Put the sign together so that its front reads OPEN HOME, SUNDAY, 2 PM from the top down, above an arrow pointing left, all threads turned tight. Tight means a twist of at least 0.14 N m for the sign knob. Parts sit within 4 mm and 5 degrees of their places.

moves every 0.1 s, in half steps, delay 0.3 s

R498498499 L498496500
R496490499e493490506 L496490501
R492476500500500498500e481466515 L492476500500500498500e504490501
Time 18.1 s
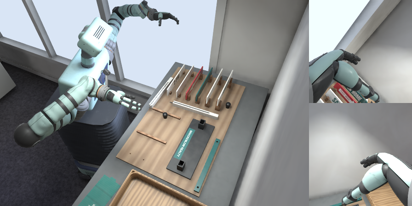C549 R468685410586550509533459415081t513490603i518589604m503590605e368688377 L506686546527506404404496472080t513510603i518411604m503411605e426714630

R488460503e476442518 L490458501e504476501
R490448502e478430520 L490446502e504458501
R494446500e482432519 L494446501e504454499
R498454499e487438514 L498456500e502454500
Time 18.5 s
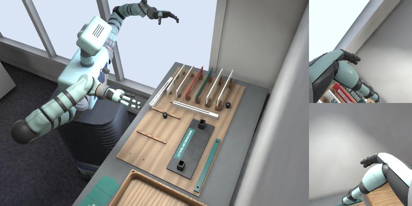C549 R468682410587549509532459415081t513490603i518589604m503590605e366685379 L505682546527506404404496473080t513510603i518411604m503411605e427714630

R500460498e491440513 L502460500e498454500
R500462498e491440513 L502460500e496452501
R500460498e491438515 L500460498e496452501
R500460498e492438517 L498462499e496452501
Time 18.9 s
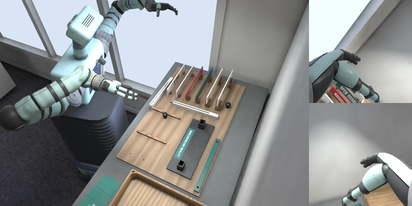C549 R467671410587549509532459415081t513490603i518589604m503590605e362669383 L504671546527506404404497473080t513510603i518411604m503411605e427704631

R500464500e494438516 L500464500e496454501
R502474500e498440515 L502472500e498458500
R503488497500500502500e499458511 L504488499500500502500e500476500
R501498498e501484506 Le504496499
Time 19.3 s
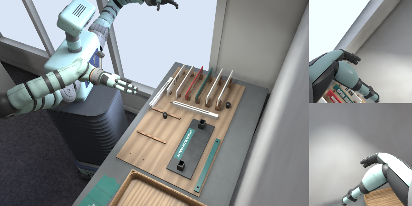C549 R468662410587549509532459415081t513490603i518589604m503590605e359655386 L505662546527506404404497473080t513510603i518411604m503411605e426694631

hold
hold
hold
hold
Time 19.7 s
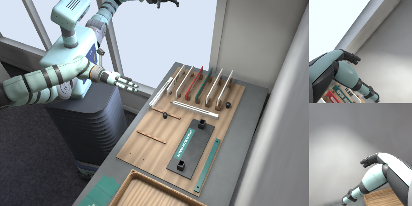C549 R468661410586550509533459415081t513490603i518589604m503590605e359646389 L506661546527506404404496473080t513510603i518411604m503411605e426688631

B504496495
B513487483
B524477468
L509498479 B533469457
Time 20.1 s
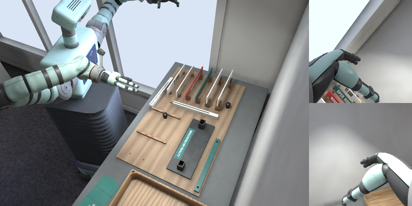C549 R468660409586550509533459415081t513490603i518589604m503590605e359647389 L506660546527506404404496473080t513510603i518411604m503411605e426689631

B537463451
B538462449
B535465453
B528472462
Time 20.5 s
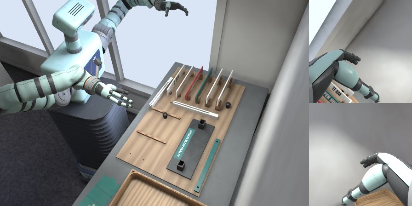C549 R466660387587550500523459412081t513490603i518589604m503590605e356647379 L518660518516506402402496483080t513510603i518411604m503411605e444688614

B518482475
B508493490
hold
hold
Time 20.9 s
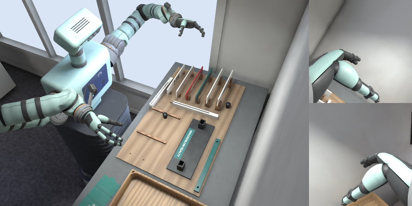C549 R460661356586550489512460409081t513490603i518589604m503590605e348647365 L529661479503507400400496496080t513510603i518411604m503411605e470689585

hold
hold
hold
hold
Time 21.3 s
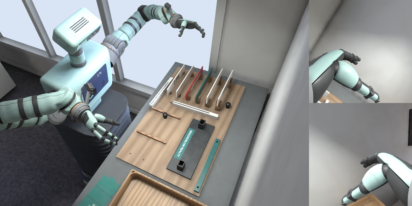C549 R459660358586550488511459410081t513490603i518589604m503590605e347647363 L529660481503506400400496497080t513510603i518411604m503411605e472689581

R495496503
hold
hold
E501502
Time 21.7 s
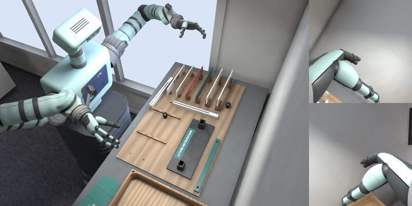C549 R459661355586550488511460409081t513490603i518589604m503590605e348647363 L529660479503506400400496497080t513510603i518411604m503411605e473688581

E504514
E509532
E512542
E510534
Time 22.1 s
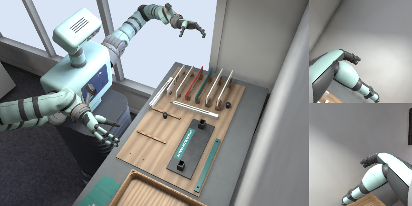C549 R459660356586550488511459409081t513490603i518589604m503590605e348647363 L529660479503506400400496497080t513510603i518411604m503411605e473688581

hold
hold
hold
hold
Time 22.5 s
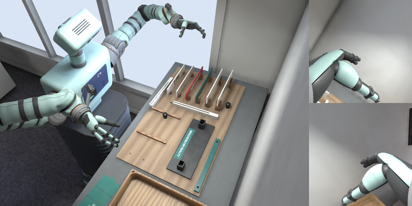C549 R459660356586550488511459409081t513490603i518589604m503590605e348647363 L529660479503506400400496497080t513510603i518411604m503411605e473688581

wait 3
R498498501502500499500
R498502501510498497500
R500508500520496495500e497510490
R501514502532494493500e496512491
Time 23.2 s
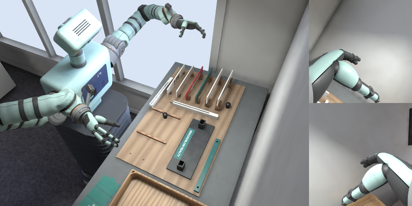C549 R459660356586550488511459409081t513490603i518589604m503590605e348647363 L529660479503506400400496497080t513510603i518411604m503411605e473688581

R503518507545492492500e497518484
R508520512557490489500e499526479
R512518516570488484500e500532473
R515516526582486481500e502536468
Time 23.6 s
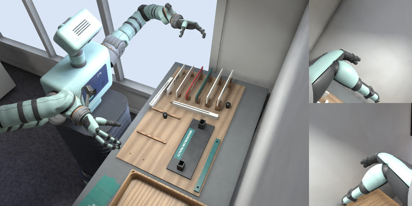C549 R460663357588548498512473404081t513490603i518589604m503590605e347649361 L529660479503506400400496497080t513510603i518411604m503411605e473688581

R516508534592486478500e504540467
R518498538604484477500e510546464
R522484541616482478500e517550461
R523468540625482478500
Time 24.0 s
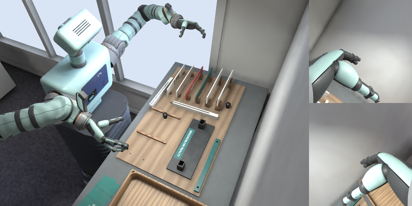C549 R463667362591530528521523405081t513490603i518589604m503590605e347656355 L529660479503506400400496497080t513510603i518411604m503411605e473688581

R525458534635482480500
R529448524643482483500e543556460
R532444507649480487500e550550465
R537446494652480494500e560550467
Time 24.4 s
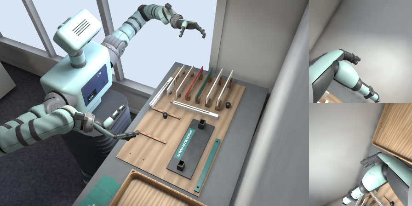C549 R468662371587480544540582460081t513490603i518589604m503590605e350666347 L529660479503506400400496497080t513510603i518411604m503411605e473688581

R546456480654482502500
R557476471655482510500
R568500470653482518500
R579526476647484525500e587536487
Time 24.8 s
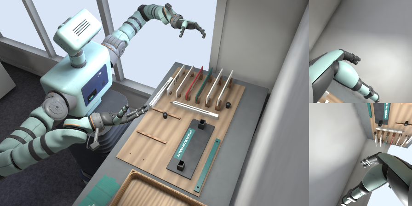C549 R476650372580440505545565561081t513490603i518589604m503590605e361677339 L529660479503506400400496497080t513510603i518411604m503411605e473688581

R585552488643488534500
R588576503633494543500
R582596519623502548500e588512509
R573616532612510553500e585504515
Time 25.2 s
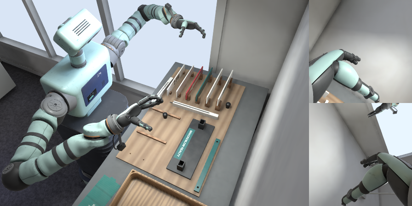C549 R492651364589477460532469590081t513490603i518589604m503590605e379685335 L529660479503506400400496497080t513510603i518411604m503411605e473689581

R558628543599516559500e583500520
R540630552582522561500e581498526
R520626557567524561500e573496527
R503616558553526559500e565492529
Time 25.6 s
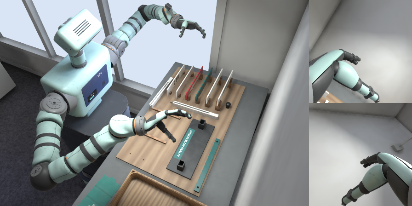C549 R511675367583547471555422531081t513490603i518589604m503590605e399688337 L529660479503506400400496497080t513510603i518411604m503411605e472688581

R488604554538526557500e558492530
R478590542528526553500e552492530
R472582525516526548500e541498525
R469570506504522540500e532504520
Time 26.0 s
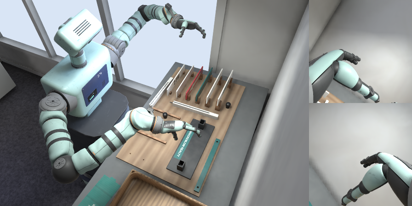C549 R516705380548588496586452481081t513490603i518589604m503590605e415688343 L529661479503506400400496497080t513510603i518411604m503411605e473689581

R472554493498518532500e522508514
R477538489498514523500e516506510
R482524491497508517500e510506506
R490510494498504510500
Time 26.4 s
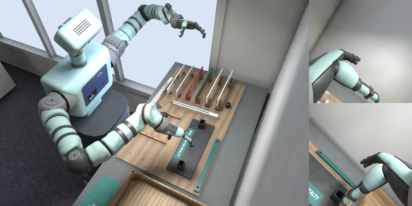C549 R510725387513599502591489459081t513490603i518589604m503590605e423687348 L529661479503506400400496497080t513510603i518411604m503411605e472689581

hold
hold
hold
hold
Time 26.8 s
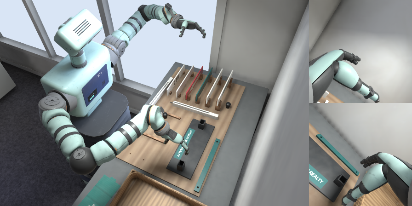C549 R506731385500600500588500453081t513490603i518589604m503590605e426688349 L529660479503506400400496497080t513510603i518411604m503411605e472689581

hold
R495494498
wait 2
R499498498
R511506499t500506501i500494501m500494500
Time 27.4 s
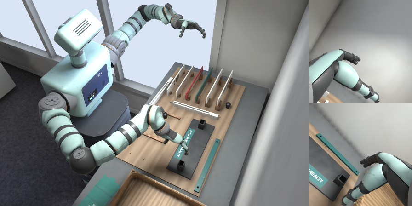C549 R506731385500600500588500453081t513490603i518589604m503590605e425688349 L529661479503506400400496497080t513510603i518411604m503411605e472689581

R529516500t500511501i500489501m500488500
R550528498t500511501i500488501m500488500
R566540499t500512500i500489500m500488500
R575546500t500512500i500489500m500488500
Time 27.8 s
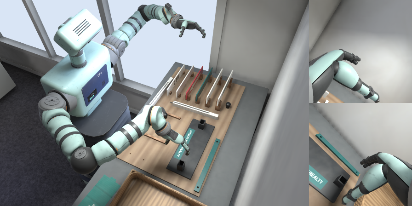C549 R508732385500600500588500453081t513492604i518586605m503587605e426689350 L529660479503506400400496497080t513510603i518411604m503411605e472689581

R581550499t500512500i500489500m500488500
R583550498t500506500i500497500m500498500
R581550499t501519498i500489499m500494499
R564554498498498496500t500502500i500497500m500497500
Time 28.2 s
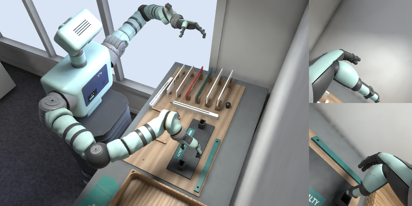C549 R524742384499600500588501453052t513507605i518571606m503571605e436696358 L529661479503506400400496497080t513510603i518411604m503411605e472689581

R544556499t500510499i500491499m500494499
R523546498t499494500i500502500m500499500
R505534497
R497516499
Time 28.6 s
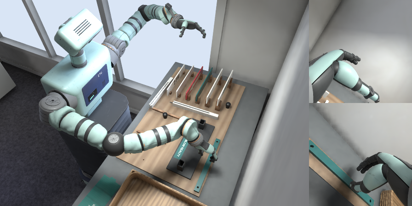C549 R540754384499600500588501453033t513518604i518563605m504565605e446703373 L529661479503506400400496497080t513510603i518411604m503411605e472689581

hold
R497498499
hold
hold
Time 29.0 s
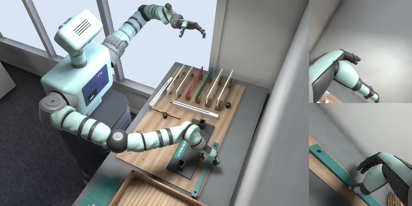C549 R542761384500600500589500454038t512514604i518564605m504565605e449707379 L529660479503506400400496497080t513510603i518411604m503411605e472689581

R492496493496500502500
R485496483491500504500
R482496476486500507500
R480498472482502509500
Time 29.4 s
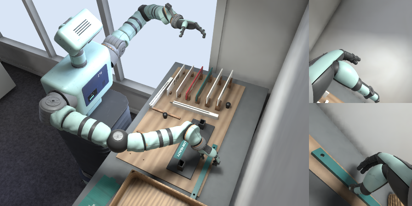C549 R543761384500600499589500454039t512514604i518564605m504565605e449708380 L529661479503506400400496497080t513510603i518411604m503411605e472689581

R482498476485502510500
R487496482490500507500
R491496491495500503500
hold
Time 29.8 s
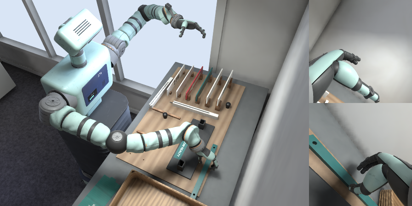C549 R539761378494599488588500453039t512514604i518564605m504565605e448707378 L529660479503506400400496497080t513510603i518411604m503411605e472689581

hold
R496512500
R496530502t501503500i500498500m500498500
R498534501t501505500i500495500m500496500
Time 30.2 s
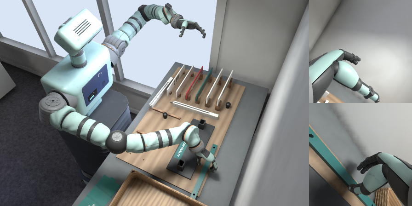C549 R538761377492598485588500453039t512514604i518564605m504565605e448707378 L529660479503506400400496497080t513510603i518411604m503411605e472689581

R497528499
R496514500t500501500i500499500m500500501
Rt500505500i500498500m500499500
Rt500499500i500501500m500501500
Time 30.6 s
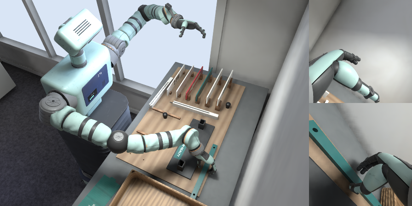C549 R538768377492598485588500453033t513516604i518562605m504562605e448710380 L529661479503506400400496497080t513510603i518411604m503411605e472689581

Rt500503500i500497500m500498500
Rt500504499i500495499m500498499
Rt500505499m500497499
Ri500495499
Rt500504499i500496499m500498500
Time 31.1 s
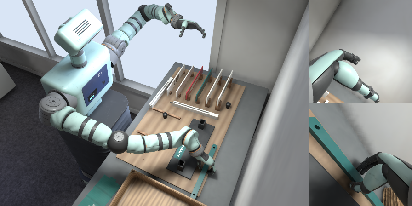C549 R538769377492598485588500453030t513519604i518561605m504561605e448711380 L529660479503506400400496497080t513510603i518411604m503411605e472689581

Rt500504500
Ri500497500m500498501
Rt500504500m500498500
Rt500505499i500496500m500498500
Ri500495499m500497499
Rt501505499i500494499
R496494500
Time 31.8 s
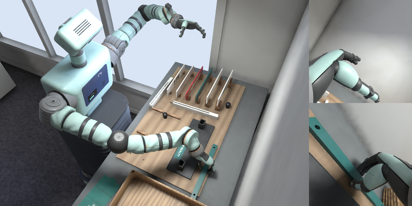C549 R538769377492598485588500453020t513524604i518556605m504557605e448711380 L529660479503506400400496497080t513510603i518411604m503411605e472689581

R496480500t501506499m500498500e503486496
R496464500
R486448507t500507499
R473440517
R457436531
R443436547
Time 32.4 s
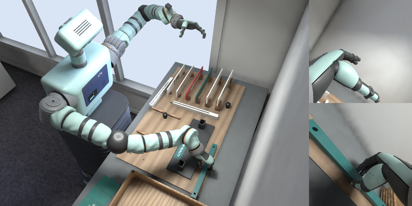C549 R538766377492598485588500453019t513523604i518555605m504556605e448708379 L529661479503506400400496497080t513510603i518411604m503411605e473689581

R436438552e482464467
R435442553e486462476
R433448559e490466483
R432460566t501508498i499494499e497470493
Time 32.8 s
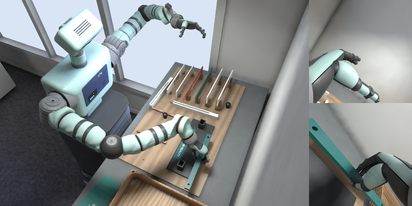C549 R530753384493599484588499453019t513524604i518555605m504556605e444702369 L529660479503506400400496497080t513510603i518411604m503411605e472689581

R433480569e504476503
R435500573
R439518576
R446534577501502502500
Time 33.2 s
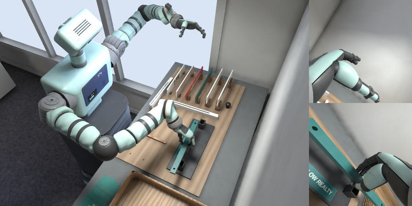C549 R515743397493599484588499453019t513524604i518555605m504556605e441694365 L529661479503506400400496497080t513510603i518411604m503411605e472689581

R450542572
R454544566
R464546550
R476548534
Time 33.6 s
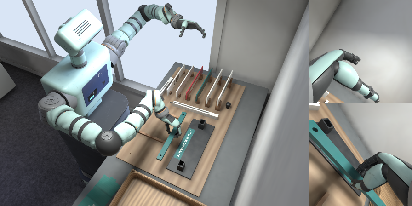C549 R502747414492599485588499452019t513524604i517555606m504556605e445693369 L529660479503506400400496497080t513510603i518411604m503411605e473689581

R485542516
R493530503
R497514499
R498502501
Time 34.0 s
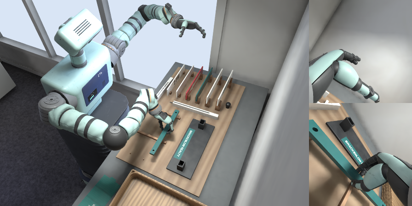C549 R495758425492598485588500452019t513524604i517555606m504556605e448697376 L529660480503506400400496497080t513510603i518411604m503411605e473688581

hold
hold
R497502499502502499500
R496510497504502498500
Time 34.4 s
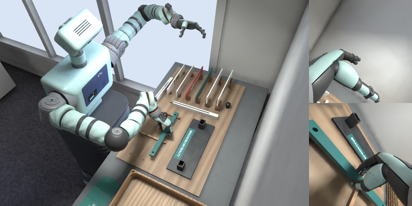C549 R495763426492599485588500452019t513524604i517555606m504556605e449700377 L529660479503506400400496497080t513510603i518411604m503411605e473688581

R497512499503502496500
R497510499503502496500t501506499i500495499
R497504499t500502500i500498500m500499500
Rt500499500i500501500m500501500
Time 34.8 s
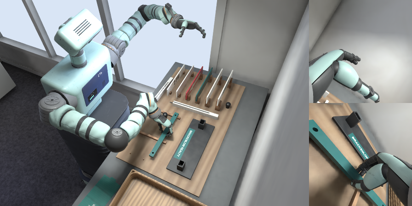C549 R495765426492599487587500451019t513524604i517555606m504556605e448702376 L529661479503506400400496497080t513510603i518411604m503411605e473688581

Rt500499500i500502500m500502500
Rt500498500i500502500m500503500
R497498499t500498500i500503500m500503500
Rt500496500i500504500m500504500
Ri500504500m500502500
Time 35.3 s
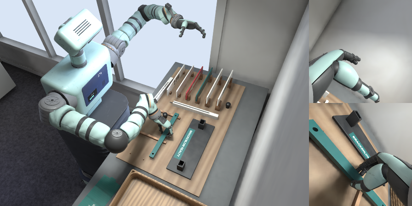C549 R495766426493599488587500451022t512522605i518556606m504557605e448703376 L529660479503506400400496497080t513510603i518411604m503411605e473689581

hold
Ri500501499
hold
hold
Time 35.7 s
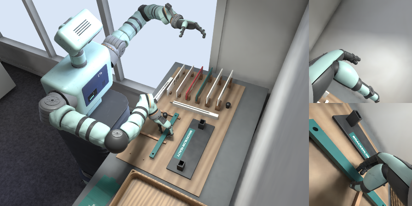C549 R495766426493599488587500451030t512519605i518561606m503561605e448703376 L529660479503506400400496497080t513510603i518411604m503411605e473688581

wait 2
R497480499
R497462499t500497500i500502500m500502500
R499456503500496500500
R502460508499492503500m500502500
R505476515500484504500
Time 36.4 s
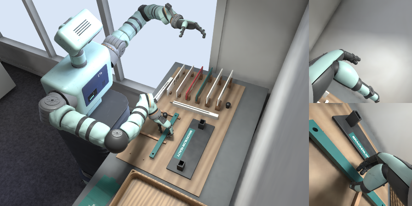C549 R495765426493599488587500451030t512518605i518561605m503561605e448702376 L529661479503506400400496497080t513510603i518411604m503411605e473689581

R511490523501478506500
R514496529500472509500
R514498533498466510500
R515496535500466509500
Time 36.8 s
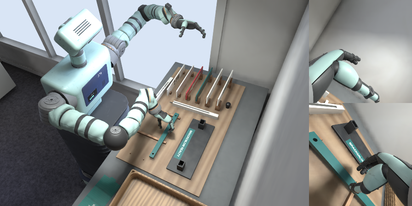C549 R495757428492599487590501457035t512516605i518563605m503563605e449698376 L529660479503506400400496497080t513510603i518411604m503411605e473689581

R518496533499466507500
R517494532500464504500
R517494532500464504500
R515494532499464503500
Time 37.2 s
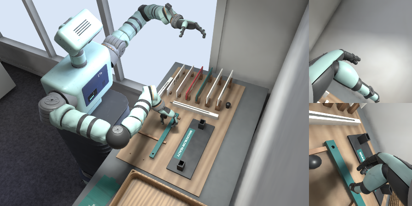C549 R499757435488598484597508479035t512516605i518563605m503563605e450700379 L529661479503506400400496497080t513510603i518411604m503411605e473688581

R517492532498466501500
R519490531499466498500
R519490531498464496500
R519490531498464496500
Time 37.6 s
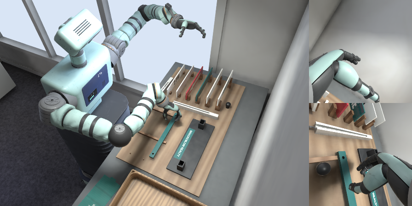C549 R504757442490597479599512507035t512515605i518563605m503563605e451703383 L529660479503506400400496497080t513510603i518411604m503411605e473688581

R520488528497466495500
R520488528497466493500
R520486528497464493500
R521486525496466491500
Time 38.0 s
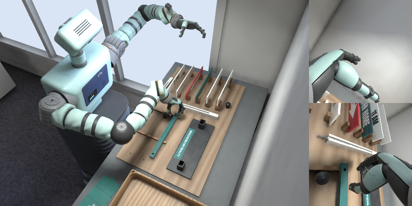C549 R509755450497597476594511533035t512515605i518563605m503563605e452704387 L529660479503506400400496497080t513510603i518411604m503411605e473688581

R521486525497466488500
R521486525496466487500
R523486525496468487500
R523484525495468485500
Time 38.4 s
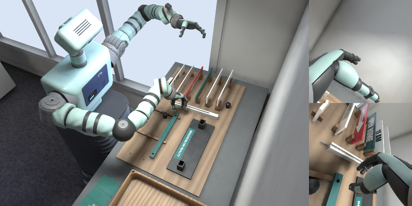C549 R515753456509596473582508556035t512515605i518563605m503563605e453705391 L529660479503506400400496497080t513510603i518411604m503411605e473688581

R522484523494468483500
R522484523494470483500
R521486521494472483500
R517496516496478487500
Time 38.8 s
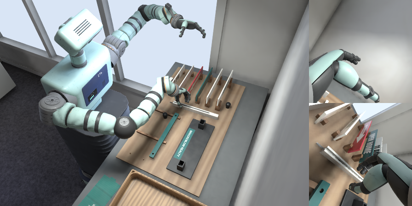C549 R521750462525593474566503575035t512515605i518563605m503563605e454705394 L529660479503506400400496497080t513510603i518411604m503411605e473688581

R512510512496484491500
R505532506497490493500
R501548502500494496500
R497546499
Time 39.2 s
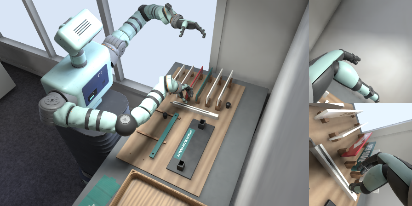C549 R527748467541588477549500587035t512515605i518563605m503563605e455706397 L529660479503506400400496497080t513510603i518411604m503411605e473688581

R497534499
R496518500
hold
hold
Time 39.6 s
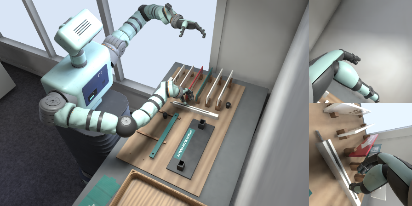C549 R528757468545587478544500590035t512515605i518563605m503563605e454712399 L529661479503506400400496497080t513510603i518411604m503411605e473688581

hold
R497512499
R499528498t501504500i500498500m500497500
R497532499t501506500i500496500m500495500
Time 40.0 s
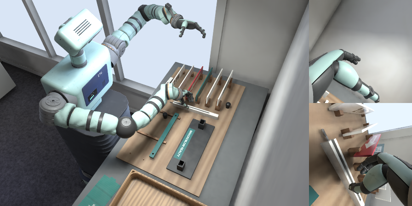C549 R528760468545587478544500590035t512515605i518563605m503563605e453713399 L529660479503506400400496497080t513510603i518411604m503411605e473688581

R497528499m500495500
R497514499t500501500i500501500m500499500
Rt500505499i500498500m500499500
Rt500501500i500499500
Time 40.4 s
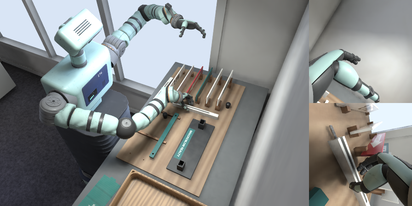C549 R528767468545587478544500590028t513519605i518560605m503560605e453716400 L529661479503506400400496497080t513510603i518411604m503411605e473688581

Rt500504500i500496500m500495500
R497498499t500503500i500496500m500495500
Rt500504500i500496500m500495500
Rt500504500i500496500m500495500
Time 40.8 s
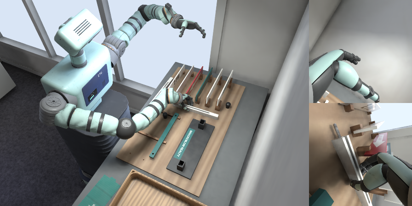C549 R528768468545587478544500590024t513522604i518559605m503558605e452718401 L529660479503506400400496497080t513510603i518411604m503411605e473688581

R496496500t500499500i500496500m500499500
Ri500496500
Rt500502499i500501500m500498499
Rt501509498i500498499m500496499
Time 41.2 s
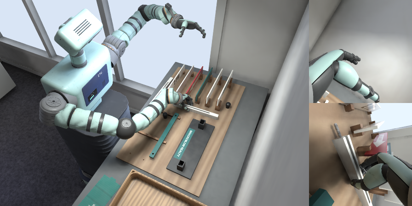C549 R528768468545587478544500590017t513525605i518554605m503554606e452718401 L529660479503506400400496497080t513510603i518411604m503411605e473688581

Rt501514496i500495498m500495498
Rt501515496i500492498m500494498
hold
Ri499492498
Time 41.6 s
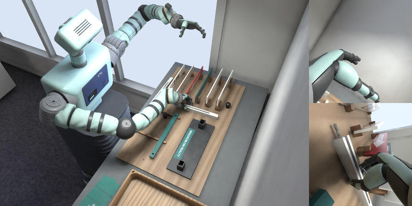C549 R528768468545587478544500590016t513525604i518553605m503553606e452718401 L529660479503506400400496497080t513510603i518411604m503411605e473688581

hold
hold
R497478499
R497458499
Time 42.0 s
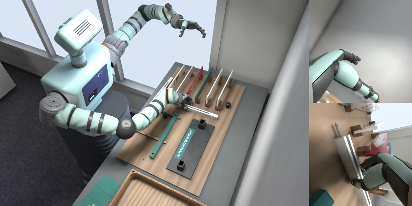C549 R528768468545587478544500590014t513526604i518553605m503553606e452718401 L529660479503506400400496497080t513510603i518411604m503411605e473688581

R497442499
R496430497
R495426498500502500500
R496432497503504501500
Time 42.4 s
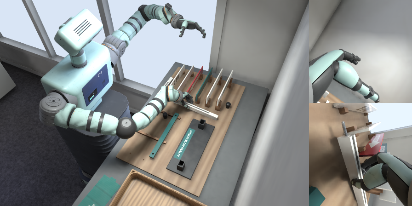C549 R528763468545587478544500590014t513526604i517553605m503553606e453716400 L529661479503506400400496497080t513510603i518411604m503411605e473688581

R499448494510508502500
R502462490516512501500
R504470485521516501500
R503470483526520503500
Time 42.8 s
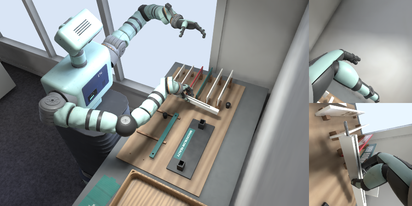C549 R528748467544587479546498589014t513526604i517553605m503553606e454708398 L529660479503506400400496497080t513510603i518411604m503411605e473688581

R503470483529522504500
R505470482529522504500
R502468481529522504500
R502468481526522503500
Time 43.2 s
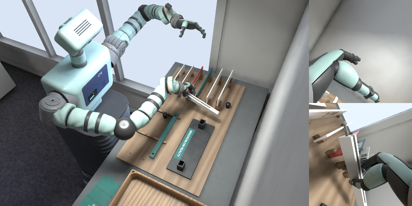C549 R529742464539591489558485580014t513526604i517553605m503553606e454708393 L529661479503506400400496497080t513510603i518411604m503411605e473688581

R503470483526520503500
R504470480529522504500
R502470481529522504500t500513496m501494497
R502470481529522504500
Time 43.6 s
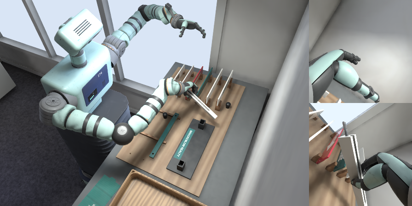C549 R531736461535594503571471564014t513526604i517553605m503553606e452710389 L529660479503506400400496497080t513510603i518411604m503411605e473688581

R502470481528522502500e494506487
R502470481526522503500e493508490
R503470483527522505500e493514495
R503470483529522504500e494516496
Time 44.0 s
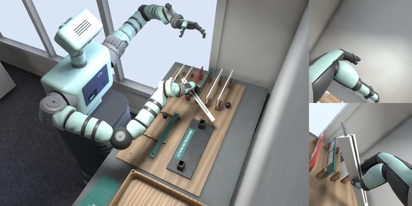C549 R532730457534593518582462544014t513526604i517553605m504552606e450713386 L529660479503506400400496497080t513510603i518411604m503411605e473688581

R502472481528522502500e494516496
R502472481528522502500
R501470484529522504500
R501470484527522505500
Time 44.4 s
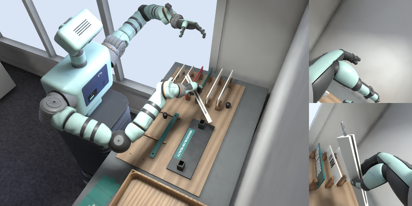C549 R533724454535588531589458520014t513526604i517553605m504552606e449715383 L529661479503506400400496497080t513510603i518411604m503411605e473688581

R501470484526522503500
R502472481528522502500e496504497
R502472481529522504500e497492490
R500470482529520504500e500498496
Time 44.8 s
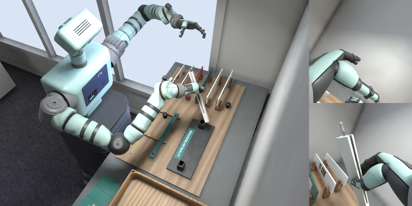C549 R535717451538582544591460496014t513526604i517553605m504552605e447718383 L529660479503506400400496497080t513510603i518411604m503411605e473688581

R499472485526520503500e500508504
R500478487521518503500e500510509
R500494491517514503500e497510504
R498512492512510501500e496508495
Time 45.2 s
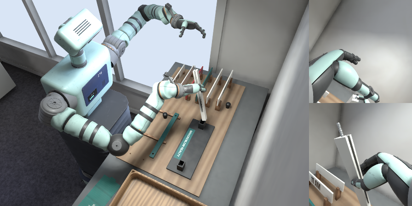C549 R536712447544572554590466473014t513526604i517553605m504552605e447719382 L529661479503506400400496497080t513510603i518411604m503411605e472688581

R497524495506506499500e493504490
R496526497e495506494
R497516499
Rt499512496
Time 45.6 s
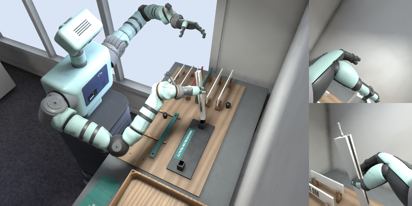C549 R537712445548566557587472460014t513526604i517553605m504552605e446721382 L529661479503506400400496497080t513510603i518411604m503411605e473689581

R496496500
hold
hold
R496506500
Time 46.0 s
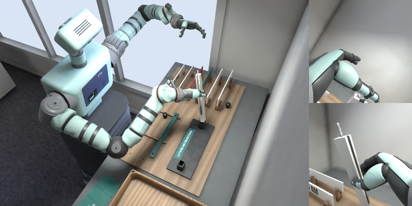C549 R537716445548566558587472460014t512526604i517553605m504553605e445722381 L529661479503506400400496497080t513510603i518411604m503411605e473689581

R496514500497502499500
R496512500
R496508500
R495504504t501513496
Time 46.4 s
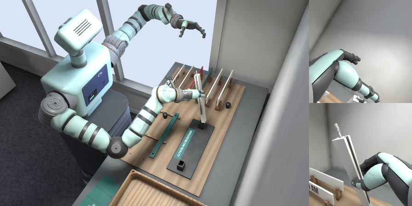C549 R537717445548566557587471460014t512526604i517552605m504552605e445723381 L529660479503506400400496497080t513510603i518411604m503411605e473688581

R494500512
R493498514502502499500e504496509
R494498512504502500500e504492503
R499496498511502504500e501494497
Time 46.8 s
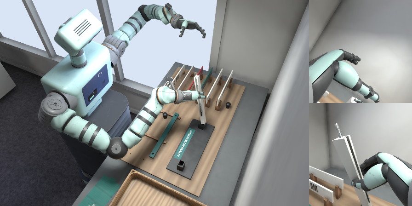C549 R536720446549567556587471459014t512526604i517552605m504552605e444725382 L529660479503506400400496497080t513510603i518411604m503411605e473688581

R506494480516502506500
R509492467521502508500
R509494463527502509500
R511496462527502509500t502513496
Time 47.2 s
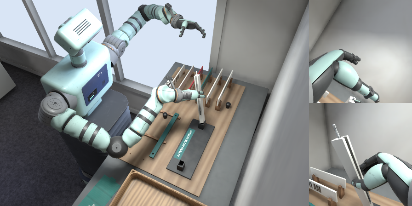C549 R536720447549564559586475456014t512526604i517552605m504552605e445724383 L529661480503506400400496497080t513510603i518411604m503411605e472688581

R509498463524502508500
R509500467520502506500
R507502472516500506500
R502506481
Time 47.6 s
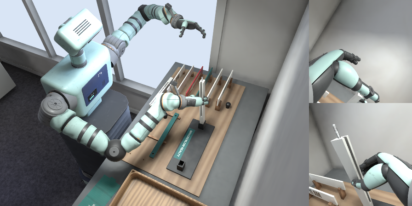C549 R539719439545555570587490452014t512526604i517552605m504552605e443725379 L529660479503506400400496497080t513510603i518411604m503411605e472688581

R498510492503500501500
R496506497
hold
hold
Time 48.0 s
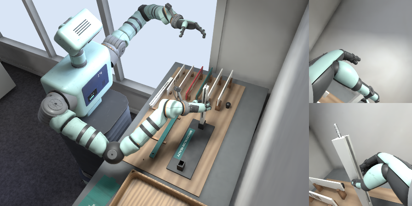C549 R541721435543550575587498451014t512526604i517552605m504552605e441725377 L529661479503506400400496497080t513510603i518411604m503411605e472688581

R497506499
R497516499
R498520501
R498520501
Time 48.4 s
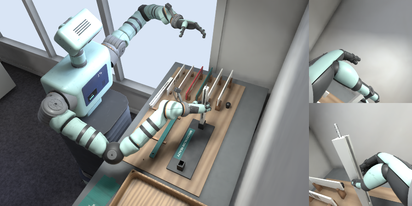C549 R541722435544549575587498451014t512526604i517552605m504552605e441726377 L529660479503506400400496497080t513510603i518411604m503411605e472688581

R497520499
R496516497501500502500t502510497i500495498m500495498
R496506500t500503499i500498499m500498499
R496500500t500499500i500501500m500501500
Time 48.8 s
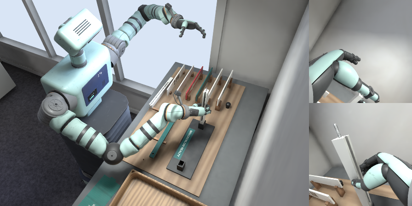C549 R541727435543549575587498451014t512526604i517552605m504552605e440729378 L529661479503506400400496497080t513510603i518411604m503411605e472688581

Ri500501500m500502500
Rt500498500i500502500m500502500
Rt500498500i500503500m500502500
Rt500496500i500504500m500504500
R497496499
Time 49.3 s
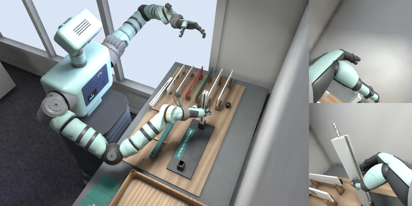C549 R541729435543549576587499451017t513524604i517554605m504554605e439730378 L529660479503506400400496497080t513510603i518411604m503411605e472688581

Rt500498500
hold
hold
hold
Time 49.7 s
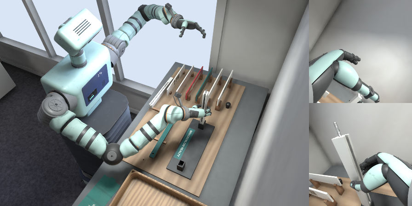C549 R541729435543549576587499451025t513521604i517558605m504558605e439730378 L529661479503506400400496497080t513510603i518411604m503411605e472688581

R488492484t500495500i500506500m500505500
R478490468t500497500i500503500m500503500
R467488463t500496500i500504500m500504500
R458490467498500501500e475500461
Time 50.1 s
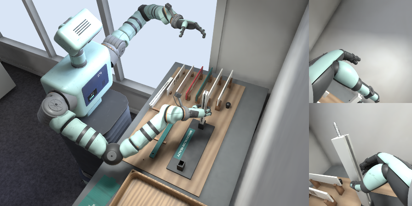C549 R541729434543549576587499451025t513520604i517558605m504558605e439730378 L529661479503506400400496497080t513510603i518411604m503411605e472688581

R448498494496500502500
R440506527495500503500
R435514553493500503500
R434522571493500503500
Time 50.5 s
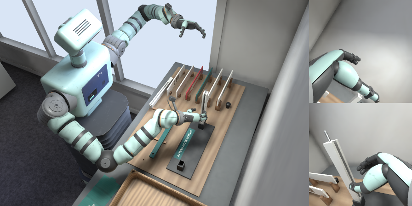C549 R533728427543550575587499451034t512516604i517563605m504563605e434731371 L529660479503506400400496497080t513510603i518411604m503411605e472688581

R441530581494498505500
R449532584494498505500e504532545
R453532587493500503500e507526548
R453532587493500503500e515510541
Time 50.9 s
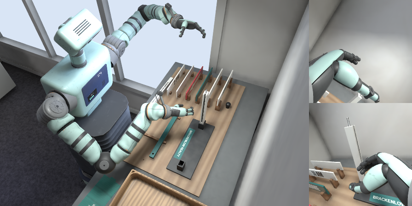C549 R520733440542555572587499450034t512516604i517563605m504563605e430738373 L529660479503506400400496497080t513510603i518411604m503411605e472689581

R448528587494500505500e514508544
R445526584492500506500e511518559
R442524583490500507500e505522571
R440524584488500508500e501522577
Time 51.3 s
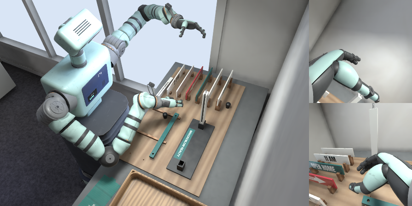C549 R509741460540560569587499450034t512516604i517563605m504563605e432744383 L529660479503506400400496497080t513510603i518411604m503411605e473688581

R440520584486500509500e509506571
R442520579486500509500e525484557
R452528563490500507500e528474535
R465538543494500505500e525472519
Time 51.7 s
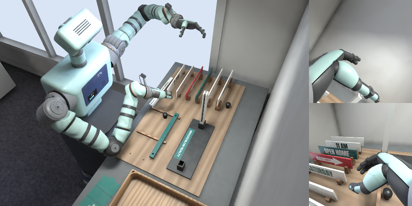C549 R497747478537568563587499450034t512516604i517563605m504563605e433748398 L529660479503506400400496497080t513510603i518411604m503411605e473688581

R480538523e521474503
R490530507498500501500e519476493
R496516500e513484494
Re505494497
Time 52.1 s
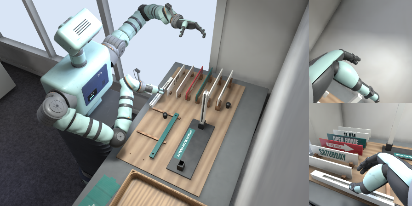C549 R488755491535573558586499449034t512516604i517563605m504563605e438744407 L529660480503506400400496497080t513510603i518411604m503411605e473688581

hold
hold
R499514498e508488494
R499530498t500503500i500498500m500497500e514480491
R499532498t500505500i500496500m500495500e508488494
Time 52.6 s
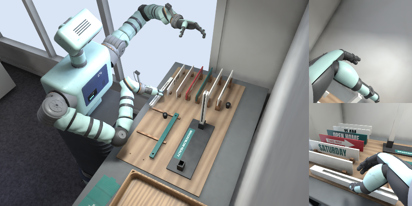C549 R487758491535574558586499449034t512516604i517563605m504563605e440741406 L529661479503506400400496497080t513510603i518411604m503411605e473688581

R499528498i500496500e501498497
R497516499t500501500i500499500m500499500
Rt501506499i500497499m500498499
Rt500501500i500499500m500499500
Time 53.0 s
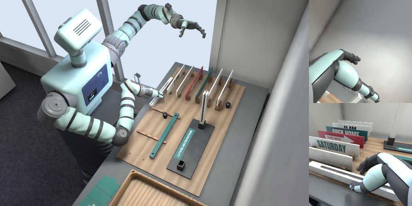C549 R488764491535574558586499449031t512518604i517561605m504561605e442739405 L529660479503506400400496497080t513510603i518411604m503411605e473688581

Rt501505499i500497499m500497499
Rt500500501i500500501m500499501
Rt500503500i500497500m500495500
Ri500497501
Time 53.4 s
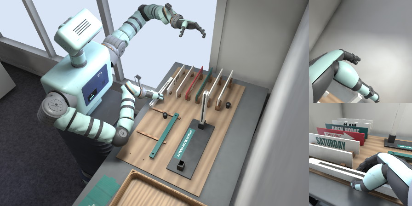C549 R487766491534574558586499449023t513523604i517558605m504557605e442739405 L529660479503506400400496497080t513510603i518411604m503411605e473688581

Rt500504500i500496500m500495500
Rt500499500i500496500m499500500
Ri500495500
Ri500495500
Rt500506499i500498499m500497499
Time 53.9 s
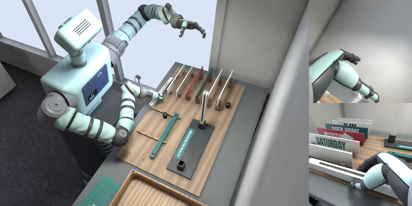C549 R488766491534574558586499449017t513524604i517555605m504554606e442739405 L529660479503506400400496497080t513510603i518411604m503411605e473688581

Rt501513497i500497498m501495499
Rt501517495i500494497m501494498
hold
Rt501513496i500492497
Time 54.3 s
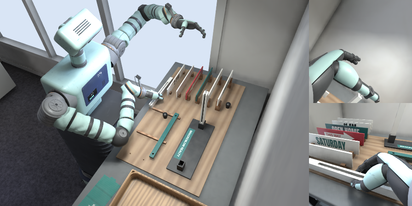C549 R488766491534574558586499449018t513522605i517551606m503554605e442739405 L529660479503506400400496497080t513510603i518411604m503411605e473688581

hold
hold
R497478499 L500512504505502497500t500495501i500505501m500506500
R498456496e508488498 L502530513513506496500t500489501i500511501m500511500
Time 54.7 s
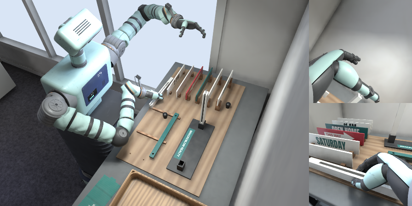C549 R487766491534574558586499449014t513526604i518553605m504553605e442739405 L529660479503506400400496497080t513510603i518411604m503411605e473688581

R495440485498498501500e523466487 L506550522520510495500i500512501m500512500
R491428471494498501500e521462479 L511566528525514492500t500487500i500512500m500512500
R487420453489500501500e500494478 L513576532531516492500t500489500i500511500m500512500
R486418438487500502500e492506473 L512580534533516491500t500488500i500511500m500512500
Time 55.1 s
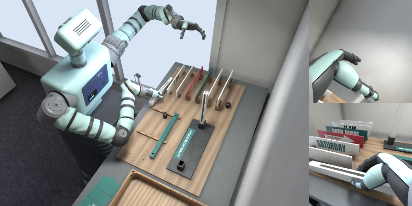C549 R488762491534574558586499449014t513526604i518552605m504552605e443738404 L530664481501511401400497499077t513506604i518416605m503416605e472690582

R489422426484500503500e497496470 L511582532533516491500t500487500i500511500m500512500
R493426421480500505500e503486470 L513582532535518490500t500488500i500511500m500512500
R500436416477502507500e506478471 L514584533535518490500t500490500i500506500m500505500
R508448410470504507500e514450456 L514582533535516490500t500497500i500506500m500505500
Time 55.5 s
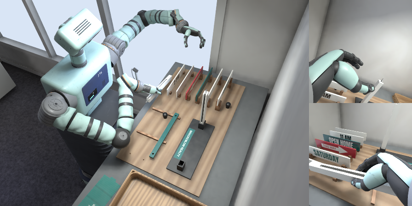C549 R486746481533578553587497450014t513526604i518552605m504552605e444734399 L533682488491532406401502510049t513492605i518431606m503430605e470699583

R513458407467504509500e524404433 L512582534533516491500t500497500m500504500e503524496
R516464404466506512500e522370421 L511584532533516491500t500497499i500504499m500503499
R520468402467506514500e509360425 L513582532535516490500t501484496i500511497m500506498
R520468402467506514500e493376439 L513580532535516490500t500497499i500503499m500501499
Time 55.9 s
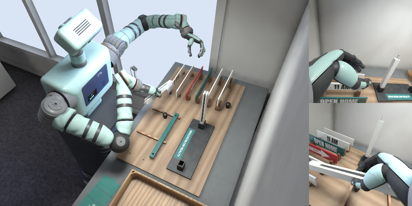C549 R486732462529588537587492451014t513526604i518552605m504552605e445728390 L536702496482556419403505524027t513480605i518440606m504440605e469706583

R518466403467508514500e484392452 L511582532533516491500t501490497i500507498m500504499
R516464404464508513500 L510582531531516490500t499507502i500495502m500498502
R516464404464506513500e477430471 L508578525527512492500m500498501
R516464404467506514500e474436473 L507572519520508495500
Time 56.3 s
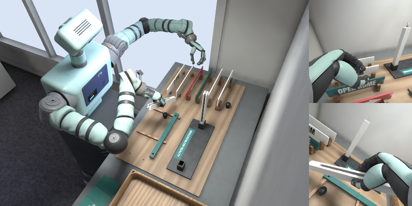C549 R490726440521597512586488450014t513526604i518552605m504552605e447700374 L540723504478576438407504538011t513471603i518449604m504445604e470710582

R514466405467508514500e476452478 L503556510512506497500t500503501m500499500
R515466406467508514500t502513496i499493498m500495498e483474484 L499536503i500499500
R515468406466506512500e483482484 L497516499
R515468406466506512500e480468485 L497502499
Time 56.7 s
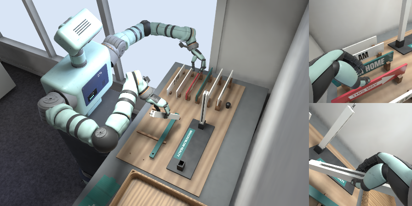C549 R494719417511598485585483450014t513526604i518552605m504552605e442683366 L542742511477587456412500547020t512477604i518445606m504444605e471714581

R514468409468508511500
R512474419472506511500
R507490437477504509500
R505510455483502506500
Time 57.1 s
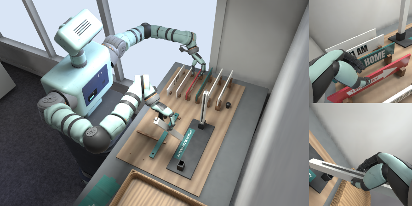C549 R498712395499592460584479450014t514526604i517553605m504552605e437676362 L543747511477588459412500548021t512478605i518444606m503443605e470717580

R502524477490502503500
R498528492
R496516500
L496496500
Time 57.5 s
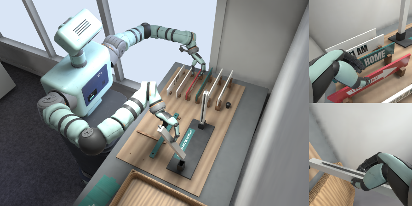C549 R500711380491583445584476451014t514526604i517553605m504552605e435676359 L542747511477588459412500548021t512478605i518444606m503443605e470717580

R496498500
hold
hold
hold
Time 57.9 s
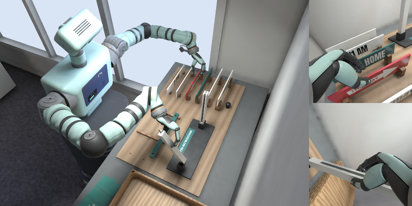C549 R501715379491582444583476451014t514526604i517553605m504552605e435679359 L542747511477588459412500548021t512478605i518444606m503443605e470717580

L496494500
L495492498
hold
Rt500513496i500492498
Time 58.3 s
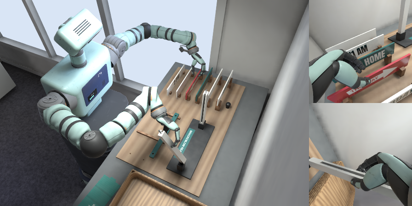C549 R501715379491582444583476451014t514526604i517553605m504552605e435679359 L542747511477588459412500548021t512478605i518444606m503443605e470717580

hold
hold
R497502499500496500500
R497508499501494502500
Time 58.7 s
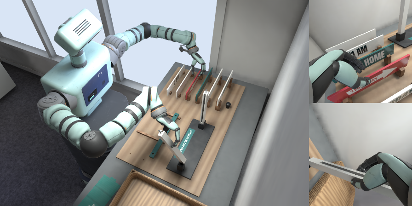C549 R500715379491582444583476451014t514526604i517553605m504552605e435679359 L542747511477588459412500548021t512478605i518444606m503443605e470716580

R496510500501494502500
R496508500
R497508499502498499500
R496508500
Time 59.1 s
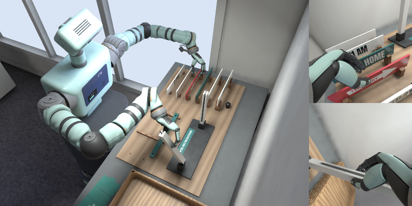C549 R501716379492582444585476453014t514526604i517553605m504552605e435681358 L542747511477588459412500548021t512478605i518444606m503443605e470716580

R490504498
R484500494
R481498493
R486498493500500504500
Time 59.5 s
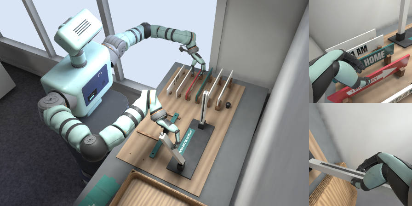C549 R501719379492583444586477454014t514526604i517553605m504552605e434683357 L542747511477588459412500548021t512478605i518444606m503443605e470716580

R502496499497498512500
R518494505495498518500t499512496m500495498
R530494508495498522500 L498498501
R535494508495498527500e535514536
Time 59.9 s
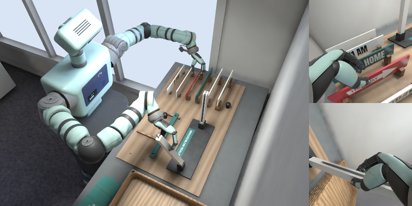C549 R498720378492583444586478454014t514526604i517553605m504552605e433682356 L542747511477588459412500548021t512478605i518444606m503443605e470716580

R535496508494498525500
R535498508493498523500
R530498508496498520500
R523502507497498517500
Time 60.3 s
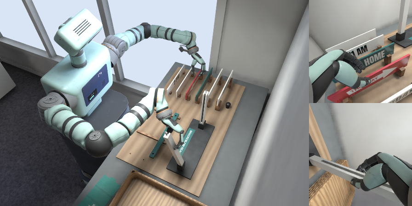C549 R504719379478578441590492456014t514526604i517553605m504552605e439683363 L542747511477588459412500548021t512478605i518444606m503443605e470717580

R513506505
R504510503
R497506499
hold
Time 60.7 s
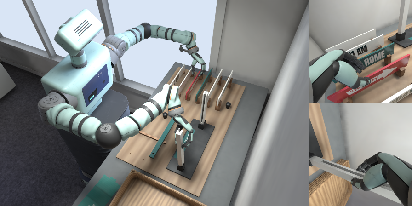C549 R511720381466571438590505457014t514526604i517553605m504552605e446685372 L542747511477588459412500548021t512478605i518444606m503443605e470716580

hold
hold
hold
hold
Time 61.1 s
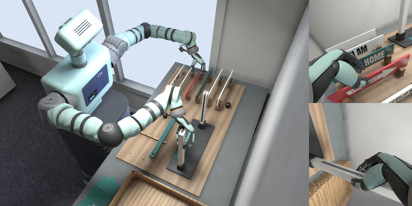C549 R512721381466571438590506457014t514526604i517553605m504552605e446687372 L542747511477588459412500548021t512478605i518444606m503443605e470716580

R496512500t498510497i500493498m500496499 L497512499
R496526500t498509498i500494498 L497530499t500496500i500504500m500503500
R497530499t498508498i500495498m500497499 L497534499t500497499i500503499m500501500
R498528501t498507498i500496499 L497528499t501493498i500505498m500502499
R496516502 L497514499t500499500i500501500m500501500
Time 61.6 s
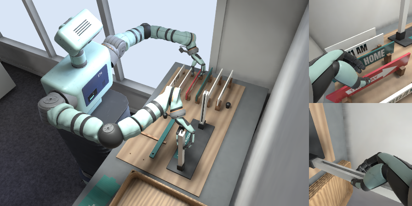C549 R512724381466571438590505457014t514526604i518553605m503552605e446687372 L542749511477588459412500548021t512478605i518444606m503443605e470717580

Rt498507498 L497502499t500497500i500502500
Rt499506498 Lt500496499i500503500m500502500
Rt499505499i500497499m500498499 Lt500500501i500501500
Rt500502500i500499500m500499500 Lt500497500i500504500m500505500
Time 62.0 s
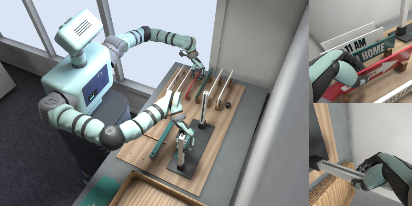C549 R512729381466571438590505457015t513525604i518553605m503552605e447691372 L542755511477588458412500548014t513473604i518448605m504446605e469721579

Rt500499500i500501500m500501500
Rt500499500i500502500 Lt500496500i500504500m500504500
Rt500498500i500502500m500502500 Lt500496500i500504500m500505500
Rt500498500i500503500m500503500 Li500504500m500505500
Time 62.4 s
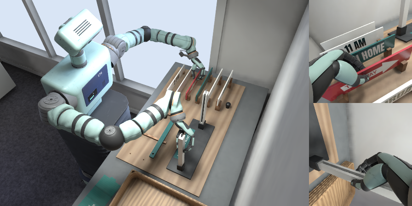C549 R512729381466571438590505457016t513524605i518553605m503552605e447691372 L542755511477588459412500548009t513471604i518451605m504449605e469721579

Rt500496500i500504500m500504500 Lt500501500i500499500m500505500
Rt500497500i500503500m500504500 Lt500498499i500501499m500500499
Lt500493498i500504499m500500499
Lt500491498i500504499
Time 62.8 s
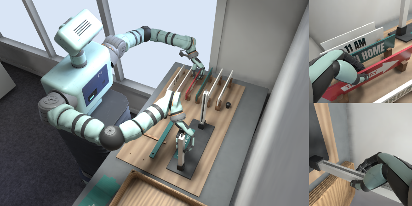C549 R512729381466571438590506457021t513522605i518556605m503555605e447691372 L542755511477588459412500548003t513469605i518454606m503453606e469721579

Lt500493498m500501499
Li499504498m500502499
hold
hold
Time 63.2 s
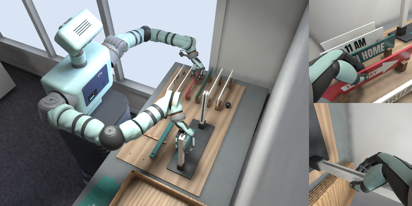C549 R512729381466571438590506457026t513520605i518558605m503558605e447691372 L542755511477588459412500548002t513468604i518453606m503453605e469721579

hold
R504492513t500496500i500505500m500505500 L497484499
R512484530t500501500i500499500m500499500 L497472499
R514480540500498500500 L495470498
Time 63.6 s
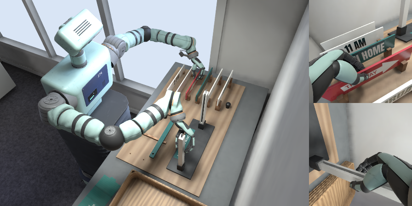C549 R512729381466571438590505457026t513520605i518558605m503558605e447691372 L542755511477588459412500548002t513468604i517453605m503453605e469721579

R513480545500494500500i500497500 L492470493500502500500
R499484536503486501500m500499500 L487470486500506500500
R484488523508478503500 L483472479500508500500
R473492517511472504500 L476480467500510500500
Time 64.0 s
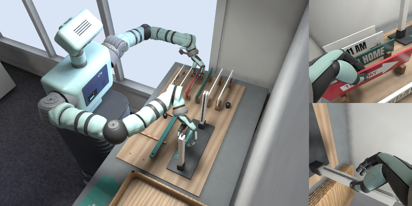C549 R515726388467571437591506459026t513520605i518558605m503558605e450690378 L542750511477588459412500548002t513468604i517453605m503453605e470719580

R468492517511470504500 L466488456500514500500
R467490520509468505500 L462492452500518500500
R468490522509466505500 L461494450500520500500
R467492520512466506500 L460494448500520500500e517512485
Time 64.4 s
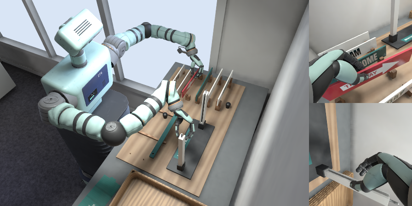C549 R513724394477574436597510476024t513521605i518558605m503558605e448689375 L538746505474588461416500554002t513468604i517453605m503453605e471716580

R467492518512466506500e478524468 L458492445500520500500
R467492518512468506500 L458492445500520500500
R469492519512468506500 L458494445498520501500
R469492519511466504500 L460492444498520501500
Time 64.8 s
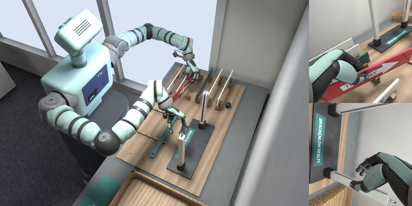C549 R506723399491578438599514503024t513521605i518558605m503558605e443691367 L529745494469588465425500566002t513468604i517453605m503453605e475716577

R467492520511466504500 L460492444500520500500
R467492518510466506500 L458492445500520500500
R468492517510466506500 L460492444500520500500
R469492519512468506500 L462494443498520501500
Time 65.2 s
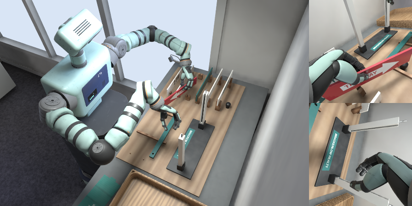C549 R500722404504583444594516530024t513521605i518558605m503558605e438695361 L520744481464588471437500577002t513468604i517453605m503453605e480718573

R469494519512468506500 L463494440498520501500e533526453
R468494517511466504500 L464494439500522500500e536524445
R468492517511466504500 L466494439500522500500e535518443
R468492517512466506500e486528493 L466492439500522500500e533516440
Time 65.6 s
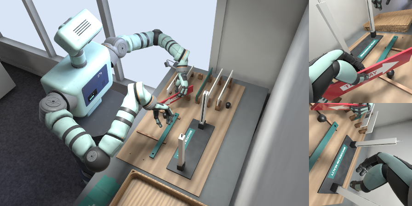C549 R494721409514587453582516555024t513521605i518558605m503558605e434699356 L512744469459588477449500586002t513468604i517453605m503453605e487720566

R469492519510466506500e488528494 L467492440499522498500
R471492518510468506500 L469492439500522500500
R471492518512468506500 L469488439498524501500
R468492517511466504500 L467486440498524501500
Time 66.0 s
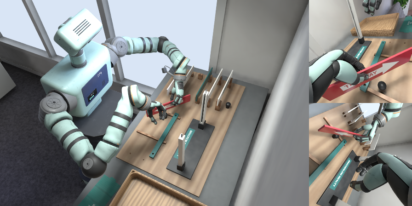C549 R488720413522591465564513576024t513521605i518558605m503558605e430704353 L505743455456588484465499594002t513468604i517453605m503453605e495724553

R468492517511466504500 L466484439500522500500
R471492518512466506500 L467482440499522498500
R472494520512466506500e498524505 L466482443499522498500
R475496517509470505500e501524506 L467482449500520500500
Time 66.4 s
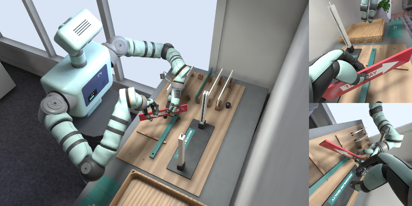C549 R482719418527594479542508590024t513521605i518558605m503558605e427709352 L498741442453588493483499599002t513468604i517453605m503453605e501726538

R478502515508474503500 L471482454500518500500
R485522511506482504500 L475484461498516501500
R495538507504488503500 L478486468498514501500
R499540503 L483488475500510500500
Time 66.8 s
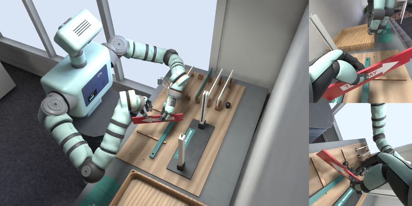C549 R476718422527596493518502598024t513521605i518558605m503558605e427713353 L491738430453588501500499600002t513468604i517453605m503453605e506724523

R501532502 L487490482500506500500
R501516502 L491494491500504500500
hold
R498498501
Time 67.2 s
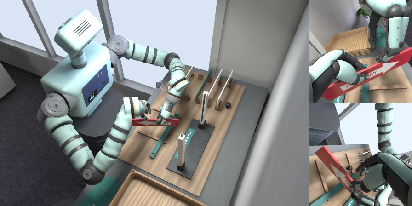C549 R475726423526597498510500599024t513521605i518558605m503558605e425720354 L487736423453588505509499600002t513468604i517453605m503453605e507722513

hold
hold
hold
hold
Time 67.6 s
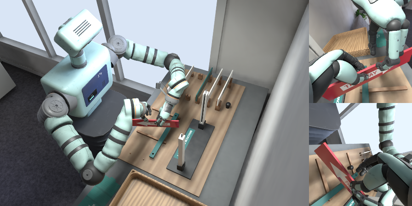C549 R476728423526597497511500599024t513521605i518558605m503558605e424722354 L486736422453588506511499599002t513468604i517453605m503453605e507722511

L499498503
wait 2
L498496501
hold
R496502502501500497500
R495510503502502495500
R496518502502502495500
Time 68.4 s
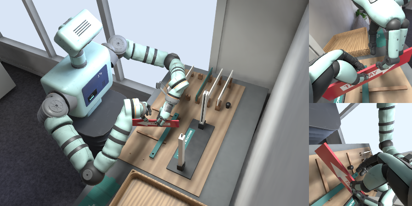C549 R476728423526597497511500599024t513521605i518558605m503558605e424722354 L487736422453588506511499599002t513468604i517453605m503453605e507722511

R501528502e488538512
R503530501501500497500t500505500i500494500m500495500 Lt502495499i500505499
R503522501
R501512502t500505500m500495500
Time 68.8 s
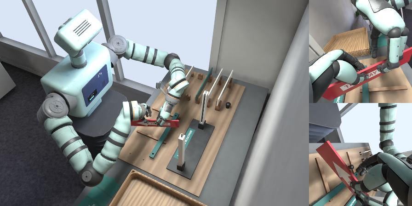C549 R476731423529596498511498599024t513521605i518558605m503558605e422726355 L487736422453588506511499599002t513468604i517453605m503453605e507722511

R498504501t500504499i500497499m500499499
Rt500506498i500496498m500498499
Rt500501500i501500500m500499500
Rt500502501i500497501m500496501
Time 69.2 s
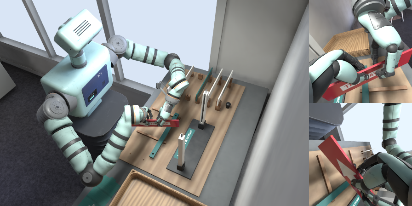C549 R476736424529596499512498599014t513526605i518552605m503553605e420731357 L487736422453588506511499599002t513468605i518454606m503453605e507722511

Rt500501501i500498501
Rt500504500i500496500m500495500 Lt500494498m500501500
Rt500505500i500494500m500494500
Rt500505500m500494500
Rt500501500m500499500
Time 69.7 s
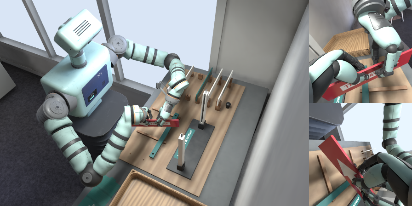C549 R476736423529596499512498599008t513529605i518549606m503550606e420732357 L487736422453588506511499599002t513468605i518454606m503453605e507722511

Rt500505498i499497498m500499498
Rt501507497i499497498m500498498
Rt501509497i499496498m500496498
Ri500495498
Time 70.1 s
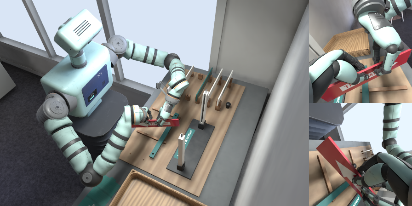C549 R476736423529596499512498599003t513530605i518546606m503546607e420732357 L487736422453588506511499599002t513468605i518454606m503453605e507722511

hold
Ri500494498m501496499
hold
hold
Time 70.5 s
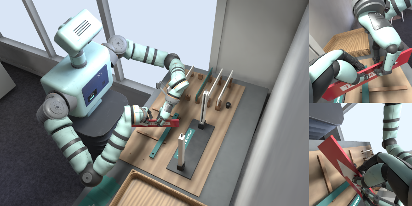C549 R476736423529596499512498599002t513532604i517546606m503546605e420732357 L487736422453588506511499599002t513468605i518454606m503453605e507722511

hold
R499498503
hold
hold
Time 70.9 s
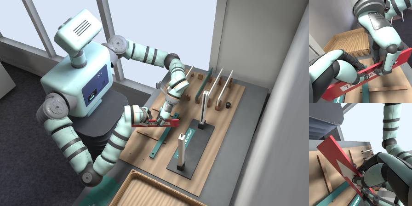C549 R476736423529596499512498599002t513531604i518545606m504546606e420732357 L487736422453588506511499599002t513468605i518454606m503453605e507722511

hold
Lt500497499i500503499m500501500
Lt499500500i500501500m500501500
Lt500501500i500499500m500499500
Lt500502500i500498500m500498500
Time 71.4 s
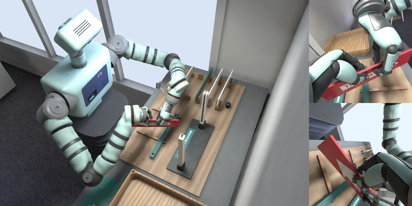C549 R477736424529596499512498599002t513531605i518545606m504546606e420732357 L487736422453588506511499599002t513468605i518454606m503453605e507722511

Lt500502500i500497500m500497500
Lt500503500i500497500m500496500
Lt500504500i500495500m500496500
hold
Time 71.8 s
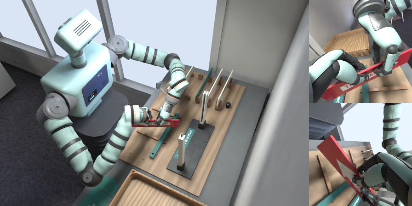C549 R476736424529596499512498599002t513531605i518545606m504546606e420732357 L487736422453588506511499599005t512470605i518453606m503452605e507722511

hold
hold
hold
hold
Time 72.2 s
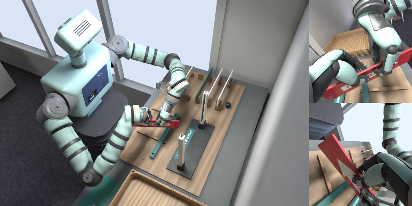C549 R477736424529596499512498599002t513531605i518545606m504546606e420732357 L487736422453588506511499599013t512473605i518448606m503448605e507722511

L503480501t500504500i500496500m500496500
L507462501t500501500i500499500m500498500e505484491
L512454506499498498500t500503500i500497500m500497500
R498494501 L514454515499494498500
R508484498500506500500 L516474539500486500500
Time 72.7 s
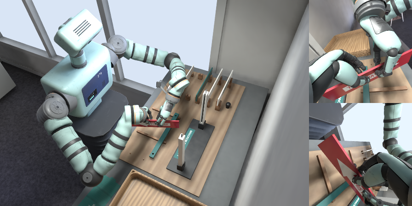C549 R477736424529596499512498599002t513531605i518545606m504546606e420732357 L487733422453588506511499599017t512476605i518445606m503446605e508721511

R522470494497514499500 L518496565500480500500
R535450490497522499500 L521508585500474500500
R547436487499528498500 L524514597500470500500
R554428483499532498500e537444504 L523518600500470500500e465510617
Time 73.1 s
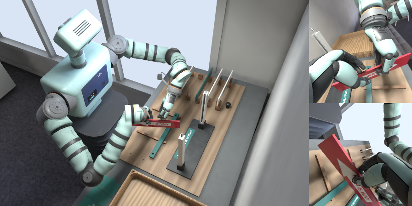C549 R478734423529596498515498599002t513531605i518545606m504546606e421730357 L491726428453588502503499600021t512478605i518444606m503444606e509717515

R557422480499536498500e539438508 L524518602501468502500e453506615
R555424480499538498500 L523516600501468502500
R551430482499536498500 L523518600500468500500
R548438484498536496500 L523518600500468500500
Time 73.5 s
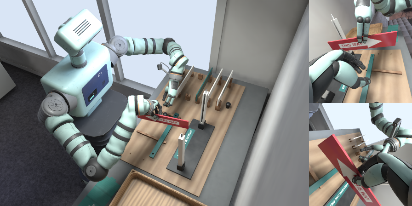C549 R489720419528595490536499593002t513531605i518545606m504546606e428719356 L497730449454588490479500598021t512478605i518443606m503444606e504718540

R542444486498536496500 L521516601502468499500e421478591
R539450488498536496500i500496499m500496498 L522518602502468499500e414484581
R535458490498536496500 L523518600501468502500e413494568
R531464494499538498500 L523518600501468502500e413508555
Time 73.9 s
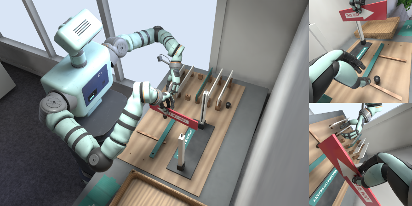C549 R501706415525595482561499579002t513531605i518545606m504546606e435704358 L503734471458588479455501590021t512478605i518443606m503444606e489714566

R527470496499536498500 L523518600502468499500e414520543
R522476496498536496500 L524518602502468499500
R521480497498536496500 L524518602502468499500
R519480498499536498500 L521518601502468499500
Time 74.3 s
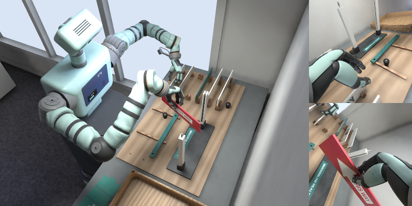C549 R509698413519595475581499559002t513531605i519546606m503546606e440693362 L508739493464588469435500576021t512478605i518443606m503444606e469713582

R518480500499536498500 L521520594500470500500
R520482499499536498500 L516528576500474500500
R519482498499536498500 L511536557502482499500
R519480498499536498500 L507536532503490501500
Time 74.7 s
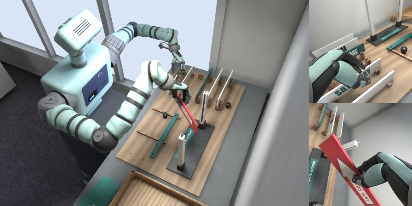C549 R514693413512594469594499534002t513531605i519546606m503546606e443684367 L514743515473588461419501558021t512478605i518443606m503444606e451719588

R519480498499536498500 L501532511e492524493
R520482499499536498500 L499518503500498500500
R520480499496536497500
R519478498496534497500
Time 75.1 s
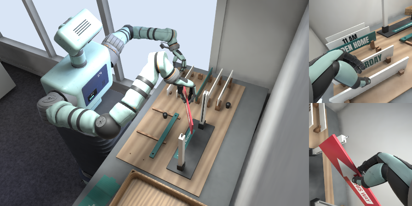C549 R519690413504594467600498506002t513531605i519546606m503546606e446676375 L517751525477588459413500548021t512478605i518443606m503444606e442723588

R519480498499534498500
R519482498499534498500
R517482499499534498500
R514490498496528497500
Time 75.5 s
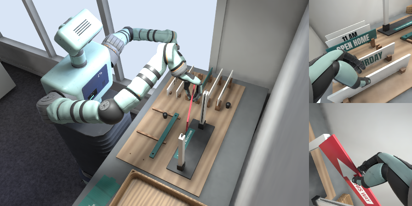C549 R524686412495594466598498478002t513531605i519546606m503546606e449669385 L517753525477588459412500548021t512478605i518443606m503444606e442726587

R511500499496520497500
R506514499497512499500
R504522498496506502500
R500516500
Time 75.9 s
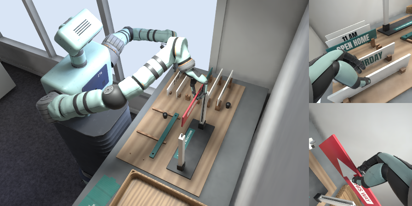C549 R529684412487593467590497456002t513531605i519546606m503546606e451666399 L517753525477588459412500548021t512478605i518443606m503444606e442726587

hold
hold
R495496498
hold
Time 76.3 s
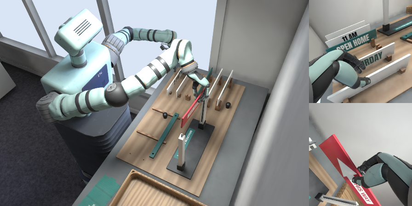C549 R530688412485593466588497452002t513531605i519546606m503546606e453667403 L517753525477588459412500548021t512478605i518443606m503444606e442726587

Rt500507498i499495498
R495498498
R494498496 L496496497
R494496496
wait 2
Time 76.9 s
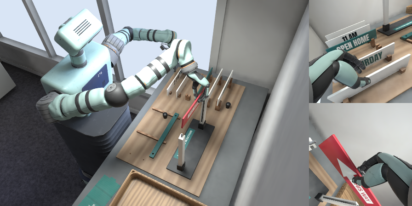C549 R530688412485593466588496452002t513531605i518545606m503545606e453668403 L517753525477588459412500548021t512478605i518443606m503444606e442726587

hold
R496506500502498499500
R497512499504496498500
R497514499504496498500
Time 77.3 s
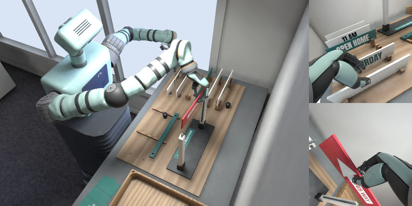C549 R530688412485593466588496452002t513531605i518545606m503545606e453668402 L517752525477588459412500548021t512478605i518443606m503444606e442726587

R497512499504496500500
R497510499501498502500
R495510503496500502500
R493506503
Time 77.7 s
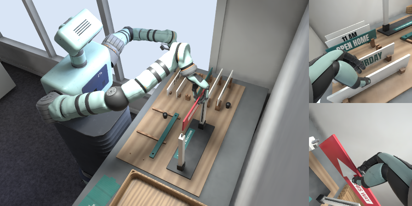C549 R530691412487594467589497454002t513531605i518545606m503545606e453669400 L517752525477588459412500548021t512478605i518443606m503444606e442726587

R491500504
R490498503500498500500
R490498503498498501500
R490498503
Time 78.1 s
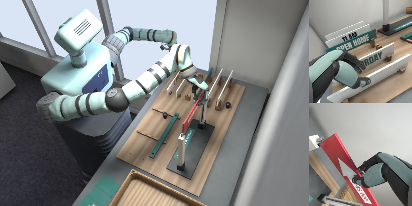C549 R530693413486593466589497455002t513531605i518545606m503545606e453670399 L517753525477588459412500548021t512478605i518443606m503444606e442726587

R491500504500498500500
R496506502504500498500
R499512498509504496500
R497512493513504494500
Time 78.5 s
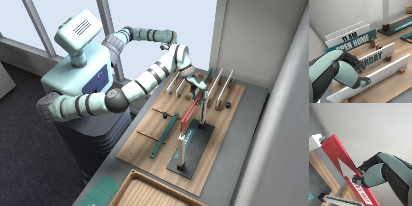C549 R529694413486593465590497456002t513531605i518545606m503545606e453670399 L517752525477588459412500548021t512478605i518443606m503444606e442726587

R494510492512502492500
R495504494508500494500
R497500495504498498500
R499498498502496499500
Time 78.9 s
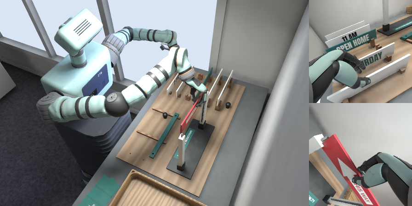C549 R529697413489595472589497454002t513531605i518545606m503545606e453672395 L517753525477588459412500548021t512478605i518443606m503444606e442726587

R499498498
R498498496502496499500
R498498496502496499500
R494504496504500498500
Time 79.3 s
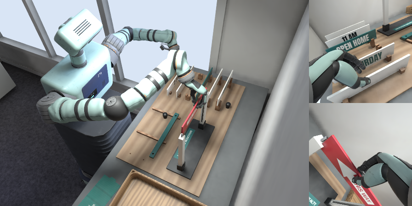C549 R529698413491596475590497456002t513531605i518545606m503545606e452673392 L517753525477588459412500548021t512478605i518443606m503444606e442726587

R490508498504504498500
R492504497
hold
hold
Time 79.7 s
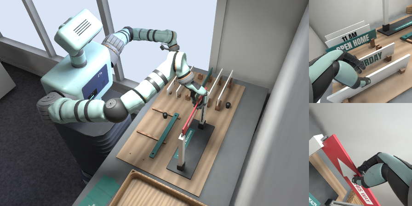C549 R529699412492597477590497456002t513531605i518545606m503545606e452674390 L517752525477588459412500548021t512478605i518443606m503444606e442726587

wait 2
R497512499501500502500 L497512499
R497532499504500503500 L497530499t501495500i500505500m500503500
R496552497 L498534501t501495499i500504499m500502499
R496568497501500502500 L498528501t501492498i499506498m500503499
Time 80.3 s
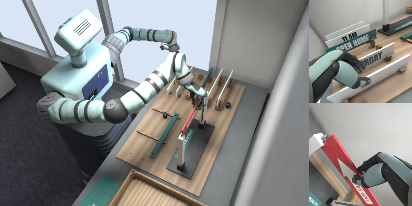C549 R529699412492597477590497456002t513531605i518545606m503545606e452675390 L517753525477588459412500548021t512478605i518443606m503444606e442726587

R497576499 L497516499t500498500i500502500m500501500
R497580499 Lt500496499i500503499m500502500
R495582498 Lt500496500i500503500
R496584500 Lt500502500i500499500
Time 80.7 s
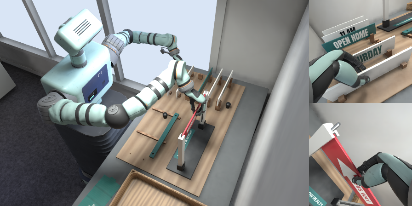C549 R529711412490597478590499456002t513531605i518545606m503545606e452681387 L517760525477588458412500548013t513473604i518448605m503446605e441730586

R496582500 Lt500503501
R496574500
R497560499
R497544499
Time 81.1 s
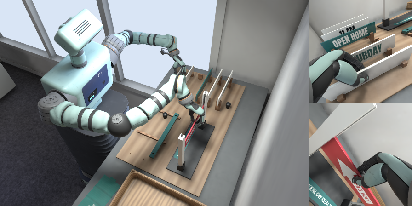C549 R529730412490597478590499456002t513531605i518545606m503545606e453692385 L517761525477588459412500548007t513469604i518451605m503448605e440730585

R496530500
R496518500
R497508499
hold
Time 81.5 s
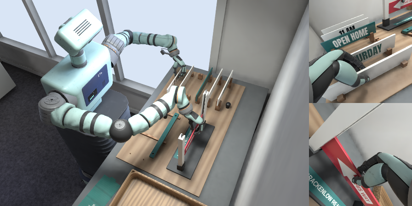C549 R529745412490597478590499456002t513531605i518545606m503545606e452700386 L517761525477588459412500548012t513473605i518448605m503448605e440730585

hold
Rt500506498i500497499m500498499 Lt500496500i500502500m500502500
Rt500502500i500499500m500499500 Lt500494500i500504500m500504500
Rt500499500i500501500m500501500 Li500504500
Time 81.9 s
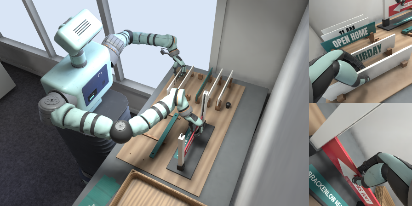C549 R529747412490597478590499456002t513531605i518545606m503545605e452701386 L517761525477588459412500548012t513473605i518448605m503448605e440730585

Rt500499500i500501500m500501500 Lt500494500i500505500m500504500
Rt500498500i500502500m500502500 Lt500495500i500505500m500504500
Rt500497500i500503500m500503500 Lt500500499i500502500m500503500
Rt500495500i500507500m500507500 Lt500495498i500502499m500501499
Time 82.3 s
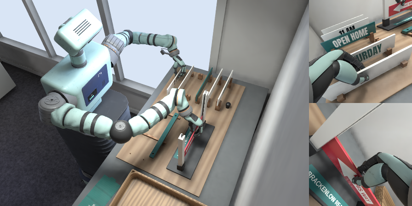C549 R529748412490597478590499456003t513530605i518546606m503546606e452701386 L517761525477588459412500548005t513469605i518451605m503451605e440730585

Rt500497500i500505500m500506500 Lt501492497i499503498
Rm500504500
Li500504499m500502500
Lm500503499
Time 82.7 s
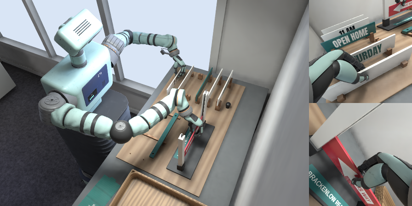C549 R529748412490597478590499456009t513527605i518549606m503549606e452702386 L517761525477588459412500548003t513469605i518453606m503453605e440730585

hold
Lt500493498
hold
hold
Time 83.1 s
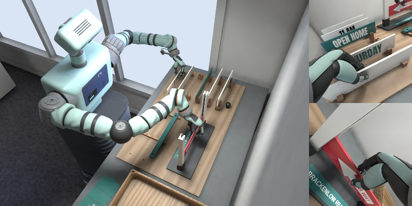C549 R529748412490597478590499456015t513526605i518552606m503553606e452701386 L517761525477588459412500548002t513467605i518452606m503452605e440730585

hold
hold
R497496499
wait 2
R499478503t500499500i500501500m500501500 L497482499
R498456505500498500500 L496470497
R488444508500496500500t500495500i500505500m500505500 L493466495502502499500
R476440514500492500500 L490466487500504500500
R452448521500482500500 L485466478500506500500
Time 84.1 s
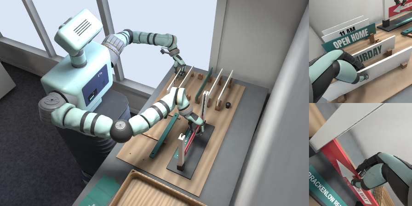C549 R529745412490597478590499456015t513525605i518553606m503553606e453701386 L517759525477588459412500548002t513467605i518453606m503452605e441729586

R426460526500472500500 L481466469500510500500
R409466532500466500500 L475470457499514498500
R402466536501464502500 L470474446499516498500e522498496
R404466535499464503500 L465476441498518501500
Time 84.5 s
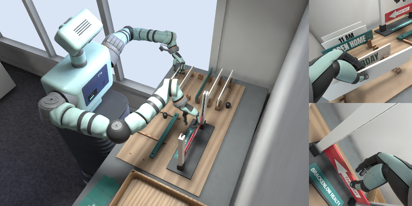C549 R522733416493597477594499466024t513521605i518557606m503558606e451695382 L515752522476589460414500551002t513467605i518453606m503452605e442725587

R411470531499464503500 L464476439498520501500
R419474525499462503500 L464476438498520501500
R430476520501462502500 L464474438500520500500
R442480514501464502500 L464474438500520500500i499505498m501502499
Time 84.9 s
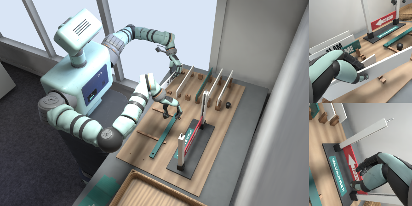C549 R502726424500597475600498493025t513521605i518558606m503558606e445691370 L508747509471588463422500562002t513467605i518453606m503452605e447723587

R453484509499462503500 L463476436497522499500
R464488504501462502500e482530476 L466476434497522499500e557488480
R472490498501464502500e480538476 L468478433498520501500
R480492494500462500500 L472480431498522501500
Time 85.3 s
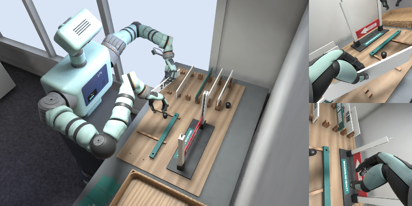C549 R488722428507597476598499522025t513521605i518558606m503558606e440690363 L500742496466588468432500574002t513467605i518453606m503452605e456718586

R483494493500462500500 L474480431497522499500
R485494492500464500500 L475482430497522499500e572494452
R485494492500464500500 L477484429500524500500e575510440
R485494492498462501500 L480486425498524501500e575524429
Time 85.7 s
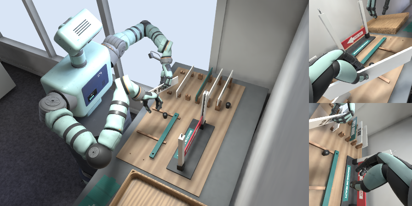C549 R483720428514597479587499550025t513521605i518558606m503558606e436697358 L493738481461588474446501584002t513467605i518453605m504452605e471713581

R485494492498462501500 L484488424497524499500e569532421
R485494492500462500500 L488490424497524499500
R485492492500462500500 L490492423497524499500
R485494492500464500500 L490496423499524498500
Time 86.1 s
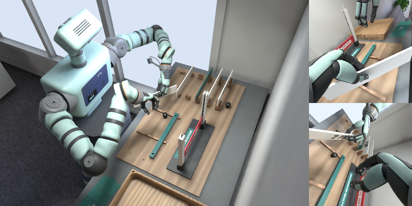C549 R480719426519597482569500572025t513521605i518558606m503558606e431703354 L489736465456588481462501592002t513467605i518453605m504452605e487714568

R485494492500464500500e490526498 L492496422499524498500
R485494492500462500500 L494496423498524501500
R485494492500462500500 L498498426498524501500
R488496493500466500500 L498500430497522499500
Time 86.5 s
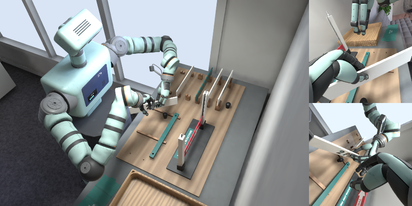C549 R478718425523597489546500589025t513521605i518558606m503558606e427708352 L487735448454588489480502598002t513467605i518453605m504452605e500720548

R488502494500472500500 L496500436497520499500
R494520496498478501500 L498498445499518498500e505508427
R499536498498486501500 L498498454499514498500t502493498
R502540499500494500500 L498498463497510499500
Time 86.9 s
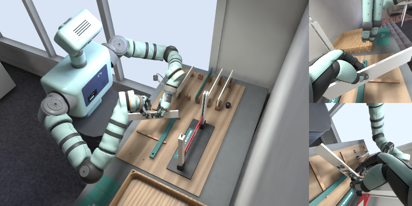C549 R475718423525597495519499598025t513521605i518558606m503558606e426711351 L487735432452588497499502600002t513467605i518453605m504452605e506722528

R503534501 L497498475497508499500
R501518502 L497498488500504500500
L498496496
R496498502 L498496501
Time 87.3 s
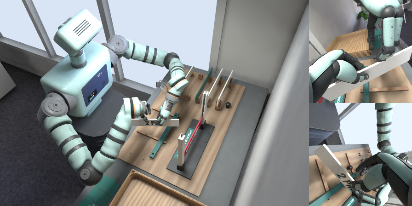C549 R476726422525597498510500599025t513521605i518558606m503558606e424717352 L487736422453588502510503599002t513467605i518453605m504452605e507723514

hold
hold
hold
L499498503
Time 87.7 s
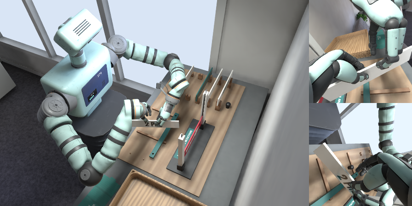C549 R476728422525597497511500599025t513521605i518558606m503558606e423720353 L487735421453588503511503599002t513467605i518453605m504452605e507723512

R499496503
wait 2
R498498501
hold
R498506501499500498500e498518505
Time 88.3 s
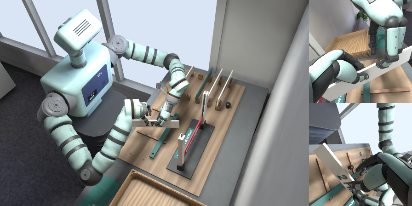C549 R476728423525597497511500599025t513521605i518558606m503558606e423719353 L487736422453588502510503599002t513467605i518453605m504452605e507723512

R498522501499498494500
R500532500t500506500i499494500m500494500
R502534499t500507499i499495499m500498499
R501524502t500504500m500497500
R499508503t500503499i500497499m500499499
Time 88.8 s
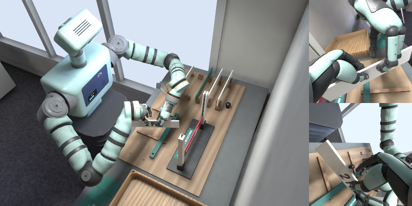C549 R476731423528596497510500600024t513521605i518557606m503558606e422723354 L487736422453588502510503599002t513467605i518453605m504452605e507723512

R498500501t500505498i500496499m500497499
Rt500501500i500501500m500499500
Rt500504499i500499500m500499500 Lt500493498
Rt500498501i500500501m500499501
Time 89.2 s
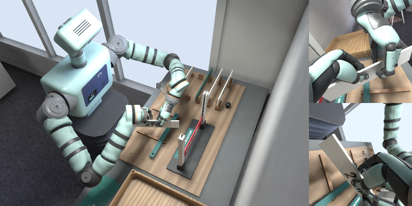C549 R477736423528596497510500600014t513526604i517552605m503554605e421727355 L487736422453588502510503599002t513467605i518453605m504452605e507723512

Rt500502501i500497501m500496501
Rt500502501i500496500m500495500
Rt500504500i500494500m500494500
Rt500505500i500494500m500494500
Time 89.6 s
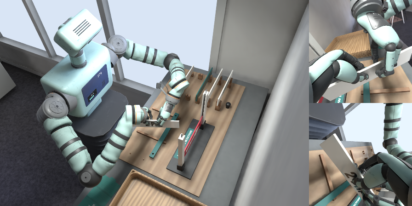C549 R476736423528596497510500600010t513529604i517551605m503553605e420728355 L487736422453588502510503599002t513467605i518453605m504452605e507723512

Rt500505500i500494500m500495500
Rt500502499i500498499m500499499
Rt501506497i500496497m500498498
Rt501508497i500495497
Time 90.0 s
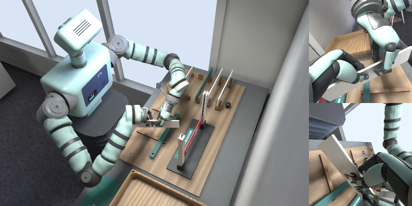C549 R477736423528596497510500600003t513531605i517546606m503547606e420727355 L487736422453588502510503599002t513467605i518453605m504452605e507723512

Rt501510497i500494498m500496499
hold
hold
hold
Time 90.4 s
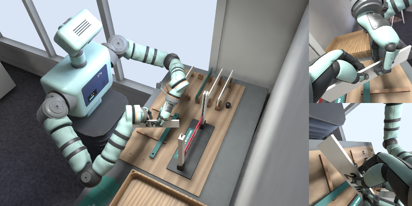C549 R477736423528596497510500600002t513531604i518545605m503546605e420727355 L487736422453588502510503599002t513467605i518453605m504452605e507723512

hold
Lt500497499i500502499m500501500
Lt499500500i500501500m500501500
Lt500501500i500499500m500499500
Lt500502500i500498500m500498500
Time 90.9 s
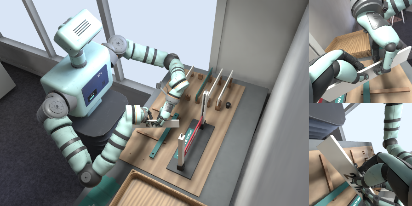C549 R477736423528596497510500600002t513531605i518545606m503546606e420727355 L487736422453588502510503599002t513467605i518453605m504452605e507723512

Lt500502500i500497500m500497500
Lt500503500i500497500m500497500
Lt500505500i500496500m500496500
Li500498500m500498500
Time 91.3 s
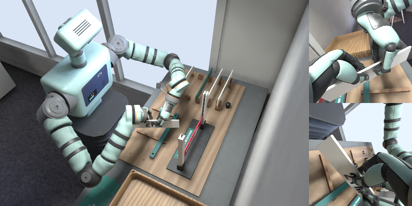C549 R477736423528596497510500600002t513531605i518545606m503546606e420727355 L487736422453588502510503599005t513469605i518451605m504451605e507723512

hold
Lt500501499
hold
hold
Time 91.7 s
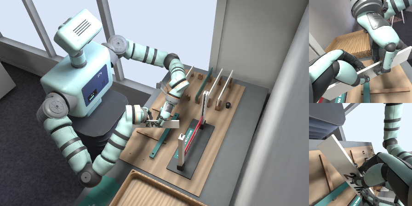C549 R477736423528596497510500600002t513531605i518545606m503546606e420727355 L487736422453588502510503599013t513473605i518448605m504448605e507723512

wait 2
L504480500t500504500i500495500m500496500
L507460501t500503500i500497500m500497500
L505450506501498497500t500503500i500497500m500496500
L502450513502494495500i500499500
L489466523505490491500m500499500
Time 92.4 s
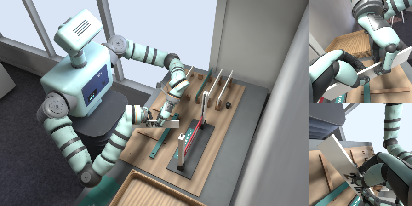C549 R477736423528596497510500600002t513531605i518545606m503546606e420727355 L487734421453588502510503599015t513474604i518447606m504447605e507722512

R498496501499502498500 L479484534507484488500
R504490500499506498500 L489492543510480484500
R513482498500512500500 L511496546511478481500
R521474499502522499500 L538496548510476480500
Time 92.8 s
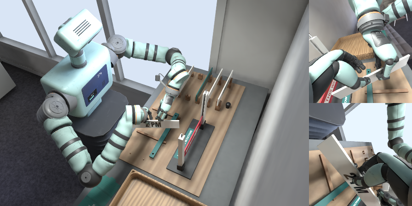C549 R477736422528596497510500600002t513531605i518545606m503546606e420727355 L488725424456590502506500600021t512477604i518444606m504443605e510714514

R527468496501530497500 L560496551512476479500e498472547
R533462495498534496500 L570496553512476479500
R535460494499536498500 L571498552514474478500
R535458494499536498500e526468508 L571498552514474478500
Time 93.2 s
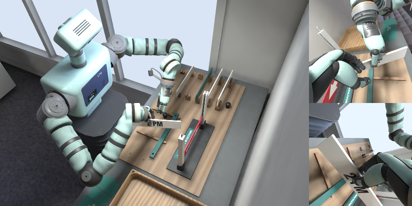C549 R480733422528596495520499598002t513531605i518545606m503546606e422725354 L491725434469595503488493599021t512477604i518444606m504443605e511707525

R534458493498536496500 L571496551513474476500
R535460494500536496500 L571496551513474476500
R535460494501536497500 L571496551512474479500
R535458494501536497500 L571498551514474478500
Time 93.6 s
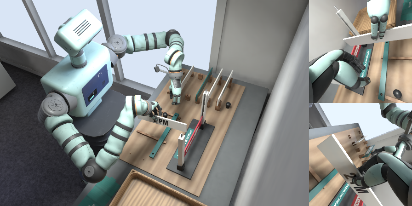C549 R488725420527595486545500589002t513531605i518545606m503546606e428717355 L508725446484598507467488594021t512477604i518444606m504443605e509700535

R535458494498536496500 L571498551513474476500
R534458493498536496500 L571496551513474476500e494498516
R534458493501536497500 L571498551513474476500
R534460493501538497500 L572498550513472476500
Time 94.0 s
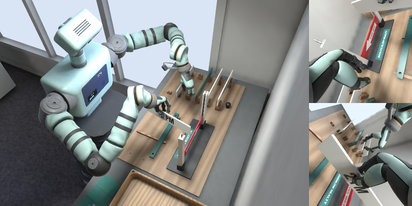C549 R496716419523595479568499573002t513531605i518545606m503546606e433707357 L525725458498599515447486584021t512477604i518444606m504443605e507695542

R534458493498538496500 L576498548514474478500
R534458493498536496500 L582504543512476479500
R534460493500536496500e523462534 L588512536510476480500
R534460493500536496500e522462536 L592518525509480482500
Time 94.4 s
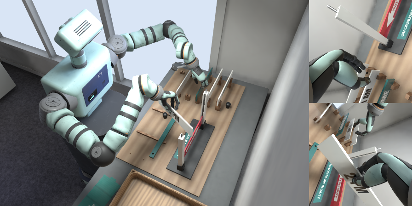C549 R505708417518595473586498550002t513531605i518545606m503546606e439696361 L542725470511596526429490569021t512477604i518444606m504443605e505694546

R534460493499536498500e522460541 L591524519509484482500
R536458492499536498500 L574534511507488486500
R534458493498536496500 L552540506505492491500
R534458493500536496500 L528540502504496494500
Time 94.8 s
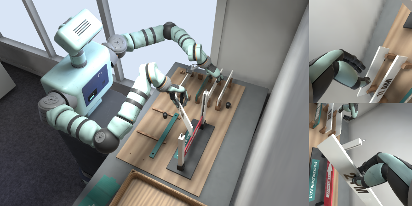C549 R513699415511594469597496524002t513531605i518545606m503546606e444685368 L563727478519591536416495555021t512477604i518444606m504443605e506696543

R532458493500536496500t501508498i499494497m501496498 L506532499
R531460492498536496500 L496516497
R530464493498534496500 L496504497499500498500
R520472495498534496500 L496498497
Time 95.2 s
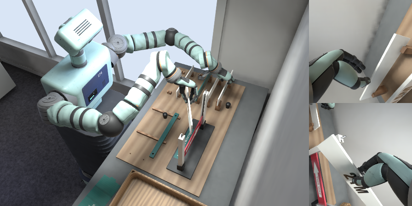C549 R522691414503594467600495495002t513531605i518545606m503546606e448675379 L576736481522588541412499548021t512477604i518444606m504443605e508702538

R512484497501534497500
R505498497499528498500
R499510498497520499500
R497520499497512499500
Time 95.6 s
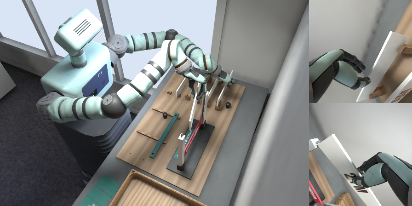C549 R528683412495594466595494468002t513531605i518545605m504545606e451668393 L576739481523588541412500548021t512477604i518444606m504443605e508703538

R500524500496506500500
R498516501
R496504500
hold
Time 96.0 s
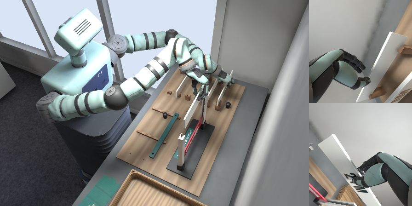C549 R530686412490594467588493453002t513531605i518545605m504545606e452668400 L576739481523588541412500548021t512477604i518444606m504443605e508703538

hold
hold
hold
R493498499
L495494498
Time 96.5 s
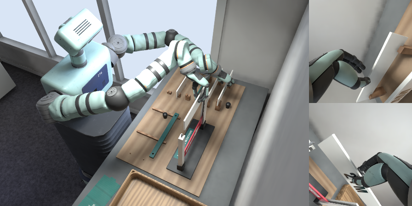C549 R530688412489593465587492452002t513531605i518545605m504545606e453669400 L576739481523588541412500548021t512477604i518444606m504443605e508703538

hold
hold
L497496499
hold
R495502498502502504500
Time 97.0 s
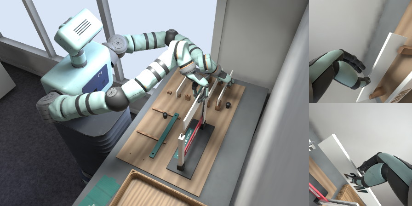C549 R530688412489593465587492452002t513531605i518545605m504545606e453669400 L576738481523588541412500548021t512477604i518444606m504443605e508703538

R496508497502502508500
R499512498501502511500
R499514498501502511500
R498512501500502509500
R494510501497502504500i499495499m500497499
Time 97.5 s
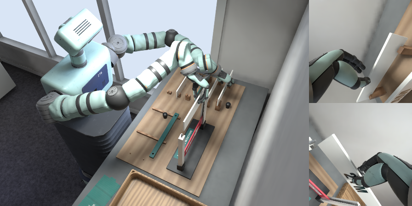C549 R530690412485593466587496451002t513531605i518545605m504545606e453670402 L576738481523588541412500548021t512477604i518444606m504443605e508703538

R492508502496500502500t502509498
R489504501
R488500503
R488498503
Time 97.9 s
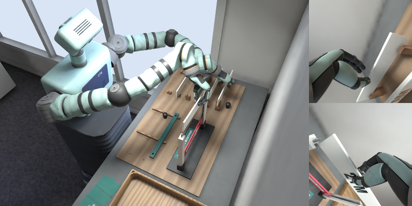C549 R530693412479592466587501450002t513531605i518545606m504546606e454671406 L576738481523588541412500548021t512477604i518444606m504443605e508703538

R488498503498498501500
R490500503
R492504502
R496510500505502497500
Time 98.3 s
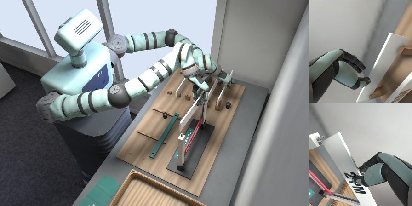C549 R529694413479591465587501450002t514531605i517546606m503546606e454671405 L576738481523588541412500548021t512477604i518444606m504443605e508703538

R498512496510504493500t500509497
R495512494514504491500
R492508493511500495500
R495502494505498497500
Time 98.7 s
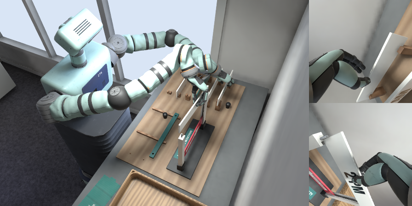C549 R529696413480592467587501450002t514531605i517545606m503545606e454672404 L576738481523588541412500548021t512477604i518444606m504443605e508703538

R498498496502498499500
R497498499502496499500
R497498499502496499500
R498498496502496499500
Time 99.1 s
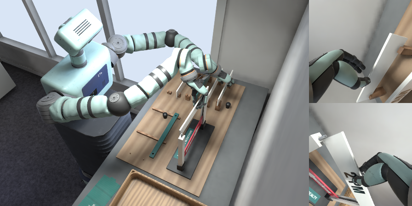C549 R529698412483595473587501450002t513531605i517545606m503546606e454674398 L576738480523588541412500548021t512477604i518444606m504443605e508703538

R496502495502498499500
R491506495504502498500
R489506496504504498500
hold
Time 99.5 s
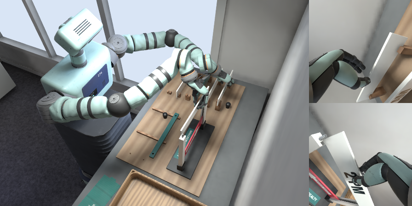C549 R530698412485595474588501452002t513531605i517546606m503546606e454674397 L576738481523588541412500548021t512477604i518444606m504443605e508703538

hold
hold
R496498500
hold
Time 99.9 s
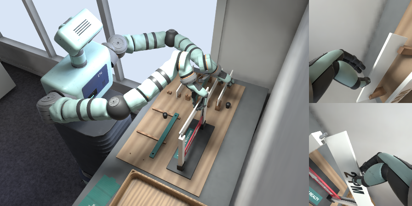C549 R529700412485596476587501451002t513531605i517546606m503546606e453675395 L576738481523588541412500548021t512477604i518444606m504443605e508703538

R496490500
R496474500
R496458500
R493450499497500499500
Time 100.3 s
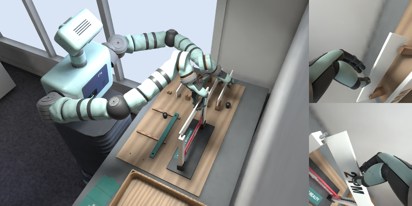C549 R529699412485596476587501451002t513531605i517546606m503546606e453676395 L576738481523588541412500548021t512477604i518444606m504443605e508703538

R494456501494498501500
R496472502488496503500
R498488501485496505500
R496496502483494506500
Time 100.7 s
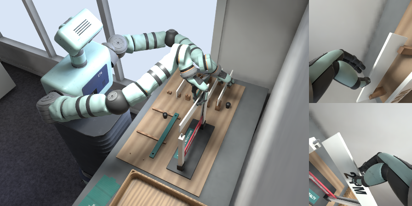C549 R529691412485596474587501451002t513531605i517546606m503545606e453671398 L576738481523588541412500548021t512477604i518444606m504443605e508703538

R496498502480494505500
R496496502480494505500
R496496502483494506500
R495496503487496504500t499508497
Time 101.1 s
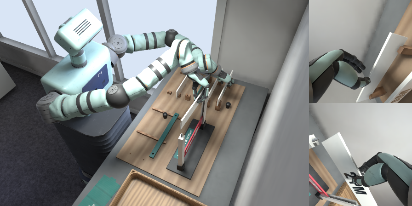C549 R529689412482591463589499455002t513531605i517546606m503545606e453669404 L576738481523588541412500548021t512477604i518444606m504443605e508703538

R494496501490496503500
R495498498494498501500
hold
hold
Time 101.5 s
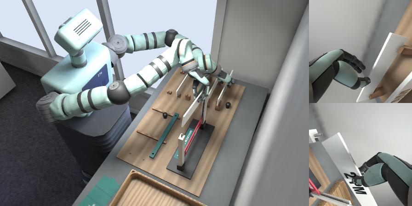C549 R530688413480585451591497458002t513531605i517546606m503545606e454669408 L576738481523588541412500548021t512477604i518444606m504443605e508703538

R493502499505500497500
R495506498508500494500
R496508497510502493500
R495508498512502492500
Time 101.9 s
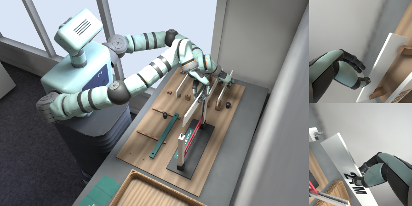C549 R530688412481584450591496459002t513531605i517545606m503545606e454670408 L576738481523588541412500548021t512477604i518444606m504443605e508703538

R495508498512500492500
R496506497508502494500
R496508500
R495510503498500501500
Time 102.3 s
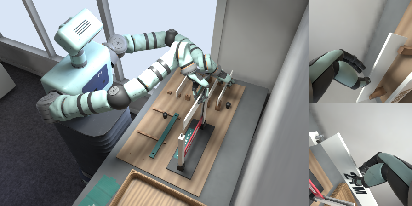C549 R530691412485589457591495458002t513531605i517545606m503545606e454671403 L576738481523588541412500548021t512477604i518444606m504443605e508703538

R493506503
R490500503498500501500
R488498503
R488498503
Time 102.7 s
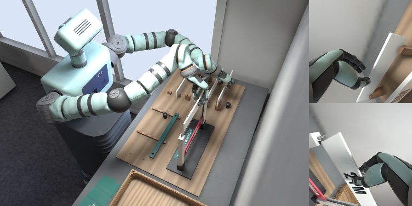C549 R530693413486590458590494457002t513531605i517545606m503545606e454672401 L576738481523588541412500548021t512477604i518444606m504443605e508703538

R490498503498498501500
R490500503
R494506501504500498500
R499512498509504496500
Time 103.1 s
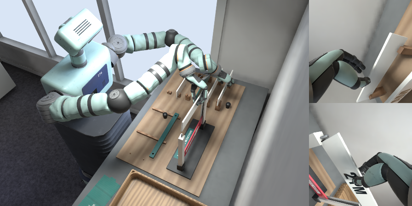C549 R529694414486589458590494457002t512531605i517545606m503545606e454673401 L576738481523588541412500548021t512477604i518444606m504443605e508703538

R497512495512504492500
R494510492512502492500
R495504494509500496500
R496500495504498498500
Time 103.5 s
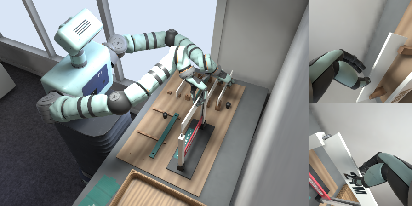C549 R529696414487591461590494456002t512531605i517545606m503545606e454674399 L576738481523588541412500548021t512477604i518444606m504443605e508703538

R497498499502496499500
R497498499502496499500
R498498496502496499500
hold
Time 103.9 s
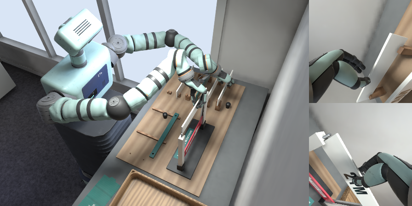C549 R529698413490593466590494457002t512531605i517545606m503545606e453675395 L576738480523588541412500548021t512477604i518444606m504443605e508703538

R494502496504500498500
R489508496504502498500
hold
R496500500502502499500
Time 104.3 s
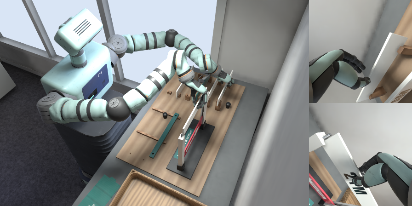C549 R530698413491594467591494459002t512531605i517545606m503545606e453676394 L576738481523588541412500548021t512477604i518444606m504443605e508703538

hold
hold
R495510498 L496514500
R495528498 L496530500t500498500i500504500m500503500
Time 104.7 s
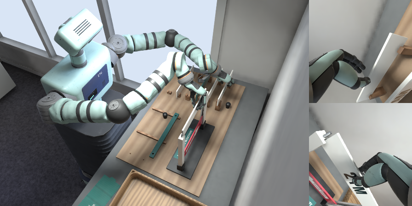C549 R529700412492595469590494457002t512531605i517545606m503545606e453677392 L576738481523588541412500548021t512477604i518444606m504443605e508703538

R496546497501500502500 L497532499t500499500i500502500m500501500
R496562497 L498530501t501494499i500505499m500502499
R497572499 L498516501t500497500i500502500m500503500
R496576500 L496502500i500503499m500501500
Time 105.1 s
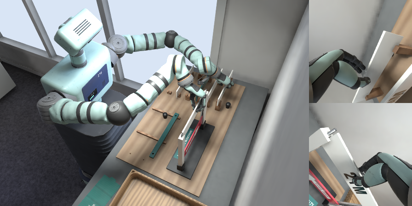C549 R529704412492595469590494457002t512531605i517545606m503545606e453679391 L576743481523588541412500548019t513477604i518445606m504445605e508705538

R496574500t501509498e498538492 Lt500501501i500500501
R496568500 Lt500499500i500502500m499500500
R496554500 Lt500495499i500504499m500502500
R496538500 Lt500499500i500500499
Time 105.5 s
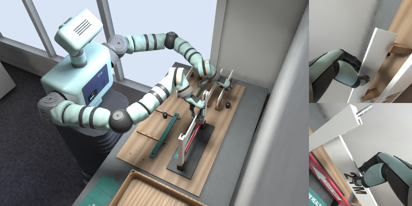C549 R529721412491595469590495457002t512531605i517545606m503545606e454688389 L576747481523588541412500548013t513473604i518449605m504447605e507707538

R495526498 Li500498500
R496518497
hold
R496500500 Lt500501500
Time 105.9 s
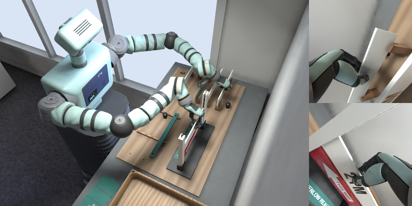C549 R529733412491595469590495457002t513531605i517545606m503545606e453694388 L576747481523588541412500548009t513471604i518451605m504448605e507707538

Rt501506498i500495498m500498499 Lt500498500i500502500m500502500
Rt500502500i500498500m500499500 Lt500496500i500505500m500505500
Rt500499500i500501500m500501500
Rt500499500 Lt500496500i500505500m500505500
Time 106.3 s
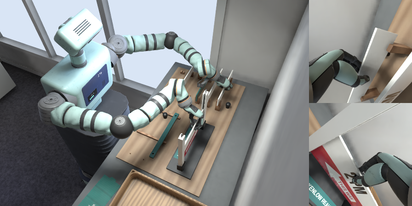C549 R529735412491595469590495457001t513531605i517545606m503545606e453696388 L575747481523588541412500548012t513473604i518448605m504448605e507707538

Rt500498500i500502500m500502500 Lt500496500i500505500m500505500
Rt500498500i500503500m500503500 Lt500501500i500505500m500501500
Rt500495499i499507499m500506499 Lt500497499i500502499
Ri500507499m500506499 Lt501493497i499503498m500501499
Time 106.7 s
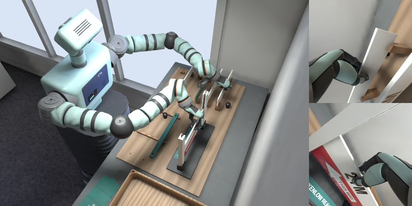C549 R529735412491595469590495457004t512530606i517547606m503546606e453696388 L576747481523588541412500548004t513469605i518453606m504453605e507707538

Rt500497499i500505499 Lt501492497m500501499
Rt500499500i501502500m500502500 Lt501492498i500504499m500503499
Ri501500500
hold
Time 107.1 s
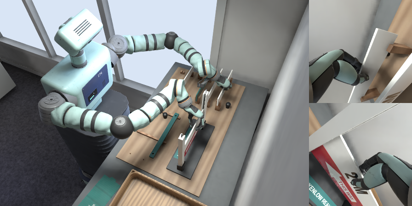C549 R529735412491595469590495457014t512526605i517552605m503552605e453696388 L576747481523588541412500548002t513469604i518454605m504454605e507707538

Ri500499500 Li499505498
Rt500501500
hold
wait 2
R496486502t500496500i500504500m500504500 L497476499
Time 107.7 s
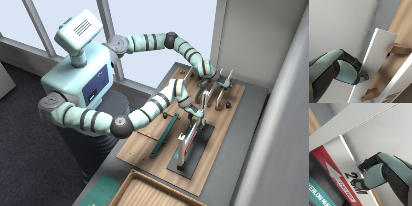C549 R529735412491595469590495457015t512526605i518553605m503553605e453696388 L576747481523588541412500548002t513469605i517454605m504454606e507707538

R497474504t500498500i500502500m500502500 L495458498500502500500
R497470504502500499500t500495500i500504500m500504500 L480448494501508502500
R495470503i500503500 L463442487502514504500
R495466503502500499500 L442444481504522505500
R493464503504498498500 L424448476505530506500
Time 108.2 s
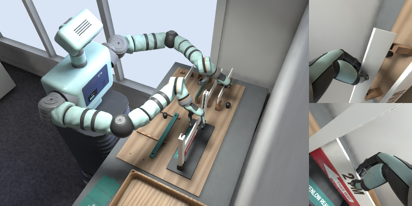C549 R529732413491595469590495457019t512524605i518555605m503555605e454695388 L575741481523588541413500550002t513469605i517454605m504454606e507705539

R489468501506494499500 L416448473504534509500
R484476499507492501500 L416448472505536511500
R482484495509492500500 L416448472505536511500
R480488496511492499500 L414446472504536509500
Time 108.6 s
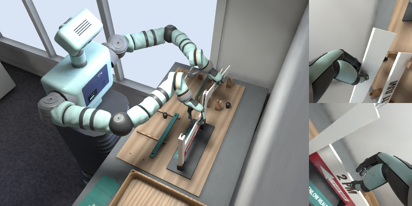C549 R529725414492596472591495458024t512521605i518558605m503558605e453691388 L562730476528588538424495565002t513469605i517454605m504454606e506700543

R477488493513490500500 L414448472504536509500
R472486493515488499500 L413448471505536511500
R472486493515486499500 L413446471505538511500
R472488493516486501500 L414448472504538509500
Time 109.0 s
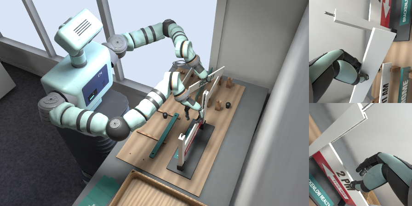C549 R525722413494597478593498464024t512521605i518558605m503558605e451691382 L543719470532589533446488583002t513469605i517454605m504454606e505693546

R472488493518486500500 L416448472504536509500
R472488493518486500500 L416450472505536511500t500493498i500504499
R472490493516486501500 L420456472504536509500
R472488493515486499500 L425464469502536508500
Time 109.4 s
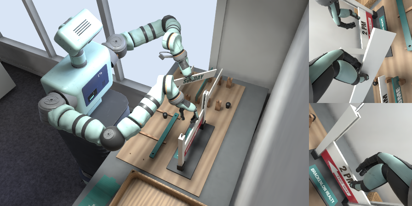C549 R520720412496599490597502474024t512521605i518558605m503558605e447692373 L525708464535590527472482594002t513469605i517454605m504454606e505686544

R472488493517486499500 L434474469501538506500
R472488493518486500500 L443482469501538506500
R472488493516486501500 L451492468498538505500
R472490493515486499500 L459502466495536504500
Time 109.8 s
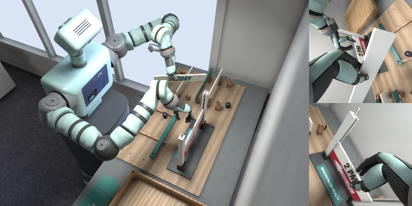C549 R514718411497600502599504486024t512521605i518558605m503558605e442695365 L509700457537591519500479598002t513469605i518454606m504454606e507680539

R472490493516486501500 L467514467495536503500
R473488495516486501500 L474522468494538501500e513554467
R475488494517486499500 L480530467494538501500
R475488494518486500500 L486534467492536502500
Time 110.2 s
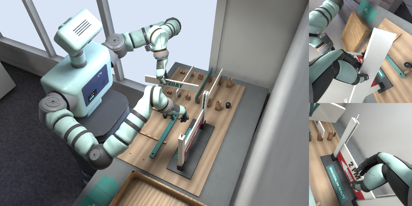C549 R508716410496599514600505497024t512521605i518558605m503558605e436699359 L499700450538592507529481594002t513469605i518454606m504454606e509682532

R472488493516486501500 L487534468491534500500
R473490495515486499500 L487534468491536500500
R473490495515486499500 L485534468491536500500
R473490495516486501500 L485534468491536500500
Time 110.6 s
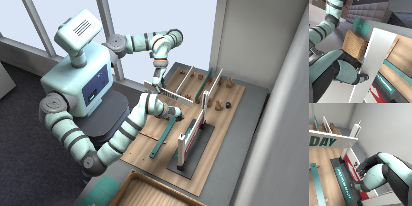C549 R503714409493596526600504509024t512521605i518558605m503558605e431703354 L495707442537593491555486583002t513469605i518454606m504454606e511694525

R476492496516488501500 L487534468493536499500
R479496497513490500500 L487534468493536499500
R481500498511490499500 L487534468491536500500e486556462
R485504501509492500500 L487534468491536500500e485554463
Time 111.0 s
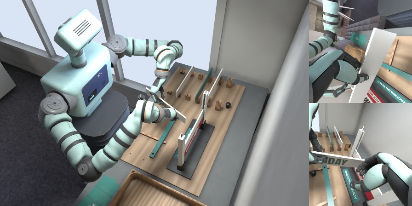C549 R497712408490593537598502519024t512521605i518558605m503558605e426707351 L493716434532592475576491565002t513469605i518454606m504454606e511707519

R487514504507494501500 L488532470493532499500e485542465
R487522506504496500500 L490528474493528499500
R490522507503496501500 L493520481494522501500
R493520508 L494512487496514500500
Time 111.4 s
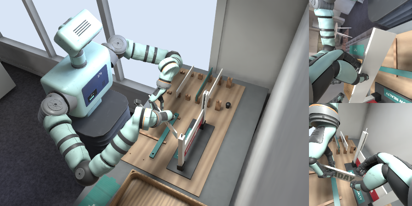C549 R494713408488589543597500526024t512521605i518558605m503558605e423711349 L490724426523590462591494542002t513469605i518454606m504454606e508719512

R495518509 L496504495499508498500
R497516508502500499500
hold
R498500501
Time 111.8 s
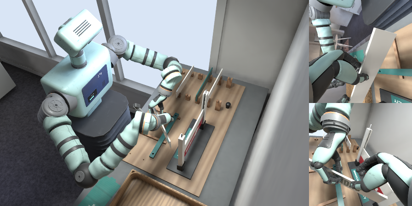C549 R492719409487588545596500528024t512521605i518558605m503558605e421716349 L488729421517588456596496528002t513468605i518454606m504454606e506724507

hold
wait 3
R500498504 L499498503
hold
R499496503
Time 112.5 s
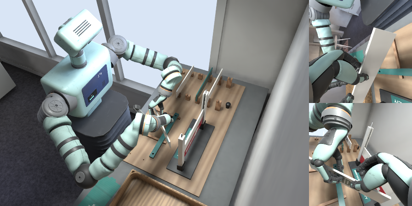C549 R492721410487588545596500528024t512521605i518558605m503558605e420718350 L489728422517588456596495527002t513468605i518454606m504454606e506724506

L499496503
hold
R498498501
R498502501500498496500
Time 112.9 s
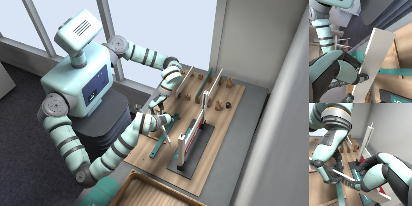C549 R493721410487588545596500528024t512521605i518558605m503558605e421718350 L489729422517588456596495527002t513468605i518454606m504454606e506724507

R496508502503496492500
R495518504505494493500
R495526507504496494500t501505500i500497500m500497500
R495528509t501506500i500495500m500495500
R497524508i500495500m500495500
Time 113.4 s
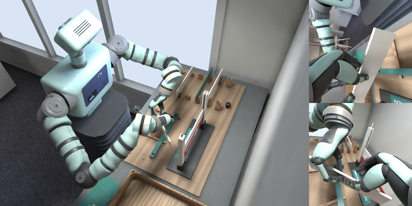C549 R493722410489588546595497530024t512521605i518558605m503558605e420720350 L489728422517588456596495527002t513468605i518454606m504454606e506724507

R499512507t500506498i500497499m500499499
R497502504t500501500i500498500m500498500
hold
R498498501t500501500i500498500
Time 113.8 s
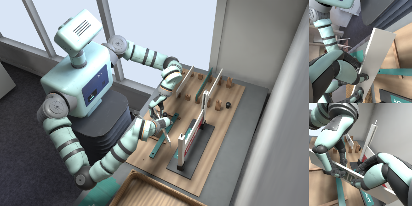C549 R492728412490587548595494531016t513526605i518554606m503554605e417726351 L489728422517588456596495527002t513469605i518454606m504454606e506724507

Rt500505500i500495500m500495500
Ri500495500m500495500
Rt500504500i500495500m500495500
Rt500505500i500494500m500495500
Rt499500500m500494500
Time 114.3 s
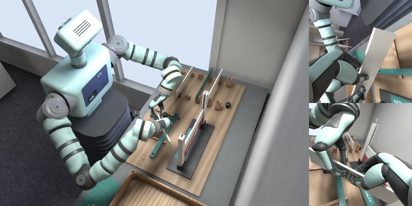C549 R492729412490587547595494531010t513528604i518551605m503551605e417726352 L489728422517588456596495527002t513468605i518454606m504454606e506724507

Rt500503499i500498499m500499499
Rt501508497i500496498m500499498
Ri500497498
Rt501509497i500495498m500497499
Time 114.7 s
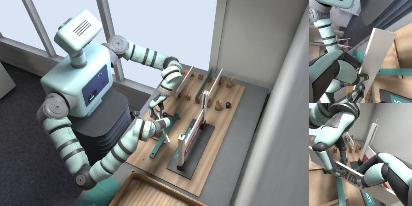C549 R492729412490587547595494531003t513531605i518546606m503546606e417726352 L489728422517588456596495527002t513469605i518454606m504454606e506724507

hold
hold
Lt500497499i500503499m500501499
Lt500499500i500501500m500500501
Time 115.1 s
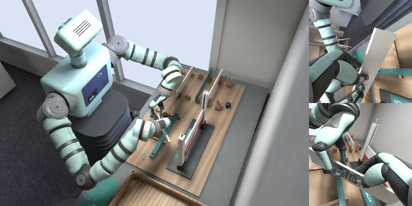C549 R492729412490587547595494531002t513532604i518546606m503547605e417726352 L489728422517588456596495527002t513468605i518454606m504454606e506724507

Lt500501500i500499500m500499500
Lt500502500i500498500m500498500
L498498501t500502500i500497500m500497500
Lt500503500i500497500m500497500
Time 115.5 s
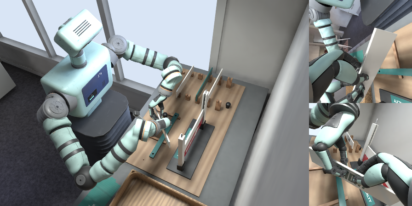C549 R492729412490588547595494531002t513532604i518546606m503546606e417726352 L489728422517588456596495527003t513469605i518454606m504454606e506724507

Lt500504500i500494500m500495500
Li500496499
hold
hold
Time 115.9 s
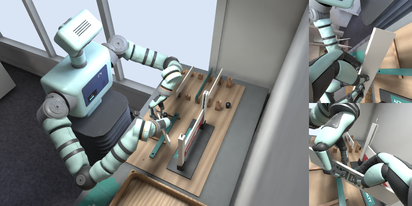C549 R492729412490588547595494531002t513532604i518546606m503546606e417726352 L489729422517588456596495527008t512471605i518451606m504451606e506724507

hold
Lm500500499
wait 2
L496478506t500504500i500496500m500496500
L494460512t500502499i500497500m500497500
L494452516500496500500t500503499i500497500m500497500
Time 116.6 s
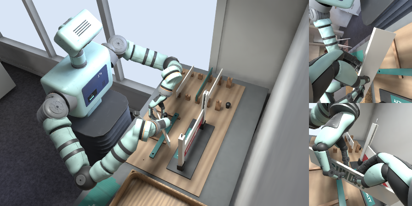C549 R492729412490587547595494531002t513532604i518546606m503546606e417726352 L489729422517588456596495527014t512474605i518447605m504447605e506724507

L499454521500492500500t500501500
L509472524498484501500
L518492529498476501500
L526502536500470500500
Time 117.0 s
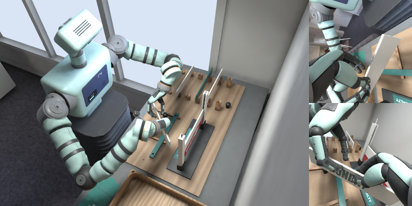C549 R492729412490587547595494531002t513532604i518546606m503546606e417726352 L488722424518588456596495529020t512477604i518444605m503444605e508719508

L530506539500466500500e493514550
L531508541498464501500
L531508541500464500500
L530508539500464500500
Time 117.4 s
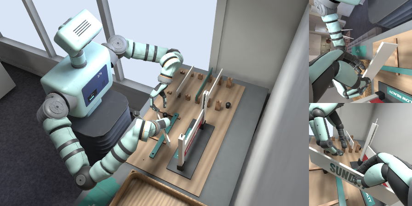C549 R492729412490587547595494531002t513532604i518546606m503546606e417726352 L493719430525588459589495545021t512478605i518444605m503444605e509717516

L531508538500462500500
L532508540500462500500
L532508540499464498500e486508544
L531508538499464498500e486508540
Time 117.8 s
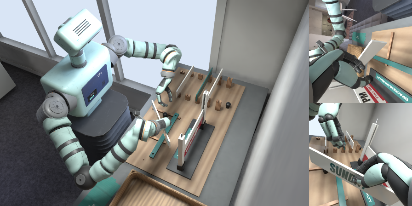C549 R492729412490587547595494531002t513532604i518546606m503546606e417726352 L500721439535588467573497568021t512478605i518444605m503444605e507719528

L531506538500462500500e486502540
L531506538500462500500
L530508539500464500500
L532508540500464500500
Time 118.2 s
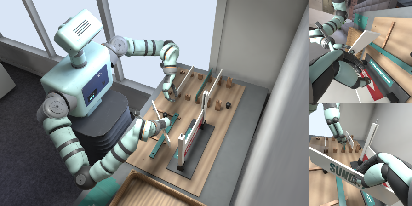C549 R492729412490588547595494531002t513532604i518546606m503546606e417726352 L508724449543587478551497586021t512478605i518444605m503444605e504720539

L533506537499464498500
L531506538499464498500
L531508538500462500500e487500524
L533508537500462500500e489502519
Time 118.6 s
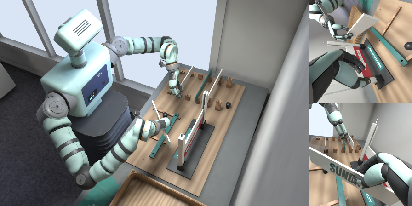C549 R492729412490588547595494531002t513532604i518546606m503546606e417726352 L516726458547588491524498597021t512478605i518444605m503444605e500719548

R498494501 L533506537499464498500e489498519
R498478501500506500500e507494501 L532506540499464498500e491494518
R499460503498512501500 L531506538500462500500e493494514
R501438506496520502500 L533508537500462500500e494496512
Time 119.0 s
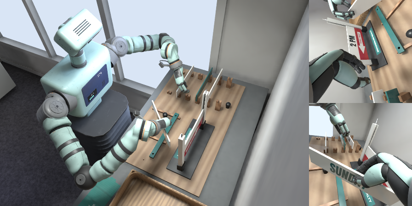C549 R492729412490588547595494531002t513532604i518546606m503546606e417726352 L524729467548588504495498600021t512478605i518444605m503444605e497718554

R503418505496528500500 L534506539500464500500e495496509
R507406505496532500500 L532506540499464498500
R512404503496534500500 L531508538499462498500
R523410498496536500500 L534508539500462500500
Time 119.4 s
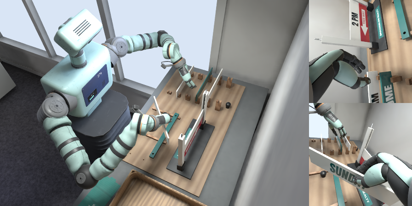C549 R493721413494588547597495522002t513532604i518546606m503546606e420720351 L532731476545588517467499594021t512478605i518444605m503444605e495717558

R537420489497536499500 L534506539500464500500
R551432482497536499500e534438524 L534506539500464500500
R564440476496536500500e541444536 L533506537500464500500
R573450472496536500500 L532506535499464498500
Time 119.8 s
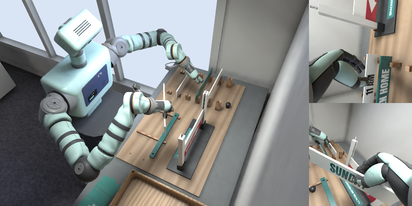C549 R497701413505590543600496496002t513532604i518546606m503546606e426701349 L540733485538588528442500581021t512478605i518444605m503444605e494715560

R576460468496534500500 L530508535499466498500
R565472473496528500500 L525516528502472499500
R550486479496522500500 L517526521502480499500
R532506487496514500500 L507532510500490500500
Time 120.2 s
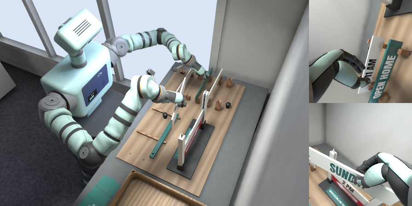C549 R512688408516591538595496469002t513532604i518546606m503546606e433687356 L548735494529588537421500562021t512478605i518444605m503444605e494714560

R513520496496506500500 L500530504
R504514498496502500500 L497516499
R497504499t500507498i499494498m501496498
hold
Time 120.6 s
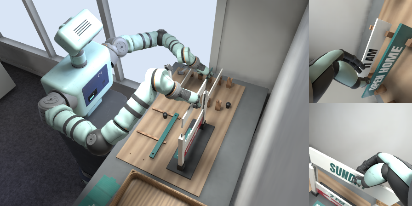C549 R524685403521592532589496454002t513532604i518546606m503546606e439682363 L552742499522588541412500548021t512478605i518444605m503444605e494717559

hold
hold
hold
hold
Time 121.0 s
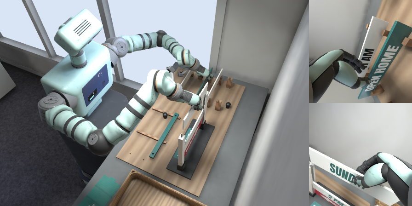C549 R525687403521593530588495453002t513532605i518546605m503546605e440683363 L552744499523588541412500548021t512478605i518444605m503444605e493718559

R495498498 L495496498
hold
hold
hold
R499504498503500501500
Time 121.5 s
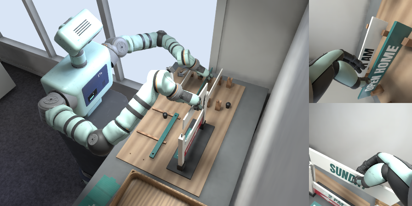C549 R525688403521593530588495453002t513531605i518546605m504546605e439683363 L552744499523588541412500548021t512478605i518444605m503444605e493718559

R500512500505500502500
R500512500
R499510498503502501500
R497510499501502502500
R496508502497500504500
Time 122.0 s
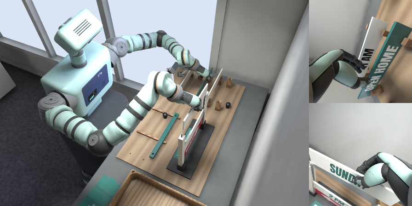C549 R525689403520593532588497453002t513531605i518546605m504546605e440684363 L552744499523588541413500548021t512478605i518444605m503444605e493718559

R495502503
R493498503t501508498m500498499
R490498503
R490498503 L497496499
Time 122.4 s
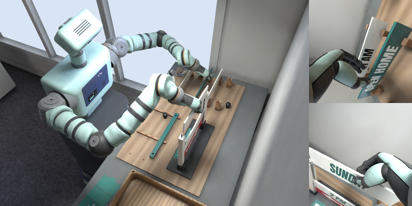C549 R525692403519593532588498453002t513531605i518546605m504546605e440685363 L552744499523588541413500548021t512478605i518444605m503444605e493718559

R491498504498498501500
R493500503
R496508502504500498500 L497496499499498498500
R499516498508504494500
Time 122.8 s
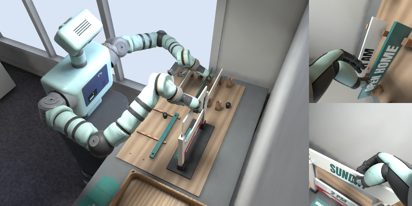C549 R524693404519593531588498453002t513532605i518546606m504546605e440685363 L552744499523588541413500548021t512478605i518444605m503444605e493718559

R496518495512504492500 L497496499
R494516492513502494500
R497508493509500496500
R498502496504496498500
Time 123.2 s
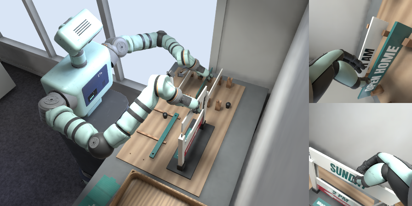C549 R524695405520592533588498452002t513532605i518546606m504546605e439687362 L552744499523588541412501548021t512478605i518444605m503444605e493718559

R499498498
R501498497502496499500
R500498496501496497500
R500500496501498497500
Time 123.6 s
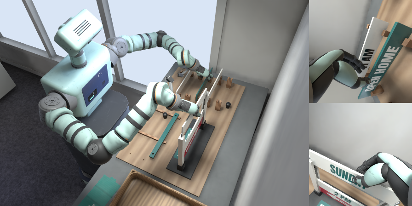C549 R524698404523589539588498453002t513532605i518546606m504546605e437691360 L552744499523588541412501548021t512478605i518444605m503444605e493718559

R496506495504500498500
R490510498504504498500
hold
R494500501502500499500
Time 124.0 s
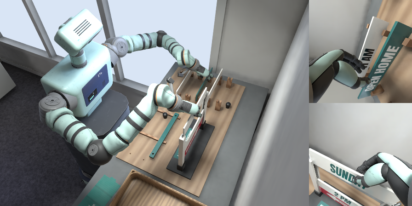C549 R525698403523589540589498455002t513532605i518546606m504546605e437693359 L552744499523588541412500548021t512478605i518444605m503444605e493718559

R496498500
hold
R497500499 L497500499
R497514499501500502500 L497514499
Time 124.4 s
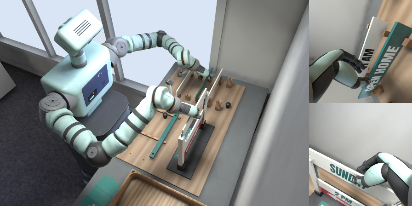C549 R524700403524588542588498453002t513532605i518546606m504546605e436694358 L552744499523588541412501548021t512478605i518444605m503444605e493718559

R497534499502500504500 L496528500t500497500i500502500m500502500
R496556497502500504500 L498532501t500496500i500504500m500504500
R496570497 L497528499
R496566500 L497514499t501496499i500501500m500501500
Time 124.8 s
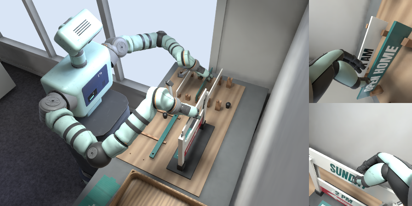C549 R524702403524588542588499453002t513532605i518546606m504546605e436695358 L552746499523588541412500548021t512478605i518444605m503444605e493719559

R496552500 Lt501493498i500503499m500501499
R496536500 Lt500499500i499500500m500500501
R497522499 L496496500t500496499i500503499m500501500
R497510499 Lm500501500
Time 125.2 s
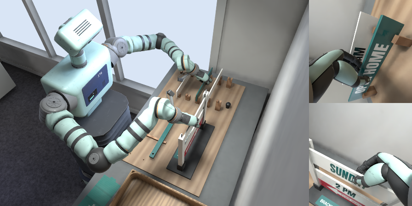C549 R524716403522588543588501453002t513532605i518546606m504546605e434704357 L552752499523588541412500548014t512474604i518447605m504447605e492722559

Lt500502501i500500501m500501500
Rt501506498i499496499 Lt500501501i500499501m500502500
Rt500502500i500499500m500499500 Lt500499501i500502501m500504500
Rt500499500i500501500m500501500 Lt500496500i500505500m500505500
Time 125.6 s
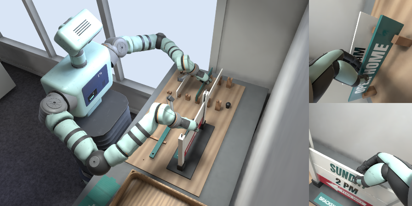C549 R524722403522588543588501453002t513532605i518546606m504546605e433708357 L552752499523588541412501548008t513470603i518449604m504448605e491722559

Rt500499500i500501500m500502500 Lt500496500i500505500m500505500
Rt500498500i500502500m500502500 Lt500496500i500506500m500505500
Rt500497500i500503500m500503500 Lt500501500i500506500m500500499
R497498499t500495500i500506500m500505500 Lt500496499i500502499m500501499
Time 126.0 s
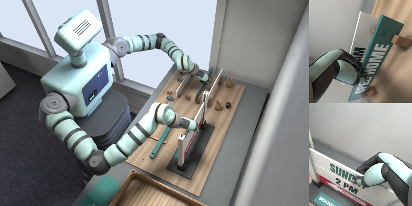C549 R524722403522588543588501453004t513530605i518547606m503547606e433708357 L552752499523588541412500548004t513469604i518451605m504452605e491722559

Lt501493497i499503498m500501499
Ri500503500 Lt501491497
Rt500500499 Li500504498m500503499
hold
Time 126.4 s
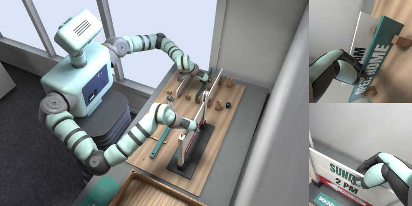C549 R524722403522588543588501453011t513527605i518551606m503551605e433708357 L552752499523588541412501548003t513469605i518454606m503453605e491722559

hold
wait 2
R494480496t500495500i500504499m500504499
R491462491t500497500i500502499m500503499
R484448490498500501500t500492500i500508500m500508500
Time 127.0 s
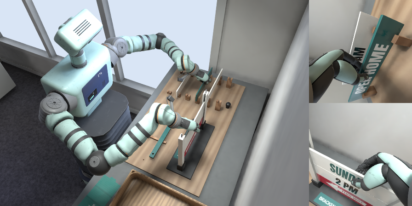C549 R524722403522588543588501453014t513526604i518553606m503553606e433708357 L552752499523588541412500548002t513468604i518454605m503453605e491722559

R477442493495500503500t500490500i500510500m500510500
R465452506486500507500
R453468518479500512500m500505500
R448486525477500513500
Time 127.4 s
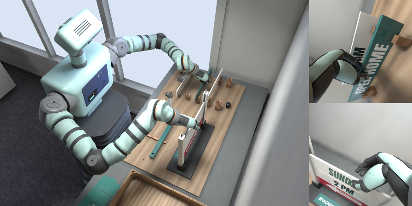C549 R522714401522588542588501453024t513521604i518557605m503558605e433704356 L552752499523588541412500548002t513468604i518454605m503453605e491722559

R449506527476500514500e508472507 L498494501
R453532531472500516500e517484516 L497478499
R458558538470500516500 L496460495
R464574541468500517500 L489450485
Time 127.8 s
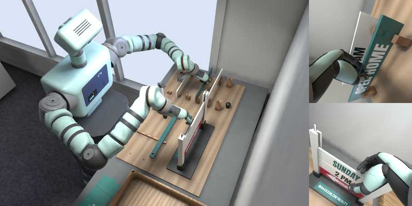C549 R512709405514595527588500453038t513514604i518564605m503565605e433694355 L552752499523588541412500548002t513468604i518454605m503453605e491722559

R470580543468500517500 L479444470
R470582543468500517500 L467442449502500499500
R470582543470500516500 L457444432
R471582542470500516500 L450444424503500501500
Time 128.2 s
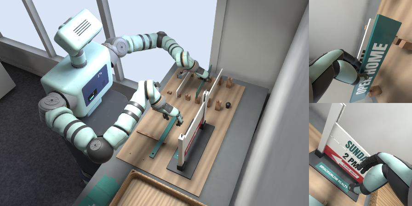C549 R504724413502600504588500453038t513514604i518564605m503565605e438691360 L551744497523588541412501548002t513468604i518453605m503453605e493719559

R472582540470500516500e540520570 L450444422503500501500
R478576533477500513500e531532561 L450442422502502499500
R483570524485500510500e519536544 L450442422502502499500e540410430
R488554512e508536525 L453442420502500499500e533380431
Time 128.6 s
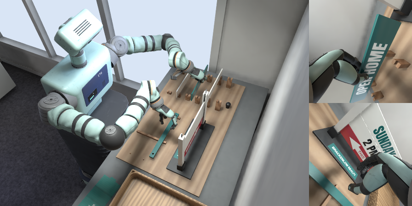C549 R497743422489597480588500452038t513514604i518564605m503565605e447691373 L542732482523588543412500548002t513468604i518453605m503453605e502716547

R495534503498500501500e500530509 L458440420502498499500e519382424
R495516498 L463440418e509402416
L468438415500500500500e499412414
L477438414e492428413
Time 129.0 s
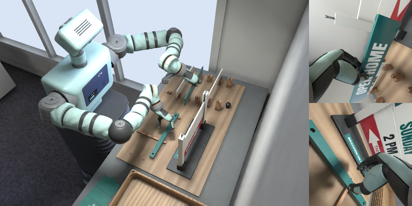C549 R495758426483594470588500452038t513514604i518564605m503565605e452698383 L532720465524586544412500548002t513468604i518453605m503453605e510696531

L483436413500500500500e485440412
L487438413502500499500e480452412
L492440413
L495440411502502499500
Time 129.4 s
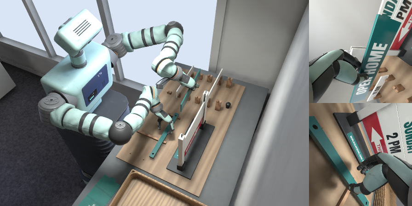C549 R494759426483594470588500452038t513514604i518564605m503565605e452700383 L526707446524586546412499547002t513468604i518453605m503453605e510676512

L498440412
R498496501 L500444416e460484415
L501446422501502497500
L500460436
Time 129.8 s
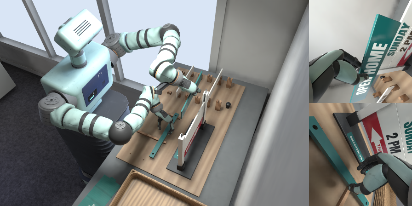C549 R494759426483594470588500452038t513514604i518564605m503565605e452700383 L525694426524585548412498547002t513468604i518453605m503453605e504666492

L499480452501502497500
L496502473503502496500
L495518489503502496500
L496514497t500494499m500504499
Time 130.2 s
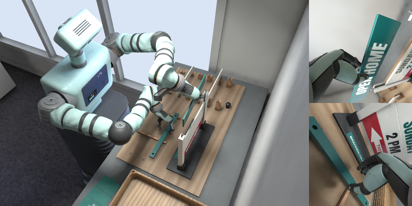C549 R494759426483594470588500452038t513514604i518564605m503565605e452699384 L526685410524584549412498547002t513468604i518453605m503453605e494663474

L496504502
hold
hold
hold
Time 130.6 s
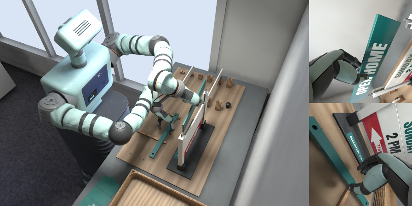C549 R494759426483594470588500452038t513514604i518564605m503565605e452699384 L525687407526583550412499548002t513468605i518454605m503454605e492665469

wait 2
L498498505
hold
R499496503
hold
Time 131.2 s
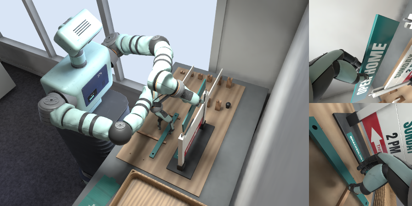C549 R494759426483594470588500452038t513514604i518564605m503565605e452699384 L525687407526583550412499548002t513468605i518454605m503454605e492665469

hold
L496504500505502502500
L494512501510504502500
L494516501511504504500
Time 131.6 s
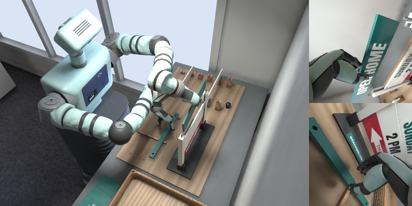C549 R494759426483594470588500452038t513514604i518564605m503565605e452699384 L526687407526583550412499548002t513468605i518454605m503454605e493665470

L496514502509504505500
L496512502507504501500
R498498501 L496508500505502497500
L499504498
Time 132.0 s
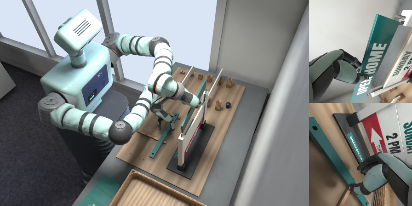C549 R494759426483594470588500452038t513514604i518564605m503565605e452699384 L525690407526580554414494550002t513468605i518454605m503454605e492666468

L501500497
L503498496
L504498498502498499500
L502500499
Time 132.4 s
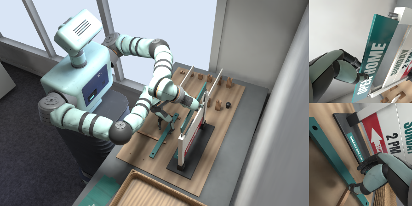C549 R495759426483594470588500452038t513514604i518564605m503565605e452700384 L525693407527578557414492551002t513468605i518454605m503454605e492668467

L499500498
L497506499496502502500
L495514504491504504500
L495516509487502506500
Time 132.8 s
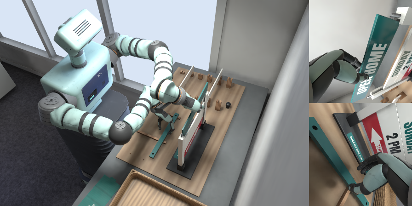C549 R495759426483594470588500452038t513514604i518564605m503565605e452700384 L527693406526577558414492550002t513468605i518454605m503454605e491669465

L498510510487500506500
R498496501 L498506505491500504500
L495500504496498502500
L493498503498496501500
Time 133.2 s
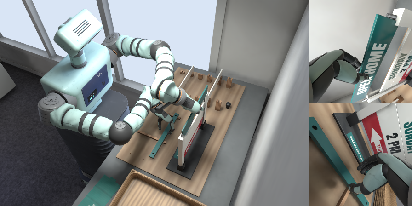C549 R495759426483594470588500452038t513514604i518564605m503565605e452700384 L526696406525581553415493552002t513468605i518454605m503454605e494670468

L493498503500496500500
L495498504500496500500
L495498504498496501500
L498502505496500502500
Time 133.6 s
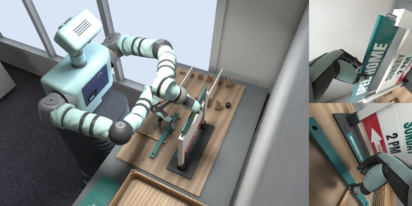C549 R495759426483594470588500452038t513514604i518564605m503565605e452699384 L526698406523584549414493551002t513468605i518454605m503454605e495670470

L502506504496504502500
L502504504496504502500
hold
hold
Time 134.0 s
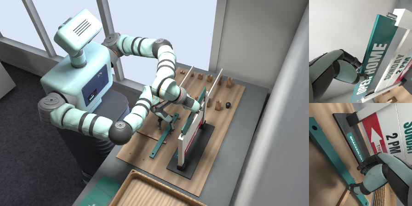C549 R495759426483594470588500452038t513514604i518564605m503565605e452699384 L526698407521585549414493550002t513468605i518454605m503454605e496670471

hold
R498514501 L498510501501500502500t501490497i499505499m501503498
R498530501t500503500i500498500m500498500 L498522501
R498534501t500505500i500496500m500495500 L498528501503500501500i499505498
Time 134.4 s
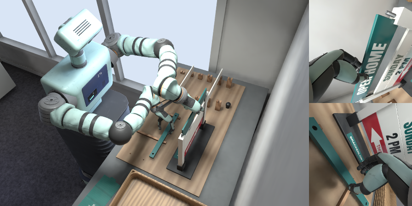C549 R495759426483594470588500452038t513514604i518564605m503565605e452699384 L526699407521586547414493551002t513468605i518454605m503454605e497671472

R498530501t500505500i500496500 L499528503i499506498m500504498
R498516501t500502500i500499500m500500501 L497526504501500502500
R496502502499500498500t500506500i500497500m500499500 L496520502
Rt499500500i499500500 L496510502
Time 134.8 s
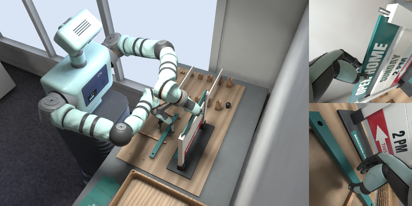C549 R495765426483594470588500452035t513516604i518563605m503563605e451704384 L526704407520585548415492551001t513468605i518453606m504454605e497674472

Rt500504499i500497499m500497499
Rt500499500i500499500m500499500
Rt500502500i500498500m500498500 Lt500493498i500504499m500503499
Rt500503501i500498501m500496501 Lt500498499i500501499m500501499
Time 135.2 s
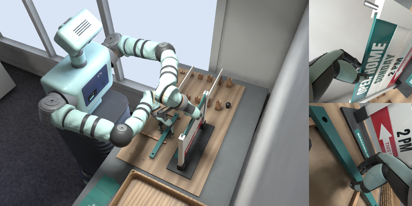C549 R495767426484594470588500452027t513520604i518560605m503561605e451705385 L527709407520585549415491551001t513468605i517454606m503454605e498676472

Ri500497500m500495500 Lt500501500i500499500m500499500
Rt500504500i500496500m500495500 Lt500501500
Ri500495500m500499500 Lt500502500i500498500m500498500
Rt500500499 Lt500502500i500497500m500497500
Rt500504499i500499500m500498499 Lt500506500i500494500m500494500
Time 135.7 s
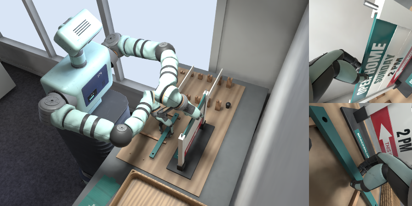C549 R495767426484594470588500452022t513523605i518557605m503557606e451705385 L526709407520585549415491551003t513469605i517453606m503454605e498676472

Rt500509498i500498499m500496499 Lt500504499m500496500
Rt501511498i500497499 Li500497499m500497500
hold
Ri500495499
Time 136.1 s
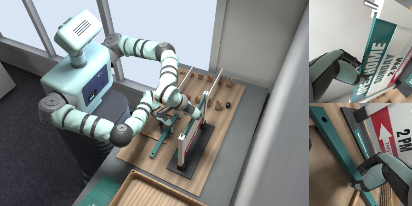C549 R495767426484594470588500452021t513522605i518555606m503556606e451705385 L527709407520585549415491551009t513471605i517450606m503450605e498676472

Rt500508498m500496498
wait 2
R498482501 L494480496t500504500i500496500m500495500
R498466501 L494462492m500496500
R502454499 L497450493498498501500t500509500i500491500m500491500
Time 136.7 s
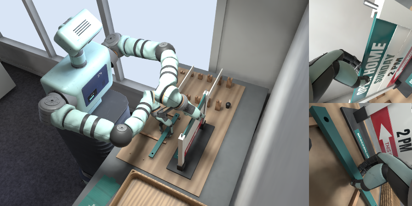C549 R495767426484594470588500452019t513524605i518555606m503555605e451705385 L527709407520585549415491551014t513474604i517447605m503448605e498676472

R503444496 L506450499496498500500t500512500i500489500m500488500
R508434494 L528466518494496501500
R513430494e499466494 L551484538490492502500
R517424494 L570494553484492503500
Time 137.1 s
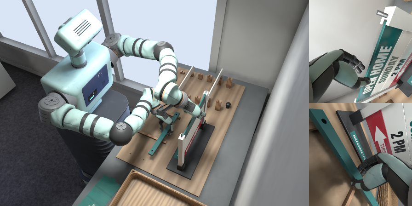C549 R495761426484594470588500452019t513524605i518555606m503555605e452701384 L526702406519586548414490551023t513478604i517443605m503443605e496673470

R521420492498500501500 L580498561481490502500
R520420491 L583504567481488502500
R517418490 L579510569480488505500
R517418490e496466500 L573518569480490505500
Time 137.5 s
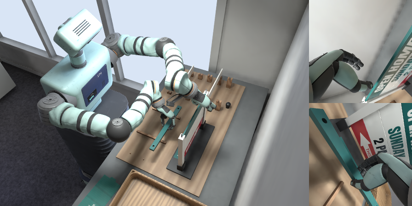C549 R498746424484594470588500452019t513524605i518555606m503555605e451691383 L537698412515590542412493547042t513488604i517434605m503433605e500672478

R519418489498498501500e496472502 L570524573481490502500
R519420489e495468503 L567534575481488502500
R519420489e497470508 L561542573482488504500
R520420486 L554548572484490503500
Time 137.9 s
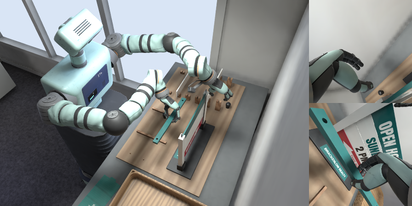C549 R503729422484594469588500452019t513524605i518555606m503555605e450681382 L555701427509595529408496540043t513488604i517433605m503433605e508677492

R522422485498500501500 L547556571484490503500
R527424483 L538564566486492502500
R533428480 L532574562487494502500
R539436475498498501500 L522580556489494501500
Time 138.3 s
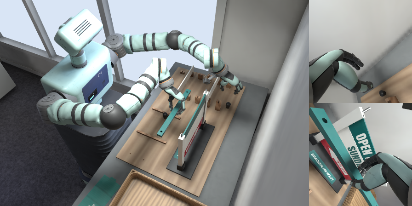C549 R508712419483593469588500453019t513524605i518555606m503555605e449673384 L570711443504599516405499532043t513488604i517433605m503433605e512685508

R543444473 L515584550492494502500
R539456475497500499500 L513588549494496501500
R534468477 L509588547494496501500
R525480483497498499500 L505582538494496501500
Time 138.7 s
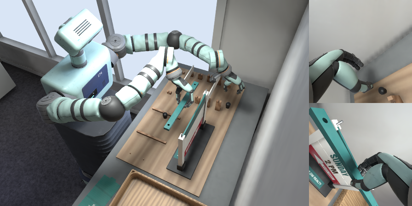C549 R516696415482593468589501454019t513524605i518555606m503555605e450668389 L578728457502600506404500527043t513488604i517433605m503433605e512695521

R518492487 L503572525
R509506491499498498500 L500554513
R500516496 L497536504500500500500
R496510497499498498500 L496516500
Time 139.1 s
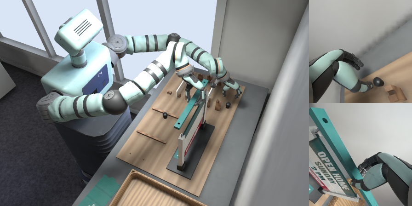C549 R525689410481592467589501454019t513524605i518555606m503555605e451668396 L581749467500600501403500524043t513488604i517433605m503433605e510704530

L496502500
hold
hold
hold
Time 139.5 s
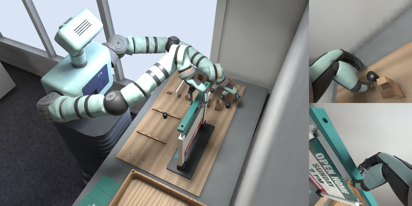C549 R527692409482592466589501455019t513524605i518555606m503555605e452670395 L581758468500600500403500524043t513488604i517433605m503433605e509709530

hold
R492498497 L496494495
hold
Ri499494498m501497499
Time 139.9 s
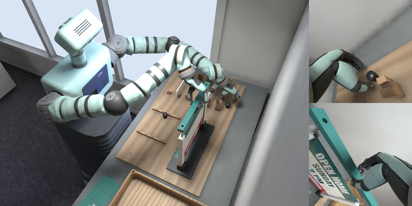C549 R527692409483592466589500455019t513524605i518555606m503555605e452670395 L581758469500600500403500524043t513488604i517433605m503433605e509709530

hold
hold
R493502499502500499500e503516496
R491510500504500498500e502518490 L497496499
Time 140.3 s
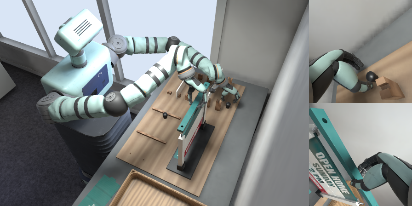C549 R526692409482592466589500455019t513524605i518555605m503555605e452670395 L581758468500600500403500524043t513488604i517433605m503433605e509709530

R490512498
R492508497502500499500
R494508501500500500500
R496506502498500501500
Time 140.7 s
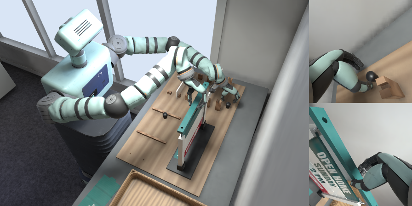C549 R526693409483593467590500455019t513524605i517555605m504555605e452672393 L581758468500600500403500524043t513488604i517433605m503433605e509709530

R497502499
R500498496498502501500
R502496495
R503496496
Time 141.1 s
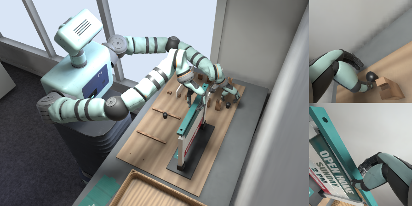C549 R526696409483593467590501455019t513524605i517555605m504555605e452673392 L581758468500600500403500524043t513488604i517433605m503433605e509709530

R501496497
R499498498
R495506498505498496500
R490514498510498493500
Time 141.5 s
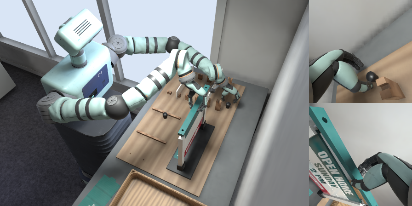C549 R527696408482592466589501454019t513524605i517555605m504555605e453673394 L581758468500600500403500524043t513488604i517433605m503433605e509709530

R488510499509500496500
R489500501
R492496502502502499500
R492496502502504499500
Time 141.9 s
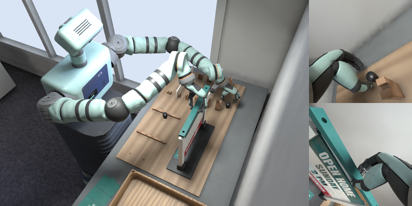C549 R527698408485594469590500455019t513524605i517555605m504555605e452675391 L581758468500600500403500524043t513488604i517433605m503433605e509709530

R492498502502504499500
hold
R496502497
R498504496502498499500
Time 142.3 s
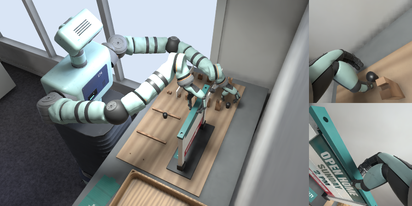C549 R526699408485595472589500454019t513524605i517555605m504555605e452675389 L581758468500600500403500524043t513488604i517433605m503433605e509709530

R496502497
hold
hold
R496496500
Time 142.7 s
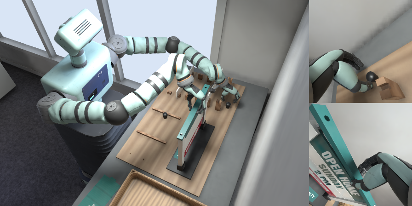C549 R526700408485595473589500454019t513524605i517555605m504555605e452676389 L581758468500600500403500524043t513488604i517433605m503433605e509709530

R496494500
R496482500
R496468500
R496462500498498501500
R496462500495498503500
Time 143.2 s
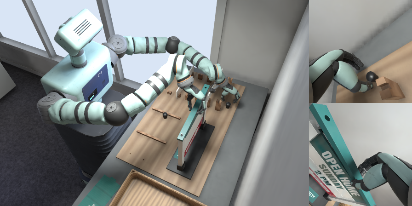C549 R526700408486595473589500454019t513524605i517555605m504555605e452676389 L581758468500600500403500524043t513488604i517433605m503433605e509709530

R496474502491500504500
R497486504487502506500
R497492504487502506500
R495494503489500505500
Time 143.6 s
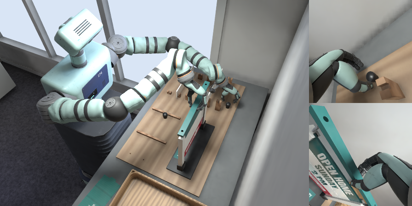C549 R526693408485594471589501455019t513524605i517555605m504555605e452672392 L581758468500600500403500524043t513488604i517433605m503433605e509709530

hold
hold
hold
R493504499502500499500
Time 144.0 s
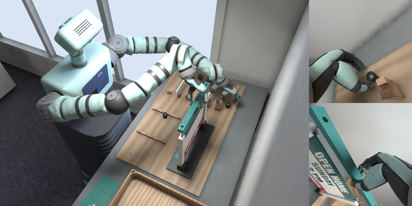C549 R527692409480591463589501454019t513524605i517555605m504555605e453670397 L581758468500600500403500524043t513488604i517433605m503433605e509709530

R491510500505500497500
R491512500505500497500
R493510499504502498500
R496508500
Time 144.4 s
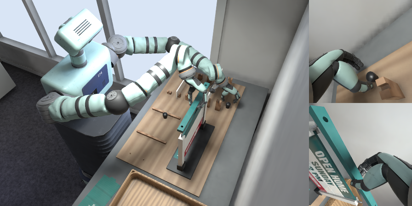C549 R526692409480591463589501454019t513524605i517555605m504555605e453671397 L581758468500600500403500524043t513488604i517433605m503433605e509709530

R496506500498500501500
R497502499
R501498497
R503496496
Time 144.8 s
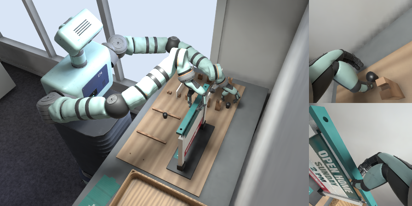C549 R526696409481592466588501453019t513524605i517555605m504555605e453672394 L581758468500600500403500524043t513488604i517433605m503433605e509709530

R502496495
R500498496498502501500
R498500496500502500500
R495506498505498496500
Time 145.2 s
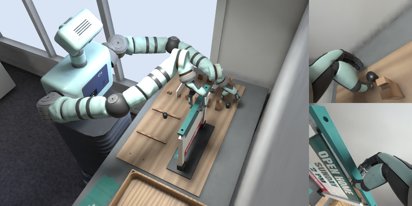C549 R527696408480592465588501453019t513524605i517555605m504555605e453673396 L581758468500600500403500524043t513488604i517433605m503433605e509709530

R488512499510496493500
R488508499509498496500
R491500500504502498500
R492496502502504499500
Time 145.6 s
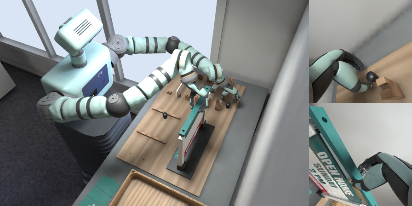C549 R528698408481592466588501453019t513524605i517555605m504555605e453674395 L581758468500600500403500524043t513488604i517433605m503433605e509709530

R491496504502504499500
R492498502502504499500
R493498499
R495502498
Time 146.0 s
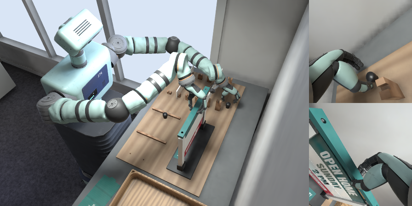C549 R527699408483594470588501453019t513524605i517555605m504555605e452675392 L581758468500600500403500524043t513488604i517433605m503433605e509709530

R498504496502496499500
hold
hold
R496498500
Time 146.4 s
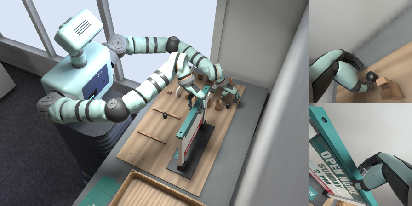C549 R526700408483594471587501451019t513524605i517555605m504555605e452675391 L581758468500600500403500524043t513488604i517433605m503433605e509709530

hold
R496498500t501509498m499497500 L496498500
R496508500i500495498 L497512499
R496516500497500499500m499497499 L497528499t500497500i500502500m500503500
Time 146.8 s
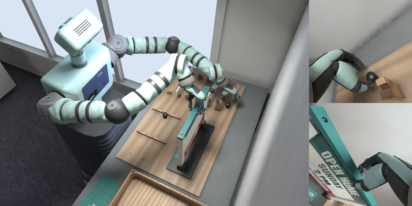C549 R527701408483594471588501453019t513524605i517555605m504555605e452676391 L581758468500600500403500524043t513488604i517433605m503433605e509709530

R496510500 L497532499t500495500i500504500m500505500
L498528501
L496516502t500498500i500501500m501500500
Lt500494500i500503500m500501500
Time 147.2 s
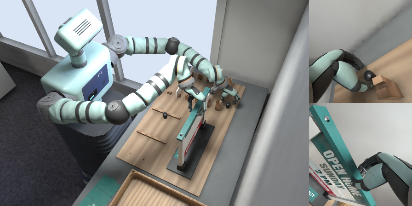C549 R527703408484594470588501453019t513524605i517555605m503555606e453677390 L581762468500600500403500524042t513488604i517434605m503433605e509711529

Lt500500501i500500501
R495498498t500507498i500496499 Lt500496500i500503500m500502500
Rt500502500i500499500m500499500 Lt500499500i500501500
Rt500499500i500501500m500501500 Lt500495500i500505500m500504500
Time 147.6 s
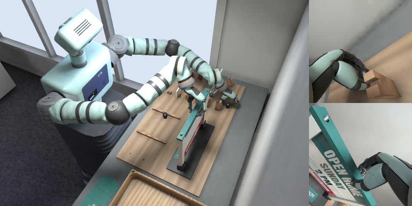C549 R527703408484594470588500453019t513524605i517555605m503555605e453677390 L581766468500600500403500524035t513484604i517437605m504436605e509713529

Rt500499500i500501500m500502500 Lm500505500
Rt500498500i500502500m500502500 Lt500496500i500504500
Rt500498500i500503500m500503500 Lt500495500i500505500m500505500
Rt500496500i500504500m500504500 Lt500500499i500501500m500504500
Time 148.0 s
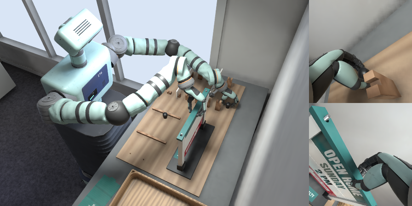C549 R527703408484594470588500453020t513523605i517556605m503556606e452677390 L581766468500600500403500524029t513481604i517439605m504438605e509713529

Rt500496500i500503500 Lt500501500m500505500
Ri500501500 Lt500497499i500503499m500499500
Lt501491499i500505499m500500499
Rm501500500 Lt501490498i500505499
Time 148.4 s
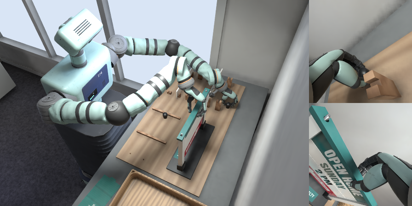C549 R527704408484594470588500453025t513521605i517559605m503559606e453677390 L581766468500600500403500524022t513478605i517442606m504444605e509713529

Lm500501499
Li500506499m500502500
Lt500493499
hold
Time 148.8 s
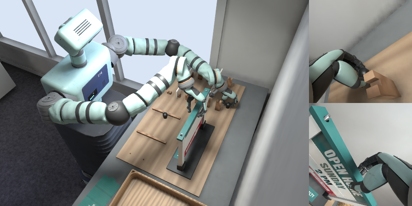C549 R527704408484594470588500453030t513518605i517560605m503561606e453677390 L581766468500600500403500524021t513477605i517443605m504444605e509713529

R496494500t500498500i500503501m500502500 L497494499
R497478504t500495500i500505501m500505500 L497478499
R498462505t500498500i500502501m500502500 L495460498
R492452511t500495500i500505500m500505500 L491440495498498501500
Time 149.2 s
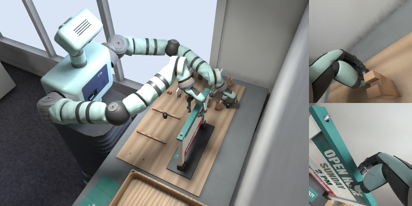C549 R527704408484594470588500453030t513518605i517560605m504561606e453677390 L581766468500600500403500524021t513477605i518443606m504444605e509713529

R484452518502500499500 L488424493497496504500
R463472529505498497500 L481410487498494505500
R441494539507494497500 L475402481497492508500
R427512546510492497500 L474398477497490508500t502492498m500502499
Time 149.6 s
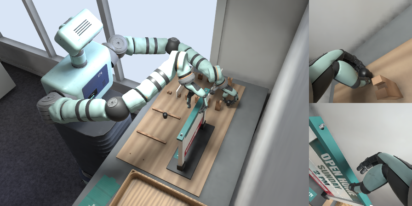C549 R527697410484594470588500453037t512515605i517564606m504564606e452673393 L581759468500600500403500523021t512477605i518443606m504444605e509710530

R419524554512492497500 L472400478497490508500t502491497i500507498
R426542559512492497500 L466402476496488506500t502490497m500503499
R441560562513492498500 L462404472497484504500
R457576558514492498500e513550494 L458410467499480503500i499507498e504446467
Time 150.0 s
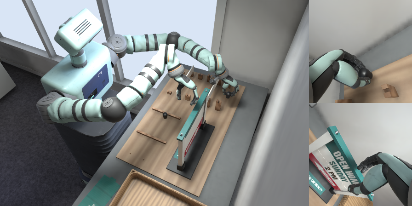C549 R516695418487596474590500457043t512512605i518567606m504567606e450670387 L577738464495600497402495517021t512477605i518443606m504444605e511700529

R470584552514492498500e517568499 L451416462500478500500
R477588549512492497500e515570504 L445422455504476498500
R479590548512490497500e514576507 L438424450505474496500
R479588548513490496500e511580508 L434428450504472494500
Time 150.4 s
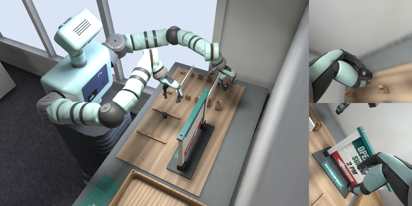C549 R503708432492598482593501463043t512512605i518567606m504567606e449674383 L568718458492600494400493505021t513477604i518443605m503444605e511689525

R477590549513492496500e508584512 L434434450505470496500
R479588550511492495500e503582516 L437434451505470496500
R480588547511492495500e499582516 L440440453504474494500
R482582537509492496500e493576512 L451456462504478494500
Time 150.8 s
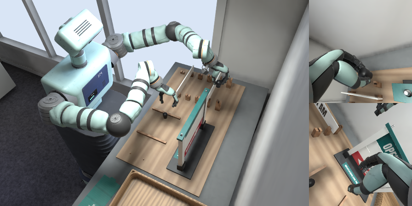C549 R499729443496599491595501469043t512512605i518567606m504567606e452689384 L556702447497600495401496485021t513477604i517443605m503444605e511677515

R486574527507494497500 L464476471503484496500e476458458
R493556514 L476500483502490499500e484476476
R495538504 L488518493e498500490
R498518501 L495514498e503508496
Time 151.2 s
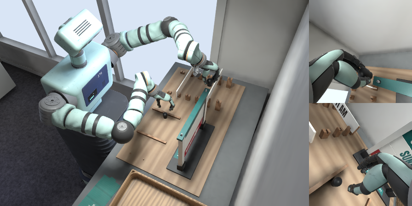C549 R496749454499600498597500475043t512512605i518567606m504567606e452706388 L544690438502600499406501465021t513477604i517443605m503444605e505662502

Le501504497
hold
hold
hold
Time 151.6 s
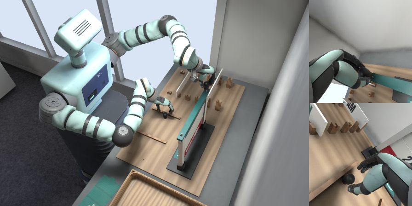C549 R495758456500600500597500476043t512512605i517567606m504567606e451713389 L541692435502600500408502461021t513477604i517443605m503444605e503659499

hold
hold
R500496500
hold
hold
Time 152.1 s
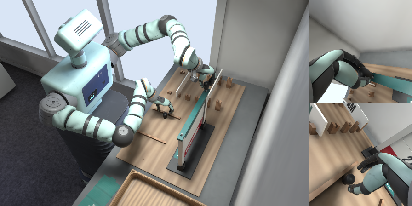C549 R495758456500600500597500476043t512512605i517567606m504567606e451714389 L541692435502600499408501461021t513477604i517443605m503444605e503659499

hold
R497514499 L498506501
R497532499t500505500i500497500m500497500 L501514502501500502500
R497534499i500495500m500494500 L500516500t500491498
R497528499i500498500m500499500 L497514499
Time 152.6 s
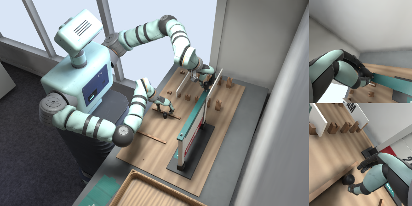C549 R496758456500600500597500476043t512512605i518567606m504567606e451713389 L541692435502600499408501461021t513477604i517443605m503444605e503659499

R496516502t501508499i500496499m500497499 L496506500
Rt500502499
Rt500500499i500498500m500498500
Rt500501500i500498500m500498500
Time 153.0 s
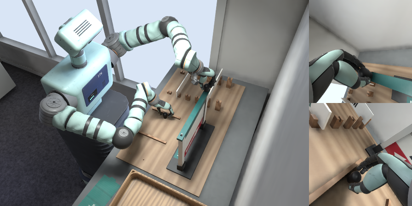C549 R496766456500600500597500476035t512516605i517564606m504563606e450718390 L542696435501600500408501461021t513477604i517443605m503444605e504661500

Rt500503500i500496500m500496500
Ri500495500m500495500
Rt500503500m500495500
Rt500503500i500496500m500495500
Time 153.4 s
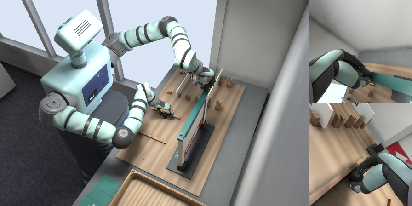C549 R495766456500600500597500476031t513518604i517562605m504562605e450718390 L541696436501600500408501461021t513477604i517443605m503444605e504661500

Rt500498500i500501500m500495500
Rm500495500
Rt500502500i500498500m500500499
Rt500509498i500495499m500500499
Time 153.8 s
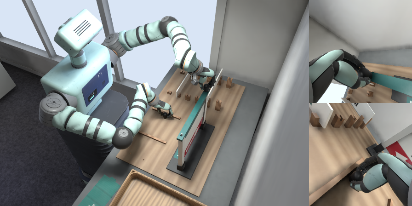C549 R495766456500600500597500476024t513521604i517558605m504557605e450718390 L541696435501600500408501461021t512477604i517443605m503444605e504661500

Rt500507499i500496499m500502499
Rm500499500
Ri500496499
Rt501506499
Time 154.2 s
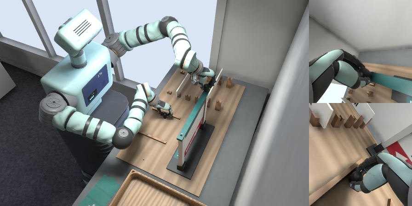C549 R495766456500600500597500476023t513520604i517557605m504555605e450718390 L542696435501600500408501461021t512477604i517443605m503444605e504661500

Ri500495499
Rm500498499
R497494499
R497478499t500507499
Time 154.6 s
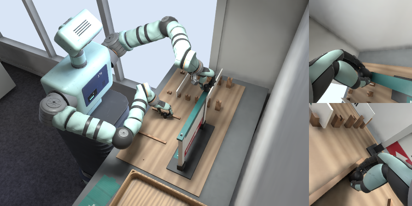C549 R495766456500600500597500476022t513522604i518557605m504556605e450718390 L542696435501600500408501461021t512477604i517443605m503444605e504661500

R498460496500498500500i500495499
R499442483500492500500
R496430469500484500500
R496424449500476500500t501508498i499494499m500497499
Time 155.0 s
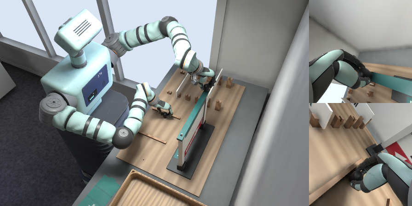C549 R495765456500600500597500476022t513522604i518557605m504555605e450717390 L542696435501600500408501461021t512477604i517443605m503444605e504661500

R494422432500468500500t501509498
R495420425500466500500i499493498
R496420427500466500500
R496420427498464501500
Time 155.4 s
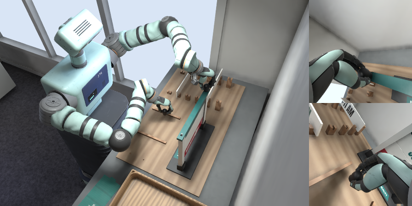C549 R495751449500600500599500488022t513522604i518556605m504555605e449710380 L542696436501600500408501461021t512477604i517443605m503444605e504661500

R496420427498464501500
R496420427500466500500
R497422428500466500500
R499422428498464501500
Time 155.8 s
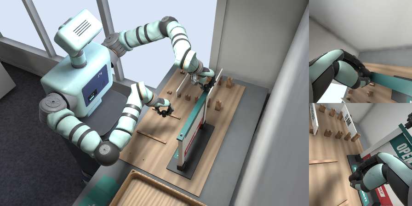C549 R495733432500600500599500515021t513522604i517556605m503555605e439703363 L541696435501600500408501461021t512477604i517443605m503444605e504661500

R502422426498464501500e470484474
R511426426500464500500
R521430423499466498500
R530434424497466499500
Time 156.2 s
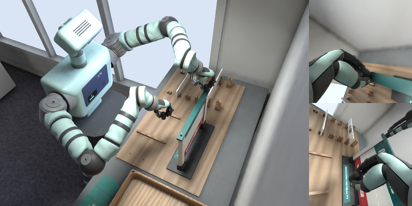C549 R494716416501600499591500541021t513522604i517556605m503555605e429696352 L541696435501600500408501461021t512477604i517443605m503444605e504661500

R540438426497466499500 Lt502490498
R544444430497470499500
R545450432497472499500
R538464444497476499500
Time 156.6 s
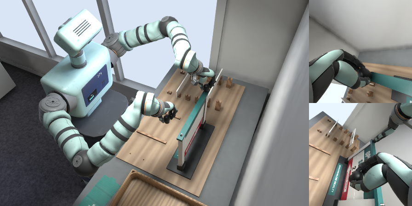C549 R499700398501600500577499564021t513522604i517556605m503555605e427692350 L541696435501600500408501461021t512477604i517443605m503444605e504661500

R528482460497484499500
R516504479497490499500
R507520492
R501516497
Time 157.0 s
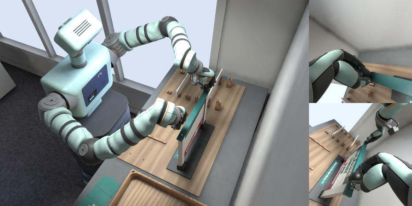C549 R509690383501600500561499579021t513522604i517556605m503555605e434684357 L541696435501600500408501461021t513477605i517443605m503444605e504661500

hold
hold
hold
hold
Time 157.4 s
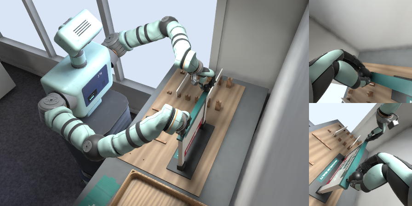C549 R511692380502600500557499582021t513522604i517556605m503555605e436684359 L541696435501600500408501461021t513477605i517443605m503444605e504661500

hold
R497498504
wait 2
R499500503501500502500
R499504503501500506500
R499508503
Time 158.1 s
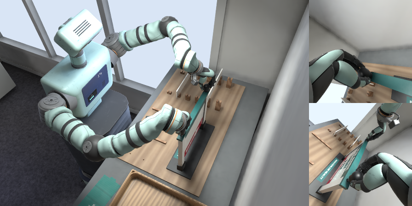C549 R511693380502600499557500582021t513522604i517556605m503555605e436684359 L541696435501600500408501461021t513477605i517443605m503444605e504661500

R499510503499500503500
R497512504
R496512502
hold
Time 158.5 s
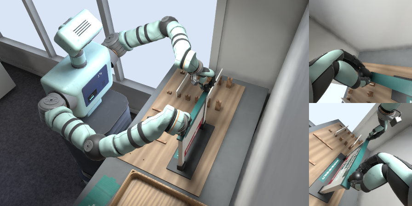C549 R511694380499600500557501582021t513522604i517556605m503555605e437684360 L541696435501600500408501461021t513477605i517443605m503444605e504661500

R498500501
hold
hold
R498498501
hold
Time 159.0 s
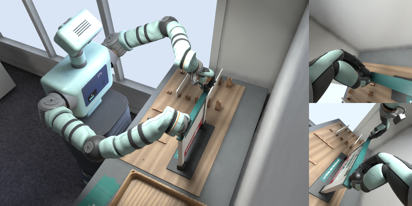C549 R511696380498600499557502582021t513522604i517556605m503555605e437685359 L541696435501600500408501461021t513477605i517443605m503444605e504661500

Rt500510498i500494499m500498500
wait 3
R498498501
hold
R498498501500502500500t500507498i500495499 L498500501500502500500t501493499i500505499
R498500501501510497500t500502500i500498500m500499500 L500500500501510502500t500498500i500502500m500501500
R498502501501524497500t501500500i500499500m500499500 L502502499501524502500t500499500i500501500m500501500
R498502501501548497500t500501500i499500500m500499500 L500502500501548502500t500499500i500501500m500501500
R499502503500570500500i500500499m500499500 L498502501500570500500i500501500m500501500
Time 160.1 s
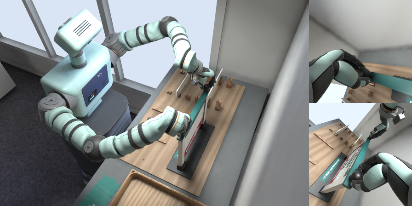C549 R511696380498600499558502582021t513522604i518557605m503555605e437685359 L541696435501600500408501462021t513477605i517443605m503444605e504661500

R499502503500584500500m500500499 L498502501500584500500m500501500
R499500503500592500500t501502500i500499500m500500499 L499502503500592500500m500501500
R500500500500594500500m500499500 L499500503500594500500m501500500
R500500500500594500500t502504499i500501500m500499500 L498500501500596500500t500498499
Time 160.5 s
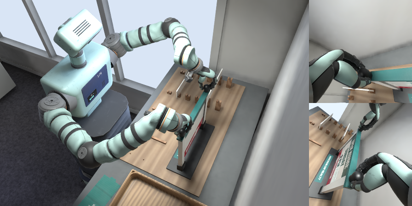C549 R511696380499600500582501557023t512521605i518557605m503555605e431687354 L541696435500600500400500496022t513479605i518442606m503444605e508668507

R498500501501594497500t502508498i500498499m500498500 L500502500498596501500t500497499i500502499e509562518
R498498501501596497500t502512497i500495498m500497499 L498500501498596501500
R498498501500596500500i500494499 L498500501500596500500m499501500
R498498501500594500500i500494499m500496499 L498500501500596500500
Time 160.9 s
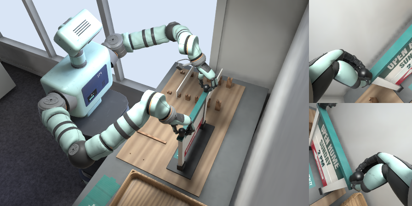C549 R511697380499600500599501489023t511521605i518557605m503556605e427679351 L541696435501600501422500562023t513479605i518442606m504444605e511680517

R498498501500594500500 L498500501498596501500t500495499i500503500
R497498499500594500500 L498500501498594501500t500491498i500505499m500502499
R497496499498586501500 L497500499500588500500t500488497i500508498m501503499
R498496501498574501500t501507499i499496499m500497499 L497500499500576500500t500492498i500505498m500502499
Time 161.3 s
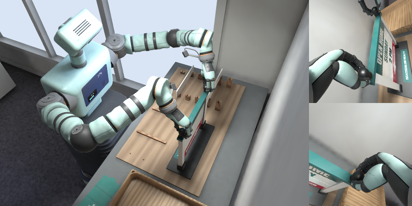C549 R512697380500600501567500426021t512523604i518557605m503556605e431666360 L541696435501600501483500599022t513479605i518443605m503444605e512689515

R496496502500552500500t500502500i500499500m500499500 L496498500500552500500t500498500i500501500m500501500
R496496500499528498500t500499500i500501500m500501500 L495498498502528499500t500501500i500499500m500499500
R496498500499500498500t500499500i500502500m500502500e501496506 L495498498501502497500t500502500i500498500m500498500
R496498500500474500500t501498500i500502500m500502500e491502480 L496498500499476498500t500503500i500498500m500497500
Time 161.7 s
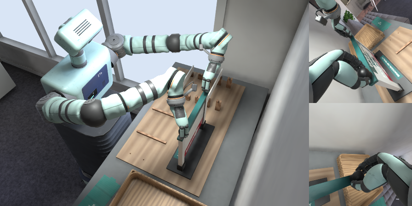C549 R512697380500600500508500400021t512522604i518557605m503556605e439656377 L542696435500600499547501588021t513478604i518443605m503445605e511686502

R496498502500446500500t501498500i500503500m500503500 L496498502500446500500t500503500i500497500m500497500
R498498501500422500500t500496500i500504500m500504500 L496496502500422500500t500504500i500496500m500496500
R496498500502406499500i500503500m500504500e468562409 L496496500500404500500m500496500e506518564
R495496498502396499500t500497500 L496496497500396500500
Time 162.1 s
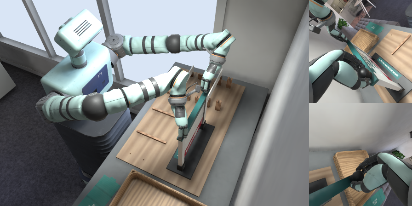C549 R512697380500600500505500400025t512520605i518559605m503558605e439655379 L542696435500600500550500587025t513480605i518441605m503443605e511685501

R496496495502394499500 L496496497500394500500m500498500
R496498497500392500500t501499500m501501500 L497498499500394500500e497472517
R497498499500392500500 L497498499498394501500
R498500501503392501500 L499496498497392499500
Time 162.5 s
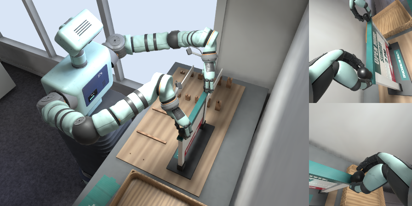C549 R512697381500600500568500426032t512517604i518562605m503562605e431665360 L542696435500600501482499598032t513483604i518437605m503439605e512688515

R498500501503392501500 L500496500500392500500
R497498499502394499500 L498496501500394500500
R497498499502392499500 L498496501500392500500
R498500501500394500500t500504500i500497500m500496500 L498496501500394500500t500496500i500503500m500503500
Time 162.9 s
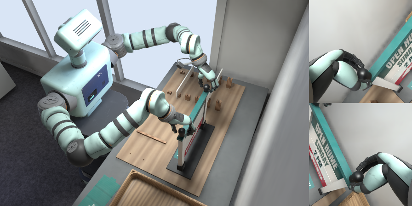C549 R511696380499600500600501500034t513516604i518562605m504563605e426679351 L542697435500600500415500553033t513484604i518437605m503438605e511679516

R497498504499402498500t500505500i500495500m500495500 L496496502502402499500t500495500i500504500m500504500
R498498505499416498500t500505500m500495500 L497494504502416499500t500495500i500504500m500504500
R497496504499442498500t500501500i499499500m500499500 L497492504499442498500t500496500i500504500m500504500
R495496504498470501500t500505499i499497499m500498499 L497494504499468498500t500498500i500501500m501500500
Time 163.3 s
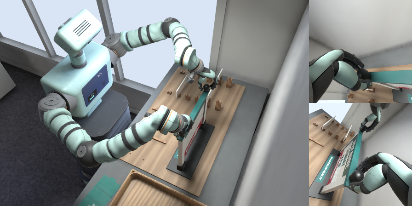C549 R511697380499600500568500574033t513517604i518562605m504562605e433685356 L542697435499600500403499475033t513483604i518438605m503438605e506664502

R495496504498498501500t501509498i499494499m500497499 L495496503500498500500t500494499i500503500m500501500
R496496502498524501500t501511498i500493499m500496499 L496498502500524500500t501491498i500505499m500502499
R496496502498554501500t501508498i500495499m500498499 L496500502500554500500t501490497i499506498m500503499
R496498502500580500500t501509498i500494498m500497499 L496498500500580500500t500492498m500504499
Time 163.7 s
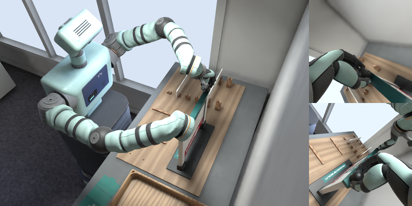C549 R512697380500600501528499596025t513521604i518558605m504558605e442681366 L542696435500600501425500434024t513479605i518442605m503442605e499656490

R496498502499596498500i500493498m500496499 L496498502498594501500t500492498i499506499
R499496503499604498500t501510497 L499498503498604501500t500491498i500507499m500504499
R499496503502606499500e466484474 L499498503498608501500
R499496503502608499500 L499498503500608500500
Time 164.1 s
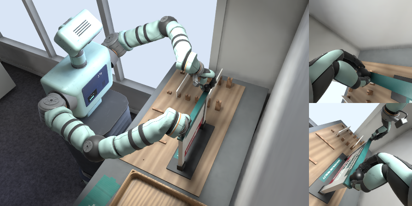C549 R511697380499600500561501579022t513523604i518557605m504557605e434685357 L542696435500600501406500467021t513476604i517443605m503442605e504661500

R499496503500608500500 L499498503500608500500
R498496501500606500500 L497498504498608501500e511566519
R498496501502608499500 L499498503498608501500
R498496501500608500500 L498498501500608500500
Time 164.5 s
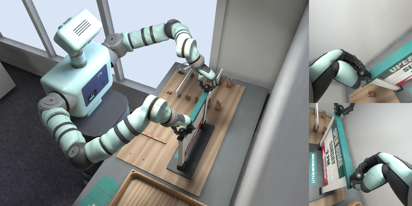C549 R511697380499600500600501509021t512523604i518556605m504556605e426680351 L542696435500600501411500545021t513477604i518443605m503443605e510676516

R497496499500608500500 L498498501500606500500
R497496499500606500500 L498498501500604500500
R497496499498598501500 L496496500500598500500
R496496502498584501500t502507499i499495499m500498499 L495498498500584500500t499493499i500504499m501502500
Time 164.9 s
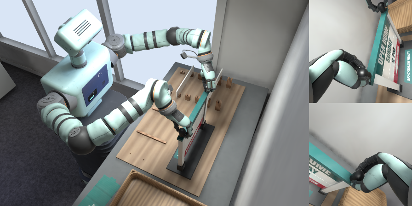C549 R512697380499600501574501433021t512523604i518556605m504556605e430667359 L542696435500600501474500597021t513477604i518443605m503443605e512687517

R495494503499558498500t501502500i500499500m500499500 L495498498500558500500t500498500i500501500m500501500
R494494501499534498500t500499500i500501500m500501500 L496496500501534497500t500501500i500499500m500499500
R496496500500516500500t500499500i500501500m500502500 L496496500501516497500t500501500i500498500m500499500
Rt500498500i500502500m500502500 Lt500502500i500498500m500498500
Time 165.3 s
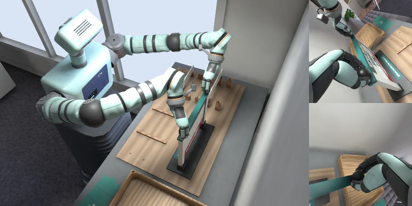C549 R512697380500600500510500400021t512523604i518556605m504556605e439656377 L542696435499600499545501589021t513477604i518443605m503443605e511685503

Rt500498500i500503500m500503500 Lt500502500i500497500m500497500
Rt500497500i500503500m500503500 Lt500504500i500497500m500496500
Ri500503500m500503500 L496498500m500498500
Rt501497500 Lt500503500i500498500m500499500
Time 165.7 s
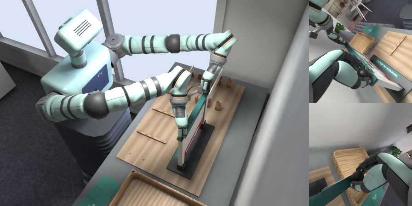C549 R512697380500600500494500400025t512520604i518558605m504558605e441654382 L542696435500600499559501581024t513479605i518442605m503442605e510683498

R496498500m500502500 Lm500499500
R495498498 Lt499501500
hold
Ri500501500
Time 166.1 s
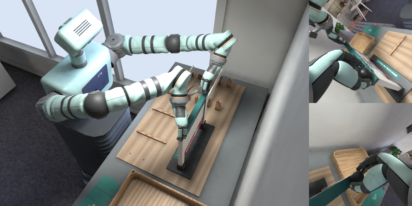C549 R512697380500600500494500400031t512518604i518561605m504561605e441655382 L542696435500600499559500581031t513482605i518439605m503439605e510683498

Lt500501500
hold
R496496502500494500500 L496496502500492500500
R496496502500482500500 L495496503500482500500
R496496500500458500500 L492496502500460500500
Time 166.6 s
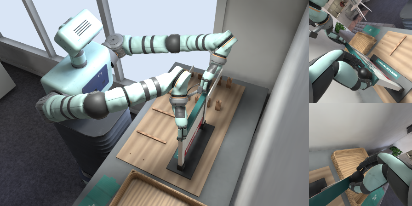C549 R512697380500600500494500400034t513516604i518563605m504563605e440654381 L542696435500600499559500581033t513483605i518438605m503438605e510683498

R496496500500432500500e475532430 L494498501500432500500
R496498500502414499500 L496496500500412500500
R496498500502402499500 L497496499500402500500e502510559
R496496500500394500500 L497496499500396500500
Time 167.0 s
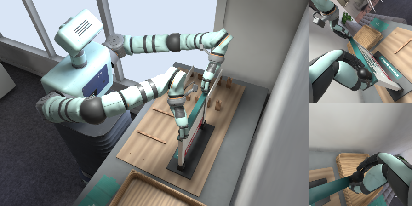C549 R512697380500600500518500402034t513516604i518563605m504563605e438655377 L541696435500600500538500593033t513484605i518438605m503438605e511685503

R496498497500392500500 L497496499500394500500
R496498497502392499500 L497498499499394498500
R497498499503394501500 L497498499497394499500
R498500501503394501500 L499496498498392501500
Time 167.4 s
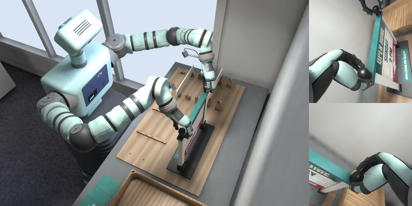C549 R511696380500600500582500442034t513516604i518563605m504563605e430667358 L541696436500600501462499593033t513484605i518438605m503438605e512686517

R498500501502392499500 L500496500500392500500
R498498501500392500500 L498496501500392500500
R498498501500392500500 L498496501500392500500t500499500i500501500
R497498504500398500500t500505500i500495500m500495500 L498494501500398500500t500494500i500505500m500505500
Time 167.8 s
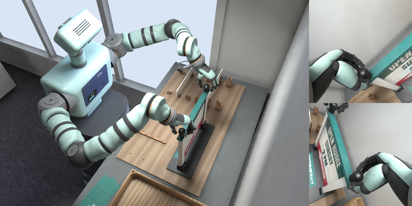C549 R511696380499600500598501521034t513516604i518563605m504563605e426681350 L541697435500600500406500535033t513484605i518438605m503438605e510675516

R497498504499408498500 L496494502500406500500
R497498504499428498500m500495500 L495494504500428500500t500495500i500505500m500505500
R495496504500454500500t500504500i500496500m500496500 L496494502499454498500i500502500m500501500
R495496504498484501500m500499500 L496496502499484498500t501494498i499504499m500501499
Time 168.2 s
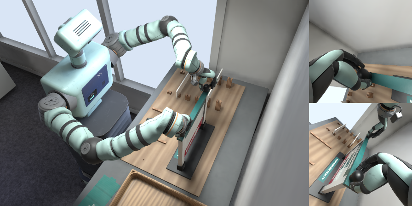C549 R511697380499600500554500584030t513518604i518561605m504561605e434685357 L542697435499600500409500458028t513481605i518440605m503440605e504661501

R497496504497512499500t500506499i499495499m500498499 L496496502500512500500t501492498i499505499m500501499
R496496502498540501500t501510498i499494498m500498499 L496498502501540502500t501496499i500503499
R496498502500568500500 L496498502500566500500t500495499i500504499m500502500
R496498502500588500500t502511497i500493498m500496499 L496496502500588500500t500494499i500505499
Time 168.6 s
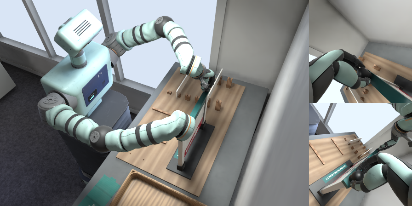C549 R511697380500600500529500596024t513521604i518557606m504557605e441681366 L542696435500600500424500435023t513478604i518443605m503442605e499655491

R496496502500600500500 L496496502500600500500t500493499i500506499
R499496503500606500500 L497498504498606501500t500492498m501502499
R499496503499608498500e474476483 L497498504498608501500t500491498i500507498m501503499
R499498503499608498500 L499498503498608501500t500490497
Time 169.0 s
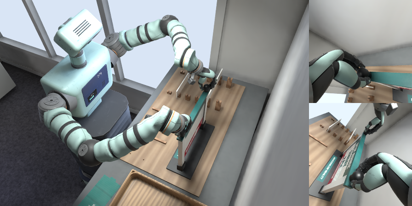C549 R511697380499600500575501566021t512523604i518557605m504556605e433685355 L541696435500600501401500485022t513477604i518443605m503443605e505661503

R498496501502608499500 L499498503500608500500i499507498
R498496501502608499500 L498498501500608500500e511562508
R498496501502608499500 L498496501499608503500m500503499
R498496501500608500500 L498496501499606503500
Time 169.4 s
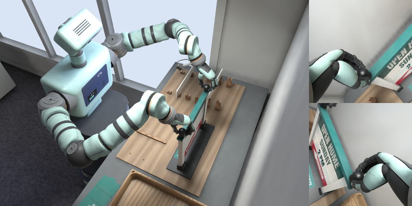C549 R511697380499600499599501489021t513523604i518557605m503556605e426679351 L541696435500600501422500563021t513477604i518443605m504443605e510676518

R497496499500608500500 L497496499498606501500
R496496500500602500500 L496496500500602500500
R496496500498592501500t501509498m500497499 L496496500499594498500t500491498
R496496500498572501500t501504499i500497499m500499499 L495496498499572498500t500496499i500503499m500501499
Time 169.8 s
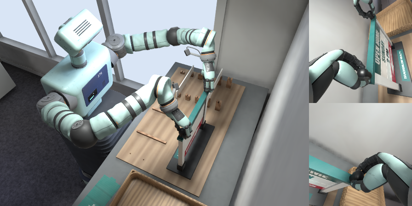C549 R512697380500600501559501419021t513523604i518557605m503556605e431665360 L542696436500600500493500600021t513477604i518443605m504443605e512686517

R495496503499546498500t500499500i500501500m500501500 L495496498501546497500t500501500i500499500m500499500
R495496503502516499500 L494496501502516499500
R496496500500490500500t500499500i500502500m500502500 L493496499502490499500t500502500i500498500m500498500
R496498500500460500500t500498500i500502500m500502500 L496496500502460499500t500502500i500498500m500497500
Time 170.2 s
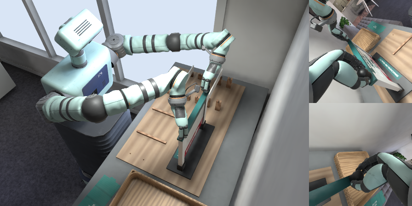C549 R512697380500600500500500400022t512522604i518557605m503556605e439655378 L542697436500600499554501584022t513478604i518443605m503443605e511684502

R496496502500432500500t500497500i500504500m500504500 L496496500500432500500t500503500i500497500m500496500
R496498500500412500500t500497500i500503500 L496496500500412500500t500503500i500497500
R496498500502400499500t500497500m500503500 L497496499500400500500t500503500
R497496499502394499500e466578419 L497498499500394500500
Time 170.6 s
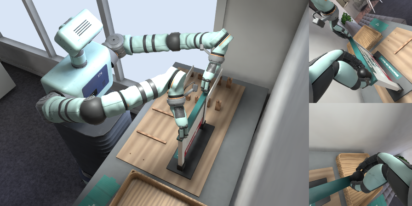C549 R512697380500600500518500402026t512520604i518559605m503558605e438655376 L541696435500600500538500592026t513480604i518441605m503441605e511685504

R496498497500394500500 L496498497499394498500t500502500
R496500497500394500500i499501500 L498496496499394498500e494462505
R497498499503392501500m500501500 L497494499498392501500m500499500
R498498501503392501500 L498496501498392501500
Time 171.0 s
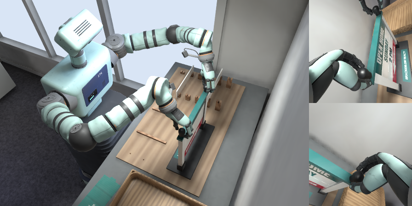C549 R511697380500600500581500442032t512517604i518562605m503562605e430667358 L541697436500600501462499593032t513483604i518438605m503438605e512684519

R498498501502392499500 L498498501500392500500
R498498501502392499500 L498496501500392500500
R498498501500392500500 L498496501500392500500
R496498502500398500500t501504500i500496500m500496500 L499496503500398500500t500495500i500505500m500504500
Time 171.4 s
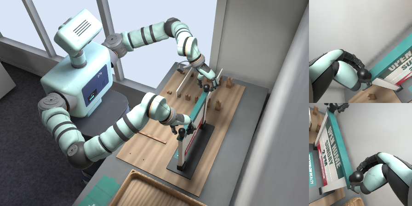C549 R511696380499600500598501521033t512517604i518562605m503563605e426680350 L541697435500600500406500535033t513484604i518438605m503437605e510674517

R497498504500408500500 L499494503502408499500
R497498504499428498500t500504500i500496500m500496500 L496494502502428499500i500505500m500504500
R495496504499454498500t500504500i500496500m500496500 L495494503499454498500t500496500i500503500m500504500
R495496504498484501500t500502500i500499500m500499500 L495496503499484498500t500498500m500501500
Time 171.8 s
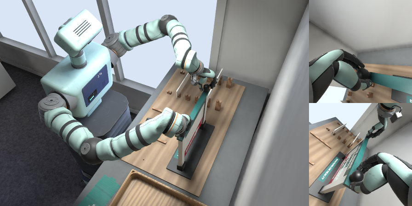C549 R511697380499600500554500584030t512518604i517561605m503561605e434685357 L542697435499600500409500458030t513482604i518440605m503439605e504660501

R495496504498512501500t500506499i500496499m500499500 L496496502500510500500t501494499i500504499m500501500
R496496502498540501500t501508498i500495499m500499499 L498498501501540502500
R498498501498568501500t501504499i500497499m500500499 L496498502500568500500i500505499m500502500
R496498502500588500500t501505499i500496499m500498499 L496498502498588501500t500496499
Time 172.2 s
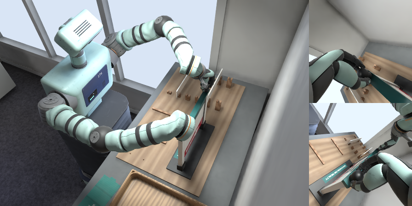C549 R511697380500600500529500596024t513521604i517558605m503557605e441681366 L542696435500600500424500435023t513479604i518443606m503442605e498654491

R497496504499600498500t501505499i500495499m500498500 L497498504498600501500t500495499
R499496503499606498500t502507499 L497498504500606500500t500493499i499506499
R499498503502606499500t502508498i500494499m500498500 L499498503500608500500t500492498m500502499
R498498501502606499500t502509498i499494499 L499498503498608501500t500491498i499507498
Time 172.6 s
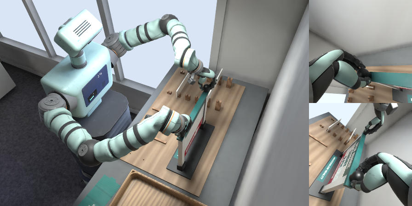C549 R511697380499600500576501565022t512522604i518558605m503557604e432685355 L541696435500600501401500486022t513478604i518444605m503443605e505660503

R498498501500608500500t502509498 L499498503498606501500t500490498
R498496501500608500500t502510498i499493498m500497499 L499498503498606501500t499491498
R498496501502608499500 L498498501499608503500
R498498501500608500500 L497498499501608502500
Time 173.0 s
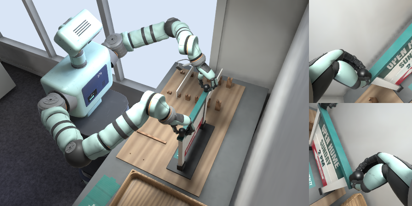C549 R511697380499600500599501489021t512523604i518557605m503556605e425678350 L541696435501600501422500563021t513477604i517444605m503443605e510674518

R497498499500608500500 L497498499500608500500
R497496499500602500500 L497498499498602501500t500492498
R496496500498594501500t502509498 L496496500498594501500t500493498i500506498
R496496502498572501500t501504499i500497500m500499500 L496496500500572500500t500497499i500503499m500501499
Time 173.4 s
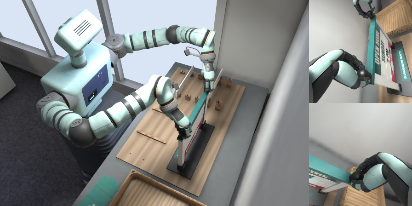C549 R511697380500600501559501419021t512523604i518557605m503556604e430663361 L541696436500600501494499600021t512477604i517444605m503443605e512684518

R496496502500546500500t500499500i500501500m500501500 L495498498501546497500t500499500i500499500m500499500
R496496500500524500500 L495496498501524497500t500501500
Rt500498500i500502500m500502500 Lt500501500i500498500m500498500
Rt500498500i500502500m500502500 Lt500502500i500498500m500497500
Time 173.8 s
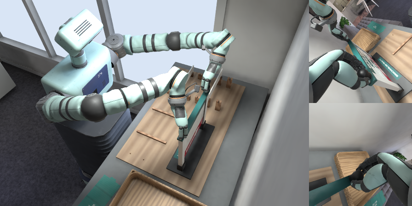C549 R512697380500600500501500400022t512523604i518558605m503556605e439654379 L542697436499600499553501585022t512478604i518444605m503443605e511683503

R496496502t500497500i500503500m500504500 Lt500503500i500497500m500496500
Rt500497500 Lt500505500i500496500
Rt501497500m500503500 Lt500504500
Ri500501500 Lt500502500
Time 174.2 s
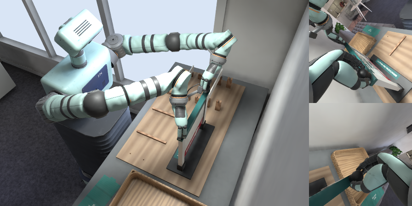C549 R511697380500600500494500400026t512520604i518560605m503558605e440654382 L542696435500600499559500581026t512480604i518442605m503440605e510682499

Rt501498500 L495498503i500499500
hold
Rt500499500i500501500
Rm500501500
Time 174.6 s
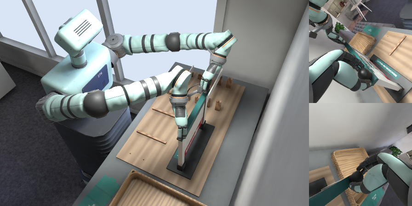C549 R512697380500600500494500400032t513517604i518562605m503562605e440654382 L542696436500600499559500581033t512484604i518438605m503438605e510682499

L496498500
R496498500499498498500 L496498500500498500500
R496498500499488498500 L496496500500488500500
R496498500500472500500e493516468 L496496500500472500500
R496498500501446502500 L496498500500446500500
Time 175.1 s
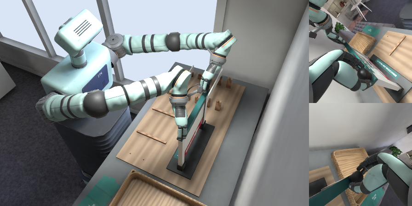C549 R512696380500600500494500400034t513516604i518563605m503562605e440654382 L541697436500600499559500581033t512484604i518438605m503438605e510682500

R496498497503422501500 L497498499500422500500
R496498500502406499500 L497496499500406500500
R496496500502396499500 L496494500500396500500
R495496498502394499500 L495496498500394500500e495480540
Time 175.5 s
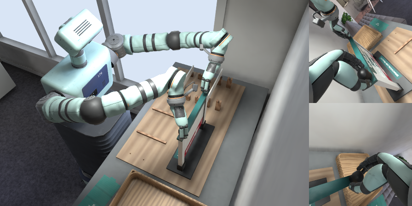C549 R512697380500600500518500402034t513516604i518563605m503563605e437656375 L541697436500600500538500592033t512484604i518438605m503438605e512684507

R496498497502394499500 L496498497500394500500
R499500498502392499500 L499498498498392501500
R498500501502392499500 L500496500497392499500
R497498499502394499500 L498496501499394498500
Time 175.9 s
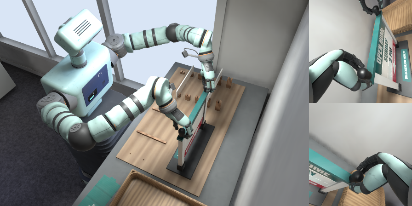C549 R511696380499600500581501442034t513516604i518563605m503563605e428668357 L541697436500600501463499593033t512484604i518438605m503438605e511682520

R498498501500392500500 L498496501500392500500
R498500501500392500500 L498494501500392500500
R498498501500394500500t500503500i500497500m500498500 L498494501502394499500t500496500i500503500m500503500
R497498504500402500500t500505500i500496500m500496500 L498496501502402499500t500495500i500505500m500504500
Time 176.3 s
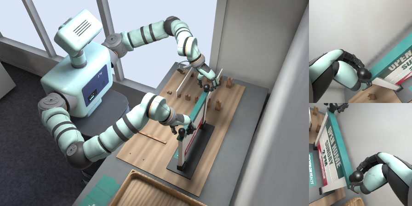C549 R511696380500600500598500521034t513516604i518563605m503563605e426681350 L541697435500600500407500536033t512484604i518438605m503438605e509670516

R497498504500416500500i500496500 L496496502500416500500t500495500m500504500
R495496504499442498500t500504500i500496500m500496500 L497494504500440500500t500496500i500504500m500504500
R496496506497470499500t500499500i500501500m500501500 L497494504500468500500t500497499m500501500e478486459
R495496504498498501500t500503499i500498499m500499500 L495496503500498500500t501493499i500504499m500501500
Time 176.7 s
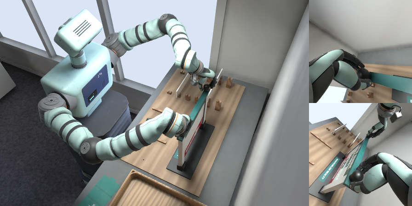C549 R511697380499600500553500585030t513518604i518561605m503561605e436684359 L542697435500600500409500458028t512481604i518440605m503440605e502657499

R495496503498524501500t500508498i500495499m500499500 L495496503499524498500t502491498i500505498m500501499
R496498502498554501500t501511498i500493499m501497500 L496496502500554500500t501491498i500507498m500503499
R498498501500580500500t501509498 L497496499500580500500t501491498
R498498501499596498500i499493498m500497499 L498498501498596501500t500491498e545562580
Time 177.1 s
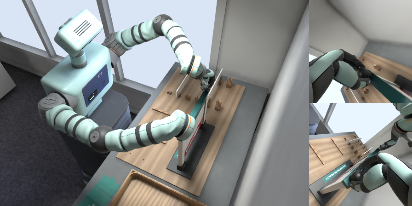C549 R511697380500600500529500596026t513520604i518559605m503559605e441681365 L542697435500600500424500435023t512478604i518443605m503443605e498653491

R497498504499604498500t502509498 L497496504498604501500i499508499
R499498503502606499500m500497499e463482473 L497496504500606500500t500490498
R498498501502608499500i500493499 L499498503500608500500i499508498m501503499
R498496501500608500500 L499498503498608501500
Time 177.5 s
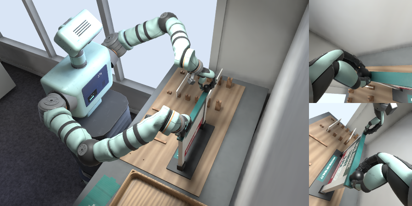C549 R511697380499600499576501565022t512523604i518557605m504557605e431684354 L541697435500600500401500486021t513477604i518443605m503444605e505660506

R498498501500606500500 L498496501498608501500
R498498501502608499500 L498496501499608503500t500492498i500506499m500502500
R498498501502608499500 L498498501499606503500
R497498499500608500500 L498498501500608500500
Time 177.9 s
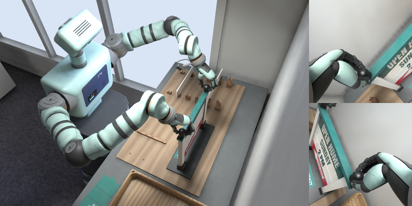C549 R511697380499600500599501489021t512523604i518557605m503557605e425676351 L541697435501600501422500563021t513477605i517443605m503444605e510674520

R497498499498606501500 L496498502499606498500t500493498i500505498
R497498499498598501500 L496496500500598500500t499495499i500504499m500501500
R496496502500584500500t502507499i499495499m500499500 L496496497500584500500t500497499i500503499
R496496500500558500500t500502500i500499500 L495496498499558498500t500499500i500501500m500501500
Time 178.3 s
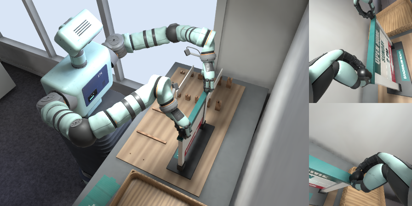C549 R511697380500600501559501419021t512523604i518557605m504557605e431662363 L541697436500600501494499600021t513477605i518443606m503444605e512683517

R496496500499532498500t500499500i500501500m500501500 L495496498501530497500t500501500i500499500m500499500
R494496501499504498500t500499500i500501500m500501500 L495496498502502499500t500501500m500498500
R495498503500476500500t500498500i500502500m500502500 L494496501502476499500t500502500i500498500m500497500
R496498502501446502500t500498500i500503500m500503500e482526444 L496496500502446499500t500502500i500497500m500497500
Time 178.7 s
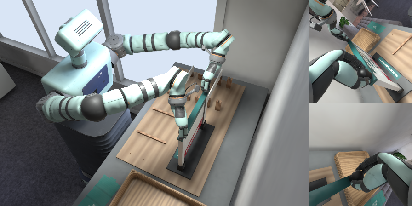C549 R512697380500600500501500400022t512523604i518557605m504557605e439654380 L542697436500600499553501585022t513478605i518443605m503443605e511682503

R497498499500420500500t500497500i500504500m500504500 L496498500500422500500t500505500i500495500m500495500
R497498499502404499500i500503500m500502500 L496498500500404500500t500504500m500497500
R496498500502396499500t500497500m500502500 L497496499500396500500i500498500
R495498498502394499500 L497496499499394498500t500501500
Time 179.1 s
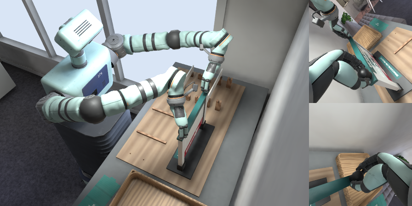C549 R511697380500600500517500401026t512521604i518559605m503559605e437655375 L541696436500600500538500592027t513480605i518441606m503441605e512683507

R496498497500394500500t501498500 L496498497497394499500
R497498499500392500500i499500500 L496496497498394501500
R498498501502392499500 L500496500500392500500
R497498499502392499500t500499500 L500496500500392500500
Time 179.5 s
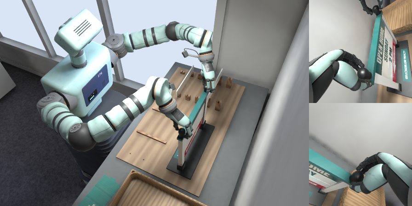C549 R511697380500600500581500442032t512518604i518562605m503562605e428668357 L541697436500600501462499593034t513484605i518437606m503438605e511680521

R497498499503392501500 L498496501500392500500
R498498501501394502500 L498496501500392500500
R499498503500394500500t500503500i500496500m500497500 L498496501500394500500t500496500i500504500m500504500
R497498504499402498500t500505500i500495500m500495500 L497494504502402499500t500494500i500506500m500505500
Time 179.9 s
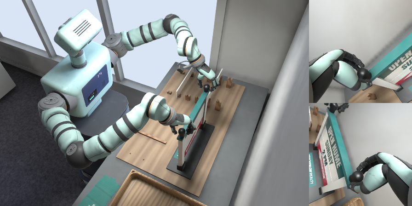C549 R511696380500600500598500521033t513517604i518562605m503562605e426681350 L542697435500600500406500535034t513484605i518437606m503438605e508668516

R497498504499416498500i500494500 L497494504502416499500i500506500m500505500
R497496504500442500500t500504500m500496500 L496494502502442499500t500498500i500502500m500501500
R495496504500470500500t500501500m500499500 L496494502500468500500t500494499i500504499m500502499
R495496504497498499500t500505499i500496499m500499500 L496496502499498498500t501490497i499506498m500503499
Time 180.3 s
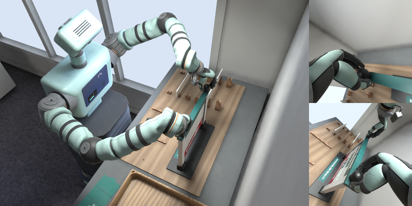C549 R511697380499600500553500584029t513518604i517560605m503560605e436684358 L542697435499600500409500458028t513481605i518440606m503441605e501655499

R496496502497524499500t500509498i500493498m500499499 L496498502500524500500t501489497i499507498
R496498502498554501500t500510498m500498499 L495498503500554500500t501490497i500507498m500504499e531528547
R496496502500580500500t501510498i500492498m500497499 L496498500500580500500
R496496502500596500500t502510498 L496498502500594500500i500508498
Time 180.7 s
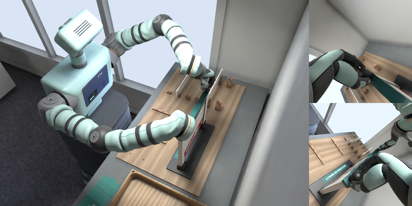C549 R511697380500600500529500596024t513521604i517557606m503557605e441681365 L542697435500600500424500435022t512478604i518443605m503443605e497652491

R498498501502604499500t503510498 L497498504498604501500
R499498503501606497500 L499498503498608501500
R499496503500608500500i499492498 L499498503500608500500
R498496501500608500500 L499496503500608500500
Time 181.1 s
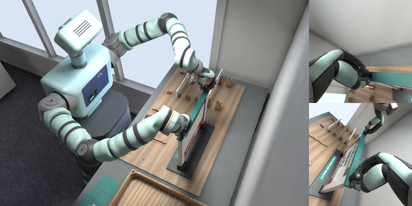C549 R511697380499600499576501565021t511522604i518556605m503556605e431684354 L541697435500600501401500485021t513477604i518443605m503444605e505660506

R498498501501608497500e511450523 L499496503499608503500
R498498501502608499500 L496498502499608503500
R498496501500608500500 L496498500498608501500
R497498499498608501500 L498496501498606501500
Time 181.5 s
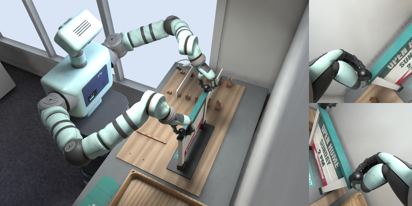C549 R511697380499600500599501489021t512522604i518556605m503556605e425675351 L541697435501600501422500563021t513477604i518444605m503444605e510674520

R496498500500606500500 L498496501500604500500
R496496500500598500500 L497496499500598500500
R496496500498584501500t502507499i500495499 L495496498500584500500t500493499i500505499m501502500
R496496500500558500500t501502500i500498500m500499500 L495496498499558498500t500498500i500501500m500501500
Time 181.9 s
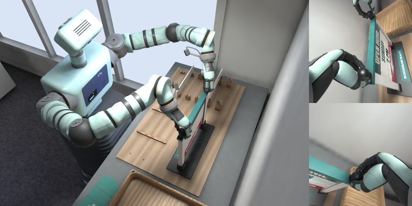C549 R511697380500600500559501419021t512522604i518556605m503556605e431662363 L541697436500600500494500600021t513477604i518444605m503444605e512683518

R496496502499534498500t500499500i500501500m500501500 L495496498501534497500t500501500i500499500m500499500
Rt500499500i500501500m500502500 L493496499502516499500t500501500i500499500m500499500
R496496500500504500500t500498500i500502500m500503500 Lt500502500i500498500m500498500
R496496500t500498500i500503500m500503500 Lt500502500i500497500m500497500
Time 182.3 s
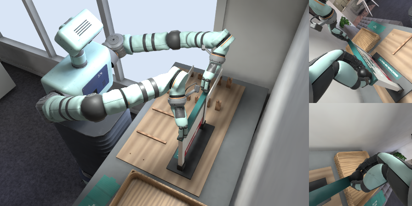C549 R512697380500600500500500400022t512522605i518557606m503556605e439654380 L542697436500600499553501585021t513478604i518443605m503444605e511682503

Rt500496500i500504500m500504500 Lt500504500i500496500m500496500
Lt500503500i500498500
Li500499500m500497500
R496498500500496500500t501499500i500501500 L496498502502496499500i500499500
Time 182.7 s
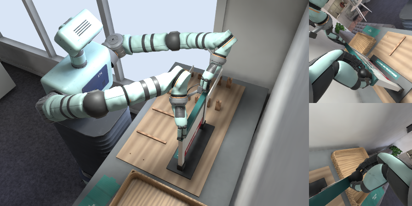C549 R511697380500600500493500400027t512519605i518559606m503558605e440654382 L541696436500600499559501581026t513480604i518441605m503442605e510681500

R496498500500486500500m500501501 L498498501502486499500t500501500
R496498500500470500500 L497496499500470500500
R498498501500444500500 L496496500500444500500
R498498501500420500500 L496498500500420500500
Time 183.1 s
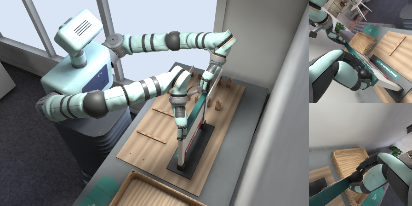C549 R511697380500600500495500400033t512517605i518562606m503561605e440654382 L541697436500600500558500581031t513483604i518439605m503438605e510681500

R496498500502404499500e464554411 L496496500499404498500
R495496498502396499500 L496496500499396498500
R495496498502394499500 L497496499498394501500
R496498497502392499500 L499496498498392501500
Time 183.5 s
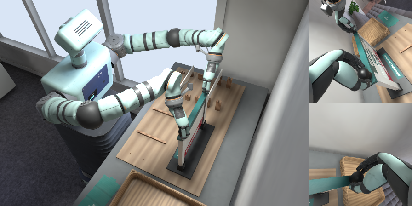C549 R512697380500600500535500406033t512516605i518562606m503562606e435657370 L542697436500600501520499598033t513483604i518438605m503438605e512683512

R497500499500392500500 L499496498500392500500e492460488
R497500499500392500500 L497496499500392500500
R498500501503392501500 L497496499500392500500
R498498501503392501500 L500496500499392498500
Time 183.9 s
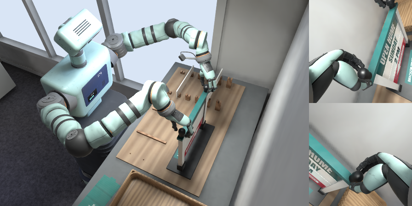C549 R511696380500600500592500462033t512516605i518562606m503562606e426671353 L541697436500600501443499582033t513483604i518438605m503438605e510676522

R498498501500392500500 L499496503501392497500
R496498502500396500500t500505500i500495500m500495500 L497494504502394499500t500496500i500504500m500504500
R497498504500404500500t500506500i500494500m500494500 L496494502500404500500t500495500i500505500m500505500
R497496504499418498500 L498494501500418500500i500505500
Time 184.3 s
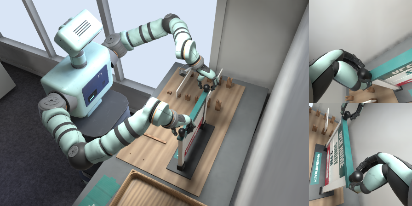C549 R511697380499600500591501542033t512516605i518562606m503562606e427683351 L542697435500600500401500513033t513483604i518438605m503438605e507665512

R497498504499444498500t500503499i500497499m500498499 L497494504502444499500t500499500i500501500m501500500
R497498504500472500500t500506499i500495499m500498499 L496494502502472499500t500495499i499503499m500501499
R495496504498500501500t501510498i500493498m500497499 L496496502500500500500t501491498i499506498m500503499
R495496504498528501500t501510497m500497499 L496498502500528500500t501489497i499507498m500504499
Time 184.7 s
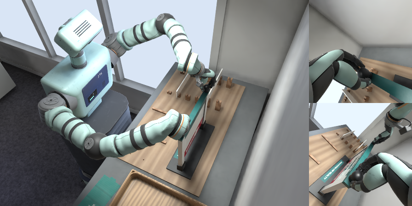C549 R511697380500600500539500592024t513521605i518558606m503557606e438682362 L542697435500600500418500443025t513480604i518442605m503442605e499654494

R496496502498558501500t501511497i499492498m500496499 L496498502500556500500t501491498
R496496502500580500500 L496498502498580501500t500491498
R496496502500596500500 L496498502498596501500i500507499
R499496503500606500500 L497498504500604500500
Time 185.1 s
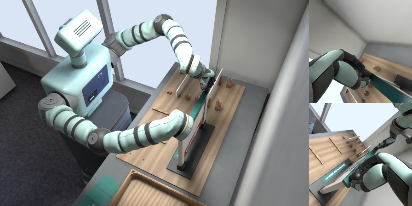C549 R511697380500600500537500593021t513523604i518557605m503556605e439682363 L542697435500600501419500441021t513477604i517443605m503443605e499653493

R499496503499608498500 L497498504500608500500
R499496503499608498500e481466493 L499498503498610501500
R499496503502606499500 L499498503498608501500
R498496501502606499500t501509498 L499498503498608501500
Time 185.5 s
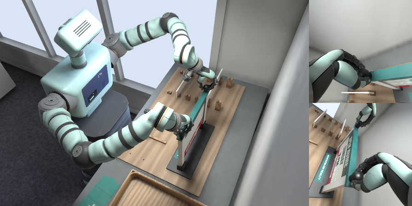C549 R511697380499600500588501547021t512523604i518556605m503555605e428682351 L541696435500600501400500507021t513477604i517444605m503443605e506663511

R498496501500608500500 L499498503498608501500
R498496501500608500500i500493498 L498498501498608501500
R498496501500608500500m500498499 L498498501501608502500
R497496499498606501500t502508498 L497498499500604500500
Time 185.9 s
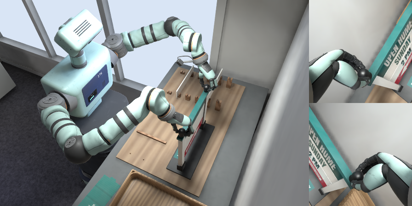C549 R511697380499600501594501467021t512523604i518556605m503555605e426672353 L541696435500600501438500579021t513477604i518444605m503444605e510676522

R496496500498598501500i500495499 L497498499498596501500
R496496500500582500500t501505499i500497499m500499500 L496498500500582500500t499494499i500504499m500502500
R496496500499556498500t500501500i500499500 L495496498501556497500t500499500i500501500m500501500
R496494500499528498500t500499500i500501500m500501500 L495496498501528497500t500501500i500499500m500499500
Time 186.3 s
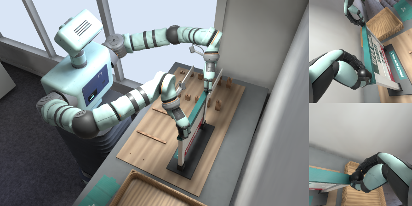C549 R512697380500600501540501408021t512522604i518556605m503555605e434658368 L542696436500600500516500599021t513477604i518444605m503444605e512683513

R496496500500500500500t500499500i500501500m500501500 L494498501502500499500t500501500i500498500m500498500
R496496502498474501500t500498500i500502500m500503500 L494498501502474499500t500502500i500498500m500497500
R496498502500444500500t500498500i500503500m500503500 L496496500500444500500t500502500i500497500m500497500
R496498500501420502500t500496500i500504500m500505500 L498496501500418500500t500504500i500496500m500497500
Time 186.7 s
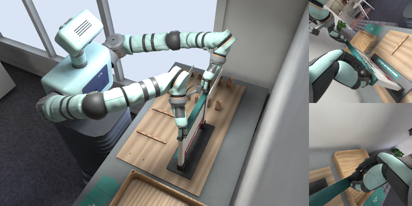C549 R512697380501600500497500400023t512521604i518557605m503556605e440654381 L542696436500600499557501582022t513478604i518443605m503443605e511681501

R496498500500404500500t501497500m500504500 L497496499500402500500
R496498500502396499500 L495496498500396500500m500498500
R495496498502392499500i499501500 L496498497500394500500
R496498497502392499500 L496496497500394500500e492464511
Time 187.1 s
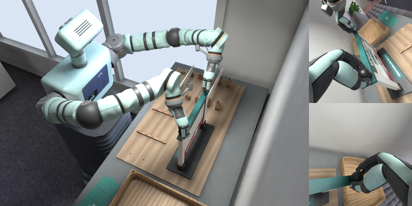C549 R512697380499600500535500406028t512519604i518560605m503559605e435657370 L542697436500600500520500598028t513481604i518440605m503440605e512683512

R497498499502392499500e482574458 L497496499497394499500t500501500m500499500
R497498499502392499500 L500496500497392499500
R498500501503394501500 L500498500500392500500
R500500500501394502500 L498496501500392500500
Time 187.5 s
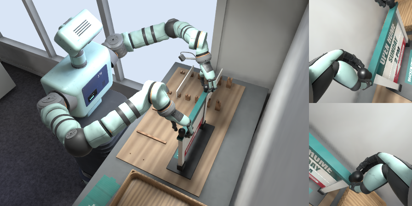C549 R511697380500600500592500462033t512517604i518562605m503562605e426670354 L541697435500600501443499582032t513483604i518438605m503438605e510677522

R498498501500392500500 L498496501500392500500
R496498502502394499500t500504500i500496500m501496500 L498494501500396500500t500496500i500504500m500504500
R496498502500402500500t500505500i500495500m501495500 L496494502502404499500t500495500i500505500m500505500
R497496504499418498500t500505500i500495500 L497494504502418499500i500505500
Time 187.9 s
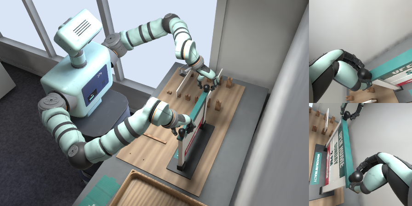C549 R511697380499600500591501542033t513517604i517562605m503562605e427682351 L542697435500600500401500513033t513484604i518438605m503437605e507664512

R498498505499446498500t500501500i500499500m500499500 L497494504500442500500t500496500i500504500m500504500
R496498506497474499500t500505499i500496499m500499499 L496494502500472500500m500501500
R495496504498500501500t501509498i500494498m500498499 L496496500500500500500t500493498i500505498m500502499
R496496502498526501500t501511497i500493498m500497499 L496498502500526500500t501494499i500504499
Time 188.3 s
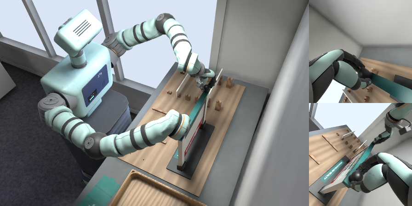C549 R511697380500600501538499592025t513521604i517558605m504558605e439682362 L542697435500600500417500444025t513480604i518442605m503442605e499654494

R496496502498558501500 L496498502500558500500t501495499i500504499
R496496502500582500500t501509498i500493499 L496498502500582500500t500495499i500505499m500501500
R496496502499596498500 L496498502498596501500t500494499i500506499
R498496501499604498500 L497498504498604501500t500493499m500502500
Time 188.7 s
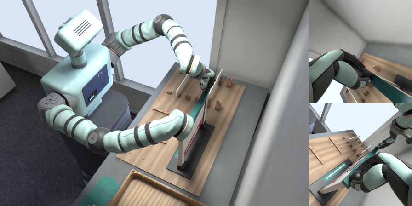C549 R511697380500600500536500593022t513522604i518557605m504557604e439681363 L542697435500600500419500441022t513478604i518443605m503444604e499653493

R499498503502608499500m500497499 L497498504500606500500t500491498i499507498
R499498503502608499500 L499498503500608500500t501490498m500503500
R498498501502608499500 L498498501498608501500i499508498
R498498501500608500500 L498498501499608503500i500507498
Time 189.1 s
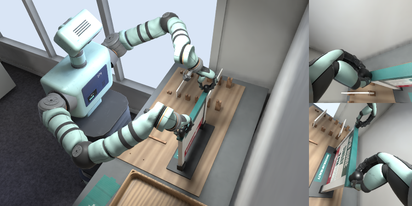C549 R511697380499600499588501547021t512523604i518557605m504556605e427682351 L541697435500600500400500508021t513478604i518444605m503444605e506663511

R498496501500606500500 L499498503499608503500t500492498i500506499m501502499e513560500
R498496501500608500500 L498498501498608501500t500494498i500505499m501501499
R498498501500608500500 L498498501498606501500t499495499i500504499
R497496499500606500500t503509498m500498500 L497498499500604500500
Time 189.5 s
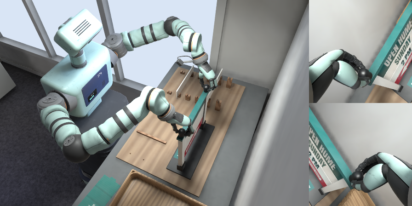C549 R511697380499600500594501467021t512523604i518556605m504556604e425670353 L541696435500600501438499579021t513478604i517444605m503444605e510676522

R496496500498598501500 L496496500500598500500t500494499i500506499
R496496500498582501500t502506499i499496499m500499500 L496496500500582500500t500495499i500504499
R496496502500556500500t500502500i500499500 L495498498499556498500t500499500i500501500m500501500
R496496502500532500500t499499500i500501500m500501500 L495496498501532497500t500501500i500499500m500499500
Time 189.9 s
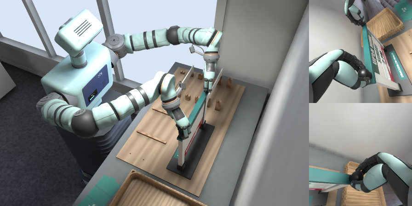C549 R512697380500600501540501408021t512523604i518556605m504556604e434657368 L542697436500600500516500599021t513478604i518444605m504444605e512684513

R494496501499514498500t499499500i500502500m500502500 Lt500502500i500498500m500498500
Rt500498500i500502500m500503500 L494498501502502499500t500502500i500497500m500497500
Rt500498500i500503500m500503500 L494498501t500503500i500497500m500497500
Rt500496500i500503500m500503500 Lt500504500i500496500m500496500
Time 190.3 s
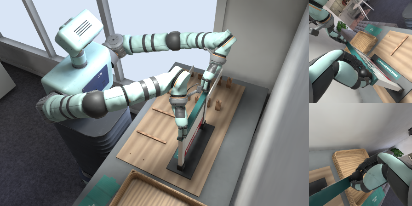C549 R512697380500600500495500400023t512521604i518557606m504556605e440653382 L542696436500600499558501581023t513479605i518443606m504444605e510681500

Ri500504500
Rt501497500i500502500m500502500 Lm500497500
R498496501500494500500m500502500 L497496499500496500500
R497496499500484500500 L497496499500484500500
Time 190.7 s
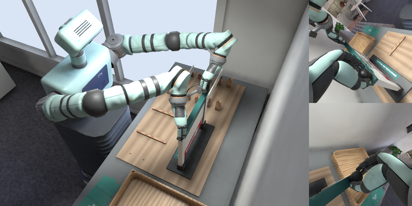C549 R511697380501600500494500400028t512519604i518560606m504560605e440653382 L541696436500600500559500581029t513482605i518440606m504440605e510681500

R496498500501464502500 L496498502499464498500
R496498502501438502500e478528435 L496496502499438498500
R496498502500416500500 L496496502500416500500
R496498500502402499500 L496498500500402500500
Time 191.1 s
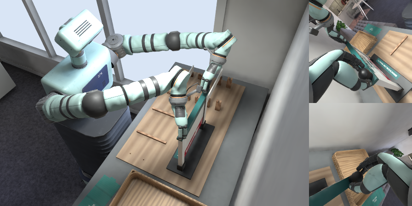C549 R512696380500600500499500400033t513516604i518562606m504562605e439653381 L542697435500600500554500584033t513484605i518438606m504438605e511681501

R495498498502396499500 L496496497500396500500
R496498497502394499500 L496496497498394501500
R497498499502392499500 L496496497498394501500
R497498499502392499500 L499496498500392500500
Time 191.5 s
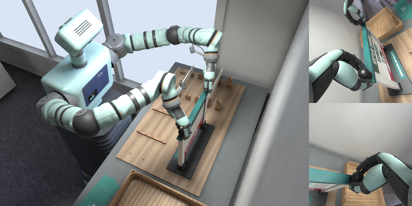C549 R512697380499600500557500418033t513516604i518562606m504562605e432661364 L542697436500600501496499600033t513484605i518438606m504437605e512683517

R497498499502392499500 L500496500500392500500
R498500501501392502500 L498496501500392500500
R498500501501392502500 L498496501500392500500
R498498501502392499500 L498496501501392497500
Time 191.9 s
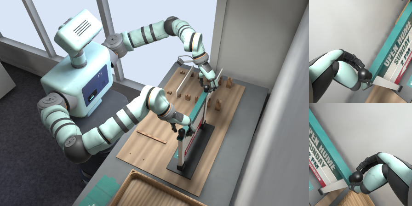C549 R511696380500600499599500486033t513516604i518562606m504562605e425675351 L542697435500600501424499565033t513484605i518438606m504437605e509673521

R499498503502396499500t500505500i500494500m500496500 L499496503502396499500t500494500i500506500m500504500
R497498504500406500500 L499494503500404500500
R497496504499424498500t500505500i500494500m500496500 L496494502502422499500m500504500
R495496504499450498500t500501500i500498499m500501500 L495494503502450499500t500499500
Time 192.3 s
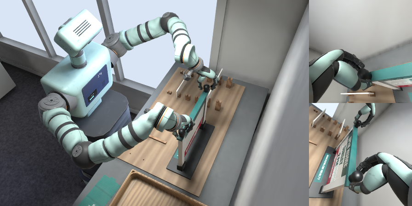C549 R511697380499600500577500564033t513516604i518562606m504562605e430684353 L542697435500600500401500488033t513484605i518438606m504437605e505660507

R495496504497478499500t500504499i500496499m500499500 L495494503499478498500t500496499i499504499
R497496504498506501500t500508498i499494498 L496496502500506500500t501492498i499506498m500501499
R495496504498534501500t501511497i499493498m500497499 L496498502500534500500t500494499i499504499
R496496502498562501500t501509498 L496498502500562500500t500494499i500505499m500501500
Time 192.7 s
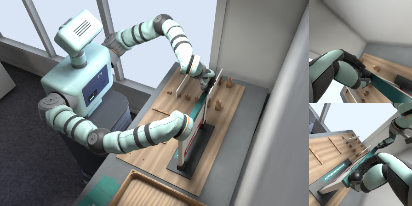C549 R511697380500600501530499595025t513520605i518557606m504558605e440681365 L542697435500600500423500436024t513479605i518443606m504442605e497653491

R496496502500584500500t502509498i500492498m500498499 L496496502500584500500e542546573
R496496502500600500500 L496498502498598501500t500494499i500506499
R499496503500606500500 L497498504498604501500t500493498
R499496503499608498500m500499500 L499498503500608500500t500491498i500507498m500502499
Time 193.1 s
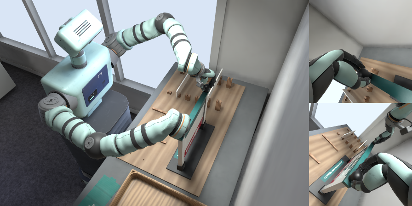C549 R511697380499600500551501586022t512522604i517557605m504557604e436683359 L542697435500600501410500456022t513478604i517444605m504442604e501654498

R499496503499608498500 L499498503500608500500t500490498i500508498
R498496501501606497500 L499498503498608501500
R498498501502608499500 L499498503499608503500i499508498m500503500
R498496501500608500500 L499498503500608500500m500502500
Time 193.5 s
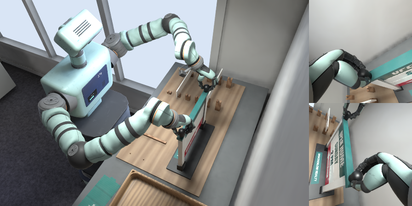C549 R511697380499600499597501524022t512522604i518556605m504556604e425679350 L542696435500600501405500532021t513477604i518444606m504443605e508668515

R498496501500608500500 L498498501498608501500t500492498i499507498
R498496501500608500500 L498498501499608503500t500494499i500505499m500501500
R497496499498604501500 L497498499500604500500t500495499i500504499
R497496499498596501500 L496498500500596500500t500496499i500503499m499500500
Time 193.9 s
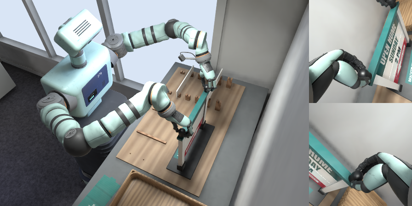C549 R511697380499600500583501445021t512522604i518556605m504556604e427666356 L541696435501600501460499591021t513477605i518445605m504443605e511679521

R496496502500578500500t501505499i499495499 L496498500500578500500t500498500i500502500m500500499
R495496503499552498500t500501500i500499500 L495498498500552500500t500499500i500501500m501500500
R494496501499524498500t500499500i500501500m500501500 L495496498502522499500t500501500i500499500m501499500
R496496500500496500500t500498500i500502500m500502500 L496496500501496497500t500501500i500499500m500498501
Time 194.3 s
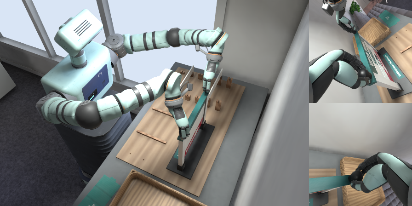C549 R512697380500600500520500402021t512522604i518556605m504556604e437655375 L542696436500600500536500593021t513478605i518444606m503443605e512683508

R496496500501470502500t500498500i500502500m500503500 L496498500501470497500t500502500i500498500m500497500
R496498502501446502500t500497500i500503500m500504500 L496498500502444499500t500503500i500497500m500497500
R496498502500426500500i500503500e473536424 L496496500500424500500t500505500i500494500m500496500
R496498500502414499500t501497500i500503500 L496496500500412500500i500496499m500498500
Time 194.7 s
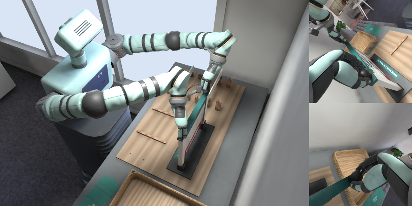C549 R512697380500600500499500400024t511520604i518558605m504557604e439653381 L542696436500600499555500584024t513479605i518443606m504442605e511681502

R496496497502412499500t501504500i500495500m500497501 L497496499498410501500t500496499i500504499m499505500
R496496497500418500500i500495500m500497501 L496498497498418501500i500506500m500505500
R497498499500432500500m500497501 L497496499500434500500t500494500i500505500m500505500
R497498499502456499500t501501500m500501500 L498496501499456498500t500498500i499500500m500500499
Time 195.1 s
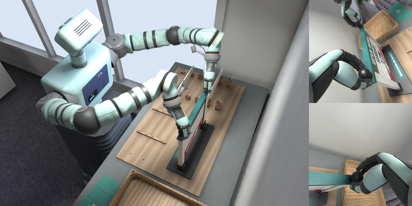C549 R512697380499600500549500413030t511518604i518561605m504560604e433659366 L542696436500600501503499600032t513483605i518438606m504438605e512682516

R498498501502480499500t500505499i499496499m500499500 L498496501498480501500t501495499i499502499m500501499
R499498503500504500500t500507498i499495498m500499499 L498496501498504501500t501490497i499505498m500502499
R499498503500530500500t499504499i500497499m500499499 L496498502500530500500
R496498502500554500500i500497500m500499500 L496496502500556500500t501491498i500507499m500503500
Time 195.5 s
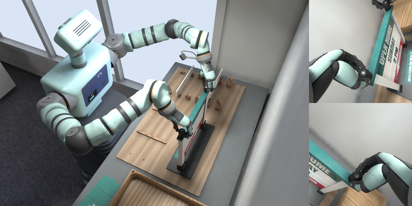C549 R511696380500600500585500448024t513521604i518557606m504558605e427668356 L542697435501600500455500589023t512479605i518443605m504443605e510678522

R496498502500574500500t501503500i500496500 L499496503500574500500
R498498501500586500500t502504499 L498496501500586500500m500503499
R497498499500588500500t502506500i500495499 L496498500500590500500t500490498i500507498m500504499
R496498497500584500500t502507499m500499500 L496498500500584500500
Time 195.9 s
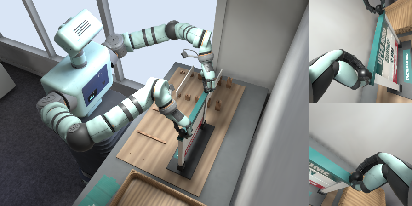C549 R511697380500600500573500432022t512522604i518557605m504557604e429664359 L542696435500600500474500597021t513477604i517443605m504443605e511681521

R496496497497568499500t501504499i500497499 L497496499501568497500t500494499i500504499m500502500
R496496500497544499500t500500499i499500500m500500499 L497498499501546497500t500499500i500501500m500499500
R496498500500524500500t500499500i500501500m500501500 L495498498502524499500t500501500i500499500
Rt500498500i500502500m500502500 L493496499502510499500t500502500i500498500m500498500
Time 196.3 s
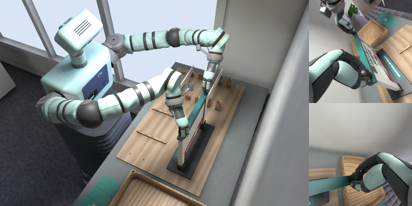C549 R512697380500600501516501401022t512522604i518556606m504557605e437655375 L542696436499600499539501592020t513477604i518443605m503444605e511682507

Rt500498500i500503500m500503500 Lt500502500i500497500m500497500
Rt500497500i500503500m500504500 Lt500502500i500497500m500496500
Rt501497500i500505500m500504500 Lt500504499i500496500m500496500
hold
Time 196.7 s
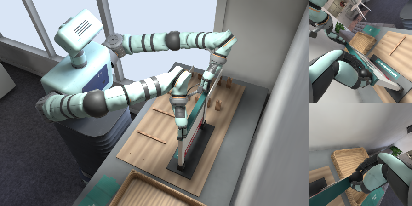C549 R511697380500600500494500400024t511520604i518557606m504558605e440654382 L542696436500600500559500581024t514479605i518442605m503443605e510680500

Lt500502500
Rt501499500 L496498502500498500500m500499500
R496496502500490500500 L496498502500490500500t499501500
R496496502500476500500i500499500 L496498502500476500500
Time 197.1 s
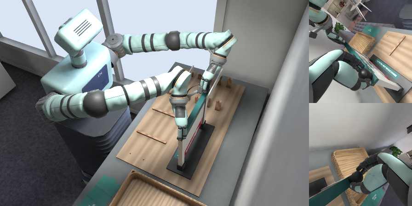C549 R512697380500600500494500400032t512518604i518562606m504562605e440654382 L542696436500600500559500581031t513482604i518438605m503439605e510680500

R496496500500452500500 L496496502500450500500
R496498500500426500500 L496496500500426500500
R496498500502408499500 L495496498499408498500
R495496498502398499500 L496496497499398498500
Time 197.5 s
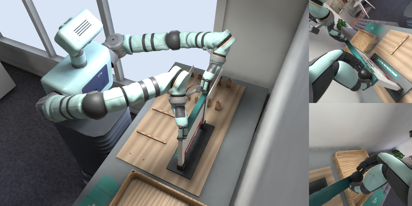C549 R512697380500600500503500400033t512517604i518563606m504562605e439654380 L542697436500600500551500586033t513483604i518437605m503438605e511681503

R495496498502394499500 L497496499500394500500
R496498497502392499500 L497496499498394501500
R497498499502392499500 L497498499498394501500
R497500499502392499500 L499498498500392500500
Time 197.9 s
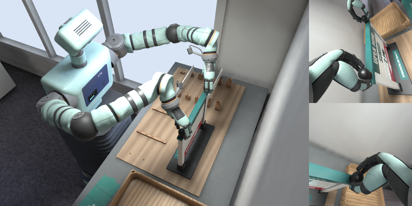C549 R511696380499600500564500424033t512517604i518562606m504562605e430661362 L542697436501600501486499599034t512484604i518437605m503438605e511681519

R497500499502392499500 L499496498500392500500
R498500501501394502500e525556506 L498496501499392498500
R499498503501394502500 L498496501499392498500
R499498503502392499500t500501501i500497500m500498501 L498496501500394500500t500499500i500502500m500502500
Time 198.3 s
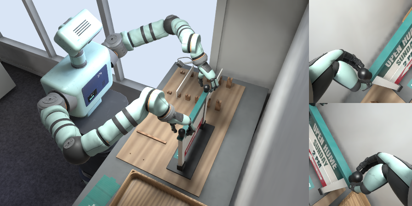C549 R511696380500600499600500496033t512517604i518562606m504562605e424675350 L542697435500600501418499557034t512484604i518437605m503438605e509671520

R498498501501400497500t500504501i500494500m500496501 L499494503500400500500t500496500i500505500m500505500
R497498504499412498500t500504500m500495500 L497494504502410499500
R495498504498436501500t500505500m500495500 L495494503502436499500i500505500m500505500
R495496504498462501500t501506499i499496499m500498499 L496494502500462500500t500497500
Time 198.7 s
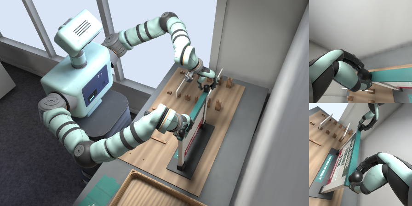C549 R511696380499600500571500571033t512517604i518562606m504562605e432684355 L542697435500600500402500479033t512484604i518437605m503438605e504658505

R495496504497482499500t501514496i499490497m500496498 L496496502500482500500
Rt501516495i499488496m500496498 L496496502500494500500t500497500i500501500
Rt501513496i500491497m500497499 Lt501493499i500505499m500502499
Rt501515496i500488497m500496499 Lt502484496i500512497m500506498
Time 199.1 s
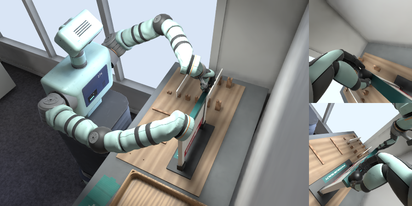C549 R511697380500600501527499596023t513521605i518557606m504557605e441680366 L542697435500600500425500434024t512480604i518443605m503444605e497652490

Rt501518495i500486496m500495499 Lt503475491i499517493m500509496
Li499516494
Rt501519494i499485496m500494499 Lt503475491i499517494m501510497
hold
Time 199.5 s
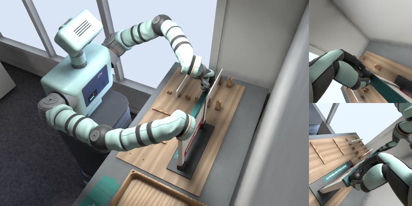C549 R511697380500600500525500597020t513523604i518556605m503555604e441680366 L542696435500600500427500432021t513478604i518445605m503444605e497652489

hold
hold
hold
Rt502518495i499487496m501496498
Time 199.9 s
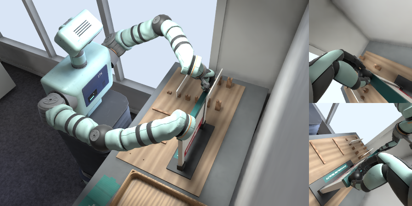C549 R511696380500600500525500597019t512523604i519556606m503554605e441680366 L542696435500600500427500432019t513478604i518446605m504446605e497652490

hold
R497496504 L497498504
Rt502517495i499488496
Rt502516495 L499498503
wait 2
R495496503500510500500 L496498502500510500500
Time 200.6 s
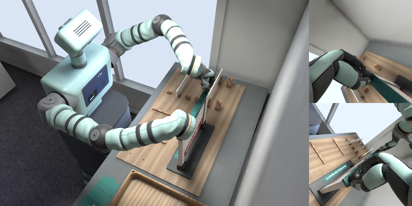C549 R511696380500600500525500597020t512523605i519556606m504555605e442680367 L542696436500600500427500432019t513478604i518446605m504446605e497652490

R495496503500522500500t503517494 L496498502500522500500
R497496504500542500500 L496500502500542500500
R497496504500562500500 L497500504500562500500t501478492i499514495m500508497
R496496502500576500500t504520493i498486495m500495498 L497500504500578500500t501482494i499512496m500506497
R496496502502584499500t504523492i498485494m500494497 L499498503498586501500t501479493i499514495m500507497
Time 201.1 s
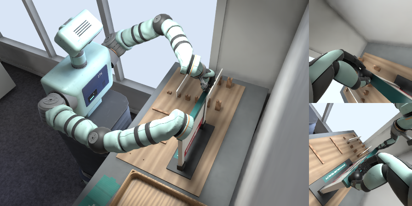C549 R511696380500600500533500594020t512523605i519555606m504555605e440681364 L542696435500600500421500438019t513478604i518446605m504446605e498652492

R499496503502580499500t504525491i498483494m500493498 L499498503498580501500t501476491i498516494m501508496
R499496503500572500500t504526490i499482493m500493497 L499498503500570500500t501475491m501508497e524552551
R498496501500550500500t505526490 L499498503500552500500
R498496501500530500500 L498498501500532500500t499475490
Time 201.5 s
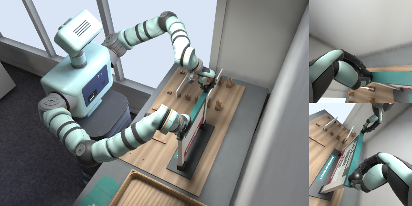C549 R511697380500600500578500563019t512523604i518555605m504554605e430684353 L542696435500600500401500489019t514478604i519446605m503446605e504659507

R496496502500514500500t505519494i499487496m500495498 L496498502500514500500
Rm500496498
R498496501t505520493m500495498 L498498501t496476490i500518493
Rt505523492i499485495m500494498
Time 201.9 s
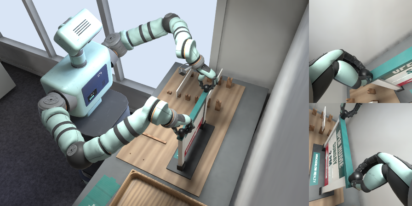C549 R511696380500600500596500527019t511523604i518555605m504554604e425680350 L542696435500600501404500529018t517477604i517446605m503447605e508667515

Rt505525491i499483494m500493498 Lt495476490
Rt505526490i499482493
R496496502500504500500m501493497
R496496502500514500500 Lt494476491
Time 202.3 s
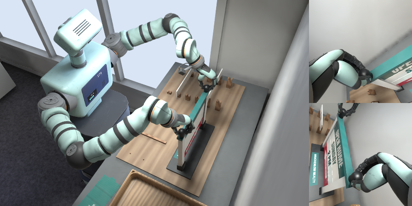C549 R511697380500600500597500526019t512523604i518555605m503554604e425680350 L542696435500600501405500530018t517477604i517446605m503447605e508667516

R499496503500530500500
R498496501499550498500
R498496501500564500500t506524491i499484494
R499496503500568500500t505518494i500487496m500496498
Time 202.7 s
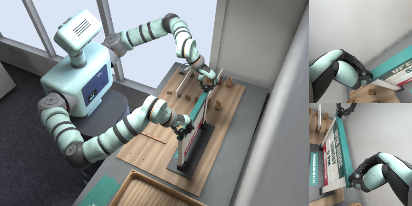C549 R511697380500600500598500521019t512523604i517555605m503554605e425679350 L542696435500600501405500530018t516477604i517446605m503447605e508667516

R499496503500560500500t505520493m500495498
R498496501500542500500t506523492i499485495m500494498 Lt494475490
R498496501500522500500t507525490i498483494m500493497
R496496502500510500500t508526490i498482494m500492497
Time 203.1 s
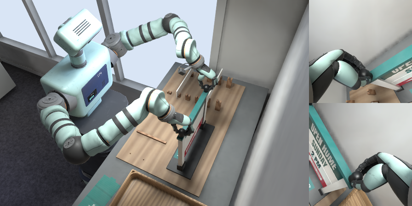C549 R511697380500600500597500477019t511523604i518555605m504554604e425672352 L542696435500600501405500530018t515478604i517446605m503447605e508667516

hold
Lt493475490i500517494
hold
R498496501500502500500t509524491i499483494
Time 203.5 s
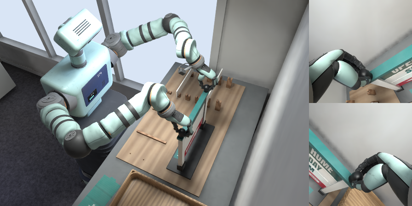C549 R511697380500600501590500457019t510524604i518555605m503555604e426669354 L542696435500600500405500530018t515478604i517446605m503447605e508667515

R498496501500508500500
R498496501498518501500
R496496502498530501500t509523492i497485495m500494498
R496496502500538500500i497485494
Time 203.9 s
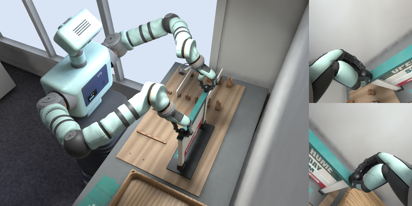C549 R511696380500600501590500457019t510523604i519555606m503555604e426669354 L542696435500600500405500530018t513477604i517446605m503446605e508667515

R498496501500540500500t510522492
R498496501500536500500
R498496501500524500500i498485495
R498496501500514500500t511523492i498484495
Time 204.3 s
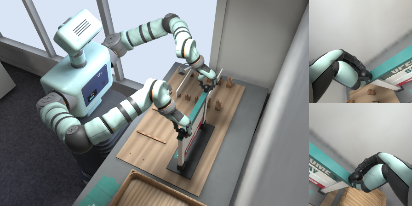C549 R511696380500600500580500440019t510523604i519555606m503555605e428665357 L542696435500600500405500530019t513477604i517446605m503446605e508667515

Lt494476491
R496496502
hold
hold
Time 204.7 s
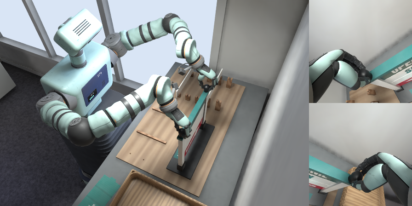C549 R511696380500600501567500426019t510523604i519555605m503554604e430662361 L542696435500600500405500530018t513477604i517446605m503446605e508667515

Rt512522492i498485494 L498498501500500500500
hold
hold
L497496504
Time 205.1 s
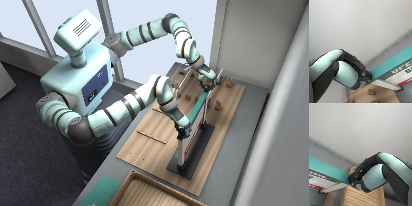C549 R511696380500600501566500425019t510523604i519555606m503554604e430662361 L542696435500600500405500530019t512478604i517446605m503446605e508667515

Rt509515496i499490497m500497499 Lt497484495i500510497m501505498
Rt502504500i500498500m500499500 Lt499496499i500502499m500501499
Rt500499500i500501500m500501500 Lt500501500i500499500m500499500
Rt500499500i500502500m500502500 Lt499501500i500499500m500499500
Rt501498500i499502500m500502500 Lt499502500i500498500m500498500
Rt501498500i500502500m500503500 Lt499502500i500498500m500497500
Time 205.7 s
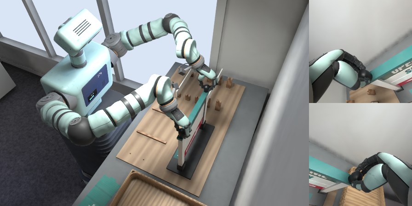C549 R511696380500600501567500425020t510523604i519555605m503554605e430662361 L542696435500600500405500530020t512478604i517446605m503446605e508667515

Rt502494500i499506500m500506500 L498498501t499505500i500494500m500493500
Rt502495500i499505500m500505500
Rt502497500i499503500 Lt500502500
hold
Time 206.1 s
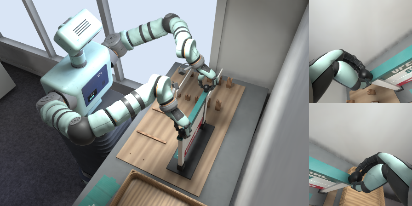C549 R511696380500600501566500425025t510520605i519558606m503557605e430661361 L542696435500600500405500530025t512481604i517443605m503443605e508667515

Rt501500500 Lt501499500
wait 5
R497496499 L496496500500502500500
hold
R498498501 L498496501
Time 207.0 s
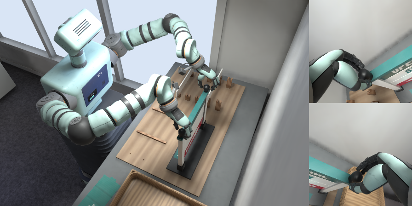C549 R511696380500600501566500425034t512516605i518562606m503562605e430661361 L542696435500600500405500530033t513484604i518438605m503438605e508667515

R498498501
Lt500499500i500501500m500501500
L496498502t500495500i500505500m500504500
L497498504
L497498504t500495500i500505500m500505500
Lt500499500i500501500m501500500
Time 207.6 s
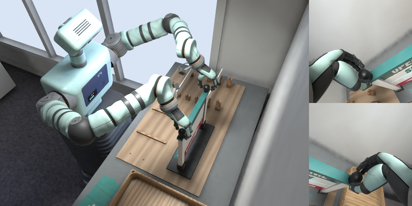C549 R511696380500600501566501425034t512516605i518562606m503562605e430662361 L542696435500600500405500531033t513484604i518438605m503438605e508667515

Lt501489497i500507498m500503499
Lt502478493i500515495m500506498
hold
Lt502479493i499516495m500506498
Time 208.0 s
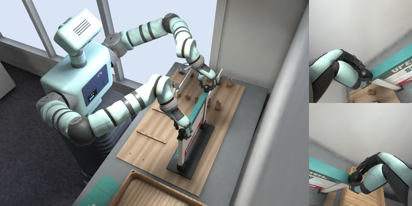C549 R511696380500600501566500425034t512516605i518562606m503562605e430662361 L542697436500600500405500531024t513479604i518443606m503442605e508667516

Lt502478492i499517494
Lt502475491i499519494m501506498
Lt502475490i499519493
Lt502472488i498521492m500508497
L498498501500502500500t503470487i498522491
L498498501500508500500t503471487
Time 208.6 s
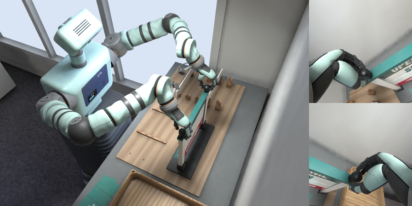C549 R511696380500600501566500425034t512516605i518562606m503562605e430662361 L542697436500600500405500531019t513476604i519444605m504445604e508667516

L498496501500518500500m501508497
L496498502500534500500
L496498500500546500500
L497498499500550500500t500472488
L496498497498546501500t500473489i495520492m500506498
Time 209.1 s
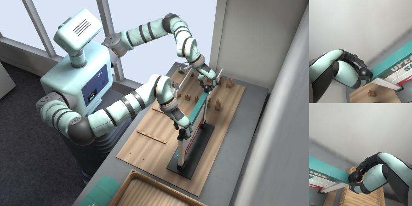C549 R511696380500600501566500425034t512516605i518562606m503562605e430662361 L542697436500600501407500537018t515476604i522445605m503446604e508668517

L495498498498532501500
L495498498500520500500t498475490i496519493m500504499
hold
Lt496476491i498519493
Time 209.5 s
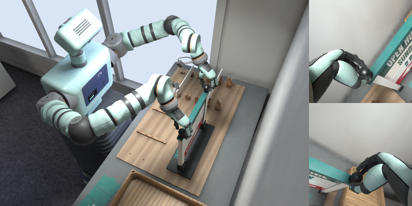C549 R512696380500600500566500425034t512516605i518562606m503562605e430662361 L542697436500600500425500567018t517476604i521445605m504447604e509673521

Lt496477491i498518493
Lt495477492m501503499
Lt496485495i499512496m501502499
Lt499496499i500503499m500501499
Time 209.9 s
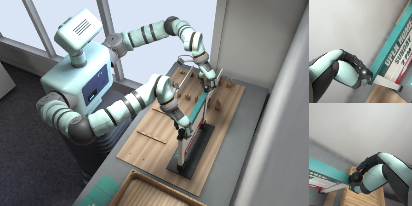C549 R512696380500600500566500425034t512516605i518562606m503562605e430662361 L542697436500600500431500573018t517476604i518444605m503447604e510675522

Lt500501500i501499500m500499500
Lt500501500i501499500m500499500
Lt500502500i501498500m500497500
Li500498500m500497500
Lt498506500i500494500m500492501
Lt497505500i499496500m500492501
Lt496504500m500494501
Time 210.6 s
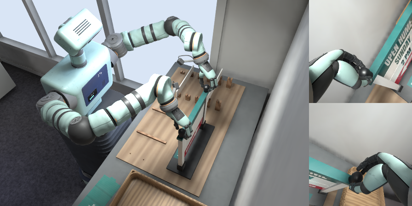C549 R512696380500600500566500425034t512516605i518562606m503562605e430662361 L542697436500600500431500573022t518479604i519442605m503446604e510675522

hold
Lt498500500
Li500501500
Lt499500500
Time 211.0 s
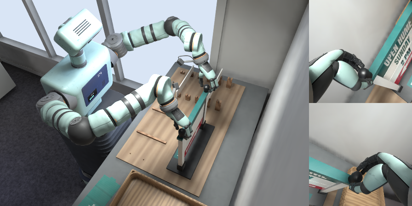C549 R511696380500600501566500425034t512516605i518562606m503562605e430662361 L542697436500600500432500573033t515484604i518437605m503438605e510675522

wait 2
R497486499500494500500t501497500i500504500m500504501 L497484499499494498500t499504500i500495500m500496500
R496472500500486500500t501494500i500506500m500507501 L497472499499486498500t500506500i500493500m500494500
R496460500499480498500 L496460500500478500500
R494452501499474498500t500496500 L494452501500474500500
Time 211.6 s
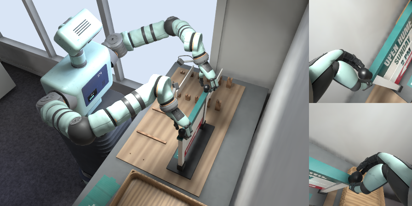C549 R512696380500600500567501426034t512516605i518562606m503562605e430662361 L542696436500600500431500572033t513484604i518438605m503437605e510675522

R487456504500474500500 L487454506500476500500t500502500
R477466511500478500500i500501500 L475464512500480500500
R455476526500484500500 L454476524500486500500
R432486539500488500500 L433486536500490500500
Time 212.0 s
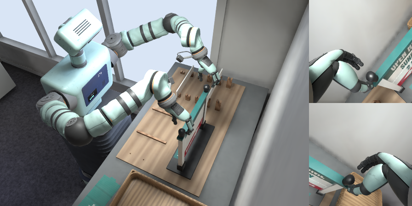C549 R511687380500600500578500438045t513511605i518568606m503568606e428661360 L541688436500600500420500560045t513489604i518432605m503432605e508669520

R420490542500490500500 L421490544500492500500
R422490541501490502500 L420490542501494502500
R439492534501492502500 L438492532503496501500
R459496522501496502500 L461496521503496501500
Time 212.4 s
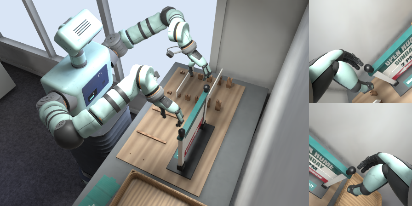C549 R500684386501600500585499448046t513510605i518568606m503569606e421658356 L530684442501600499414501551046t513490604i518431605m503432605e505663524

R482498509 L482498509
L495498503
hold
hold
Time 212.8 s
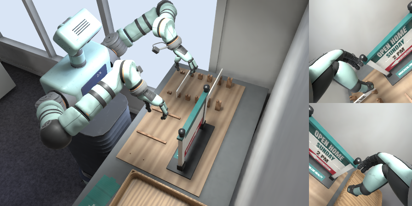C549 R488682393500600500588500452046t513510605i518568606m503569606e414654354 L519683448501600500412501548046t513490604i518431605m503432605e502658532

hold
hold
hold
R496498502 L498496501
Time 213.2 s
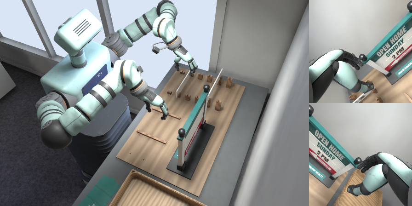C549 R489683393500600500588500452046t513510605i518568606m503569606e414654354 L519683448500600500412500548046t513490604i518431605m503431605e502658532

hold
hold
L496496500
hold
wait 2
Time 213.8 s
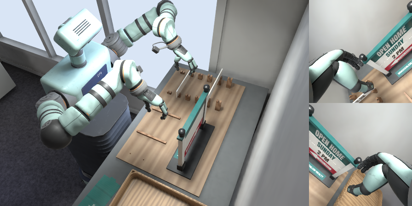C549 R488683393500600500588500452046t513510605i518568606m503569606e414654354 L519683448500600500412500548046t513490604i518431605m503431605e502658532

L498498501
hold
hold
hold
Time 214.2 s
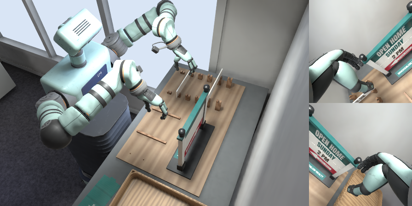C549 R488683393500600500588500452046t513510605i518568606m503569606e414654354 L518683448500600500412500548046t513490604i518431605m503431605e502658532

hold
hold
hold
hold
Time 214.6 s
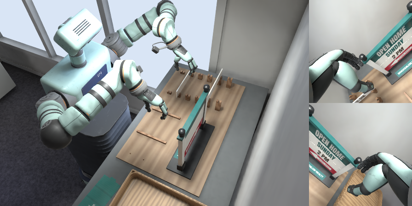C549 R488683393500600500588500452046t513510605i518568606m503569606e414654354 L519683448500600500412500548046t513490604i518431605m503431605e502658532

done
